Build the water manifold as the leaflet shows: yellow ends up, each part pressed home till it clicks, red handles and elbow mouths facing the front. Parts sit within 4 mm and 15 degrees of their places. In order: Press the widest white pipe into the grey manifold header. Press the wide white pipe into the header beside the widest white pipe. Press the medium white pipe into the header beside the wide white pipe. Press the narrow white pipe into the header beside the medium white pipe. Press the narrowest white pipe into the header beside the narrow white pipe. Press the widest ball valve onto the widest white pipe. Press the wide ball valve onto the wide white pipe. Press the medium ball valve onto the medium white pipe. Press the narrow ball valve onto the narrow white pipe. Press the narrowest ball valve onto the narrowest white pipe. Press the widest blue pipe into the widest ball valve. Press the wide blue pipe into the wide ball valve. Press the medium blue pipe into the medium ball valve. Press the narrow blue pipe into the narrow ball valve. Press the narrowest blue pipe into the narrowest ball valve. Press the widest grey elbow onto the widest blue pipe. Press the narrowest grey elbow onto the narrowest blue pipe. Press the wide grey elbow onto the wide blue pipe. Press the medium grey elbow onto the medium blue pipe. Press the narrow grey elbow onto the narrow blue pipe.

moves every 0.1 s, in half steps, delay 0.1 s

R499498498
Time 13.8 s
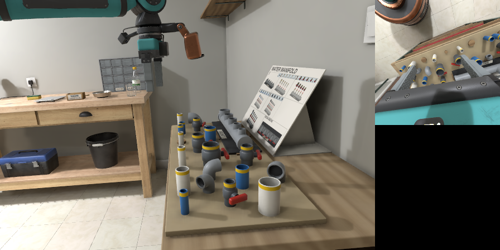C516 R476524427500600500510500600110

B505502500
B516506500
B531511500
B544516501
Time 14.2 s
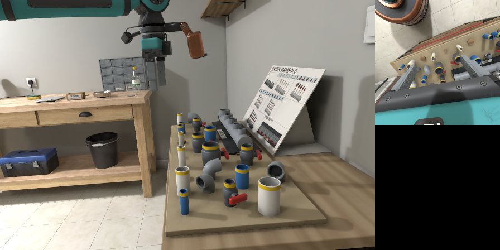C516 R480523428500600500510500600110

R500498500 B551519501
B552519500
R494496499 B546516500
B534512500
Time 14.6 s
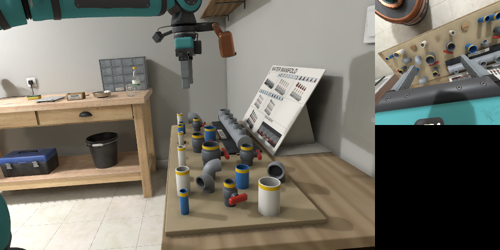C516 R502524434500600500509500600110

B519507500
hold
hold
hold
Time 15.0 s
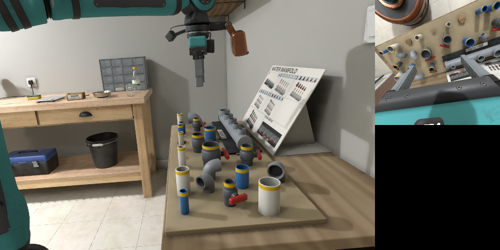C516 R508524436500600500509500600110

hold
hold
hold
R498498497500500500460
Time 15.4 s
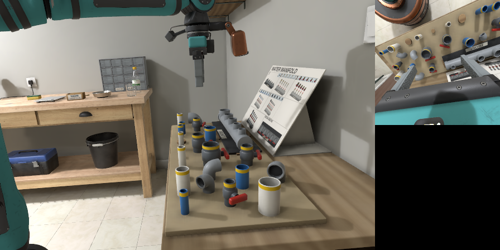C516 R508524436500600500509500600110

R502500489500500500460
R505504477500500500460
R515512455502500499476
R523518432502498499500
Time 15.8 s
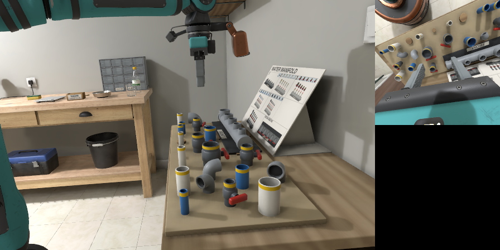C516 R509524434500600500509500600058

R532528404500496500500
R540534383500494500500
R546538369500494500500
R549540362499494498500
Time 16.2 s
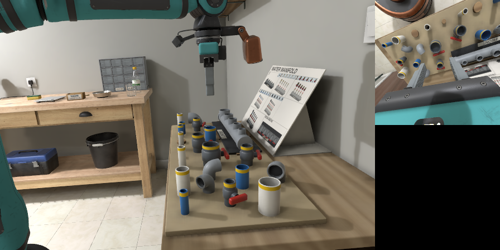C516 R515530418500600501507499600058

R549542359499492498500
R549542359499492498500
R548542358499492498500
R549544359497492500500
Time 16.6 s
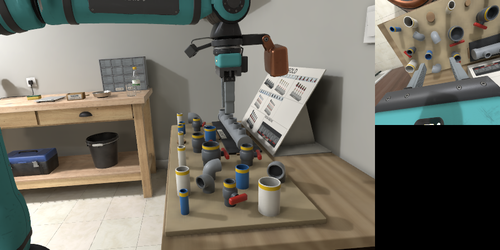C516 R524537395500600501503499600058

R549550362497492500500
R548556368497492500500
R541564382
R534566400499496498500
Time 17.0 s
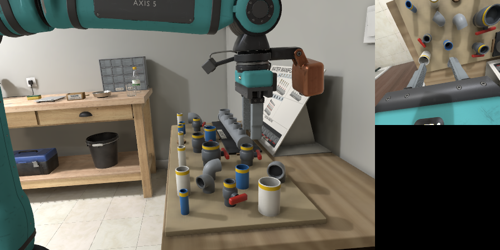C516 R532546372500600501498499600058

R525568428499496498500
R515562452
R507550475
R502534489
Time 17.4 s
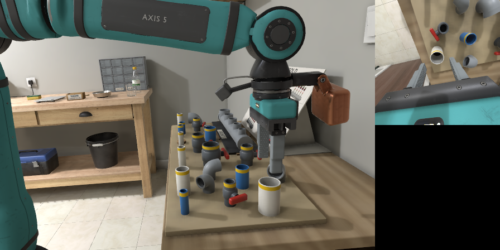C516 R536557360500600501496499600058

hold
R499506498
hold
hold
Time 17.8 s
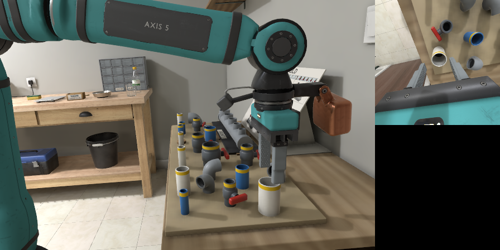C516 R537561359500600500496500600058

hold
hold
R496496501
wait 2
R498496501
hold
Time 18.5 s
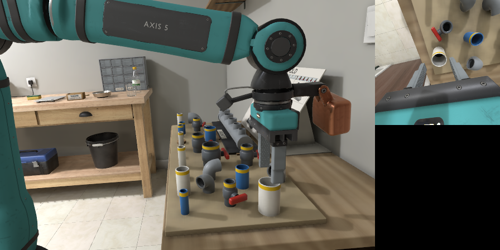C516 R536561359500600500496500600058

hold
R498510504
R499526508
R499546508
R498558504
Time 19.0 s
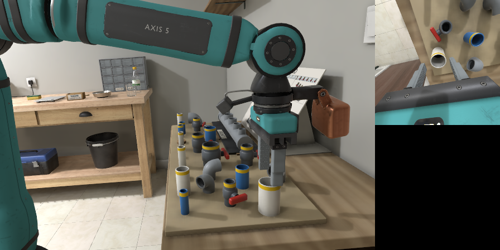C516 R537563360500600500496500600058

R498556501
R497540500500500500490
R498522501
hold
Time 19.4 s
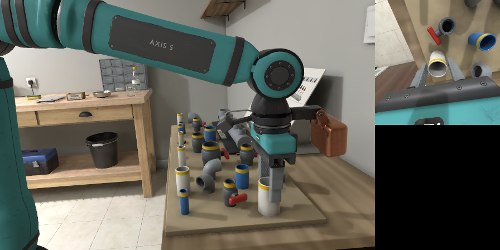C516 R537572360500600500496500600048

hold
R497498500500500500460
R497498500500500500460
R497498500500500500490
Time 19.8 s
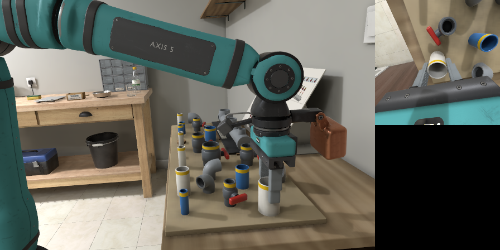C516 R536573360500600500496500600041

R498498501500500500490
R498496501500500500490
R498486501
R498472501
R499446506
R498424518
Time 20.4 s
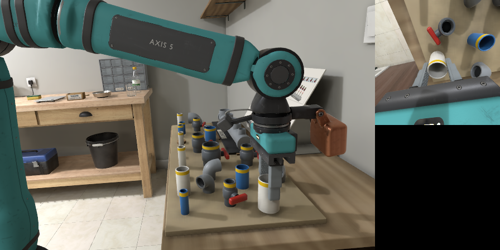C516 R536570360500600500496500600041

R499414550
R500418583
R500438618
R500458642
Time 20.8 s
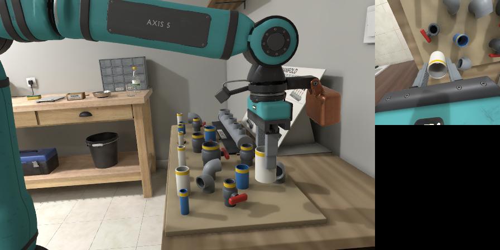C516 R537557369500600500496500600041

R498476656
R499486660
R498490663
R500490662
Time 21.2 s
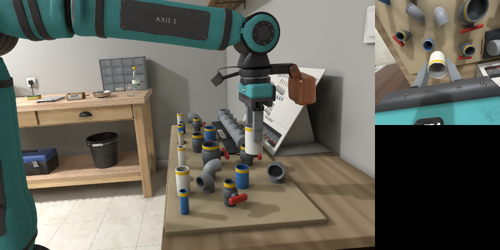C516 R537553395500600499496501600041

R498490663
R500490662
R498492663
R500492662
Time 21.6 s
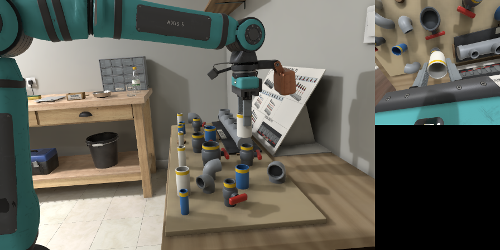C516 R537551423500600499496501600041

R500492662
R500492662
R500490662
R500492662
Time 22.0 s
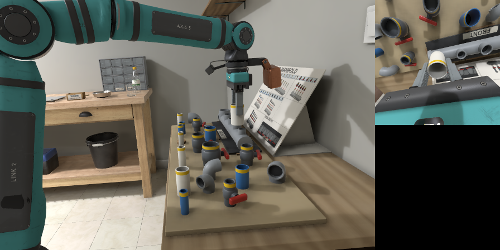C516 R538550451500600499496501600041

R500490662
R500492662
R500492662
R500492662
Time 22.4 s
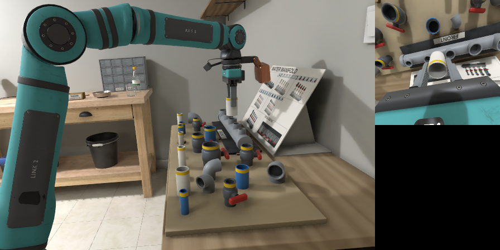C516 R538549478500600500496500600041

R500490662
R500490659
R501492649
R500496635
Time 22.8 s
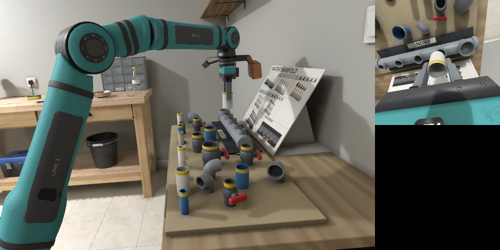C516 R539547506500600500496500600041

R498506612
R499516584
R497520554
R500520527
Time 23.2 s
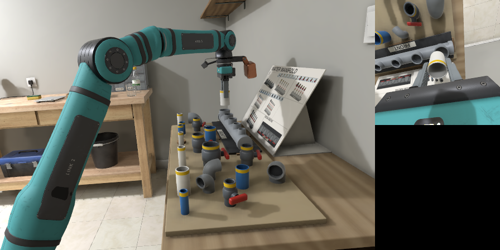C516 R539549525500600500496500600041

R498512511
hold
R497500500
hold
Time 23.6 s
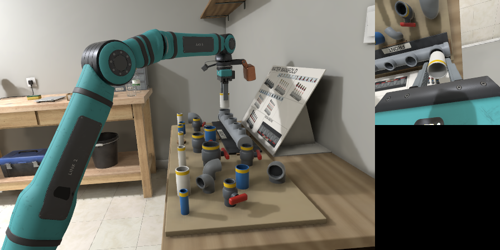C516 R539552527500600500496500600041

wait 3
R498496497
hold
hold
R497502495
R494510495
R494518495
R495522496
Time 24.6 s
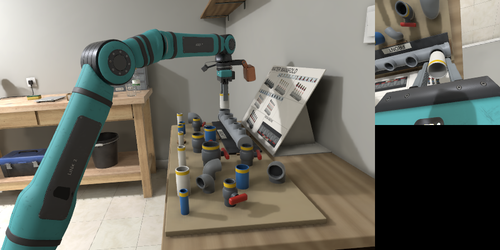C516 R539553527500600500496500600041

R498526497
R498526497
R498528497
R498526497
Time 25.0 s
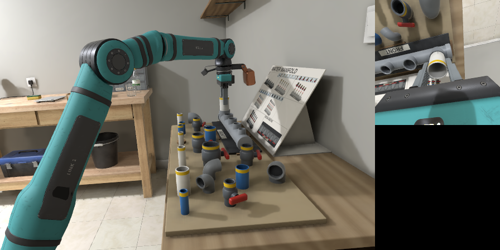C516 R538557527500600501496499600041

R498518497
hold
hold
hold
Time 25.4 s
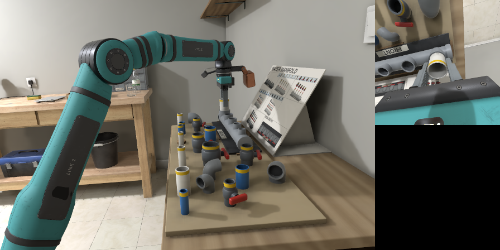C516 R538559527500600501496499600041

R498504497
R498494497
R498492497
hold
R497492495
hold
hold
R497492495498500501513
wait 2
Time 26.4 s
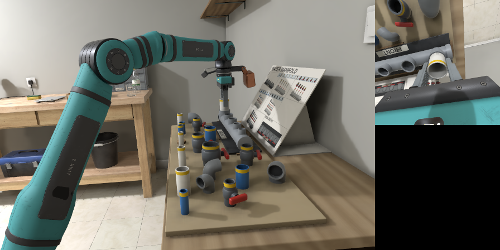C516 R538559527500600501496499600047

hold
R498492501
R497480500
R499458498
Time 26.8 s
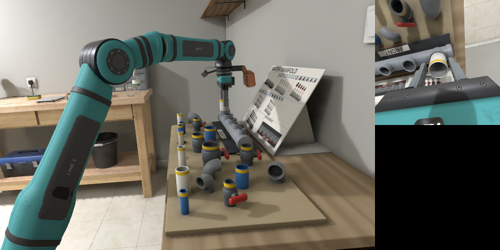C516 R538558526500600500496500600054

R498432497
R494414485
R488404469
R479414439
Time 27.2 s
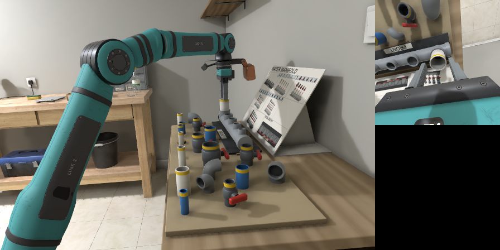C516 R538549526500600500496500600054

R470432406
R462460377
R456484359
R452502353
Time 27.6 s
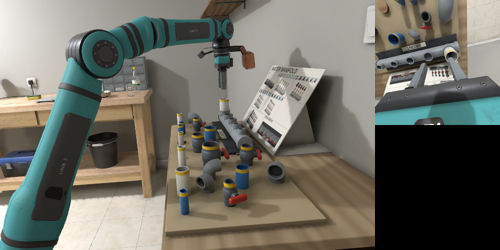C516 R534537513500600500496500600054

R452514350
R452520350
R451522348499500498500
R451522348499500498494
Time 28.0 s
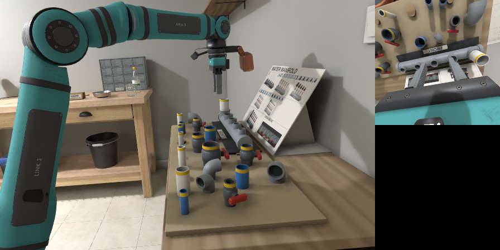C516 R526539488500600500496500600054

R451522348
R454522349
R452522350
R452522350
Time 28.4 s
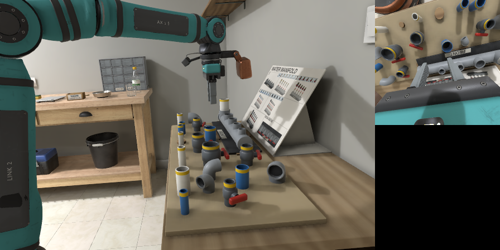C516 R518544462500600500496500600048

R451522348
R451522348
R451522348
R454522349
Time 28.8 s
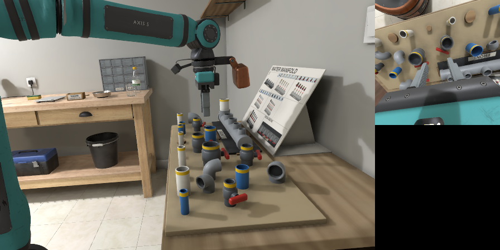C516 R510548437500600501496499600048

R454522349
R454522349
R452522350
R454524356
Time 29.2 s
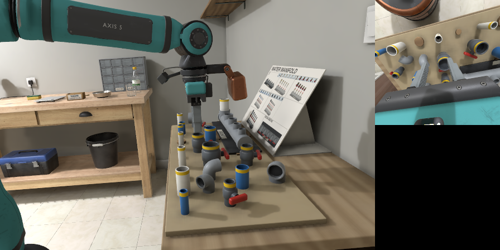C516 R502552411500600501496499600048

R456524366
R464526388
R473530411
R481530440
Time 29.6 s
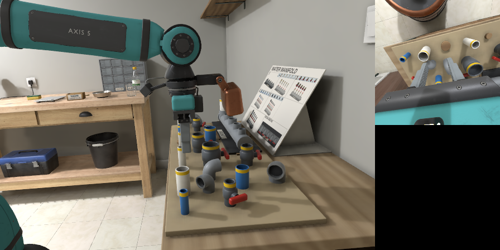C516 R495557388500600501496499600048

R489528464
R496520483
R498510494
R499502498
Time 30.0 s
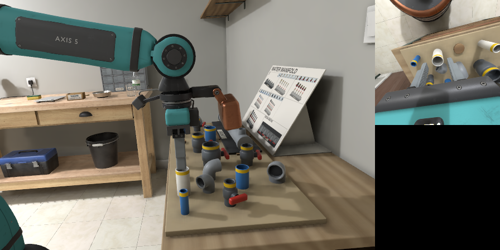C516 R493562380500600500496500600048

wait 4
R498498501
hold
R498500501
hold
hold
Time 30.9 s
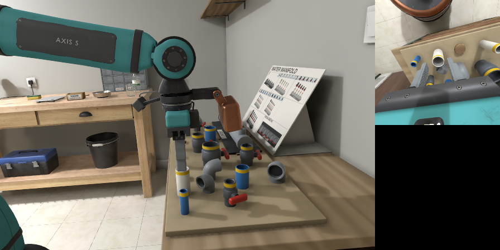C516 R493563380500600500496500600048

hold
R498508501
R498520501
R498538504
R497548502
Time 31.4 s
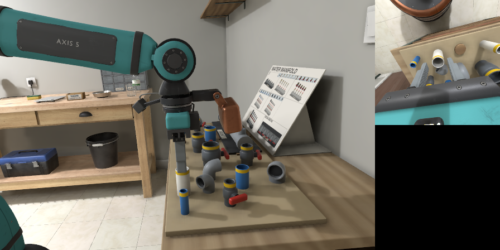C516 R493564380500600500496500600048

R497546502
R498532501500500500491
R498516501
R499506498
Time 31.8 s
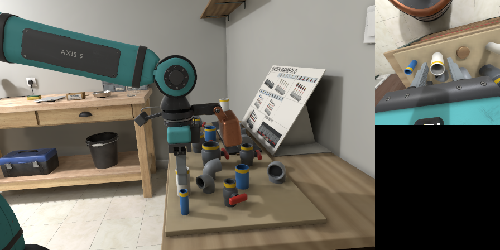C516 R493572381500600500496500600048

hold
hold
hold
R498498501500500500461
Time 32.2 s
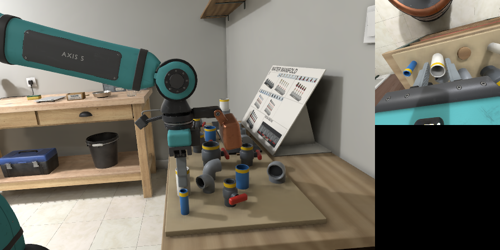C516 R493573380500600500496500600039

hold
hold
hold
R497494500
R497486500
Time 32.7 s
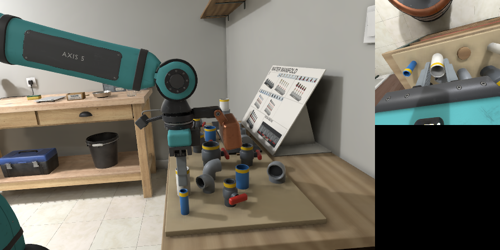C516 R493573381500600500496500600031

R497470500
R498444501
R501418504
R507400520
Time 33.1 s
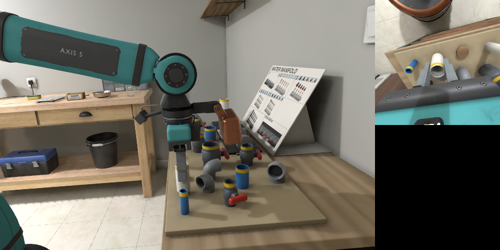C516 R493569380500600500496500600031

R515396541
R526410575
R537428607
R547454631
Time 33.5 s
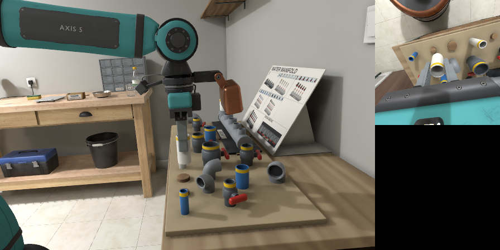C516 R495552386500600500496500600031

R553474647
R555490653
R554496655
R554500655
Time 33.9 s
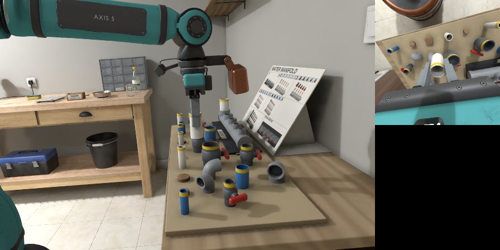C516 R504546409500600499496501600031

R554502655
R555502657
R554502655
R554502655
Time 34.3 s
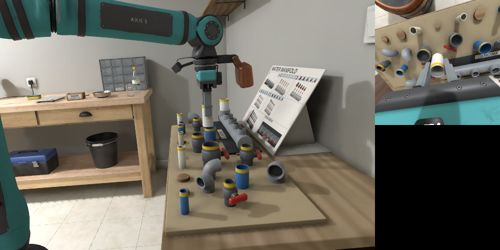C516 R513546436500600499496501600031

R554502655
R556502654
R556502654
R556502654
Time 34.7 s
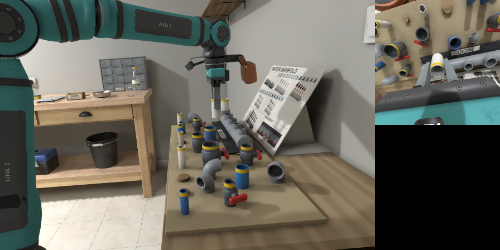C516 R523547462500600499496501600031

R555502653
R550502643
R546504630
R537512607
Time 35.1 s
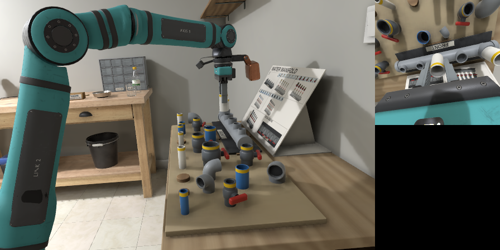C516 R533547488500600499496501600031

R528520581
R517524552
R507522527
R501512509
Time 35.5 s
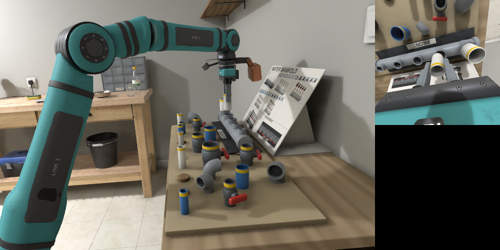C516 R539550504500600499496501600031

hold
R499500498
hold
R499498498
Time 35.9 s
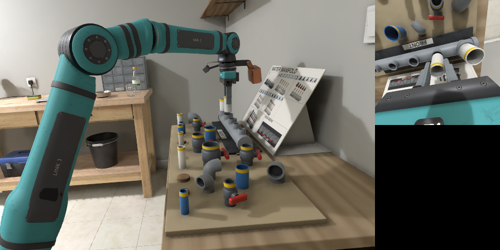C516 R539552505500600500496500600031

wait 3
R498496497
hold
hold
R498500497
R498508497
R498516497
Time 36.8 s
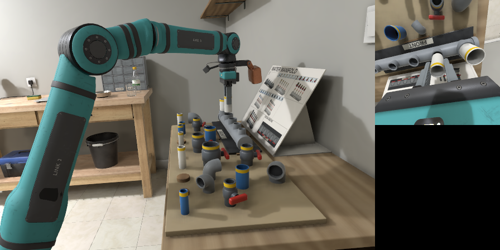C516 R539553505500600500496500600031

R496522498
R496526498
R496528498
R498528497
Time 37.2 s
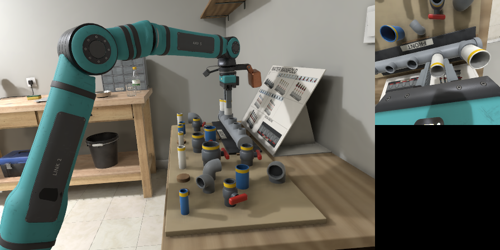C516 R539557505500600500496500600031

R499526498
R498518497
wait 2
R498504497
R498494497
R498492497
hold
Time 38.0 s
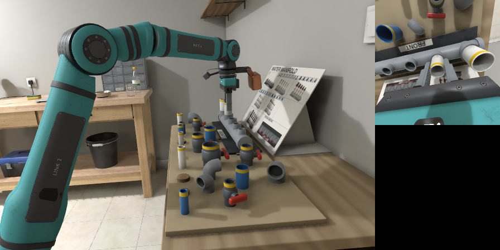C516 R539559505500600500496500600031

hold
R498492497500500500513
hold
hold
hold
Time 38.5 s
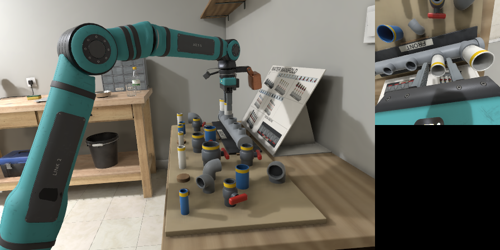C516 R539558505500600500496500600044

R497496500
R496486498
R496470498
R493444497
R487424499
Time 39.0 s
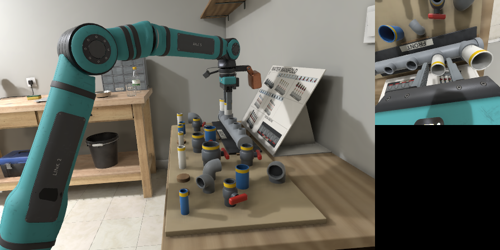C516 R539558505500600500496500600044

R469416498
R444424498500500500497
R412454504
R386484515
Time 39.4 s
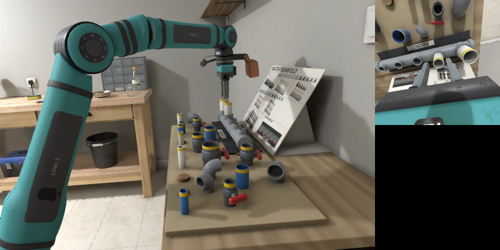C516 R535545505500600500496500600041

R371516536
R366534554
R369546568
R375550577
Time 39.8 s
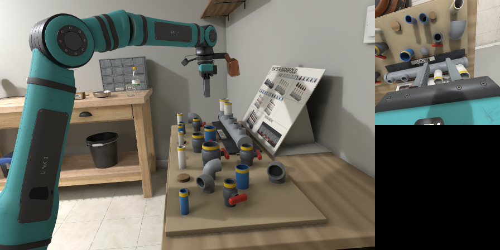C516 R515545510500600500496500600041

R386550574
R398548568
R418548554
R439546539
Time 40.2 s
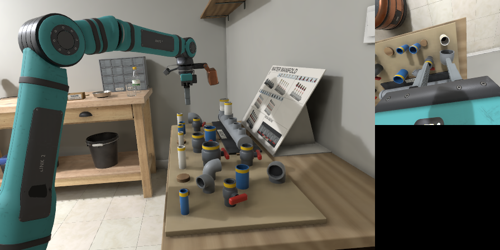C516 R495554523500600500496500600041

R462538522
R478528511
hold
hold
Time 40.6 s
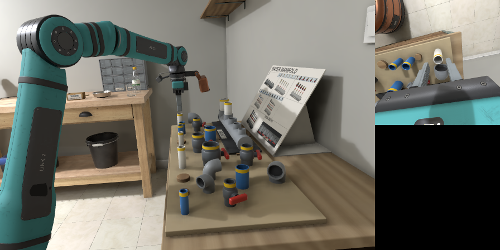C516 R487561528500600500496500600041

R499498498
R499498498
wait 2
R499508498
R499520498
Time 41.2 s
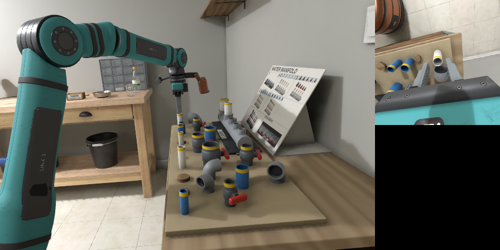C516 R487563528500600500496500600041

R499538498
R499548498
R499546498
R499532498500500500492
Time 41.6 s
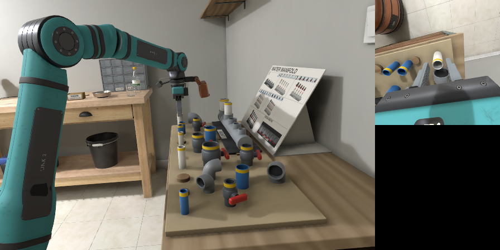C516 R487568528500600500496500600041

R496516498
hold
hold
R499498498502500499467
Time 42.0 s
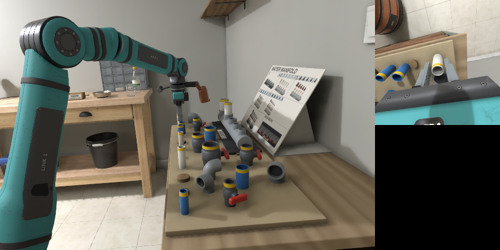C516 R487573528500600500496500600033

hold
hold
hold
R499496498
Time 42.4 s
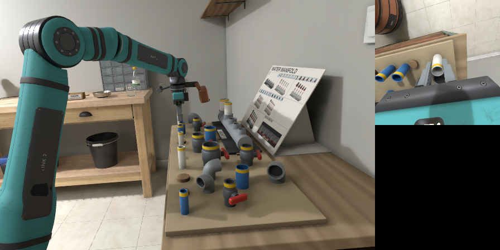C516 R487573528500600500496500600025

R499486498
R498472497
R501448487
R505430472
R518424438
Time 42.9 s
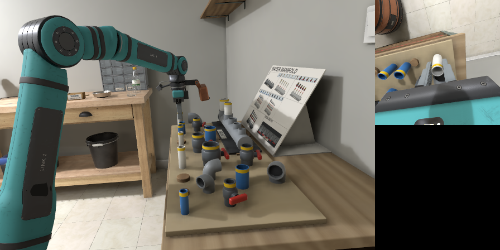C516 R487570528500600501496499600025

R530430405
R556442386
R580450382
R605460393
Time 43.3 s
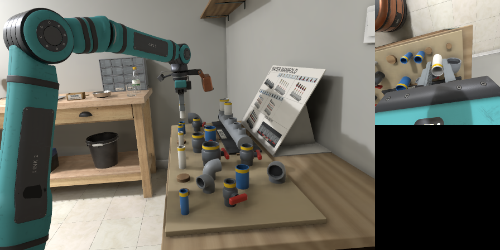C516 R491559517500600501496499600025

R622466406
R634470419
R640474427
R634476434
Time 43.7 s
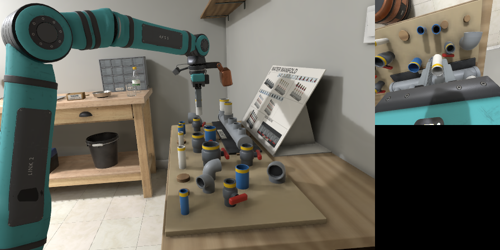C516 R508552500499600501496499600025

R623482442
R601494452
R579506463
R551516476
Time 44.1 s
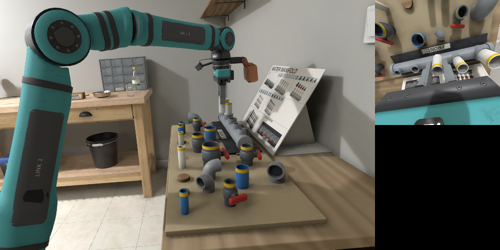C516 R533549488499600501496499600025

R527516486499500498500
R508512494
hold
R499500498
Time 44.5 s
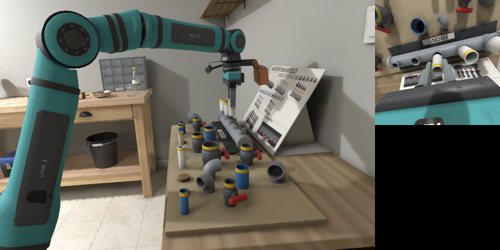C516 R540552485500600500496500600025

hold
hold
R499502498
R497508500
R497516500
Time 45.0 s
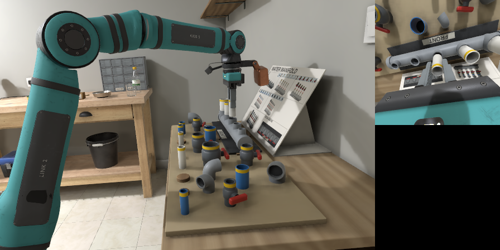C516 R540553485500600500496500600025

R497522500
R499526498
R499528498
R499528498
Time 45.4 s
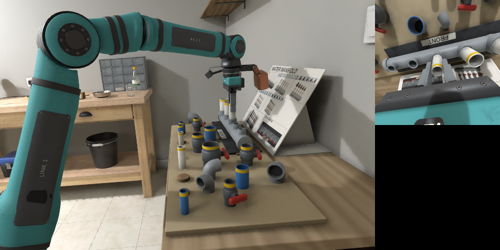C516 R540557485500600500496500600025

R499526498
hold
R499518498
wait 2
R499506498
R499494498
R499492498
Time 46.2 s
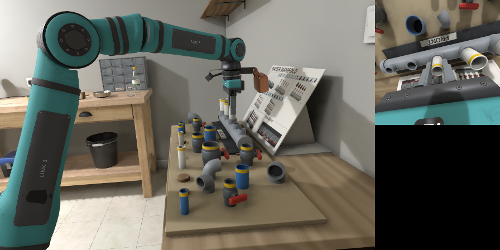C516 R540559485500600500496500600025

hold
hold
R499492498500500500513
hold
hold
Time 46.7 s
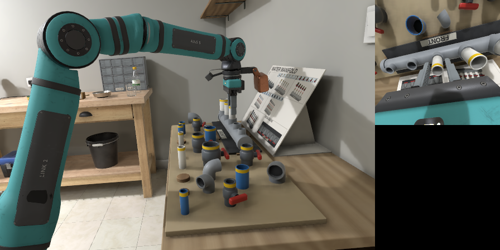C516 R540558485500600500496500600038

hold
R496494498
R496486498
R496472498
R498446497
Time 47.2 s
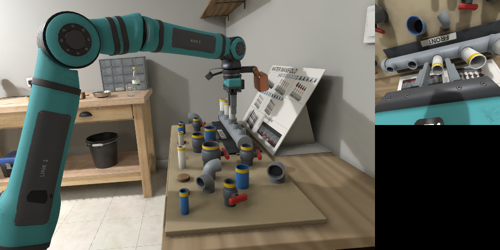C516 R540557485500600500496500600038

R495422493
R486410480
R472414464
R453434438
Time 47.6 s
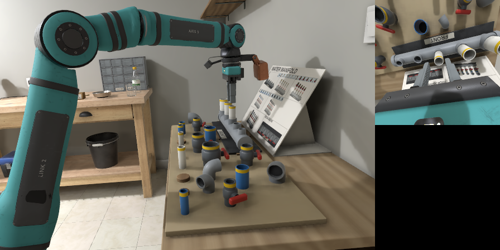C516 R539545483500600500496500600038

R437458412
R422490391
R414514379
R409530376
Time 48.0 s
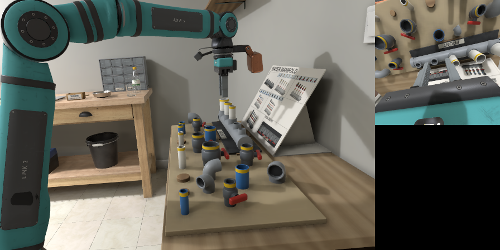C516 R528540469500600500496500600038

R411538375
R411540375
R409542376
R409542376
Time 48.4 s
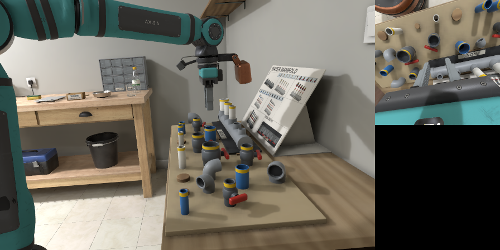C516 R513546448500600500496500600038

R411542379
R419542386
R427540397
R442542419
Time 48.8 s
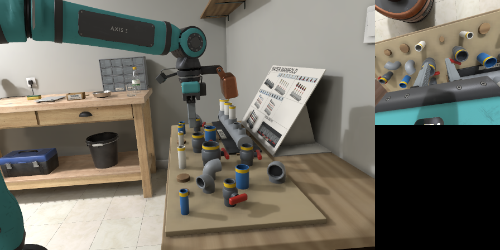C516 R499554428500600501496499600038

R456540438
R472536464
R484528482
R493516493
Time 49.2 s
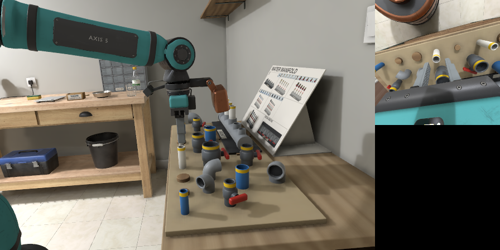C516 R492561418500600500496500600038

hold
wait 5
R498500501
hold
hold
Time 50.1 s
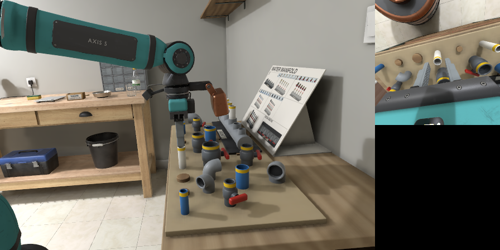C516 R491563417500600500496500600038

hold
R497508500
R497520500
R497538500
R499548498
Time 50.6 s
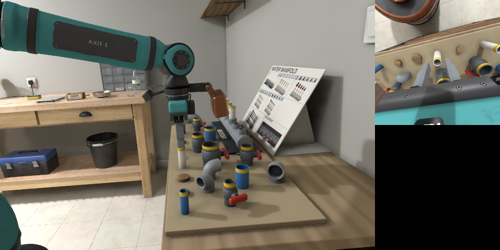C516 R491564418500600500496500600038

R499546498
R499534498500500500491
R497516500
hold
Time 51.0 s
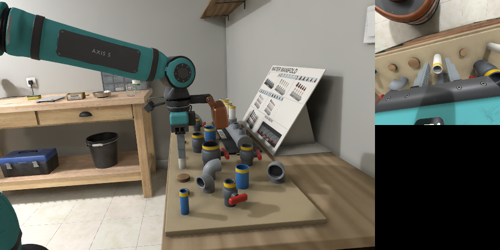C516 R491572417500600500496500600032

R497500500
R497498500500500497471
hold
hold
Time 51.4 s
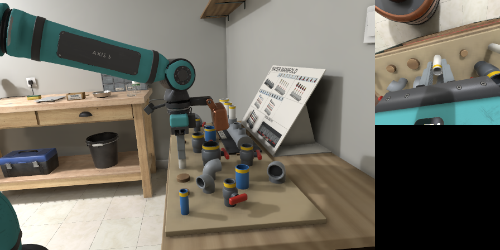C516 R491573418500600500496500600021

R499498498
hold
R499488498
R498474501
R505452507
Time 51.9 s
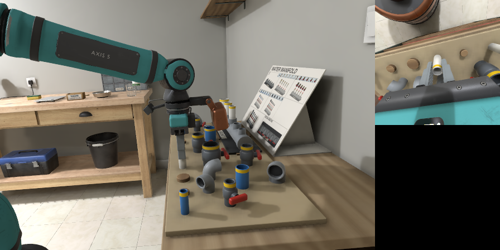C516 R491573417501600500496500600021

R514436517
R541434540
R566442566
R590454588
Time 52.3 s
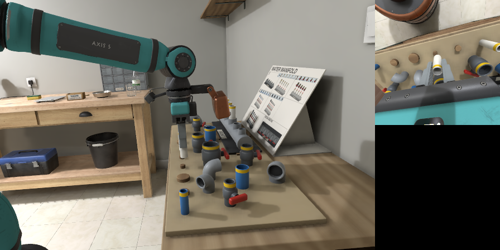C516 R494564420501600500496500600021

R602460602
R605464607
R607464608
R607466608
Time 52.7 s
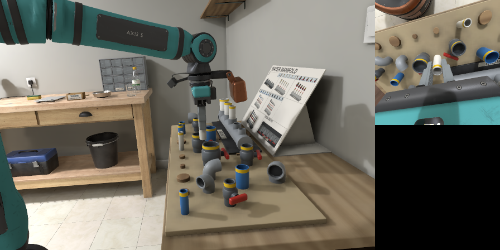C516 R510556436500600500496500600021

R604466605
R597470598
R587474588
R574488573
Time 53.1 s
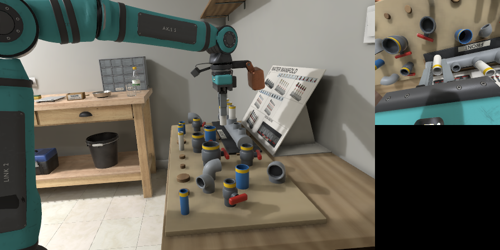C516 R529551454500600500496500600021

R558500557
R536512536
R518516519
hold
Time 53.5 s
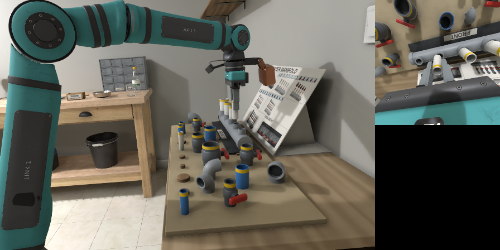C516 R539550464500600500496500600021

hold
hold
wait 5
R498502497
R498508497
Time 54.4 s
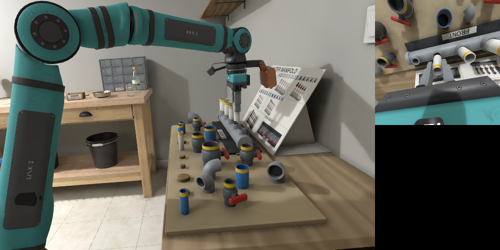C516 R541552466501600500496500600021

R498516497
R498522497
R498526497
R498528497
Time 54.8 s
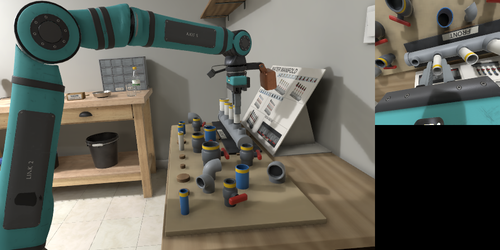C516 R541555466501600500496500600021

R497528500
R497526500
R497518500
hold
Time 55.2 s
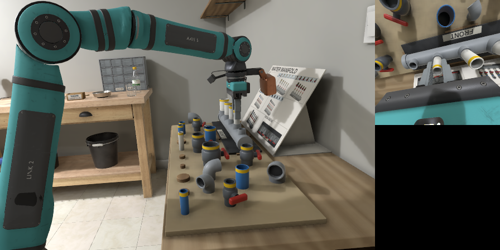C516 R541559466501600500496500600021

hold
R498506497
R498494497
R498492497
R496492498500498500500
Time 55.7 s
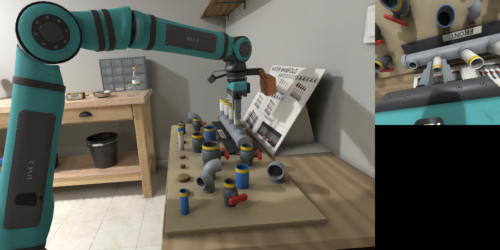C516 R541559466500600500496500600021

hold
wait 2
R498492497500500500513
hold
hold
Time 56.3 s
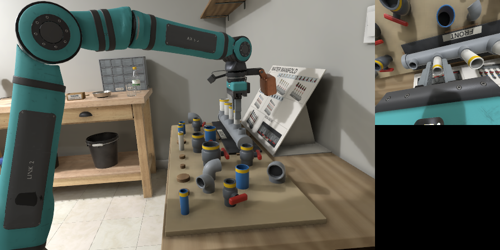C516 R541559466500600500496500600034

hold
R497492500
R497482500
R496462498
R494440499
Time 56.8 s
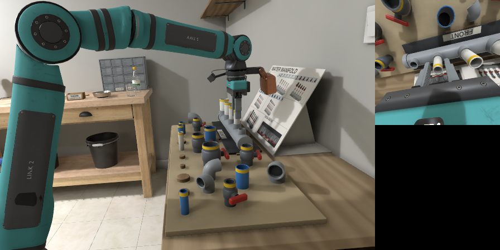C516 R541558466500600500496500600034

R482422498
R463418497
R437432494
R409462489
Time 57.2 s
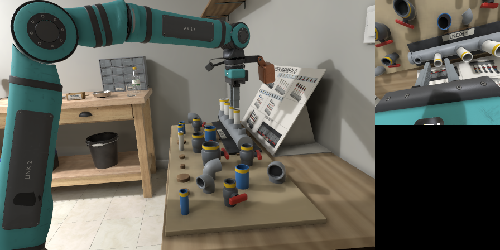C516 R538547466500600500496500600034

R387496482
R372522476
R366540467
R366550460
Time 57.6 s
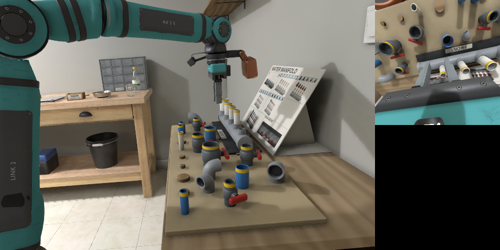C516 R521544464501600500496500600034

R373554460
R387554462
R408554470
R431550475
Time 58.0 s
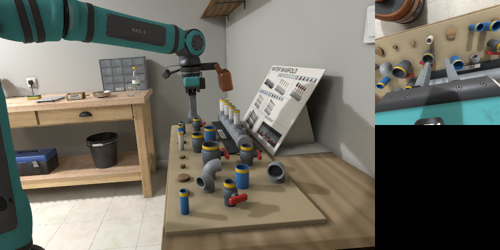C516 R500553457501600500496500600034

R454544484
R473532490
R487520495
hold
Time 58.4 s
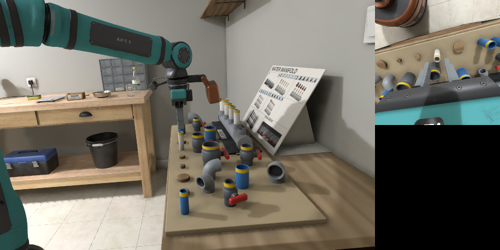C516 R490561454501600500496500600034

hold
hold
R499510498
R499522498
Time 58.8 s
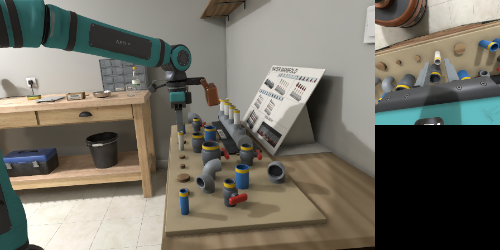C516 R490563454500600500496500600034

R499540498
R497548500
R496544498
R496532498500500500491
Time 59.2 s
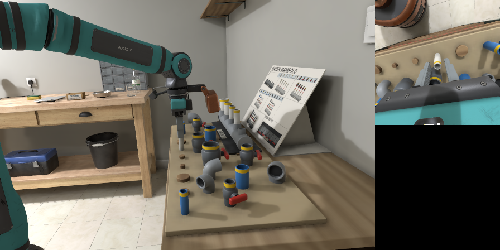C516 R490570454500600500496500600034

hold
hold
hold
R499498498500500500475
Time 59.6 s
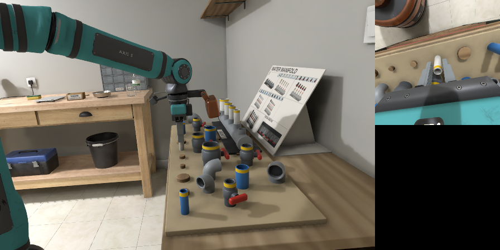C516 R490573454500600500496500600025

hold
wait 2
R499496498
R499486498
R499472498
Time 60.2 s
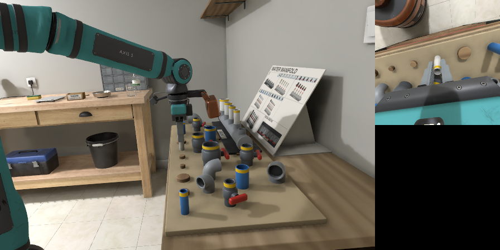C516 R490573454500600500496500600017

R499446498
R500424497
R507408493
R515406487
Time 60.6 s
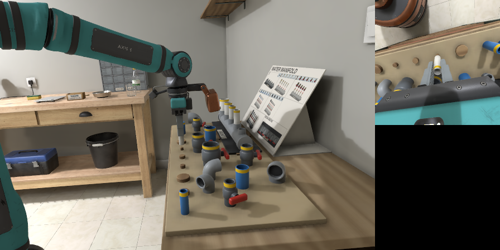C516 R490566454500600500496500600017

R539424482
R564446479
R598468479
R624476481
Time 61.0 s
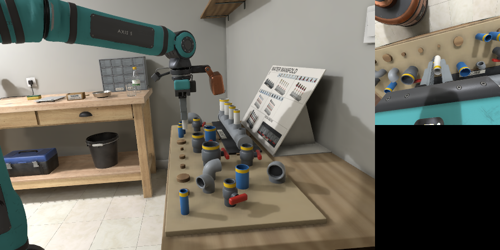C516 R496552452500600500496500600017

R642482485
R647484489
R641488491
R626492491
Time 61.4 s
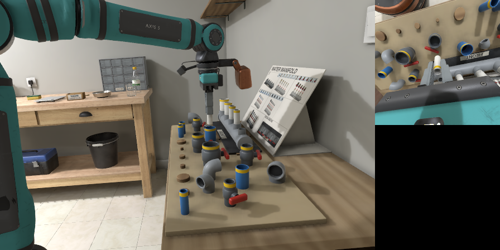C516 R518549449499600500496500600017

R603502493
R579512493
R549518497
R527518496
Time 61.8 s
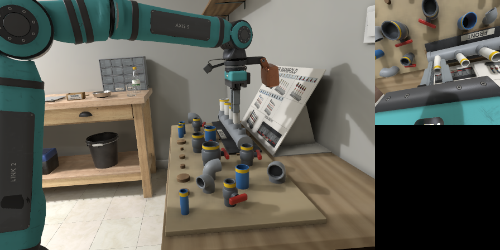C516 R538550448500600500496500600017

R510512497
hold
R499500498
hold
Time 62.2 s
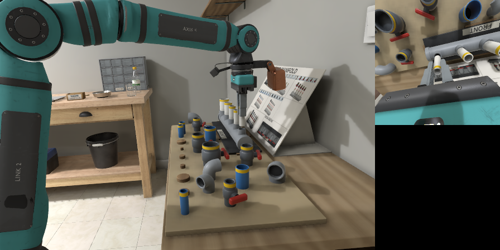C516 R542552448500600500496500600017

hold
R496502498
R496508498
R496516498
R497522500
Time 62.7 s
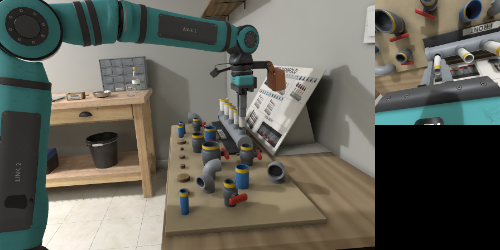C516 R541553448500600500496500600017

R497526500
R497528500
R498528497
R498526497
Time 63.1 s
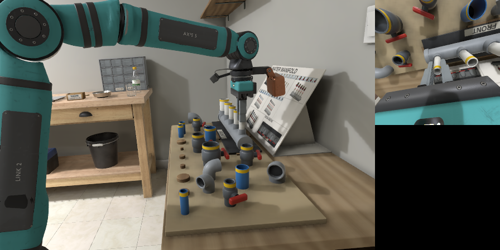C516 R541558448500600500496500600017

R498520497
hold
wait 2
R497506500
R497494500
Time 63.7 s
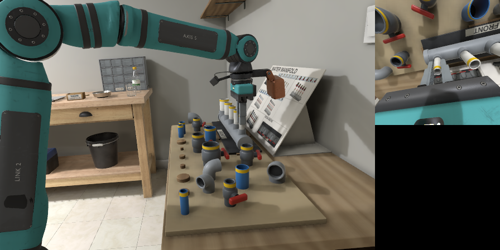C516 R541559448501600500496500600017

R497492500
hold
hold
R496492498500500500513
hold
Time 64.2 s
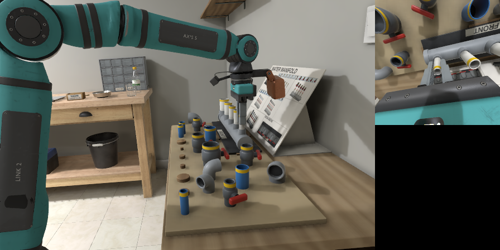C516 R541559448500600500496500600017

hold
hold
R499496498
R499488498
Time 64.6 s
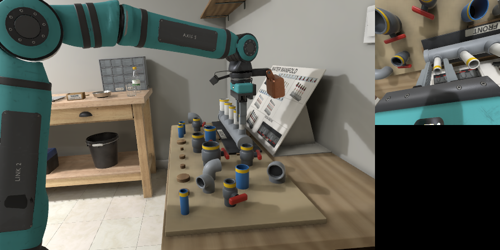C516 R541559448500600500496500600030

R499474498
R498450497500502500500
R495428496500510500500
R486408488500524500500
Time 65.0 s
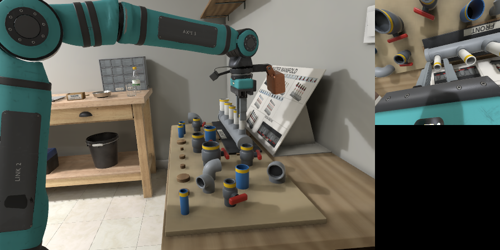C516 R541554448500600500497500600030

R475404476500540500536
R456418455500552500500
R436442435500560500500
R417478414500568500500
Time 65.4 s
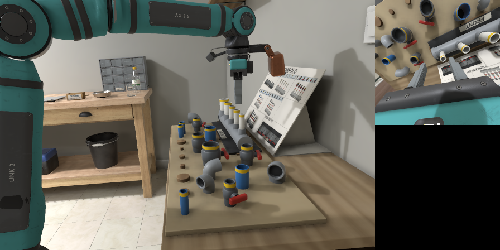C516 R537539443500600500520500598065

R406508402500574500500
R405540401500576500500
R411562409500576500500
R430580429500568500500
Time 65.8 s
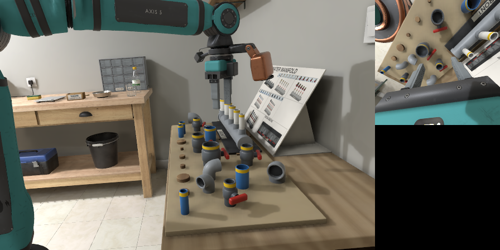C516 R521541428500600500560500580066

R448590448498560501500
R469586470498542501500
R483574483498526501500
R493552493
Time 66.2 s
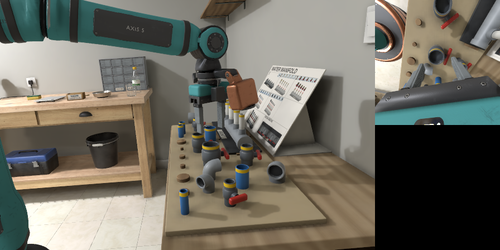C516 R513556419500600500583500556066

R496534498
R497518500
hold
hold
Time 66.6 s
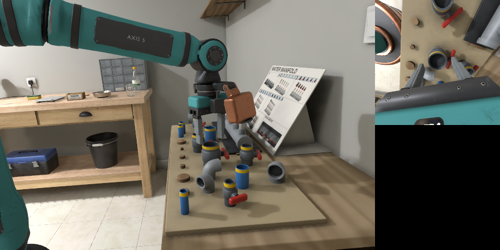C516 R513563419500600500584500554066

hold
R499504498
R499512498
R499522498
R497528500
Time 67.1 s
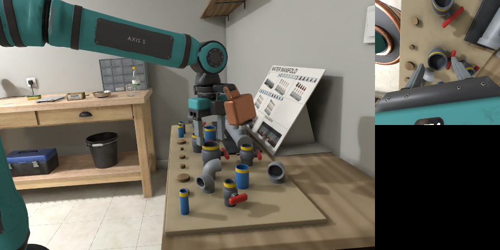C516 R513564419500600500584500554066

R497526500
R499518498502502499491
R499510498
hold
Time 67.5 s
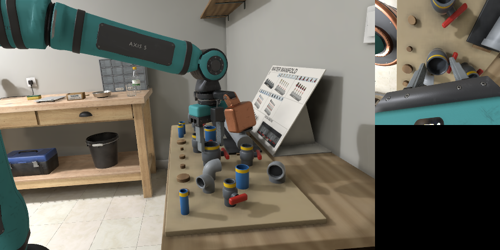C516 R513569419500600500585500553057

hold
R497498500499498498460
R497496500500498500460
R497496500500500500490
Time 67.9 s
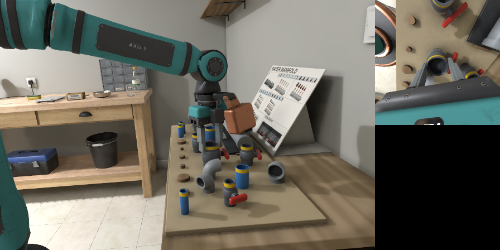C516 R513569419500600500584500553049

R499498498500500500490
R499496498500500500490
R499486498
R498472501
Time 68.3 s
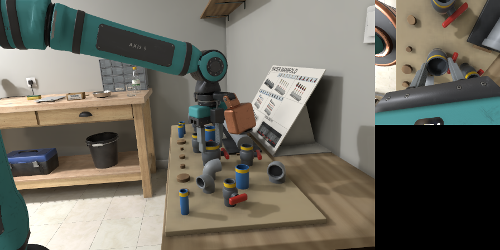C516 R513569419500600500584500554049

R500446510500498500500
R503424525500490500500
R511412553500468500500
R518416580500442500500
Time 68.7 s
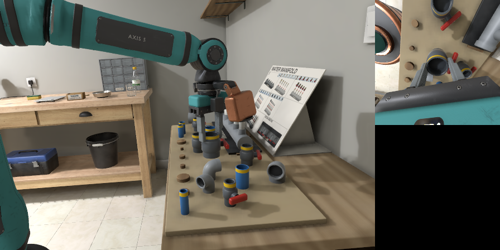C516 R513560421500600500583500556049

R521426598500422500500
R523436601500410500500
R521442598502406499500
R521444595503404500500
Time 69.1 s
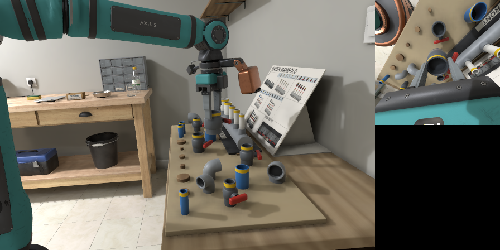C516 R517548438500600499549501587049

R518446595503404500500
R521448595503404500500
R521452598502404499500
R522456600502406499500
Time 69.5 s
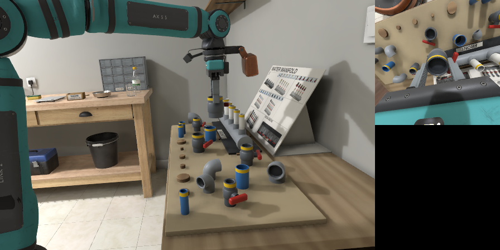C516 R521539454500600500494500600049

R520460601500406500500
R521464603501406502500
R521470603501404502500
R523474604503404500500
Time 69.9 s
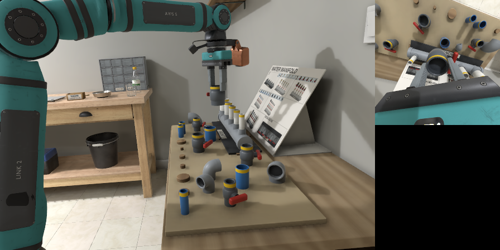C516 R525533472500600499442501581049

R523480604502404499500
R524484606502406499500
R522490607500406500500
R522494607500404500500
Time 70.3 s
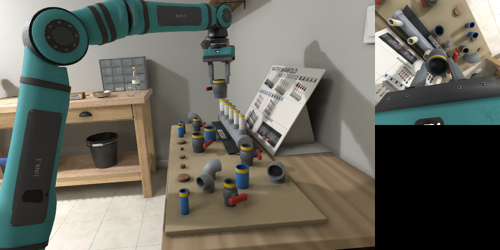C516 R530530490500600500407501537049

R522498607501404502500
R524500606501406502500
R525504607501414502500
R522508607500426500500
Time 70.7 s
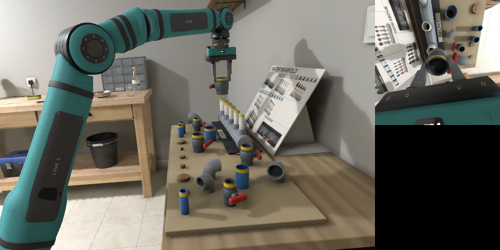C516 R534530509500600500402500481049

R520514597500448500500
R514522578500468500500
R510524549
R505522524502494499500
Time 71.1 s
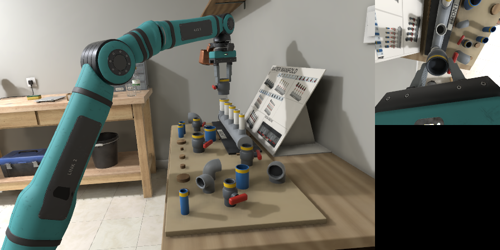C516 R537533523500600499411500454049

R500512507
hold
R497498500
hold
hold
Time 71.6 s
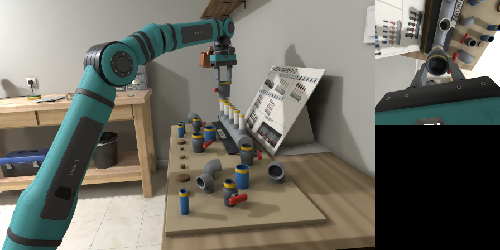C516 R538536527500600500413500451049

hold
R496502498
R496508498
R497516500
R499520498
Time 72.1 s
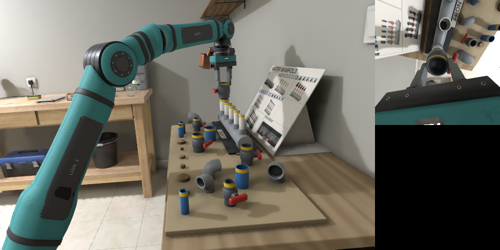C516 R538537527500600500413500451049

R499524498
R498526497
R497528500
R497530500
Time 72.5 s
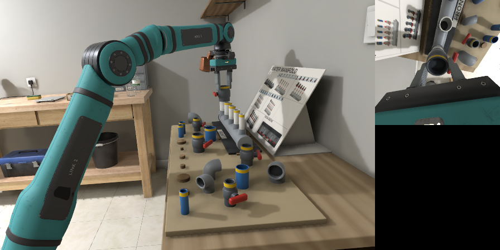C516 R538541527501600500413501451049

R497526500
hold
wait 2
R497504500
R497494500
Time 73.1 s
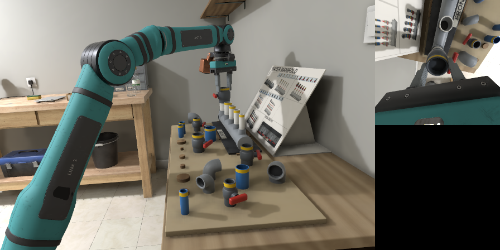C516 R538543527501600500413501451049

R497492500
hold
hold
hold
R496492498501500502513
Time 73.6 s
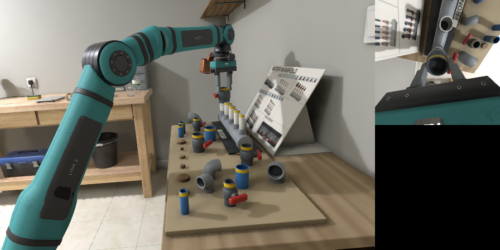C516 R538543527500600500413500451049

hold
hold
hold
R499492498
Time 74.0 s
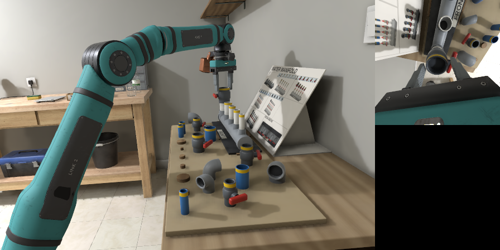C516 R538542527500600500413500451062

R499480498
R498460497
R497436492
R488424477
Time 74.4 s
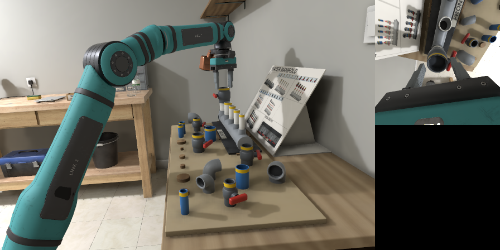C516 R538538527499600500413500451062

R479426453
R465450424
R454482398
R446516376499500498494
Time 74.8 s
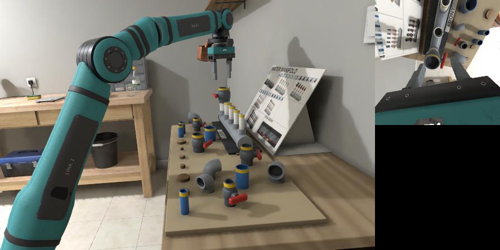C516 R535528519500600500413500451062

R442540367
R440554364
R441562365
R441564365
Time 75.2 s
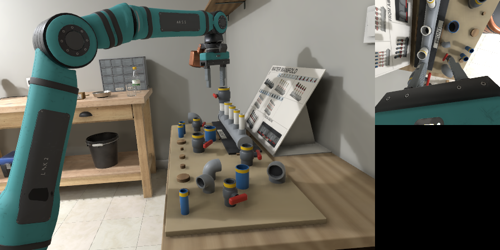C516 R526534499500600500413500451056

R439564366
R440564364
R440564364
R442562370
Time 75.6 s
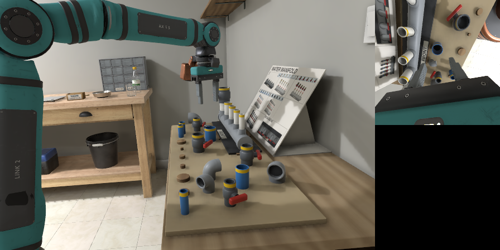C516 R515547474500600500413500451056

R447560381
R456556401500500500500
R465554424
R476546449
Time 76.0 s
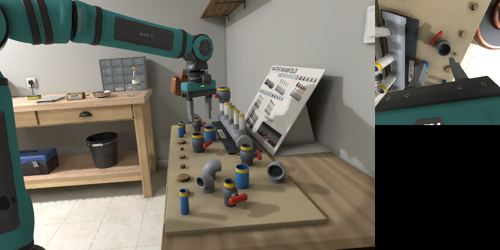C516 R507557454500600500413500451056

R485536469
R492522486
hold
R498502497
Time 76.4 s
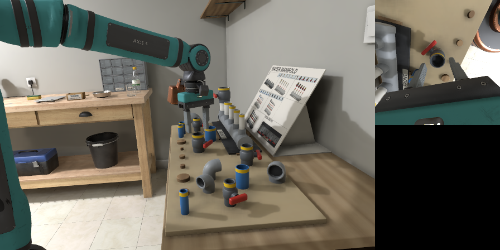C516 R505563449500600500413500451056

hold
hold
hold
R497504500
R497512500
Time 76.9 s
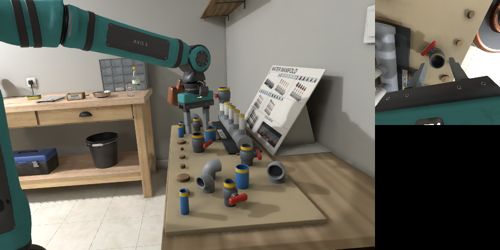C516 R505564449500600500413500451056

R499522498
R499528498
R499526498
R499518498500500500491
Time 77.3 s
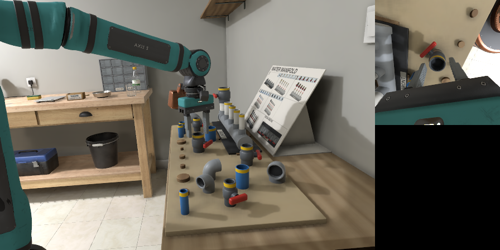C516 R505568449500600500413500451056

R499508498
hold
hold
R497498500500500500460
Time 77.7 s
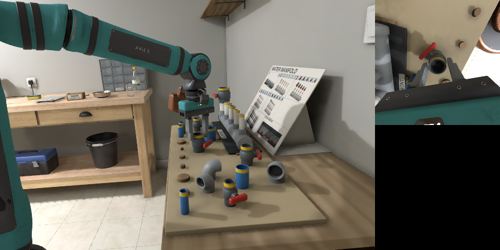C516 R505570449500600500413500451047

R497498500500500500460
R497498500500500500490
R499498498502500499490
R499496498502500499490
R499486498
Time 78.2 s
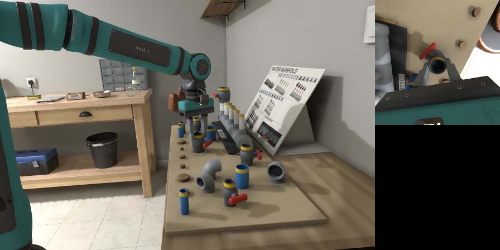C516 R505570449500600500413500451039

R499472498500502500500
R501446504500506500500
R506426513500516500500
R514420527500538500500
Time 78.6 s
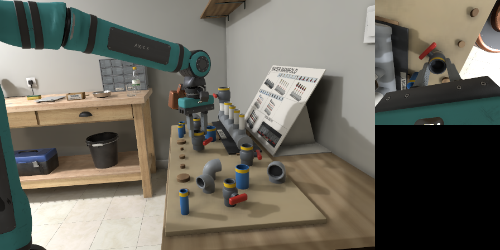C516 R505567450500600500412500452039

R523428540500560500500
R530442550500578500500
R533452557500588500500
R536460560500592500500
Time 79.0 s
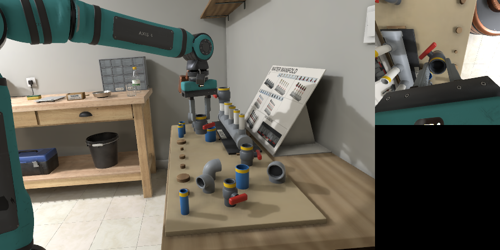C516 R509555456500600500402500480039

R537464562502594499500
R538468564502594499500
R538468564502594499500
R538470564500594500500
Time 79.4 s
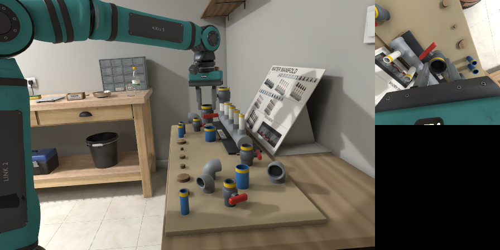C516 R515549466500600500406500535039

R538470564500594500500
R538470564500594500500
R538470564499594498500
R538470564499592498500
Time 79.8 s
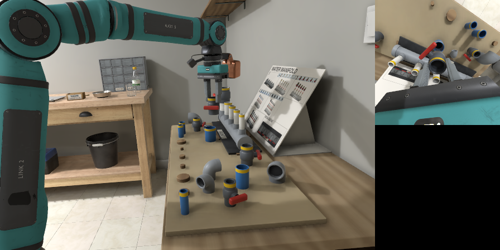C516 R522544477499600500439500579039

R536470565499592498500
R536470565502594499500
R537470562502592499500
R536470560502586499500
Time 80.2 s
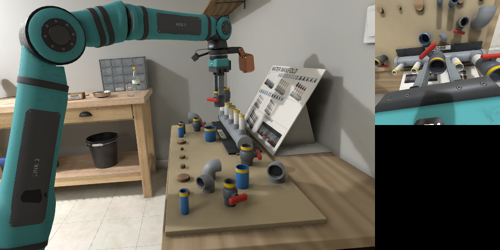C516 R529539489500600500490500600039

R536474560500578500500
R535484559500560500500
R532494556500542500500
R523504540500522500500
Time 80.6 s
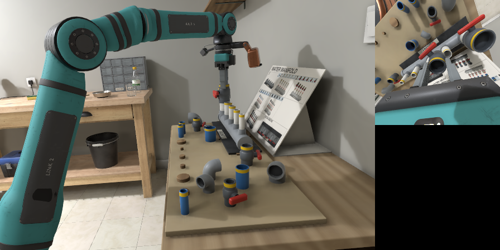C516 R536535499500600500537500593039

R515510524500510500500
R506508508
hold
hold
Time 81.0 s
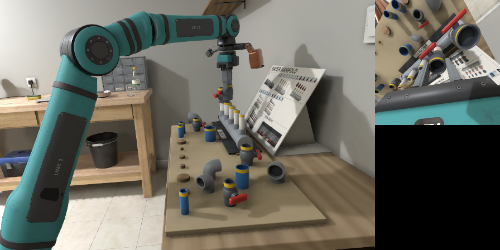C516 R539537505500600500546500589039

R496496498
hold
hold
hold
R499502498
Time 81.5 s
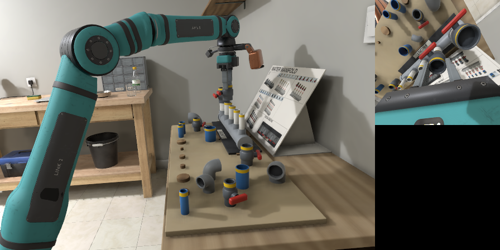C516 R539537505500600500546500589039

R499510498
R498518497
R498522497
R498524497
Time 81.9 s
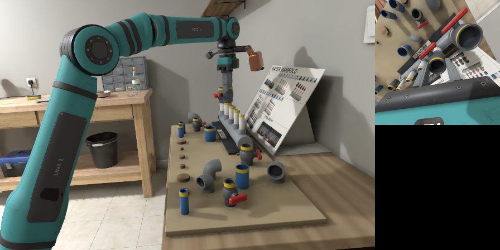C516 R539540505500600500546500589039

R498526497
R499530498
R499532498
R499526498
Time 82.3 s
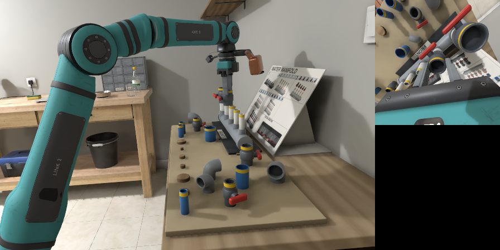C516 R539543505501600501546499589039

R499524498
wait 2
R499506498
R499496498
R499492498
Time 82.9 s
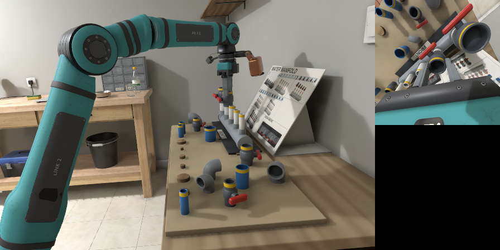C516 R539544505500600500546500589039

hold
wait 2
R496494498502500499513
hold
hold
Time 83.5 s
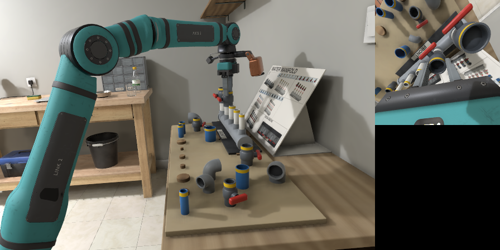C516 R539544505500600500546500589047

R499498498
R499490498
R499478498
R498458494500498500500
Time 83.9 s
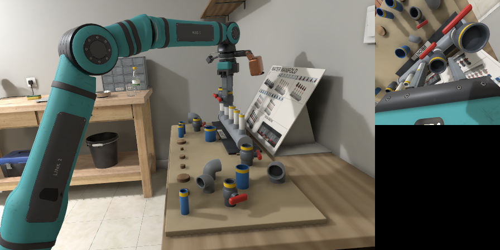C516 R539543505500600500546500589052

R497434490500494500500
R497422472500484500500
R498424445500474500500
R498450411500464500500
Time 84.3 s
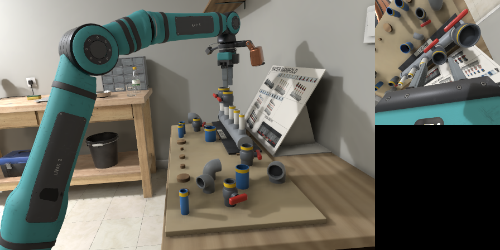C516 R539533503500600500541500591052

R497482379500454500500
R497512357500446500497
R495536349499440498500
R496548346499438498500
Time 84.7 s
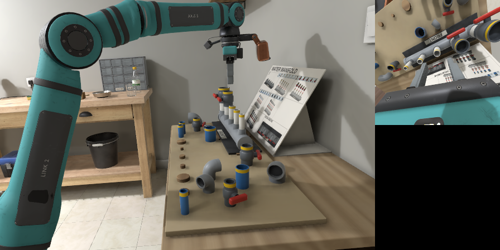C516 R539530486500600501519500598049

R496556346499438498500
R497558345500438500500
R499558346500438500500
R499558346500438500500
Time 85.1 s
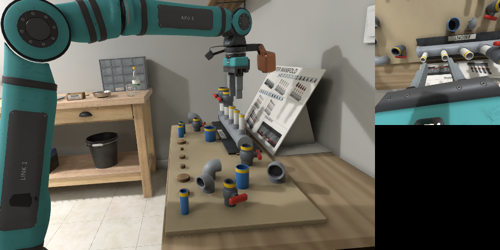C516 R539540456500600500478499597049

R497558347499438498500
R497562355499442498500
R496564367499448498500
R497566392499460498500
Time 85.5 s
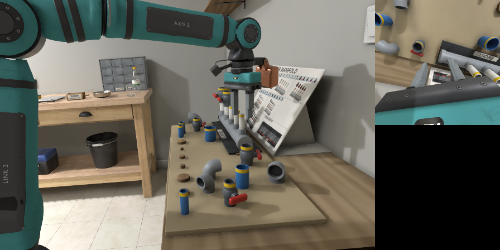C516 R539551431500600500445499583049

R498564418499474498500
R499556447
R499542471
R498526487
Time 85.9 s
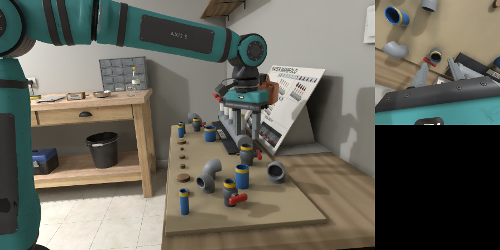C516 R539562418500600500433500574049

R498512497500500500500
hold
hold
hold
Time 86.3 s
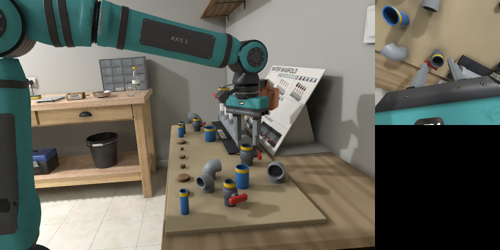C516 R539565417500600500433500574049

R499504498
R498510497
R498522497
R497528500
R497526500
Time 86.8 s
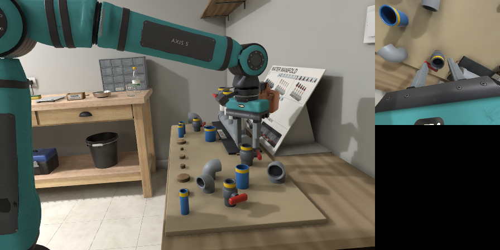C516 R538568417500600500433500574049

R499518498500500500492
R499508498
R499502498
hold
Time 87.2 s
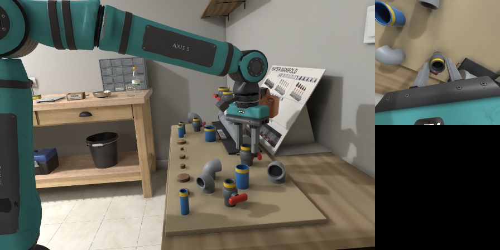C516 R539571417500600500433500574041

R497498500500500500460
hold
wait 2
R499496498
R499486498
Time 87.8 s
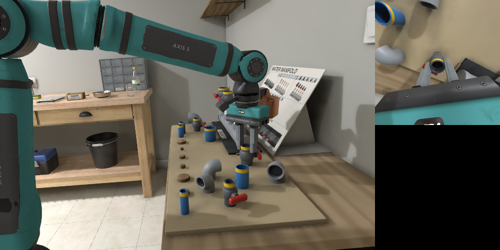C516 R539571417500600500433500574032

R497472500
R491446509500506500500
R483428522500518500500
R473426539500540500500
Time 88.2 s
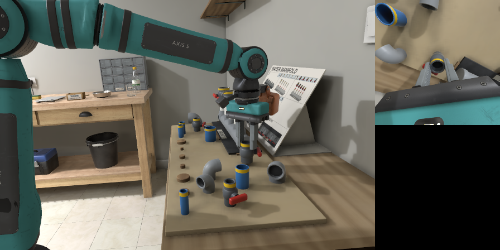C516 R538568418500600500433500574032

R466440552500564500500
R462456561500582500500
R460466565500592500500
R460468565500596500500
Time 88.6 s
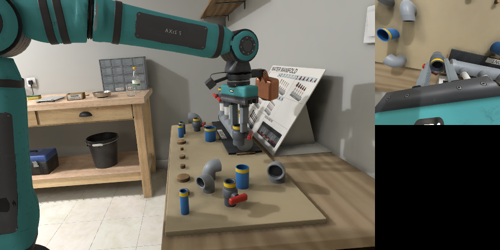C516 R534557426500600500460500592032

R460468565502598499500
R464468567502598499500
R470468568500598500500
R477468571500598500500
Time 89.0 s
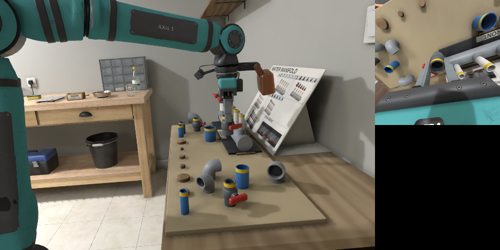C516 R527552437500600500516500599032

R484468570500598500500
R492468572500598500500
R499468572501598502500
R508468573501596502500
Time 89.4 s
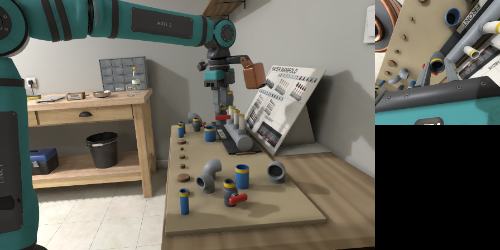C516 R525548448501600500563500578032

R514468571501596502500
R520468569500598500500
R529470568500598500500
R533472567500598500500
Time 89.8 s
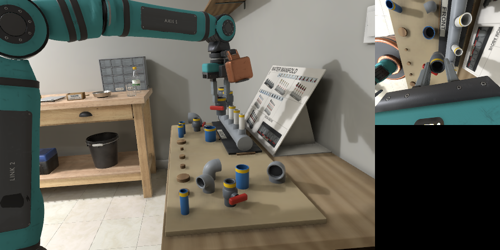C516 R527542462500600500597500524032

R536472565502596499500
R535474563502590499500
R534474562502582499500
R535484563501564502500
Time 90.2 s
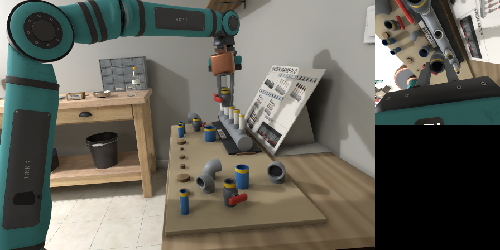C516 R533538473500600500595499468032

R535492559501546502500
R526506543501526502500
R514512527
R504510509
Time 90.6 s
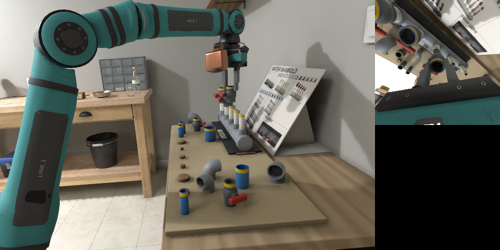C516 R539536484500600500580500440032

hold
hold
hold
R497502500
R499510498
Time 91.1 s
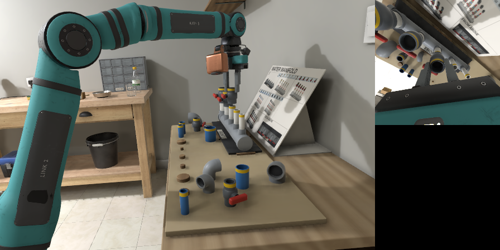C516 R540538485500600500579500439032

R499518498
R498522497
R496524498
R496526498
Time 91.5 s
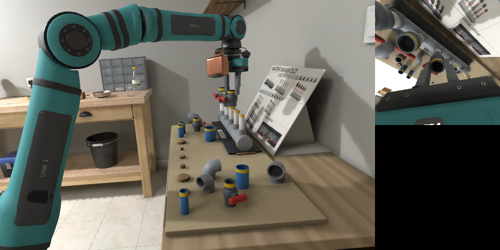C516 R540540485500600500579500439032

R497530500
R497532500500500500500
R499528498
hold
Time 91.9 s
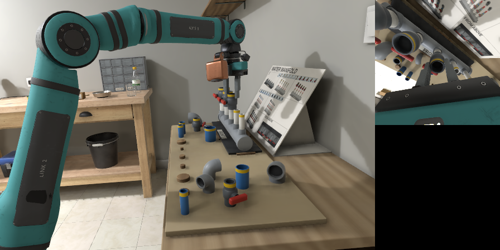C516 R540544485501600501579500439032

hold
hold
R497506500
R497496500
R497492500
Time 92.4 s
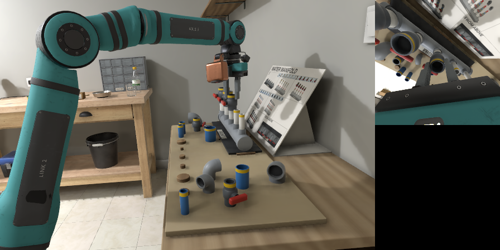C516 R540545485500600500579500439032

hold
hold
hold
R499494498500500500514
hold
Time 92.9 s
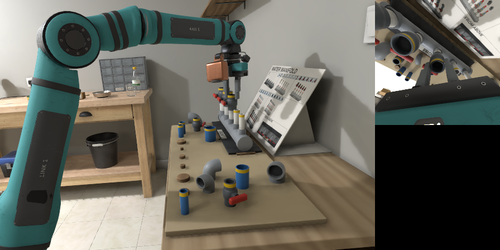C516 R540545485500600500579500439034

R499496498
hold
R496490498
R496478498
R494456499500498500500
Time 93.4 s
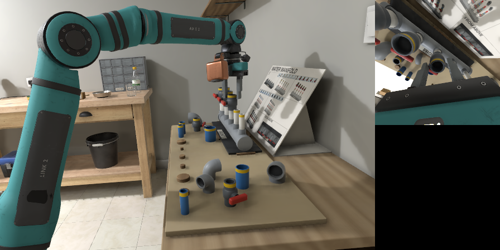C516 R540544485500600500579500439046

R492432503500494500500
R478426513500490500500
R456438529502486499500
R432474546502482499500
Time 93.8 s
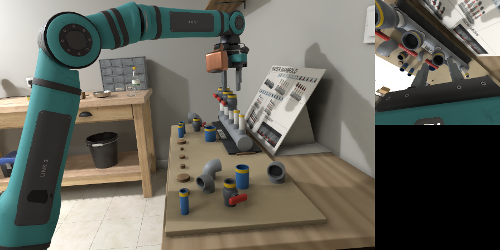C516 R539535486500600500581500441046

R412518563500478500500
R399556572500474500500
R392582577500470500500
R396592571500470500500
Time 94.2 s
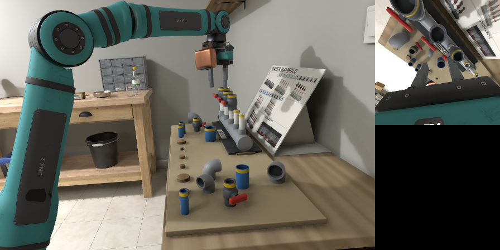C516 R526536496500600500587500451046

R406596564501472502500
R425594553501478502500
R445584539501484502500
R461568525
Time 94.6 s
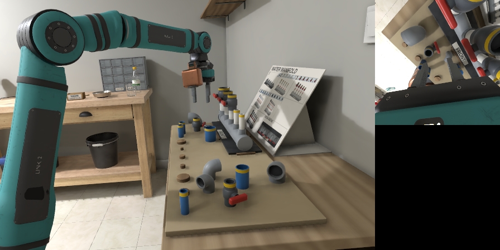C516 R510552507500600500594500466046

R479548512
R489528505
R496512501
hold
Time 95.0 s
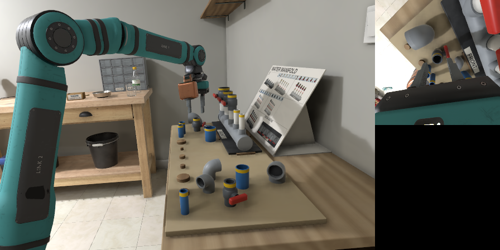C516 R506562511500600500595500469046

hold
hold
R498506497
R498518497
R499532498
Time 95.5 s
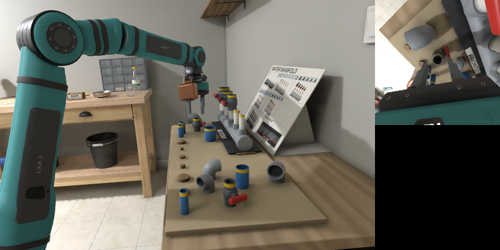C516 R505563511500600500595500469046

R499540498
R499538498
R499526498502500499491
R499512498
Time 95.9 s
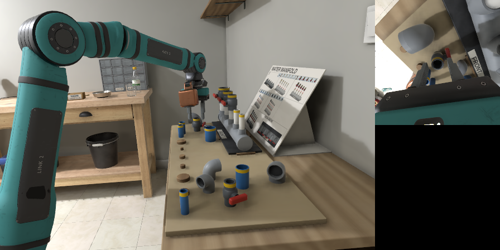C516 R506570511500600500595500469046

hold
hold
R497498500500500500463
hold
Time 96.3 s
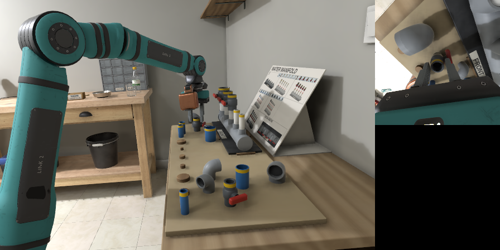C516 R506571511500600501595500469037

hold
hold
R498496497
R498486497
R498474497500498500500
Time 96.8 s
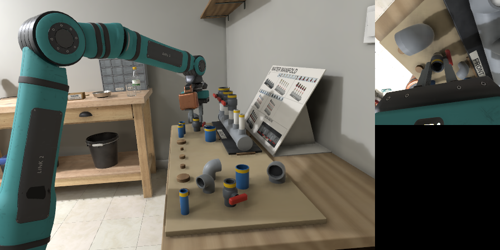C516 R506571511500600500595500469029

R501448492500492500500
R504432482500482500500
R510428469500462500500
R514436458500440500500
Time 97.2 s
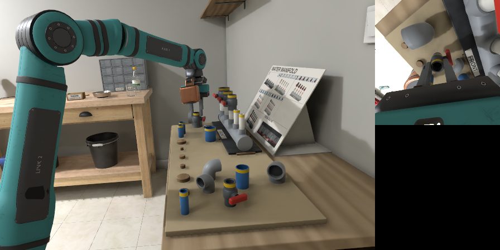C516 R506563509500600500597500476029

R517450451499422498500
R518458450500412497500
R516464450499408498500
R516466450500408500500
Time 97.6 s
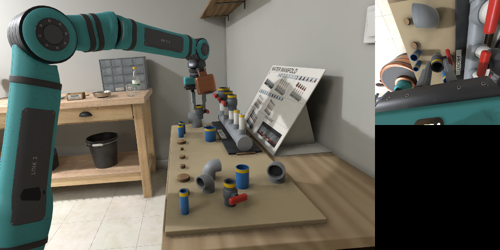C516 R509555502500600500598500521029

R517468448500408500500
R517466448502406499500
R517468448500406497500
R517468448499406498500
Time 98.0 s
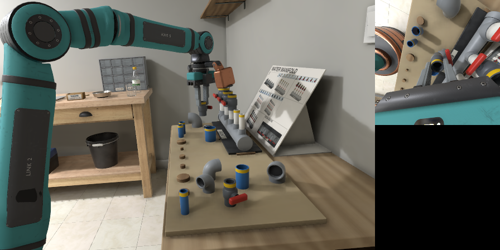C516 R512550493500600500572500569029

R518468450499408498500
R518466450500408500500
R520466449500408500500
R520468449500408500500
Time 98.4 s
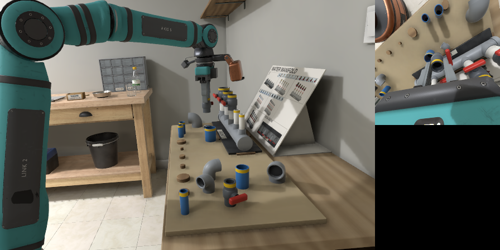C516 R515546486500600500532500595029

R520468449500408500500
R521468451500406500500
R524468451500406500500
R527470451502406499500
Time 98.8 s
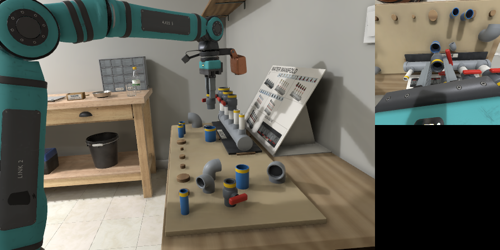C516 R520540476500600500470500595029

R531470454502408499500
R535470456500408500500
R539474462500408500500
R544480469500408500500
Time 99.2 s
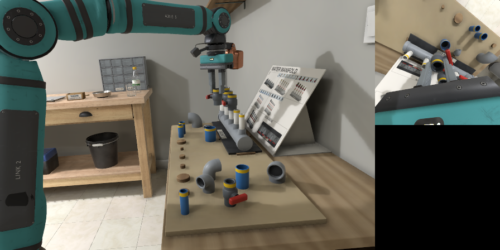C516 R525535469500600500425500566029

R549486480500414500500
R553494489500424500500
R557508497500440500500
R552518500500456500500
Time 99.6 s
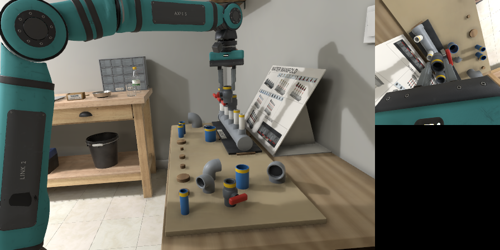C516 R534534466500600500402500522029

R539522499499474498500
R520520498
R506512498
hold
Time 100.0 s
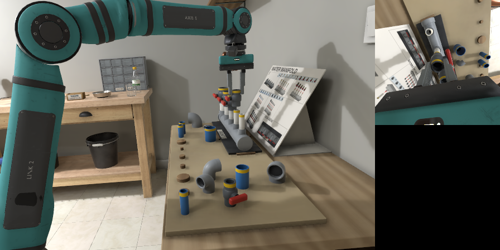C516 R541538466500600500400500506029

hold
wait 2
R499504498
R499512498501498502500
R499520498
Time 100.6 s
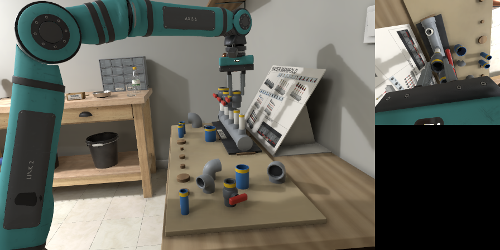C516 R541539466500600500400500506029

R497522500
R497524500
R497526500
R497532500
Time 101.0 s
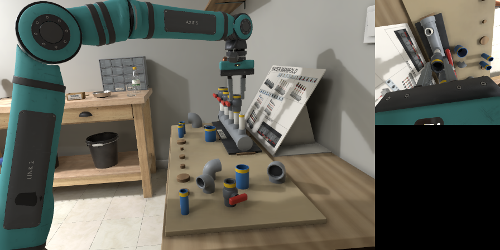C516 R541542466500600500400500505029

R499532498500500500500
R499528498
hold
hold
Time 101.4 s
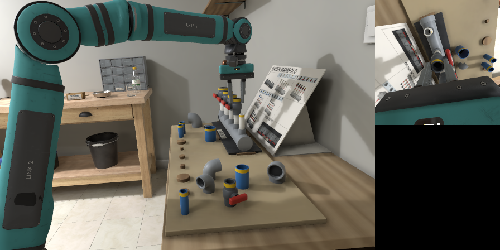C516 R541545466500600500400500505029

R499506498
R499496498
R497494500
R497494500
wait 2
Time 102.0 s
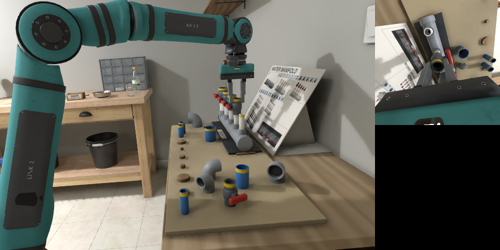C516 R541545466500600500400500505029

R499494498502500499513
hold
hold
hold
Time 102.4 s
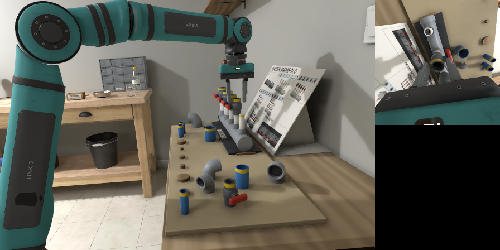C516 R541545466500600500400500505042

R496490498
R498478497
R495460486
R492442471
R484438443
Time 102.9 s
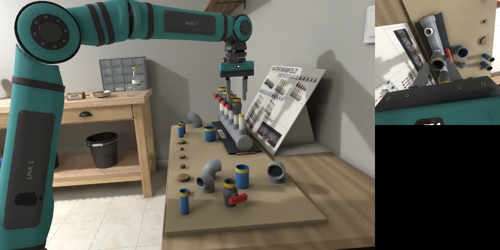C516 R541542466500600500400500505042

R477452409
R470478379
R467508357
R465528348
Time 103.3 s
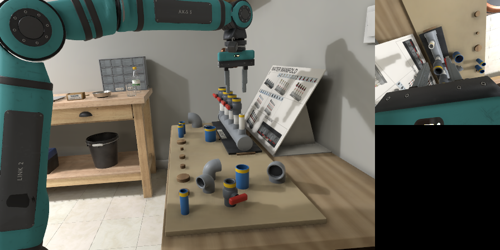C516 R538534453500600501400500505042

R462542343
R462548343
R462550343
R463550345
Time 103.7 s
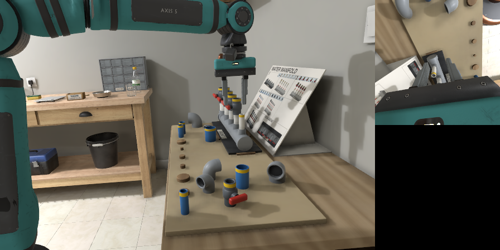C516 R532541427500600501400500505042

R463550345
R463552345
R463552342
R465550348
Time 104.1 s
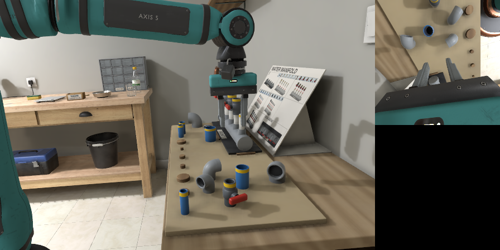C516 R526550401500600501400500505042

R467548357
R470546379
R476548404
R485544434
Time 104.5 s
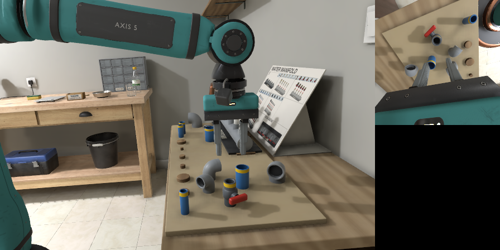C516 R520558376500600501400500505042

R491536463
R496524481
hold
hold
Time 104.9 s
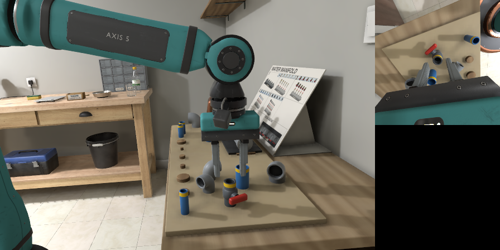C516 R518565368500600501400500505042

hold
R498498501
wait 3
R498498501
hold
hold
R498504501
R498512501
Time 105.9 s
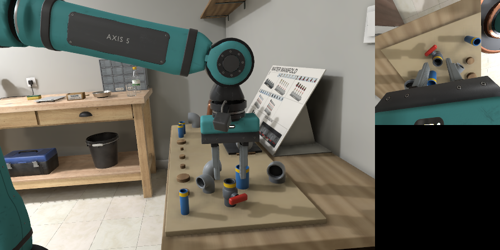C516 R518566368500600500400500505042

R498522501
R498528501
R498526501
R498520501500500500491
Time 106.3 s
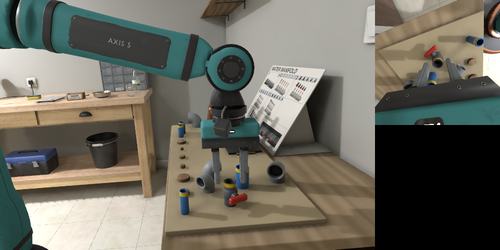C516 R518569368500600500400500505042

R498510501
hold
hold
R497498500500500500467
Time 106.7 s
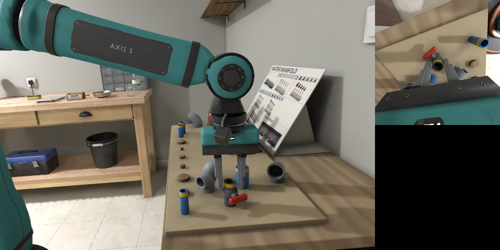C516 R518572368500600500400500505033

hold
hold
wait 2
R500488500
R498472501
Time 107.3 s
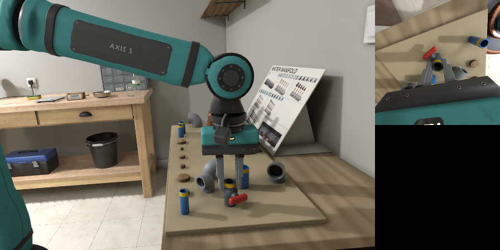C516 R518572368500600500400500505025

R501446509500504500500
R503424522500512500500
R513414550500534500500
R521418578500558500500
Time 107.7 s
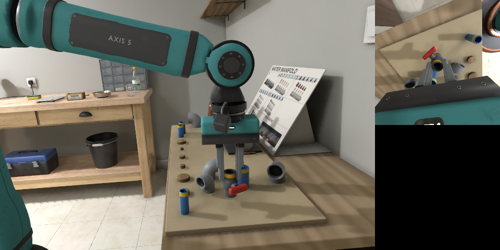C516 R519565369500600500400500508025

R529432602500578500500
R531446616500588500500
R533456622500594500500
R532460624502596499500
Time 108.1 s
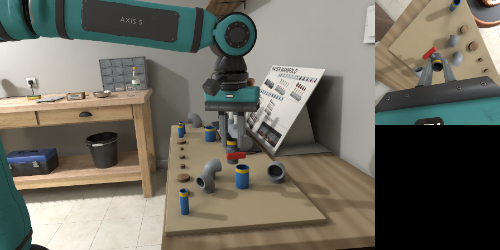C516 R523553384500600500411500546025

R532462624502596499500
R532462624502596499500
R532462624502596499500
R534462623502596499500
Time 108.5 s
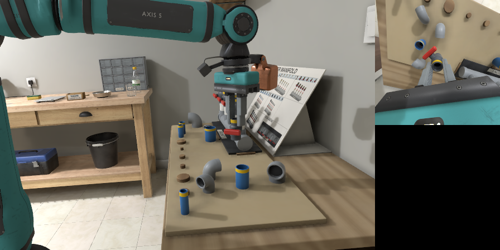C516 R529546405500600500450500587025

R534462623502596499500
R533462622500594500500
R530464618500588500500
R528468612500578500500
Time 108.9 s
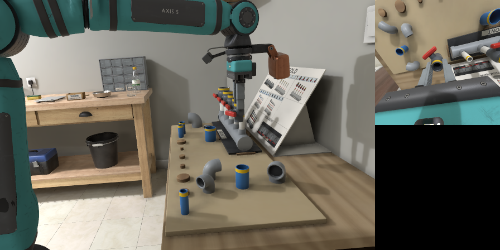C516 R535540427500600500505500600025

R525480597502556499500
R522494580502536499500
R513508552
R505514528
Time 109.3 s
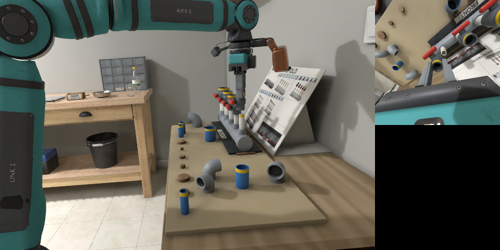C516 R540537444500600500541500591025

R500510510
hold
hold
R499498498
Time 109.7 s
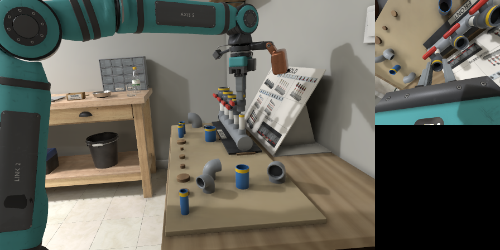C516 R541539448500600500544500590025

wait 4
R498496497
hold
hold
R499502496
R499508496
R499516496
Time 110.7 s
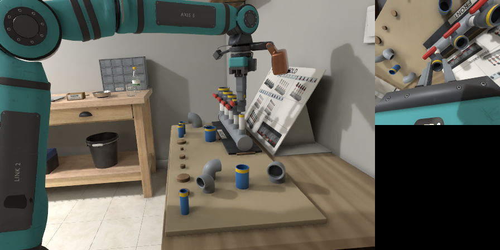C516 R541539448500600500544500590025

R498522497
R496526498
R496528498
R498530497
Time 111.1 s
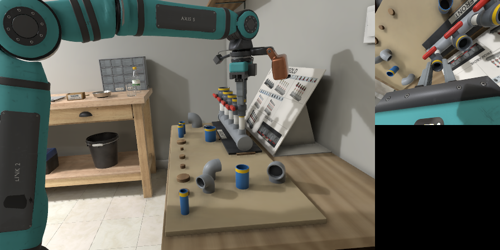C516 R542543448501600500544499590025

R498530497
R498526497
hold
hold
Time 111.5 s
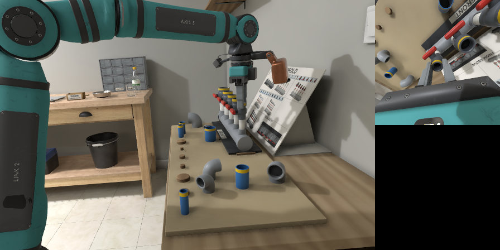C516 R542546448501600501544499590025

hold
R496504498
R496494498
R496492498
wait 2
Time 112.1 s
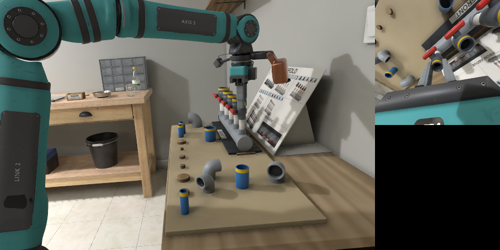C516 R542546448501600500544500590025

R498492497500500500513
hold
hold
hold
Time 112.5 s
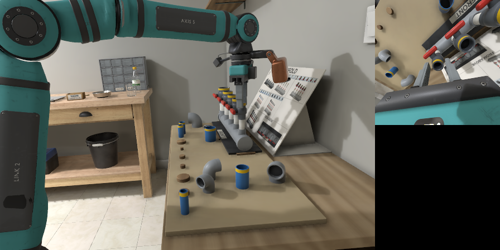C516 R542545448501600500544499590038

R497496500
R497486500
R496470501
R492444506497494492500
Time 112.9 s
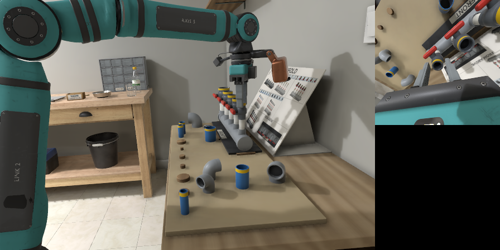C516 R542544448500600500544500590038

R482424516494488485500
R463422534489480474500
R445442554487474465520
R431488572486468456500
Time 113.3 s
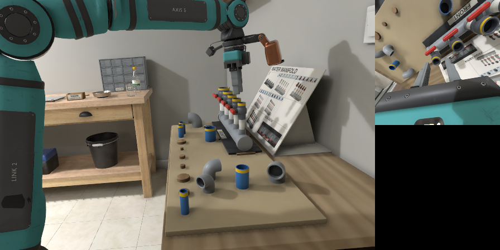C516 R538533451510599496537500593038

R426534579487466450500
R431576576490464448500
R439602570492462447500
R449612559496462449500
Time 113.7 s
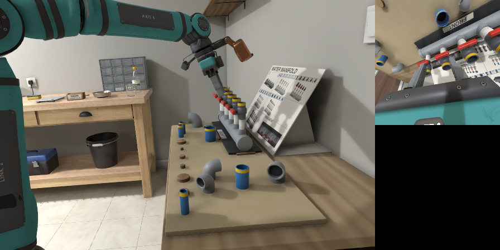C516 R527539465539592493517500599058

R456610551498466452500
R465598540502474464500
R472584530501482477500
R483562517502490489500
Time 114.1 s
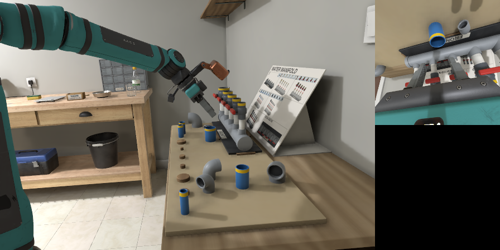C516 R520557473562579501499500600058

R490542507
R496522501
R497508500
hold
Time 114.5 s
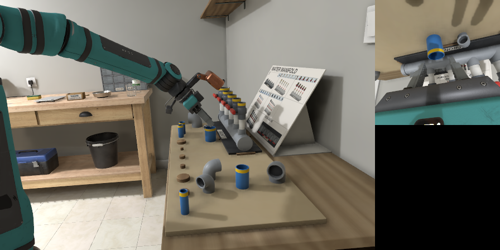C516 R518565475564577503496500600058

hold
R499508498
R499520498
R499538498
R497546500
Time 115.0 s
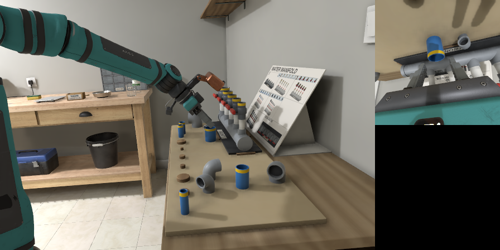C516 R519566475564577503496500600058

R497542500
R496530498500500500491
R498516497
hold
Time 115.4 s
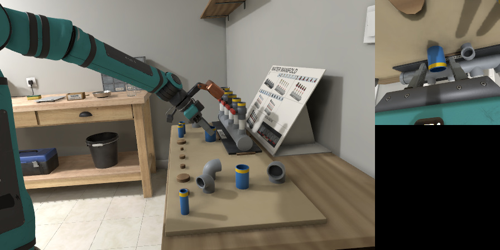C516 R518574475564577503496500600049

hold
R499498498500500500460
R497496500500500500460
R499496498500500500490
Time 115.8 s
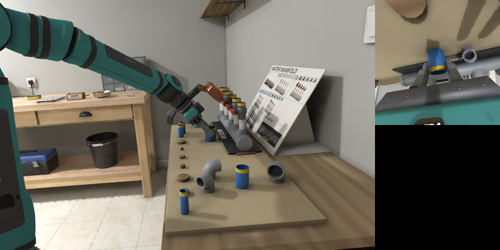C516 R518575475564577503496500600041

R499496498500500500490
R499496498500500500490
R497486500
R497470500
R498440501
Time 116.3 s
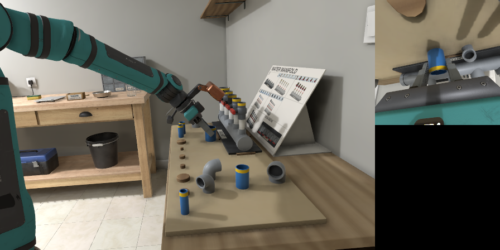C516 R518574475564577503496500600041

R502410506
R507380520
R513360535
R521354557
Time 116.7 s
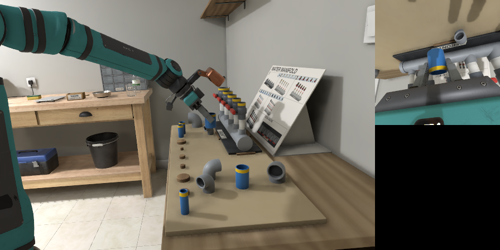C516 R519559477564577503496500600041

R529356575
R536366592
R543380605
R547400618500500497500
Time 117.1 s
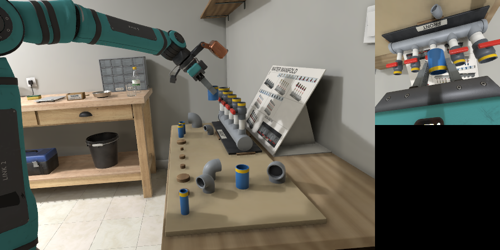C516 R525535490564577503496500600041

R551422631
R554454634
R550484629
R542510607
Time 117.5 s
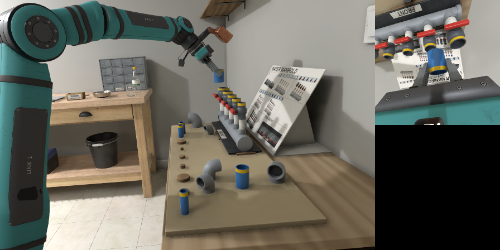C516 R533523512564577502496500600041

R533524584
R520528552
R510524527
R501514509
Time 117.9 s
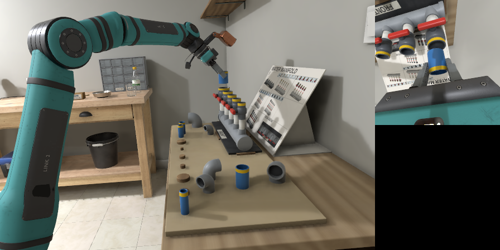C516 R539527525564577502496500600041

R498506501
hold
R499498498
hold
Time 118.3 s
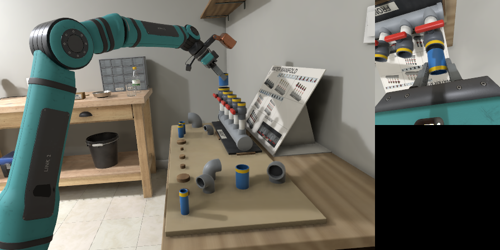C516 R539529527565576503496500600041

hold
R499502498
R499508498
R499518498
R497522500
R496526498
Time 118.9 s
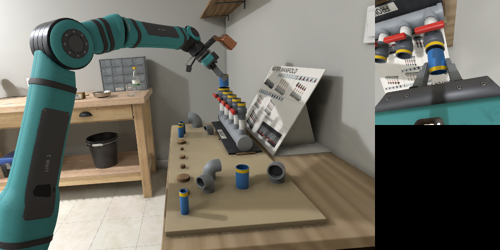C516 R540531527565576503496500600041

R498528497
R500526497
R503522498
hold
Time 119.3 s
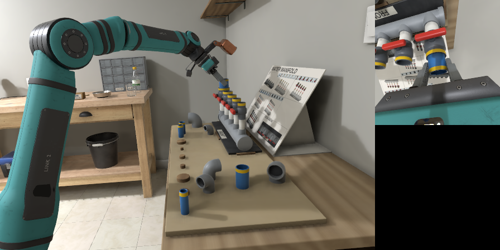C516 R540535527565576503496500600041

R504516499
hold
hold
R499504498
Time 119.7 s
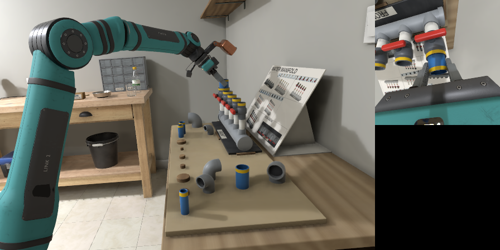C516 R540535527565576503496500600041

R496494498
R496492498
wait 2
R498492497500500500513
hold
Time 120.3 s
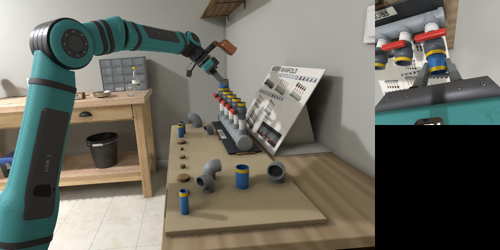C516 R540535527564576503496500600041

hold
hold
R497496500
R497486500
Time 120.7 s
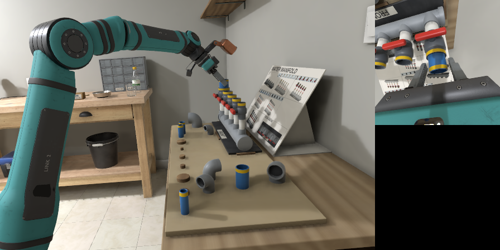C516 R540535527564577503496500600054

R496472498
R496444498
R498418497501500502500
R497398490501500504500
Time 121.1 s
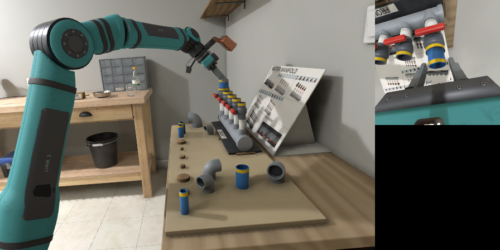C516 R539529527564577503496500600054

R497392478500500507500
R494410453500500510500
R493436424499500513500
R490474389499500516500
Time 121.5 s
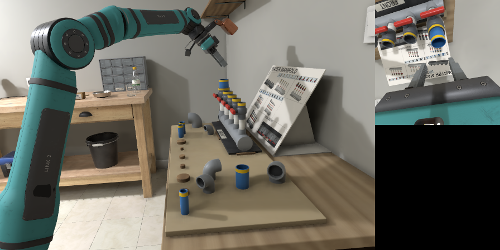C516 R539514522561580503496500600054

R490504365498500518500
R486532353500500520500
R485548348499500523500
R485556348499500523500
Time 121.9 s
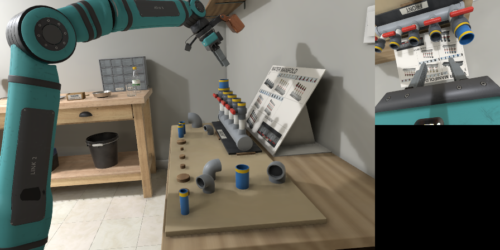C516 R538515500552586503495500600054

R487558347499500523494
R487558347498502521500
R485558348498502521500
R485560348497500524500
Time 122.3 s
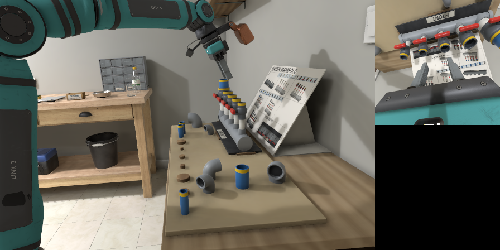C516 R536525474540592502496499600048

R485560348497500524500
R485558348499500523500
R485558348498500521500
R485558348498500521500
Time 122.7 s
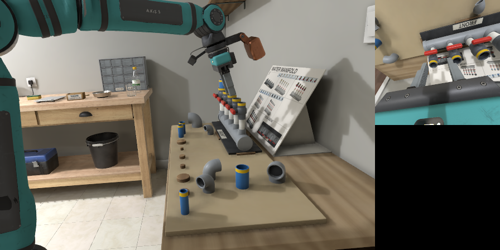C516 R533536449527596502496499600048

R487558347497500524500
R487558347497500524500
R487558347499500523500
R485556348498500521500
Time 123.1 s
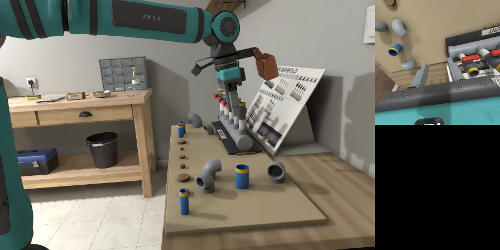C516 R531547423514599501496499600048

R486556350497500520500
R489554360497500517500
R491554374496500512500
R492550400
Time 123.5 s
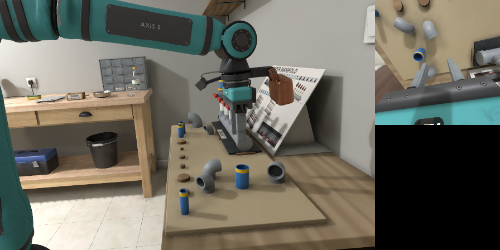C516 R529556398503600501496499600048

R494548423498500504500
R496540453
R498532477
R499518491
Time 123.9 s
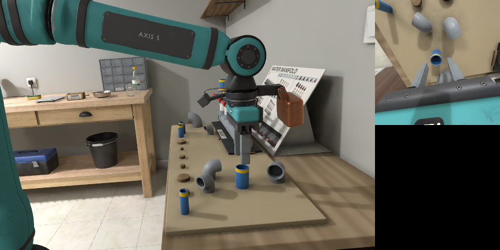C516 R528565386500600501496499600048

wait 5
R498498501
hold
hold
R498498501
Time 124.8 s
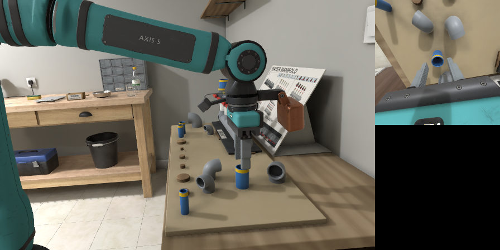C516 R529567386500600500496500600048

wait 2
R499506498
R499518498
R499532498
R498540501
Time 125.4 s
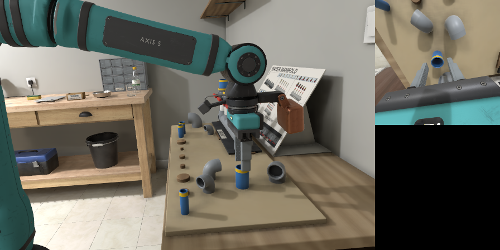C516 R529569386500600500496500600048

R498538501
R497528500500500500491
R497514500
hold
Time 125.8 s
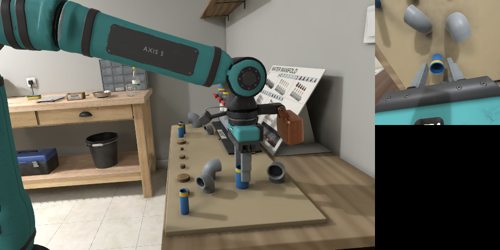C516 R529575386500600500496500600039

hold
R499498498500500500461
hold
hold
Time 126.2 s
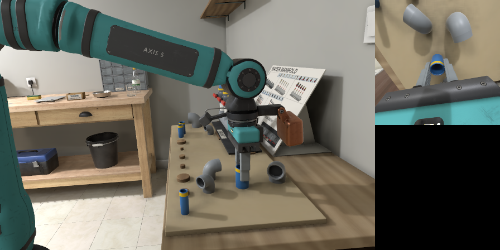C516 R529575386500600500496500600030

hold
R497496500
R497486500
R498472501
R500446510
R500422524
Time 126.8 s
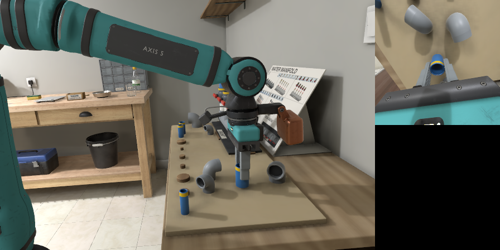C516 R529574386500600500496500600030

R502406558
R505400590
R509402616
R510404628
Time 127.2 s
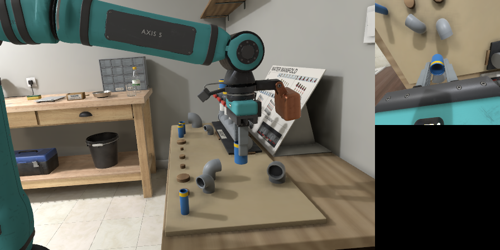C516 R529560394500600500496500600030

R509406633
R509408633
R509412636
R511416640
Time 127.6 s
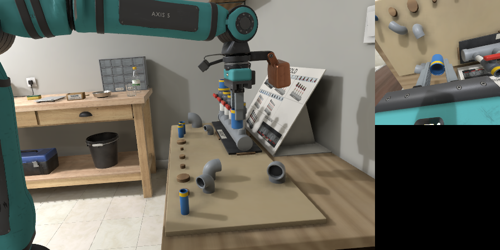C516 R531546413500600499495501600030

R510424645
R511434650
R510446652
R511456654
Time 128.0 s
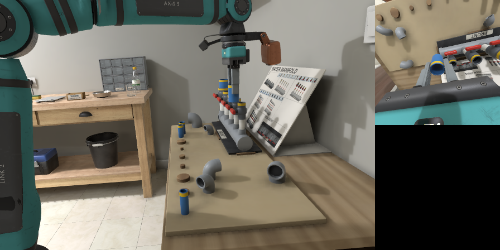C516 R534531440500600499495501600030

R512470658
R513480660
R512492661
R512498658
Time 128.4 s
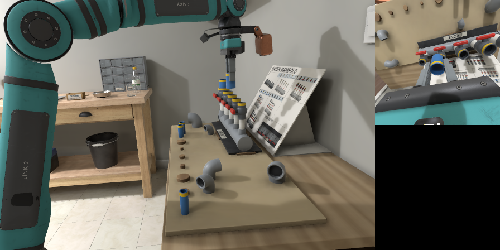C516 R536525467500600499496501600030

R511504650
R509508636
R507516610
R503522584
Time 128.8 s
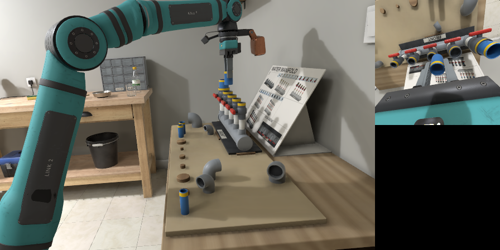C516 R538525493500600499496501600030

R502526550
R500522527
R500514510
hold
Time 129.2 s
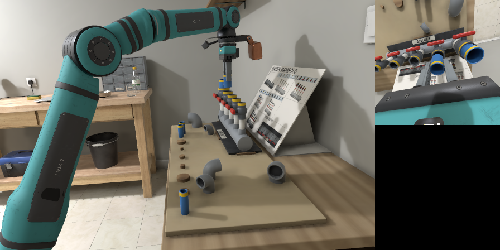C516 R539530505500600500495500600030

hold
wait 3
R498496497
R497496495
hold
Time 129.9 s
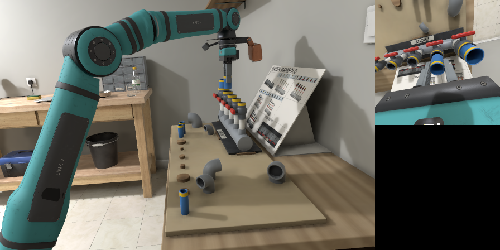C516 R539531505500600500496500600030

hold
hold
R499502498
R498508497
R498516497
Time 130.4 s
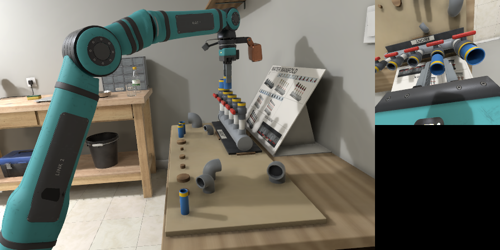C516 R539531505500600500496500600030

R498520497
R496524498
R497528500
R497528500
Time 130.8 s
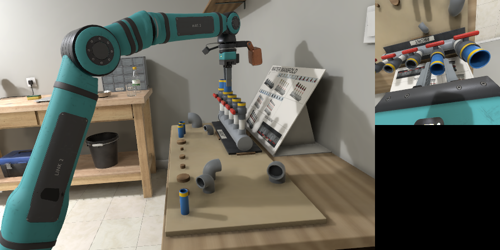C516 R539535505500600500496500600030

R498528497
R498518497
hold
hold
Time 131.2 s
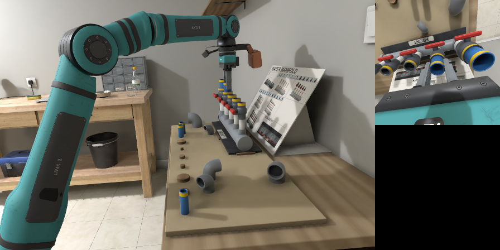C516 R539537505501600501496499600030

R499504498
R499494498
R499492498
hold
hold
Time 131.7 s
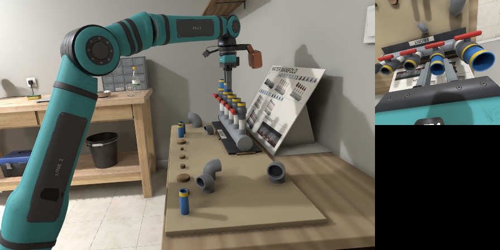C516 R539537505500600500496500600030

hold
R496492498500500500514
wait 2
R499496498
R499492498
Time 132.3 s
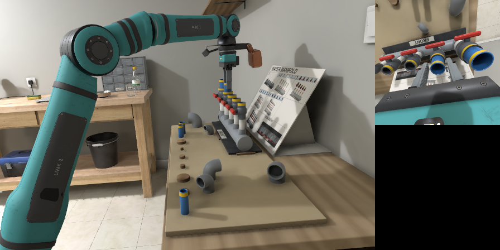C516 R539536505500600500496500600044

R499482498
R496460498
R496436498499498498500
R486422498500492497500
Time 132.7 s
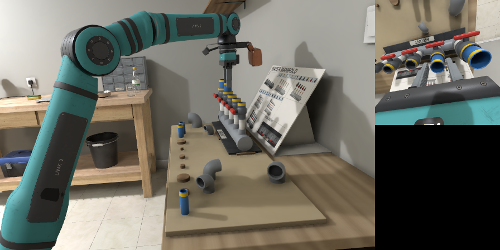C516 R539534505499600500496500600044

R468422496500484500500
R439446494500478500500
R412478494500472500500
R389518493500466500497
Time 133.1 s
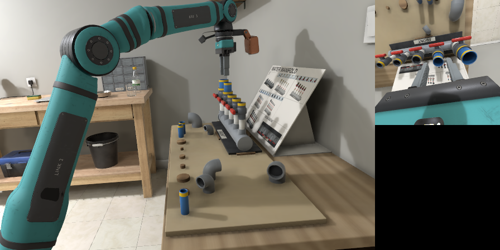C516 R535522505500600500488500599044

R377548492500460500500
R374572492500458500500
R374586492501456502500
R379596493501456502500
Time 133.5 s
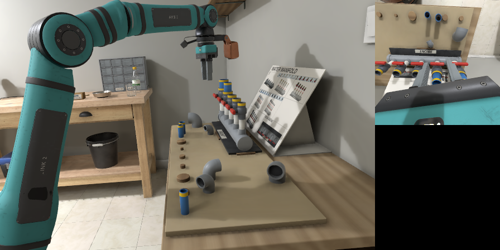C516 R516529504500600500467501594041

R388604491501456502500
R404608492500458500500
R425610495502464499500
R448600496502472499500
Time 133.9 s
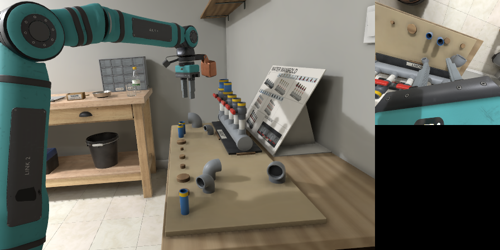C516 R497546503500600500443500582041

R469588498501482502500
R483566497501490502500
R493546497
R496526498
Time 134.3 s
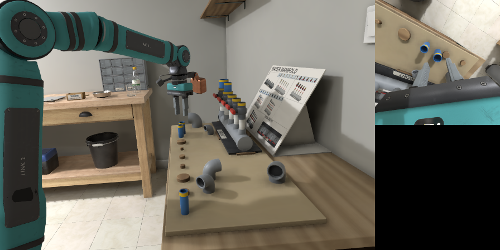C516 R490563503500600500433500574041

hold
hold
hold
hold
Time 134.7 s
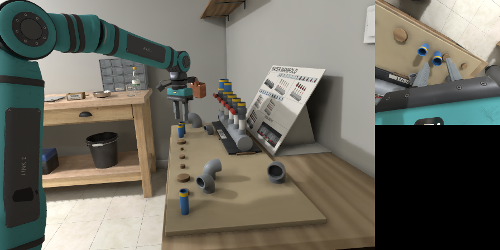C516 R490566503500600500433500574041

R499506498
R499518498
R499532498
R499542498
R497538500
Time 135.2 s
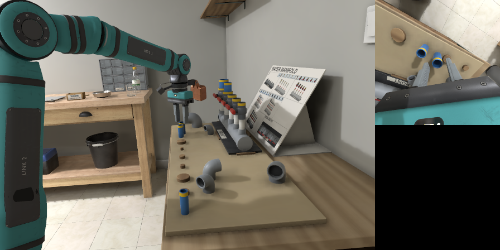C516 R490570503500600500433500574041

R496528498500500500492
hold
R499504498
hold
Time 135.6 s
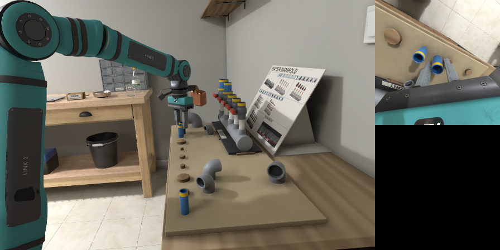C516 R490575502500600500433500574033

R499498498500500500467
hold
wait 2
R499494498
R499484498
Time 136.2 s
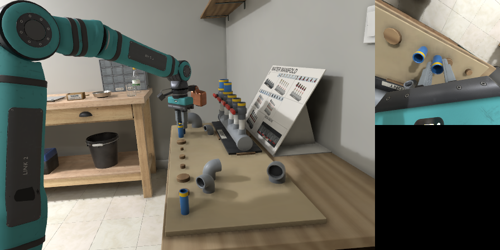C516 R490575502500600500433500574025

R499470498
R499442498502502499500
R499416498502506499500
R502386496500518500500
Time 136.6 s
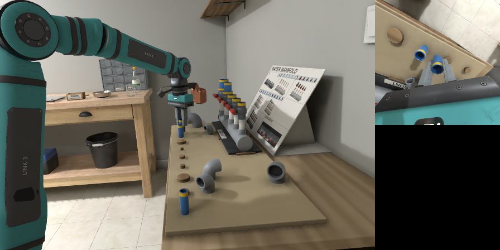C516 R490572503500600500433500574025

R511368495500528500500
R537366486500538500500
R563374475499542498500
R597394463497546500500
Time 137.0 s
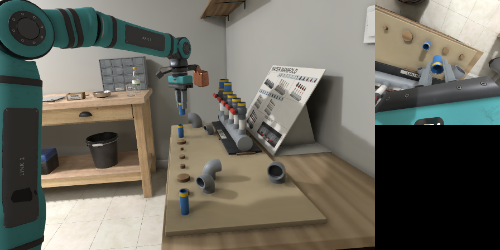C516 R492551502500600501444499583025

R619412457498548501500
R634432451500550500500
R641446449500548500500
R636456450499544498500
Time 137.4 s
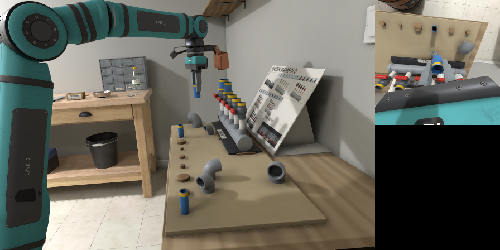C516 R510535495499600500469499595025

R627466454499540498500
R607480461499528498500
R586494469499518498500
R555508478
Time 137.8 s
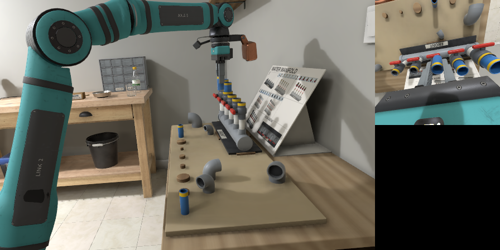C516 R530529488500600501490499600025

R530514486
R510512493
hold
hold
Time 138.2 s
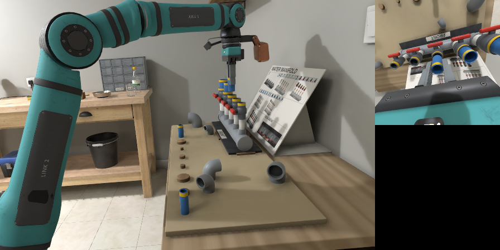C516 R540531485500600500496500600025

hold
R499504498
R499510498
R499518498
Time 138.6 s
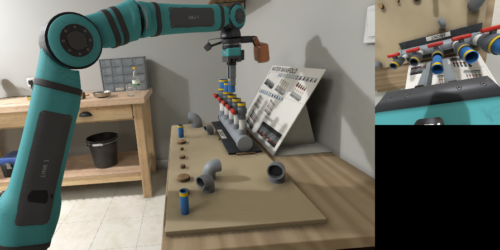C516 R540532485500600500496500600025

R499520498
R497524500
R496526498
R496530498
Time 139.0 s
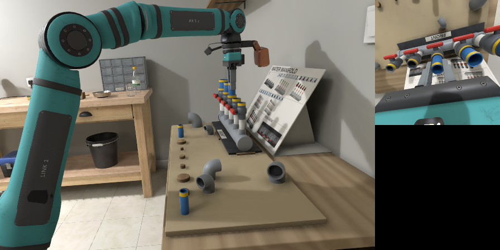C516 R540536485500600500496500600025

R498526497
R499520498
hold
hold
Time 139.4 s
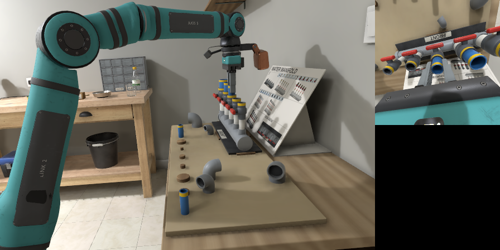C516 R540538485501600501496499600025

R499506498
R499494498
R499492498
hold
hold
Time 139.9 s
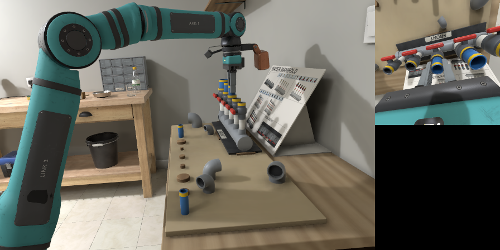C516 R540538485500600500496500600025

hold
R496492498502500499513
hold
hold
R499498498
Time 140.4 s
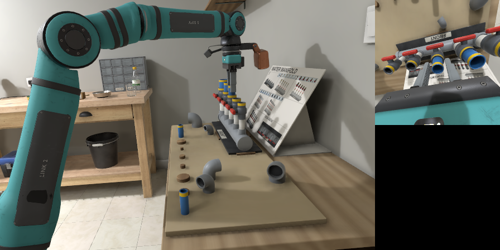C516 R540537485500600501496499600038

R499494498
R499482498
R496462498
R492438499
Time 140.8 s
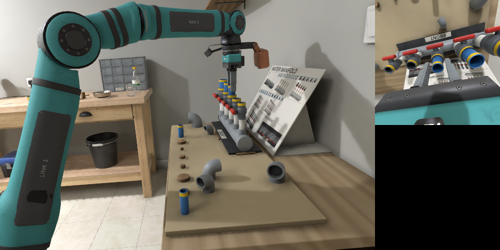C516 R540536485500600500496500600038

R476424497
R456424497
R429446497
R406480498
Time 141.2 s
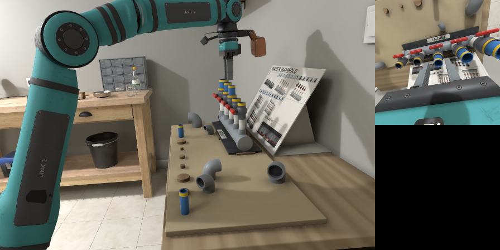C516 R537526485500600501496499600038

R386518502
R377552507
R377574514
R381590519
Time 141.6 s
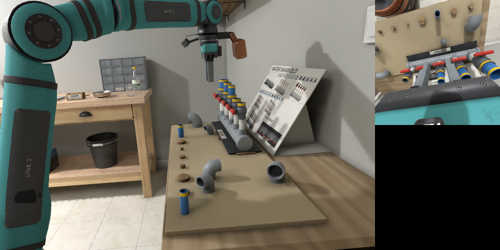C516 R517528486500600500496500600038

R388598518
R395604518
R408604516
R422602514
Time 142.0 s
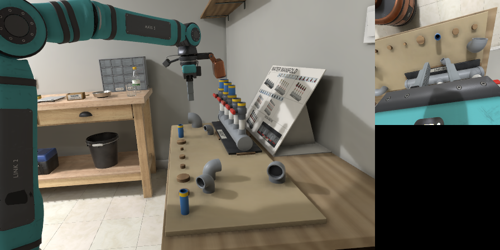C516 R499546489500600500496500600038

R443592509
R462580505
R477560502
R487542502
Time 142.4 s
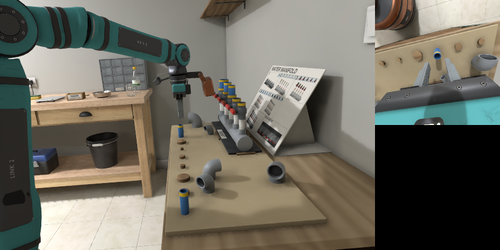C516 R489562491500600500496500600038

R493524500
hold
hold
hold
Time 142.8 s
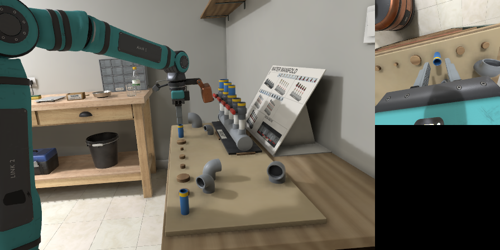C516 R488566492500600500496500600038

hold
R499506498
R499518498
R499532498
R499540498
R499538498
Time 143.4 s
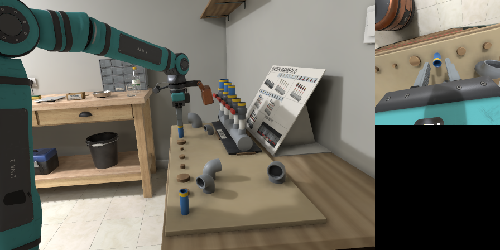C516 R488569492500600501496499600038

R499528498500500500491
R499514498
hold
hold
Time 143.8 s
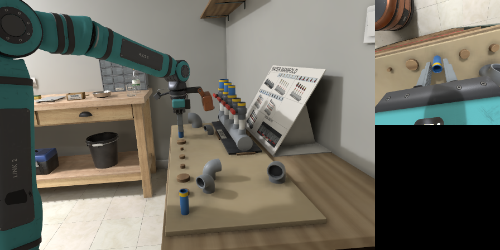C516 R489575492500600500496500600029

R499498498500500500471
hold
hold
hold
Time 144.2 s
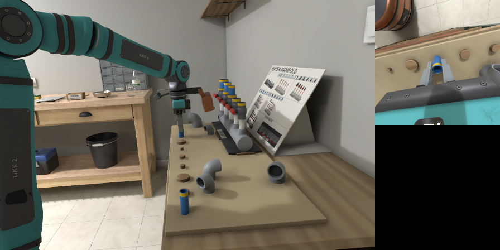C516 R489575492500600500496500600021

R497494500
R497486500
R498472497
R501446492
R506420484
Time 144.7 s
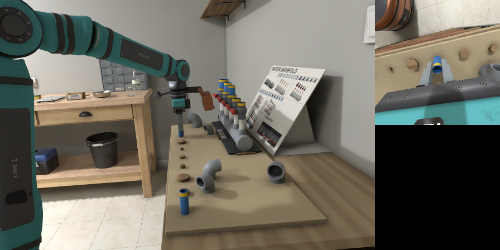C516 R489574492500600500496500600021

R515396462
R528384443
R551382430
R577392428
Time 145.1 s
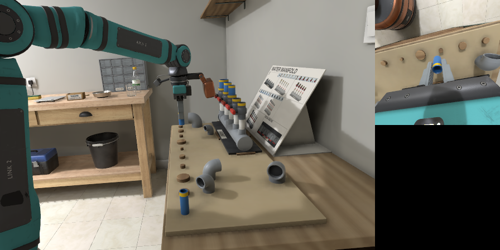C516 R490561488500600501496499600021

R602404437
R620418444
R633428452
R636436457
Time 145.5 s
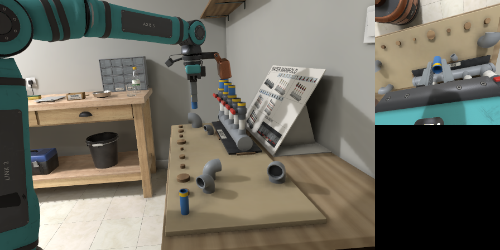C516 R506541476500600501496499600021

R633442462
R620452466
R602468471
R580486478
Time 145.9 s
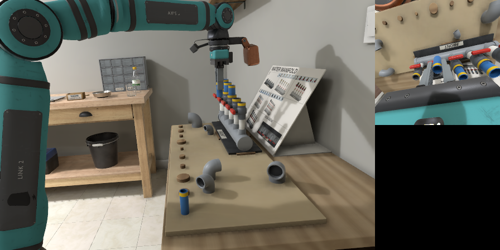C516 R529532469499600501496499600021

R553502484
R527510490
R511508495
R500504497
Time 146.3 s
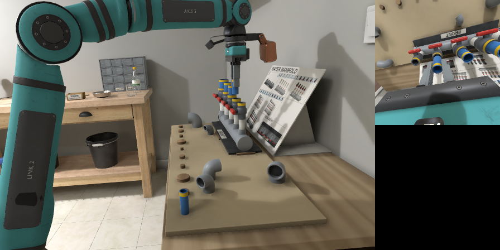C516 R540531466500600500496500600021

hold
hold
hold
R499502498
R497510500
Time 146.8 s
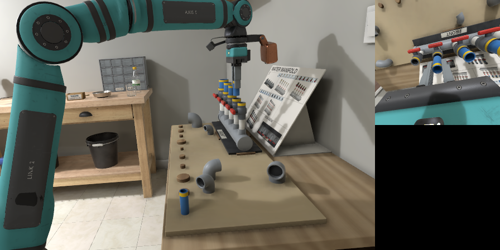C516 R541532466500600500496500600021

R497518500
R497522500
R498526497
R498528497
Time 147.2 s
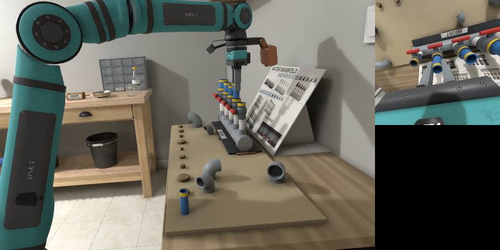C516 R541535466500600500496500600021

R498528497
R497526500
R497520500
R497520500
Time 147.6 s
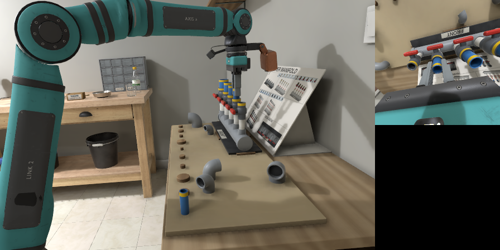C516 R541538466500600501496499600021

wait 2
R499506498
R499496498
R499492498
hold
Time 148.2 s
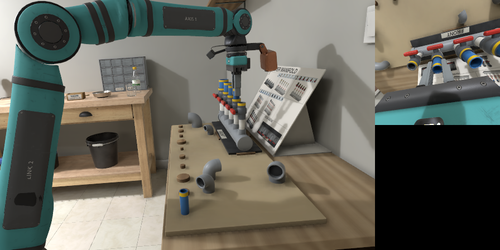C516 R541538466500600500496500600021

hold
hold
R496492498500502500513
hold
hold
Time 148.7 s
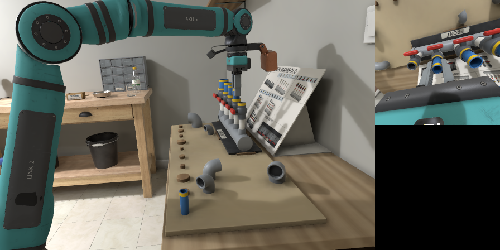C516 R541538466500600500496500600031

hold
R499492498
R499480498
R496458498
R492430499
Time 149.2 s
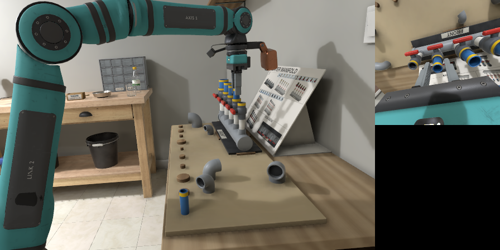C516 R541537466500600500496500600034

R479410498
R459406497
R440426489
R428458478
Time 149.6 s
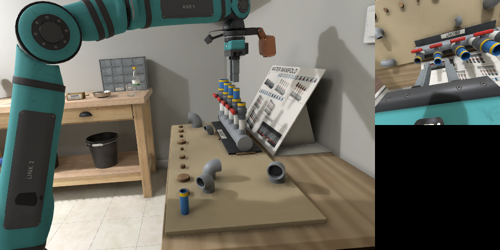C516 R538524466500600500497500600034

R424494451
R426522420
R430540388
R436550369
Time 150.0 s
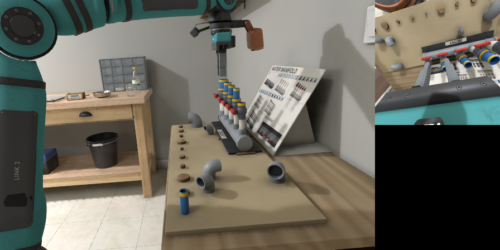C516 R526521459500600500496500600034

R439554359
R444556356
R447558353
R452558353499498498500
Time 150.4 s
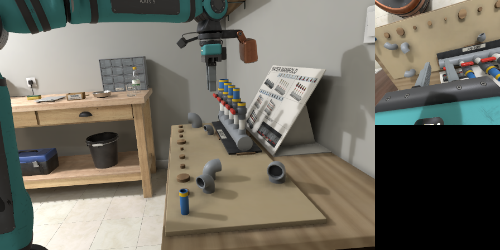C516 R516530437499600501496499600034

R454558353
R456558352
R457558349
R458558351
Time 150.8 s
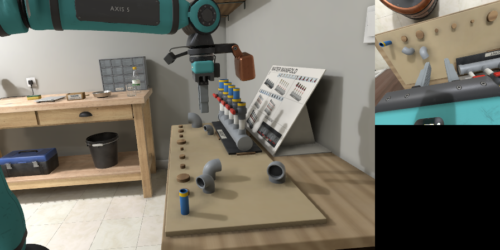C516 R508541412500600501496499600034

R458558351
R456558352
R457558356
R461556366
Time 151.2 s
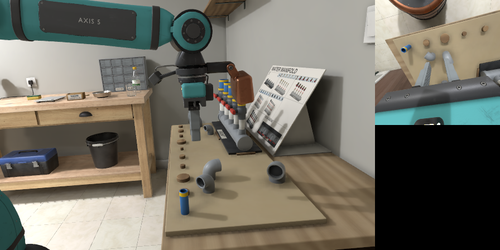C516 R501551387500600501496499600034

R468554386
R476552411
R481546440
R490536465
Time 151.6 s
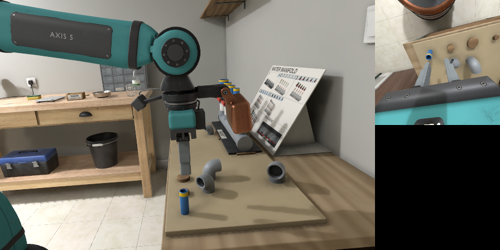C516 R495561366500600501496499600034

R496524483
hold
hold
R497498500
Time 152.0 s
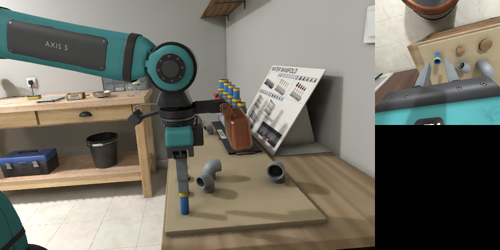C516 R494566362500600500496500600034

hold
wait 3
R500500503
hold
hold
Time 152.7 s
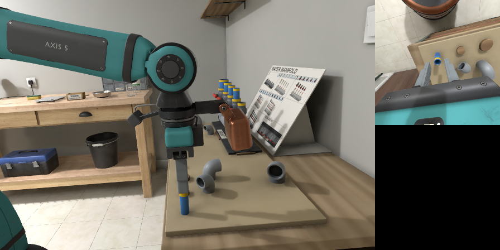C516 R494567362500600500496500600034

hold
R498506501
R498518501
R498532501
R500540500
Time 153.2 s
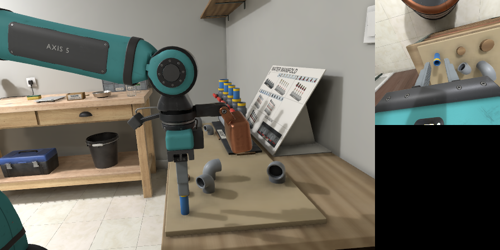C516 R494569362500600500496500600034

R500538500
R497528500500502500491
R497514500
hold
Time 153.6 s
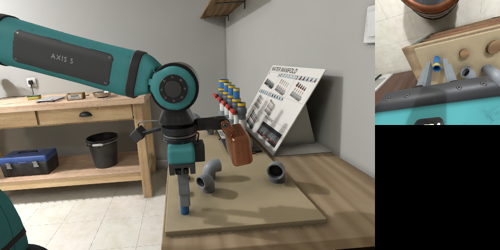C516 R494575362500600500496500600025

R498500501
R498498501500500500475
hold
hold
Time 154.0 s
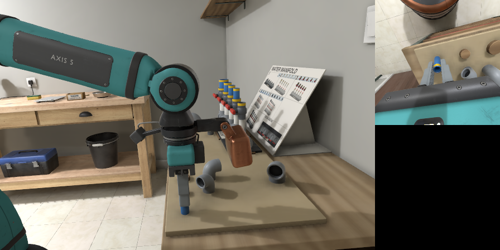C516 R494575362500600500496500600017

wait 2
R498488501
R500472503
R504448512
R511428526
R530420560
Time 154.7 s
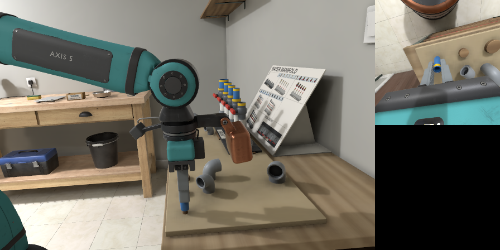C516 R494572363500600500496500600017

R549424590
R564432617
R570438629
R572440633
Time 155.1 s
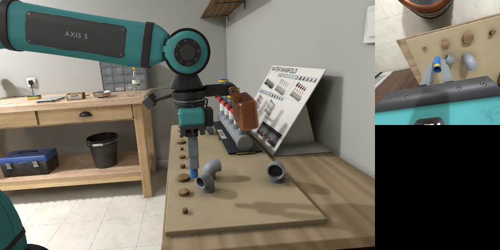C516 R500560373500600499496501600017

R572440635
R572440635
R572440635
R575440636
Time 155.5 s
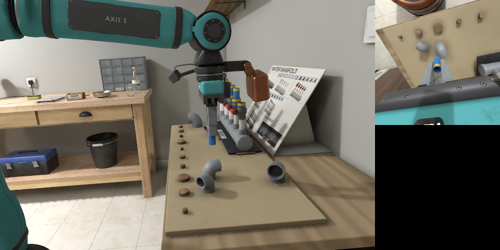C516 R514549398500600499496501600017

R574442634
R574442634
R571442634
R568446626
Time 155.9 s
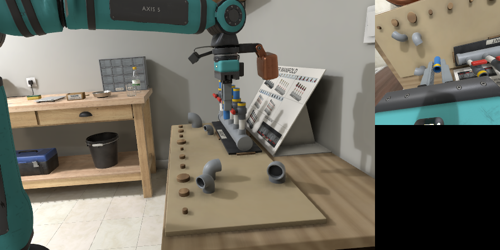C516 R526539421500600499496501600017

R562452615
R552468598
R543484577
R529502551
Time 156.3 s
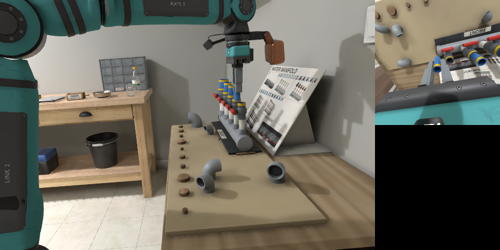C516 R538531441500600499496501600017

R514512527
R504510509
hold
hold
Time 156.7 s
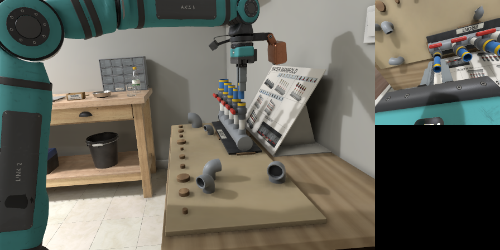C516 R541532448500600500496500600017

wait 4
R498498497
hold
hold
R496496498
hold
hold
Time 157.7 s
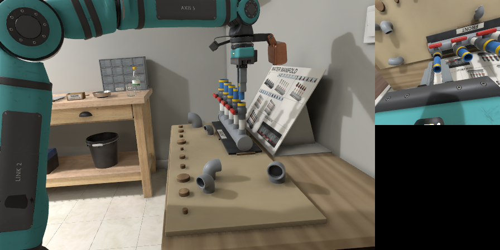C516 R542532448500600500496500600017

R498502497
R499508498
R499514498
R497520500
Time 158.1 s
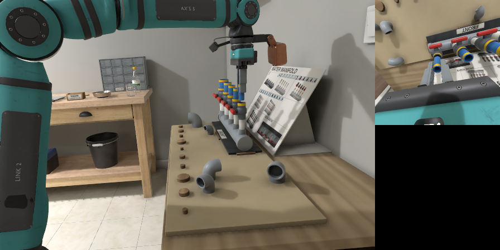C516 R542534448500600500496500600017

R496524498
R496528498
R498530497
R499528498
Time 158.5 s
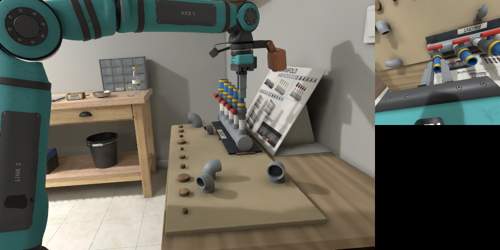C516 R541537448500600500496500600017

R499518498
hold
hold
R497506500
R497496500
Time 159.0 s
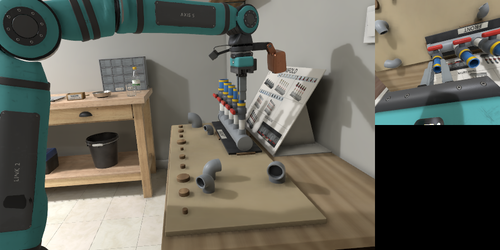C516 R541539448501600500496500600017

R497494500
hold
hold
R496494498502500499513
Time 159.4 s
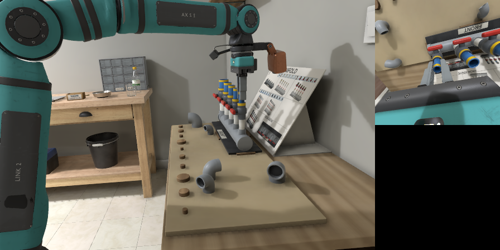C516 R542539448500600500496500600017

hold
R498494497
hold
R499496498
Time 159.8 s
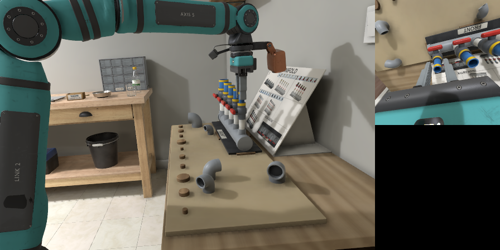C516 R541539448500600500496500600030

R499486498
R497472500
R494446499
R489424498500500497500
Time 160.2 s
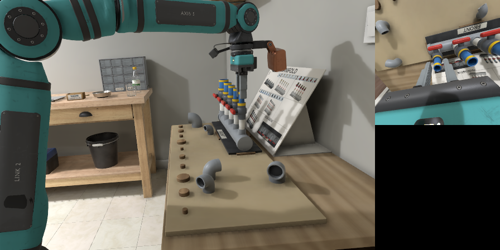C516 R541537448500600500496500600030

R478410496500502493500
R462410495499502488500
R444434501500504486500
R431466510500504483500
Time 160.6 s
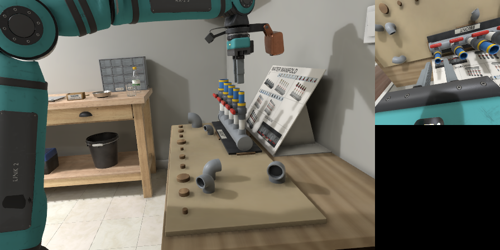C516 R540526448503600500497500600030

R429502538500504480500
R433526568501506477536
R440544599501506474500
R449554618501508470500
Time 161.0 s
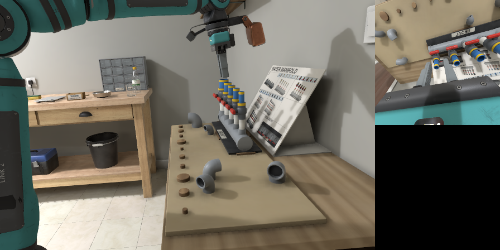C516 R527522453515599500500500600031

R454556629500508468500
R459558632500508468500
R463560634501506470500
R466560635501506470500
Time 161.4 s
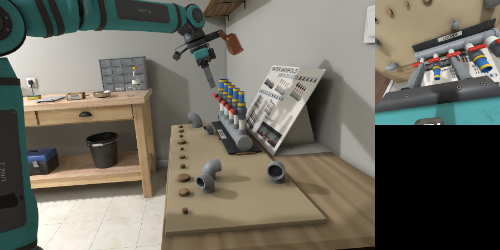C516 R520531474532595498505501600066

R466558635500506468500
R466560635500508468500
R467560634500508468500
R469558632498506470500
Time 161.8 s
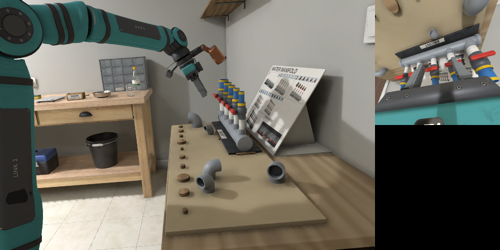C516 R514542497548587495509501600066

R469556622499506474500
R473552610498504480500
R477550585501502487500
R482548562500500493500
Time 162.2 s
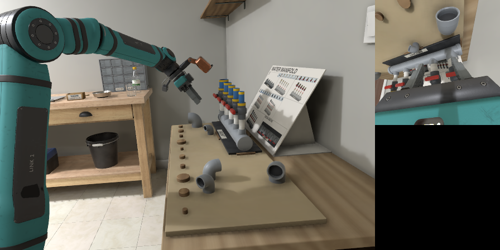C516 R510552519561578492513500599066

R488540535
R491530519
R496516505
hold
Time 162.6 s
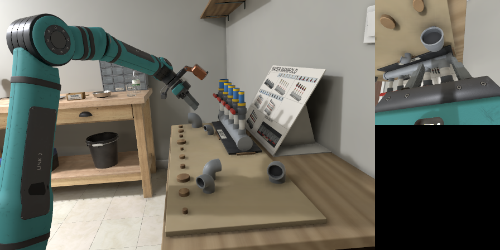C516 R507560528564576491513500599066

hold
hold
R499506498
R499520498
R499542498
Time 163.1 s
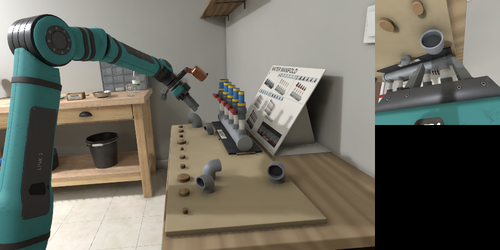C516 R507561528564576492513500599066

R499558498
R499564498
R497560500
R497544500
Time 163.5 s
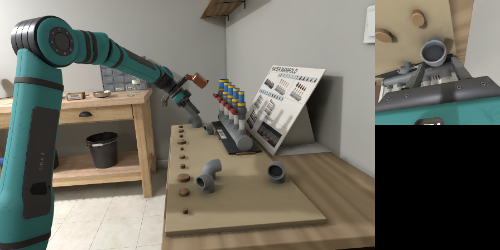C516 R508570528564576491513500599066

R497530500500500500491
R499514498
hold
hold
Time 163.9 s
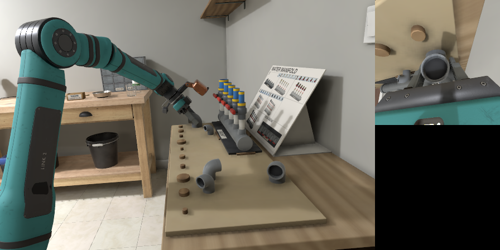C516 R508577528564576491513500599057

R499498498500500500460
R499498498500500500460
R499496498500500500490
R499496498500500500490
R497496500500500500490
R496486498
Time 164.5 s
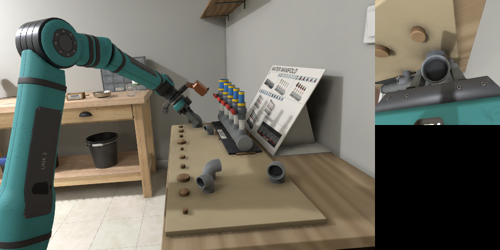C516 R508577528564577491513500599049

R496472498
R500446497
R505420497502498499500
R515392497502496499500
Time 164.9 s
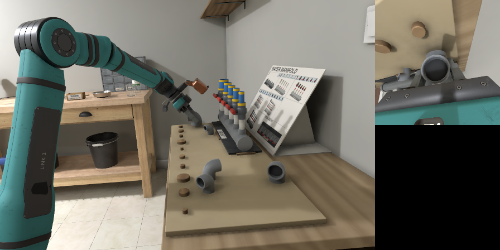C516 R508574528564577491513500599049

R525370494500492500500
R534354493500490500500
R539350492500488500500
R544348493500488497500
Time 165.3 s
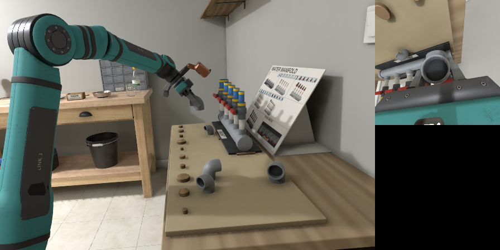C516 R512554527564577494509500600049

R549352492500488497500
R557362494500488497500
R567378494500488500500
R578410496500490500500
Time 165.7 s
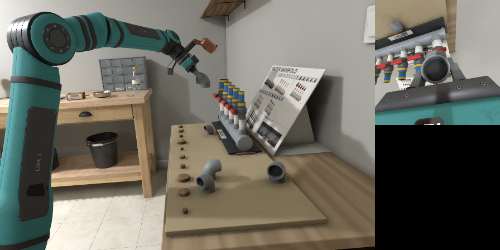C516 R520529527564577498502500600049

R583446500502492499500
R580484502500494497500
R567508501
R544520500
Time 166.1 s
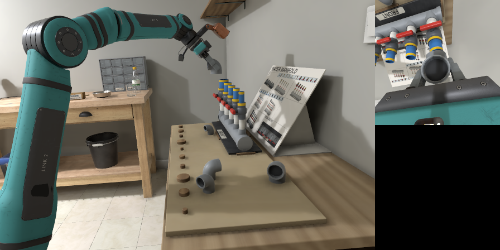C516 R534518527564577502497500600049

R522520499
R506512498
hold
hold
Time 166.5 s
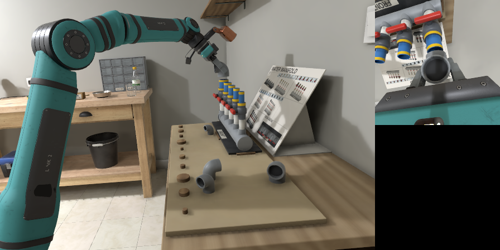C516 R540522527565576502496500600049

hold
R498504497
R498510497
R498518497
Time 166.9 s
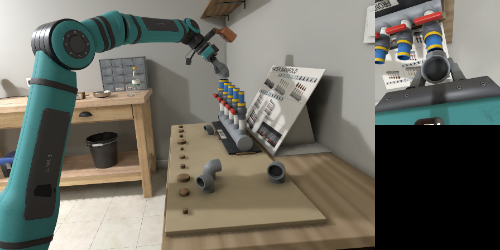C516 R540523527565576502496500600049

R496522498
R497526500
R499526498
R500526497
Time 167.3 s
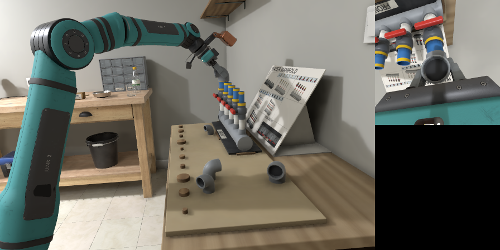C516 R540527527565576502496500600049

R503522498
R503518498
hold
hold
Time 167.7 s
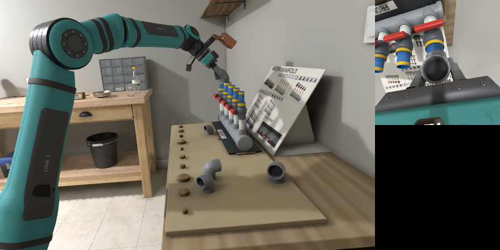C516 R540529527565576503496500600049

hold
R500504500
R497496500
R496494498
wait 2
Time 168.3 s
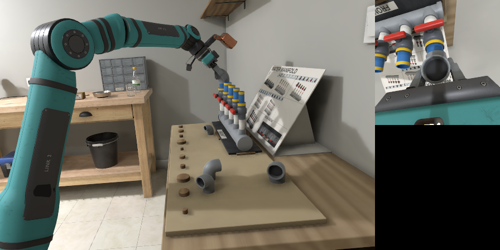C516 R540529527564576502496500600049

hold
hold
R498494497500500500512
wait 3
R496494498
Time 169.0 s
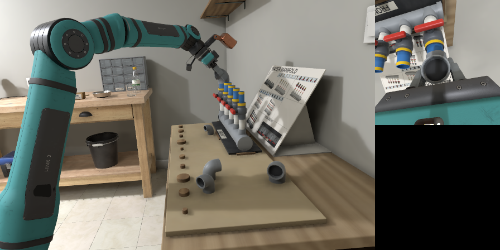C516 R540529527564576503496500600058

hold
R497490500
R499478498
R496454498
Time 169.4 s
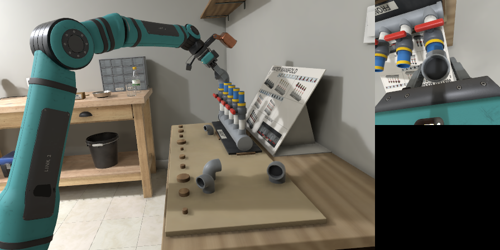C516 R540528527565576503496500600061

R493428497
R479412498500496500500
R456414497500492497500
R433440492501488494500
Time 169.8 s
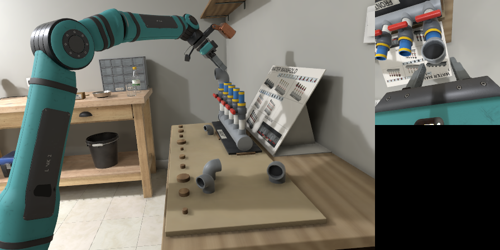C516 R538517527564576503495500600061

R419478479501486492500
R424522459500482490480
R438564434502478489500
R457594413502474489500
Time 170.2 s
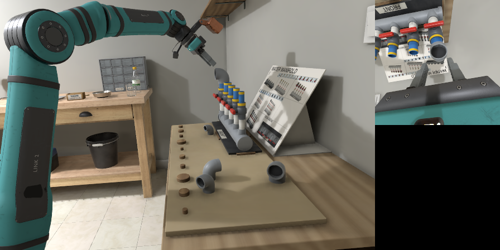C516 R526514523568573509486500599041

R472612399504472488500
R482622400504470488500
R490630407505470489500
R492632420505472489500
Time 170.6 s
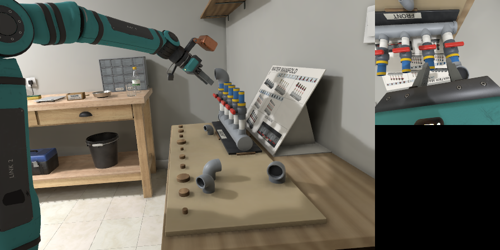C516 R522531509570568520472500596041

R492632437505474489500
R493620456504480492500
R494604475504486495500
R496578488502492499500
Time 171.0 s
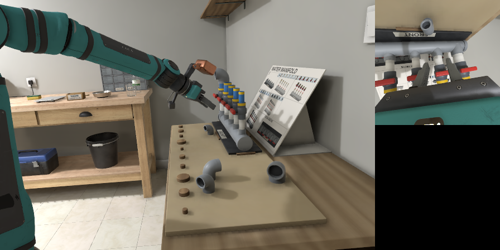C516 R521556497570563534457500590041

R497554495
R498530497
R498514497
hold
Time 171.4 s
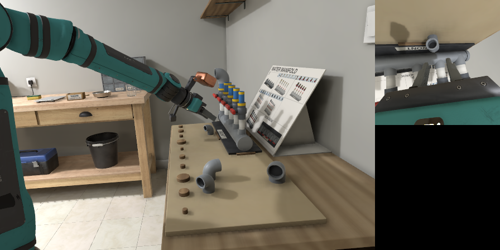C516 R521565496570562536454500589041

hold
hold
R499508498
R497522500
R497540500
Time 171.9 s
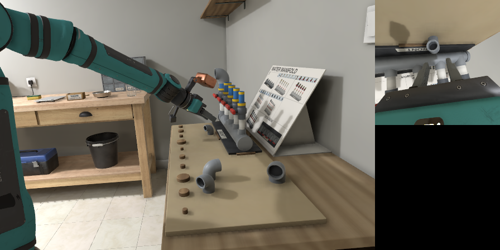C516 R520566496570562536454500589041

R497550500
R499546498
R499534498502498499491
R499516498
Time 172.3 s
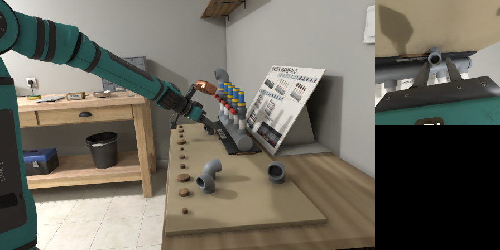C516 R520574496569562536454500589041

hold
R496500498500500500500
R496498498500500500467
hold
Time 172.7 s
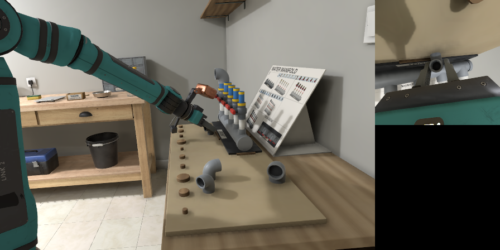C516 R521576496569562537454500589032

R499498498
hold
R499496498
R499486498
R499468498
R499438496500502500500
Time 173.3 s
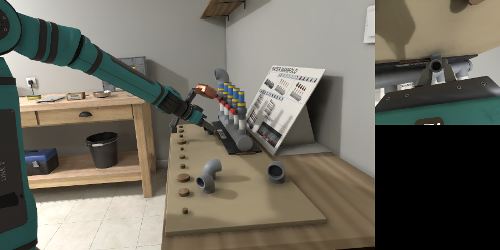C516 R520576496569562537454500589025

R501408492500504500500
R507376478500512500500
R515356462500520500500
R522346445500526500500
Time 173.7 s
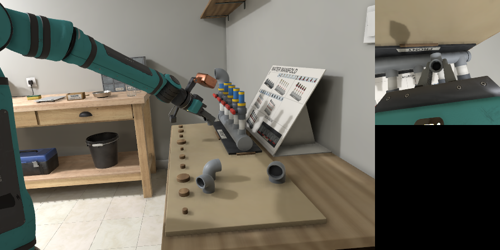C516 R521563495570562535456500590025

R530346432499528498500
R537352417499530498500
R542360407499530498500
R549376389500532500500
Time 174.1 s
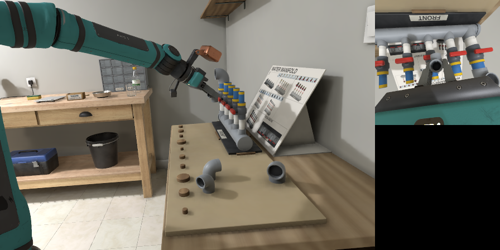C516 R526538484575562524470500595025

R555398380499530498500
R559436372499528498500
R557470373499526498500
R549504389499520498500
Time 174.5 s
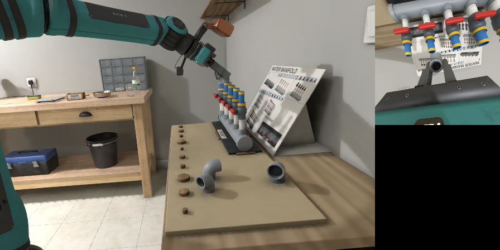C516 R535520465577563511487500599025

R539522413
R524530444499506498500
R512526469
R502518486
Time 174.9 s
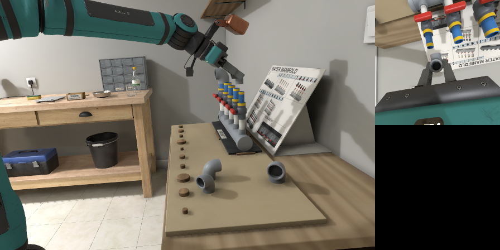C516 R542522450578562504495500600025

hold
hold
R499498498
hold
hold
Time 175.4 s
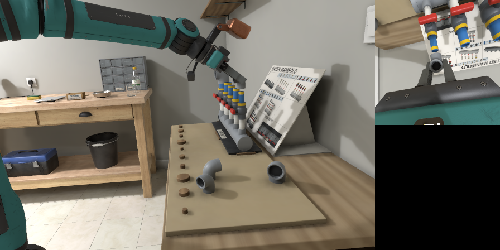C516 R543525448578562503496500600025

R499502498
R499508498
R499516498
R497522500
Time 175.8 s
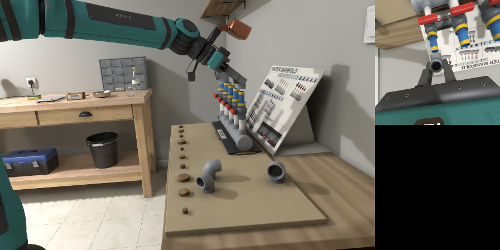C516 R543525448578562503496500600025

R497526500
R499528498
R500526497
R503522498
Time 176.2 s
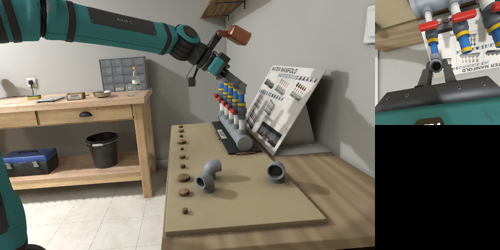C516 R543530448578562503496500600025

R502516499
hold
hold
R500504500
R497496500
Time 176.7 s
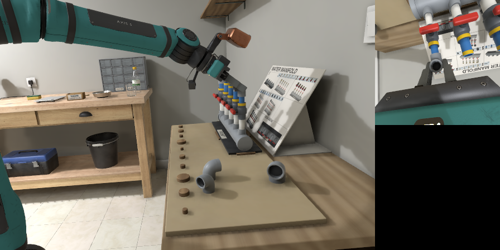C516 R543531448579561503496500600025

R497494500
hold
R496494498
hold
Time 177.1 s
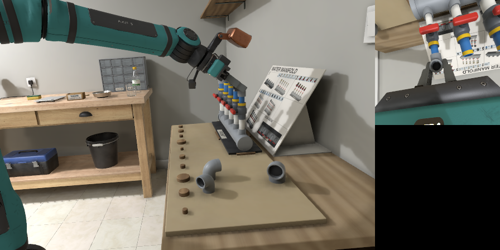C516 R543531448578562503496500600025

hold
R496494498500500500537
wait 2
R499498498
hold
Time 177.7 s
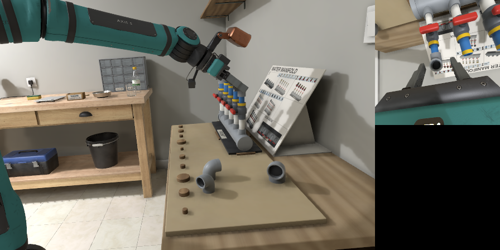C516 R543531448578562503496500600062

hold
R498492497
R498480497
R498460497500498500500
R498436497501494504500
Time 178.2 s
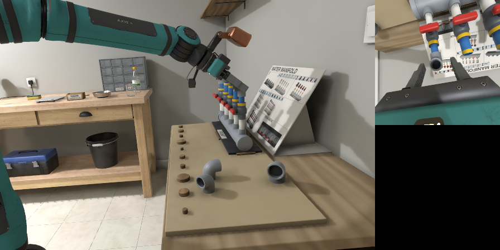C516 R543530448578562503496500600062

R500426486500486507500
R504432468499478513500
R508464443497468520500
R512504420496460525500
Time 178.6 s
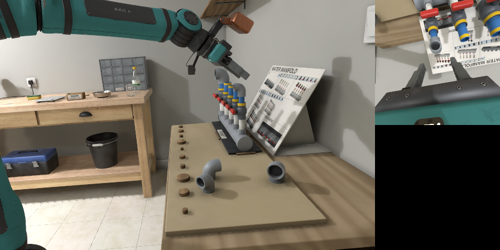C516 R543520446575566508489500599062

R514542406494452529494
R514568399490446531500
R513584395486442532500
R513596390482438533500
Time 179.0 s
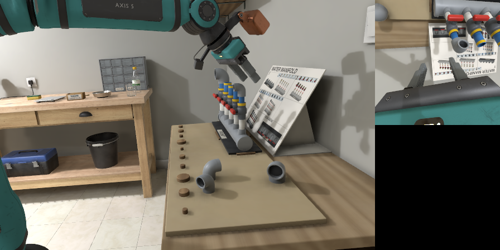C516 R546524432559577523464500593056

R514602385477436533500
R514606382473434531500
R514604382472436530500
R514598389473444524500
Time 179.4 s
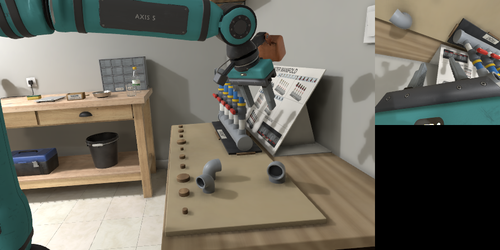C516 R549541413534589530433501574056

R514588402475454520500
R510578424482468513500
R506566447487480506500
R502548469
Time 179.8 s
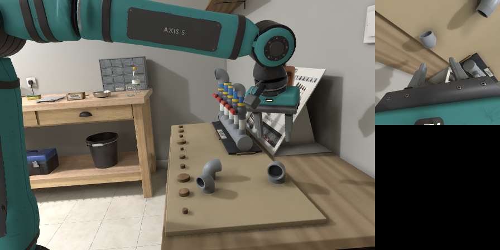C516 R551556397516596525415500553056

R501532484
hold
R499506498
hold
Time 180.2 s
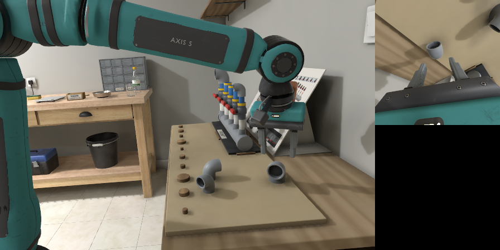C516 R552565392512597522412500548056

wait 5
R498496501
hold
hold
R500498500
hold
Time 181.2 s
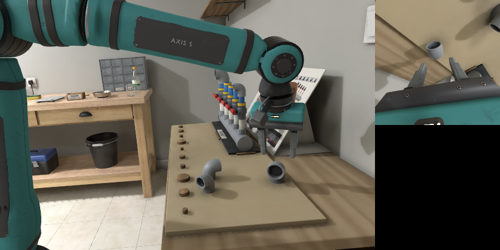C516 R552565392512597522412500548056

hold
R497506500
R497516500
R497534500500498500500
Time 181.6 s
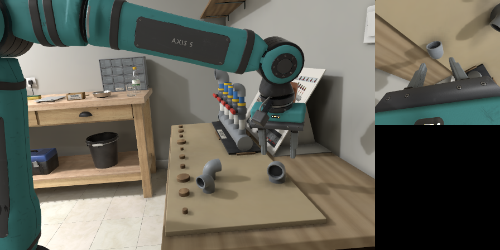C516 R552565392512597522412500548056

R497548500
R497554500
R499550498500498500500
R499538498
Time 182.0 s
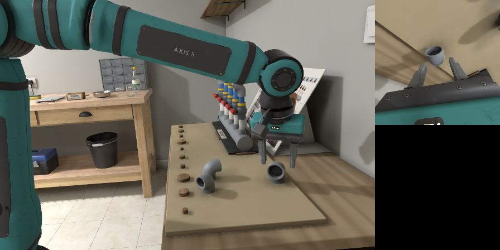C516 R552572392512597522412500547056

R499524498500500500491
R497512500
R497504500500500500460
R498500501500500500460
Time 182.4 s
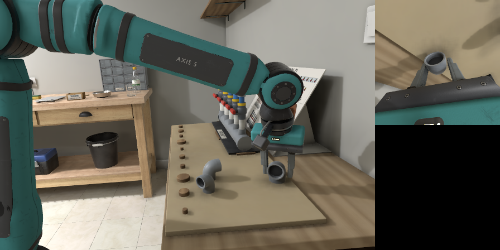C516 R552578392512597522412500547047

R500498500500500500490
R498498501500500500490
R497496500500500500490
R497488500
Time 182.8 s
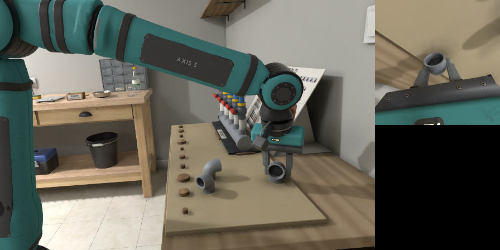C516 R552578392512597522412500547039

R497472500
R498446504
R496420512500502500500
R496396535500508500500
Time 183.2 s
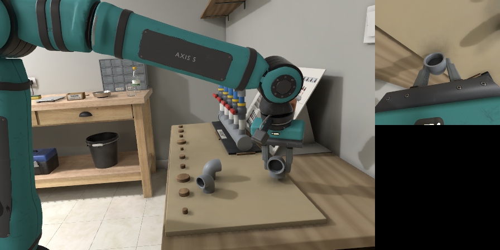C516 R552575392511597522412500547039

R491380560500516500500
R490376586500524500500
R487380603500532500500
R487386610500536500500
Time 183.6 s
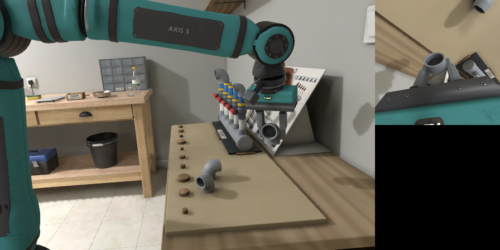C516 R551556401513597521416500554039

R485388614502538499500
R485390614502538499500
R485392616502538499500
R485398621502538499500
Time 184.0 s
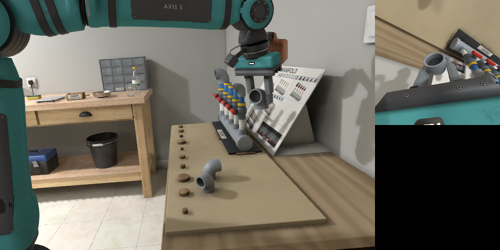C516 R549535422518597516431500573039

R484406626502538499500
R484416632502538499500
R481424636500538500500
R481436642500538500500
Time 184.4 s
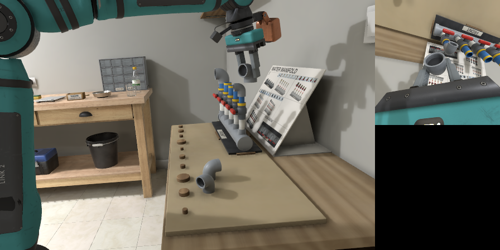C516 R547519444522597512450500586039

R481448646500538500500
R481466649502538499500
R480482652503538500500
R479498653503538500500
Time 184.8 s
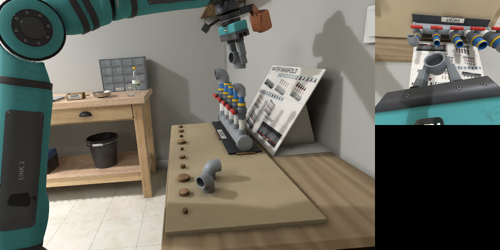C516 R544511469524597507471501596039

R479510650502536499500
R480526637500530500500
R483538620500522500500
R487550588501514502500
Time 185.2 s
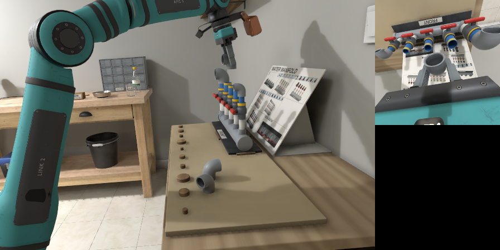C516 R541514494525597502491501600039

R491552560503508500500
R493544532502504499500
R495532513
R497518502
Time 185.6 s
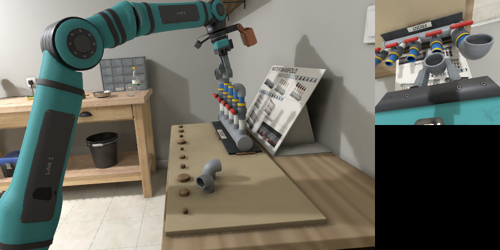C516 R540523505525597501496500600039

R497506500
hold
hold
hold
hold
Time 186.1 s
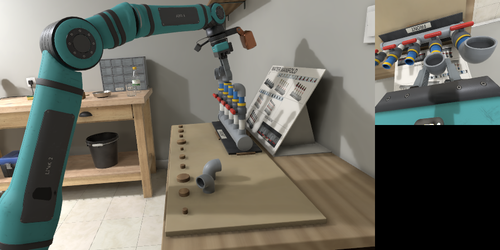C516 R540525505525597501496500600039

hold
R498496497
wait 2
R499500496
R499506496
R499514496
R498520497
R498524497
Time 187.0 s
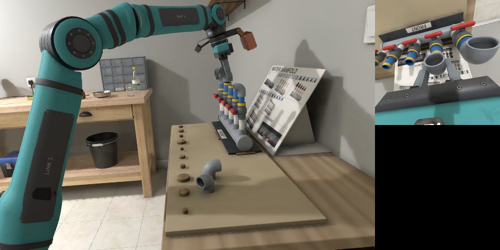C516 R540526505525597501496500600039

R498528497
R499530498
R500526497
R500520497
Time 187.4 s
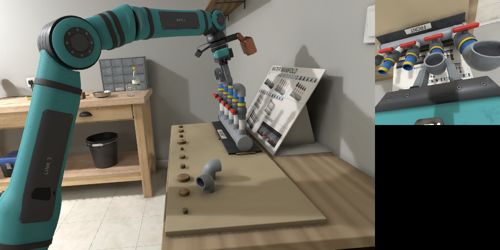C516 R540530505525597501496500600039

hold
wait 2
R500506497
R499494498
R499492498
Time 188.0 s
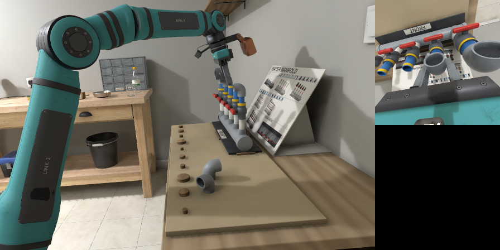C516 R540531505525597502496499600039

R498492497
hold
hold
R498492497499500498513
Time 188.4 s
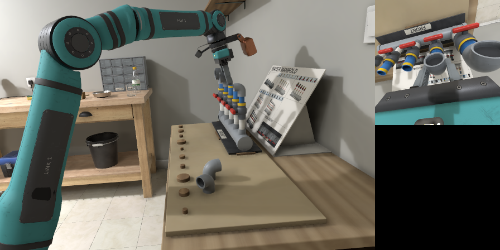C516 R540531505524597501496500600039

hold
hold
R497496500500500500500
R499492498
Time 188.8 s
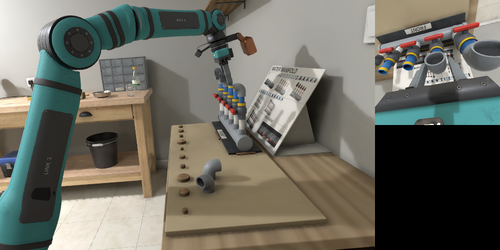C516 R540530505525597501496500600052

R498480497
R496456498
R493428497500502500500
R482408498500510500500
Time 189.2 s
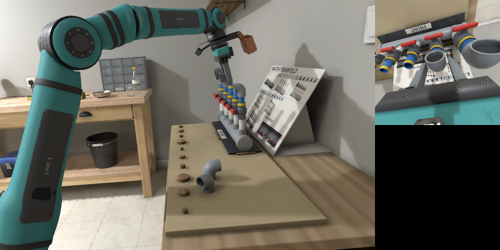C516 R540528504525597501496500600052

R462404495500520503500
R443422489500532503500
R431456478500540503500
R431492455501552504500
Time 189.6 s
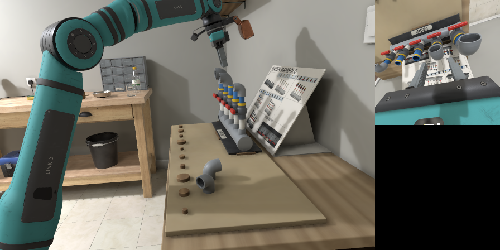C516 R535513504524597499506500600052

R436522428502564506500
R445540399503578508500
R455552378503588508500
R462558370505594507497
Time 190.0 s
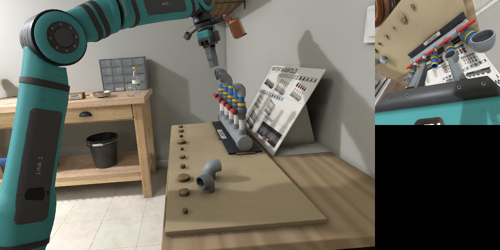C516 R525515494519598492540499592052

R468560366506596508500
R470560364507596507500
R474560364506598505500
R475560365506598505500
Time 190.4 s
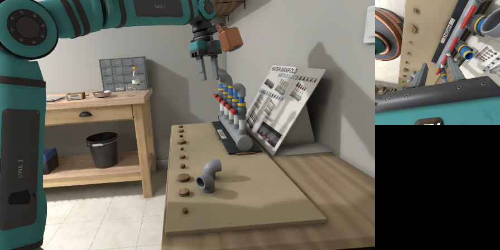C516 R519526472509599488583499556049

R478562366507598503500
R481562366508596501500
R482562368507596500500
R482560368507596500500
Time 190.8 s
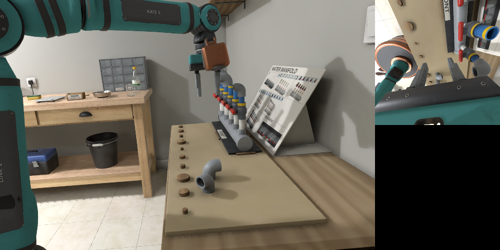C516 R515535452501599490600500508049

R483560370508596497500
R484560367508596497500
R484560367507596495500
R486560370505590497500
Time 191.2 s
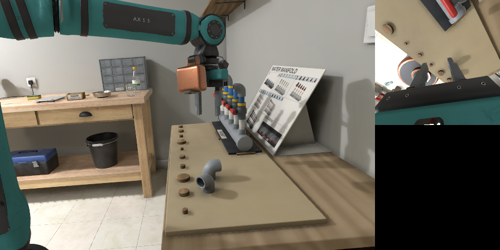C516 R512547427498600496585500447049

R487560374504576495500
R488560390502556496500
R489556412500534497500
R491550440499518498500
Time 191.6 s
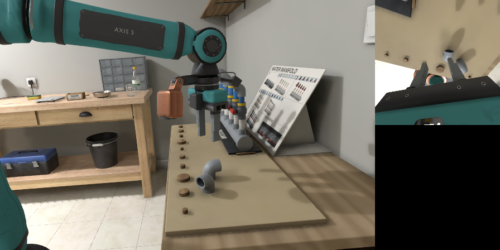C516 R510558406499600501551501414049

R494538465
R497524485
R498512494
hold
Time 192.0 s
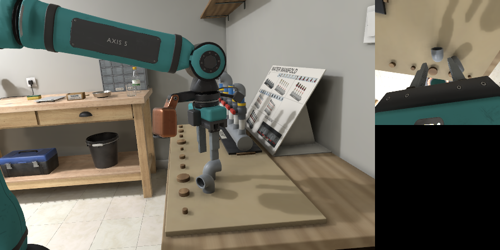C516 R509566398500600501543501410049

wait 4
R498498501
hold
hold
R498498501
hold
hold
hold
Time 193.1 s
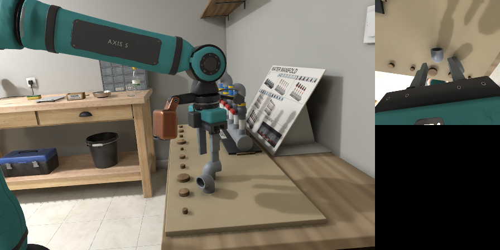C516 R509567398500600500544500410049

R497510500
R497526500
R497546500
R499558498
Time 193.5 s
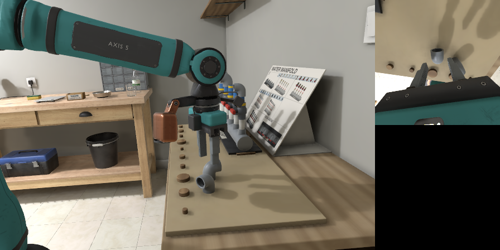C516 R509569398500600500544500410049

R499554498
R499540498500500500492
R497520500
hold
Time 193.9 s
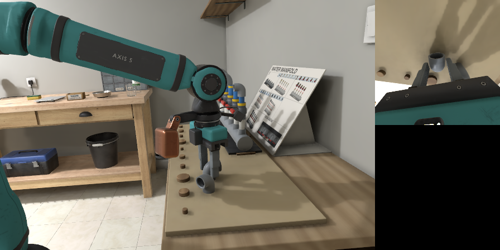C516 R510578398500600500544500410043

hold
R497498500500500500460
hold
hold
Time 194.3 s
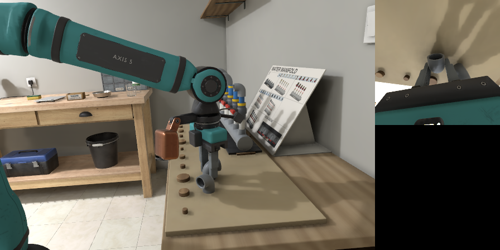C516 R509579398500600500544500410033

hold
R499496498
R499488498
R498474501
R497450510500496500500
R496428522500490500500
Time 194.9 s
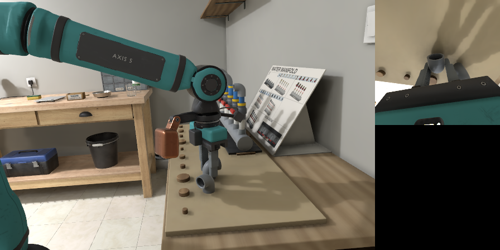C516 R509578398500600500544500410033

R493416552500468500500
R488416580500446500500
R486426598500424500500
R487434603502414499500
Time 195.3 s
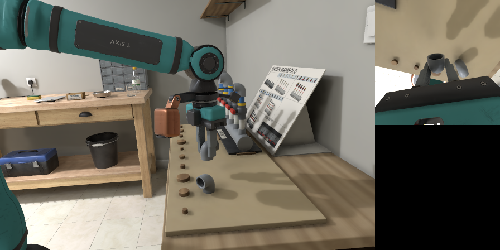C516 R509565405500600500557500418033

R490442600502408499500
R494444598502406499500
R499444599500406500500
R506444599501406502500
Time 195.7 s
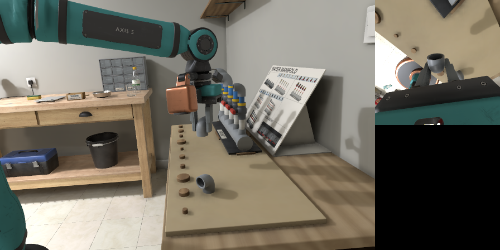C516 R507554423500600500591500458033

R515444597501406502500
R523446594503406500500
R530446594502406499500
R536448592502408499500
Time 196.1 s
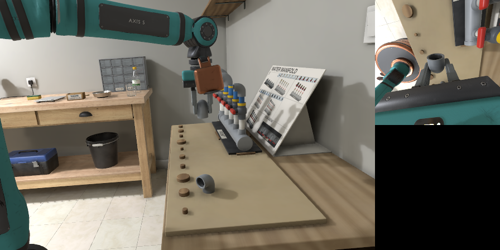C516 R509546437500600499600500506033

R544450589502408499500
R550450587502408499500
R555452584503406500500
R558452581502406499500
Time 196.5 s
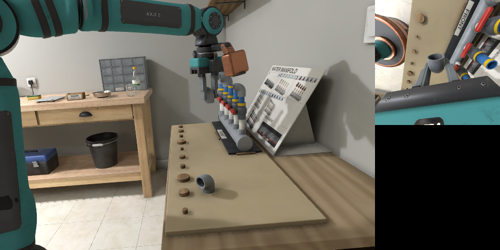C516 R517537455500600500578500563033

R560454580500406500500
R561454579500410500500
R562456581500418500500
R561460579503428500500
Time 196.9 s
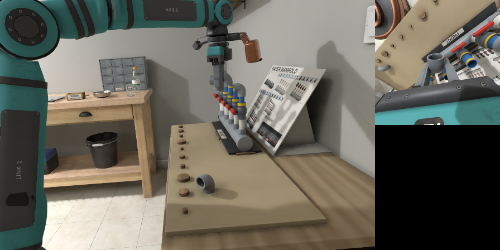C516 R527529469500600499532501595033

R555472571503448500500
R547486560502468499500
R532500538
R518508522
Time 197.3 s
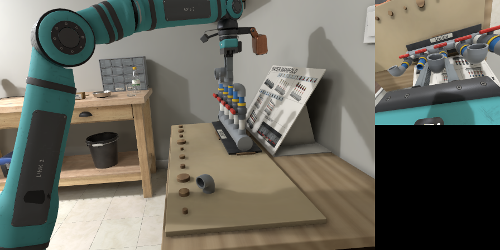C516 R538524482500600500498500600033

R505508507
hold
hold
hold
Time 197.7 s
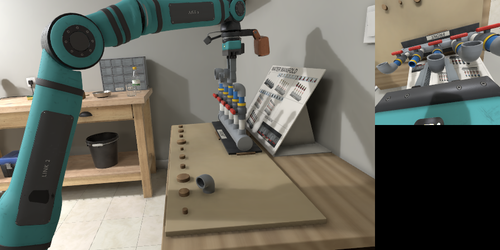C516 R540526485500600500496500600033

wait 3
R498496497
hold
hold
R498498497500496500500
R497500500500492500500
R497502500500484500500
R497502500500482500500
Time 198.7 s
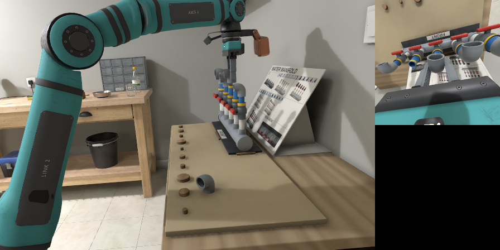C516 R540526485500600500494500600033

R499502498500482500500
R498504497500488500500
R498510497
R496518498
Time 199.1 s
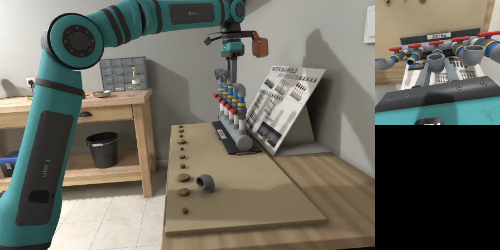C516 R540527485500600500484500599033

R497524500
R497528500
R499528498
R498528497
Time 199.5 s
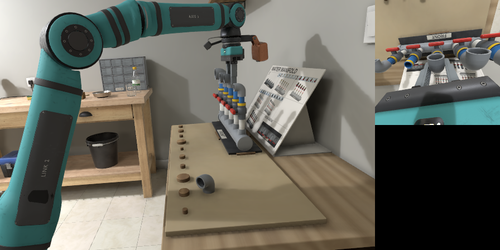C516 R540531485500600500484500599033

R498520497
hold
hold
hold
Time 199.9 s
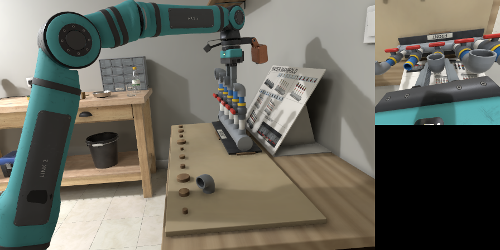C516 R540532484501600499484501599033

R498506501
R498494501
R498492501
hold
R497492500504498499500
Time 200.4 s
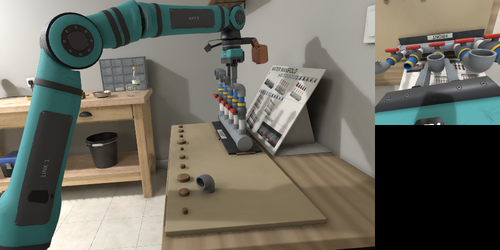C516 R540532485500600498484502599033

hold
hold
hold
R497492500503500500513
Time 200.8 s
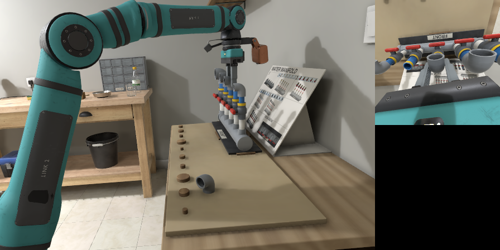C516 R540532485500600499483501599033

hold
hold
hold
R497492500502500499500
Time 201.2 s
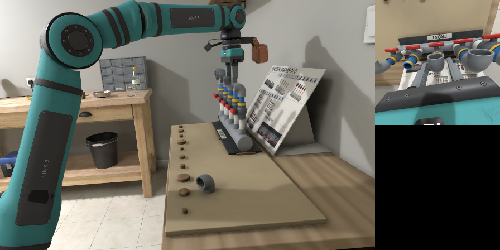C516 R540532485500600500483500599046

R497482500
R497460500
R498434497
R496414491500498500500
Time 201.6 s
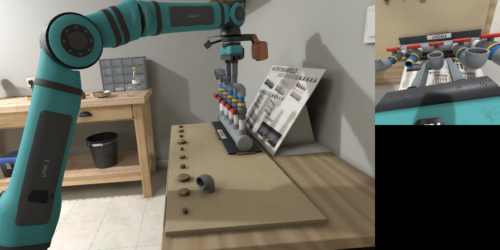C516 R540528485500600500483500599046

R492404479500496500500
R484418457500492500500
R476444429500490500500
R468478400500486500500
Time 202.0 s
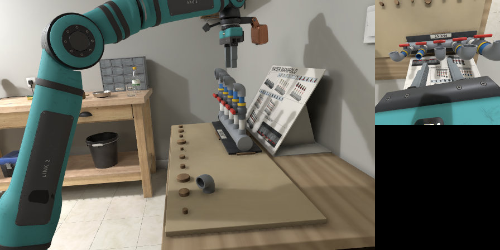C516 R539514481500600500480500598046

R460510379500482500500
R456536366500478500500
R456552362500478500500
R456560362500478500500
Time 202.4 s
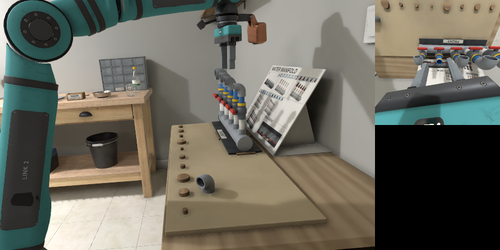C516 R532516461500600500470500595046

R454564363500478500500
R454566363499476498500
R454564363499476498500
R456564362499478498500
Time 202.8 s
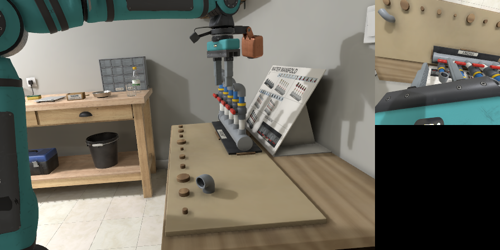C516 R525528438500600501457499590046

R456564362500478500500
R456566362500478500500
R454566363500478500500
R455570365497478500500
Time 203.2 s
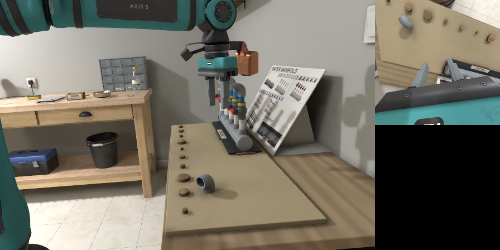C516 R518539415500600501445499584046

R458574368497478500500
R461578380497480500500
R466582397499484498500
R475578420499488498500
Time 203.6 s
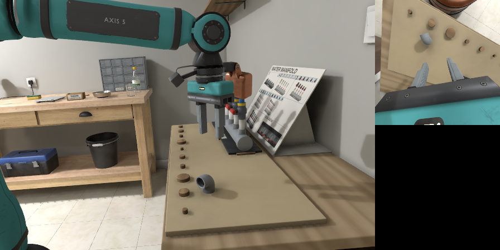C516 R511553393500600501435499576046

R481574442
R488560467
R493544483
R495526493
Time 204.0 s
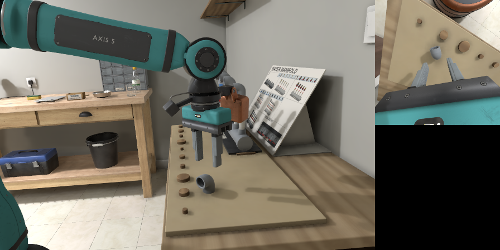C516 R508565383500600500432500574046

R498512497
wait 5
R498498501
hold
hold
R498498501
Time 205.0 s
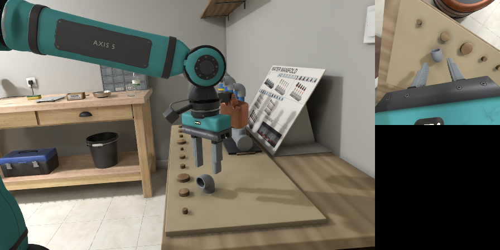C516 R508568383500600500432500574046

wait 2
R498510501
R498524501
R498542501
R499552498
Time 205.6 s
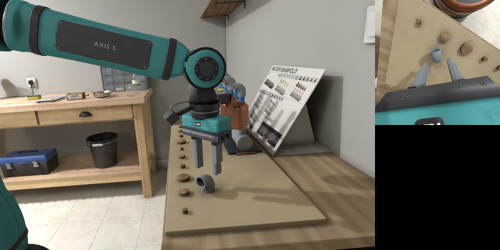C516 R508569383500600500432500574046

R499548498
R499536498500500500491
R497520500
hold
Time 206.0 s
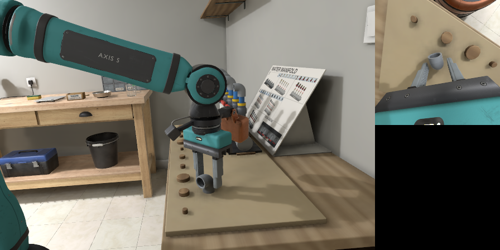C516 R508577383500600500432500574046

hold
R498498501500500500463
hold
hold
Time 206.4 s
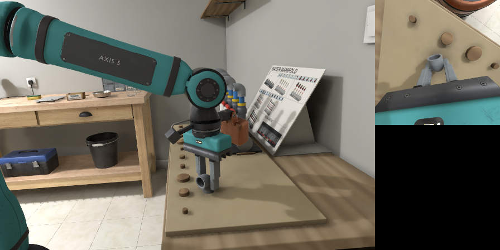C516 R508579383500600500432500574029

hold
R499496498
R499486498
R500472500
R499448506
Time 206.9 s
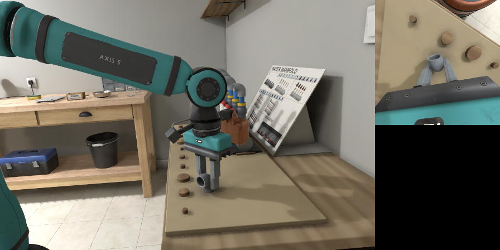C516 R508578383500600500432500574029

R503424515500502500500
R512400538500508500500
R523384560500516500500
R530378580500524500500
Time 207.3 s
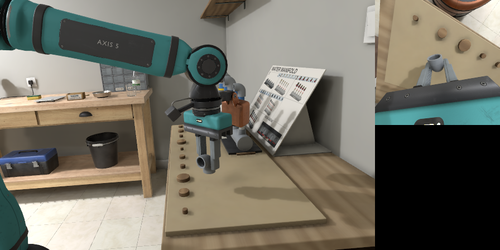C516 R509565387500600500434500575029

R534376589500528500500
R536378595501530502500
R537378597503532500500
R538382601503532500500
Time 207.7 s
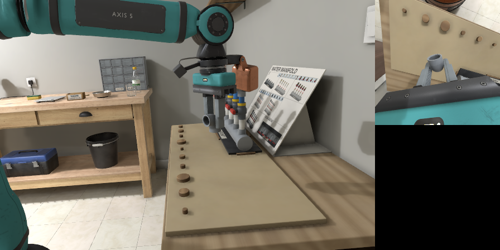C516 R515544402500600500447500585029

R538388605500532500500
R541398613500532500500
R546408620500532500500
R550426629500532500500
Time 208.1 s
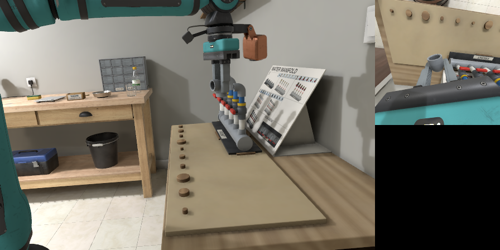C516 R522526420500600500464500593029

R553444637500532500500
R555468643503532500500
R555490643503532500500
R551510633503528500500
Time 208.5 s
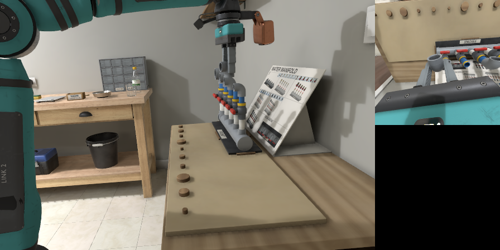C516 R532517443500600500483500598029

R545524618500522500500
R533534592500514500500
R523540567502508499500
R514538537
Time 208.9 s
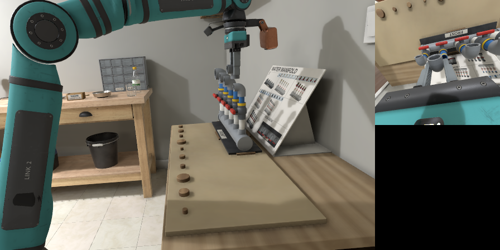C516 R540521462500600499495501600029

R506530518
hold
hold
hold
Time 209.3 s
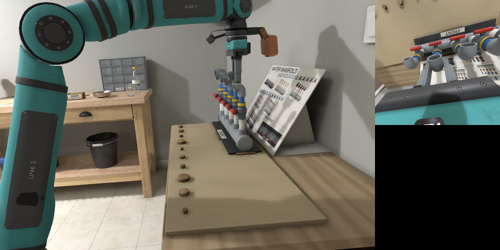C516 R541526466500600500496500600029

hold
hold
hold
R498498497
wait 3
R498502497
R497508495
R497516495
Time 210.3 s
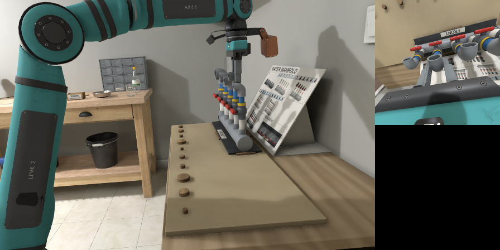C516 R541527466500600500496500600029

R496520498
R497524500
R497528500
R498530497
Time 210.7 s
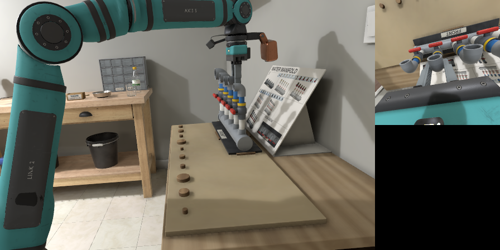C516 R541530466500600500496500600029

R498528497
R499520498
R499520498
hold
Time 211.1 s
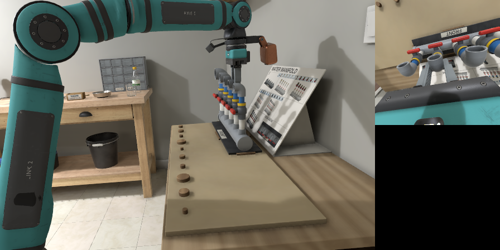C516 R541533466501600501496499600029

hold
R499506498
R499496498
R499494498
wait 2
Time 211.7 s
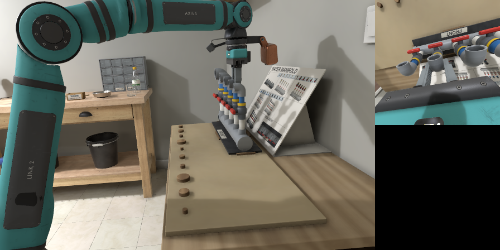C516 R541533466500600500496500600029

hold
R498494497500500500517
hold
hold
hold
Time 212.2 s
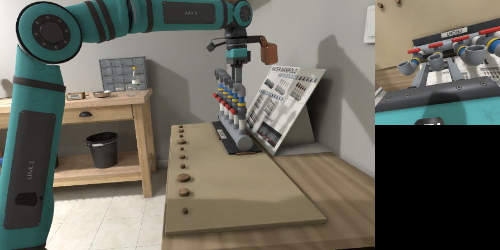C516 R541533466500600500496500600046

R497490500
R497478500
R497452500
R498422497
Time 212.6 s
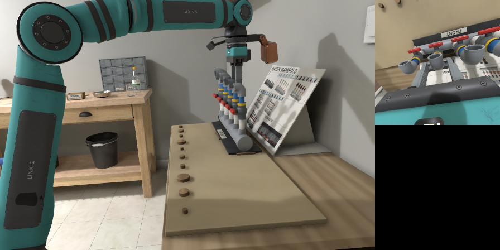C516 R541531466500600500496500600046

R492400496
R482388496
R456396497
R423416496
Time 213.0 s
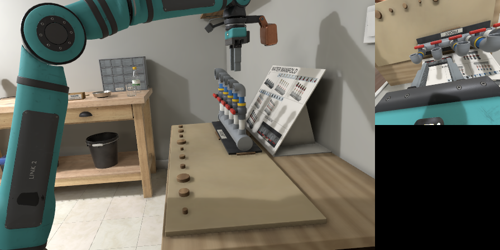C516 R540515466500600500496500600046

R402444494
R398466491
R415482494
R440490496
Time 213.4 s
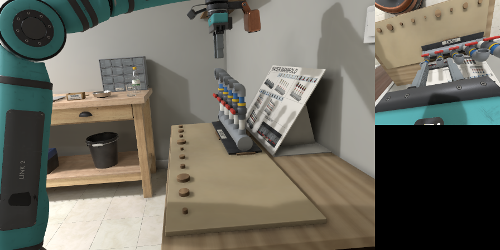C516 R524506465500600500496500600046

R463494497
hold
hold
hold
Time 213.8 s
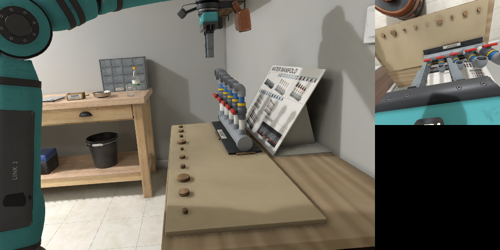C516 R518505465500600500496500600046

hold
hold
hold
hold
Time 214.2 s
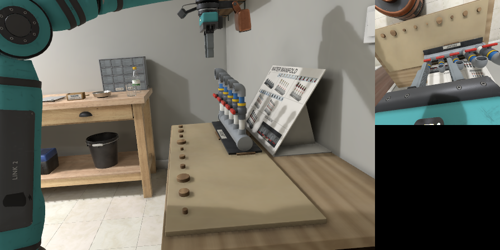C516 R518505465500600500496500600046

hold
hold
hold
hold
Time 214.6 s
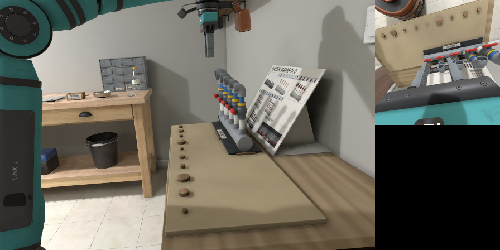C516 R518505465500600500496500600046

done
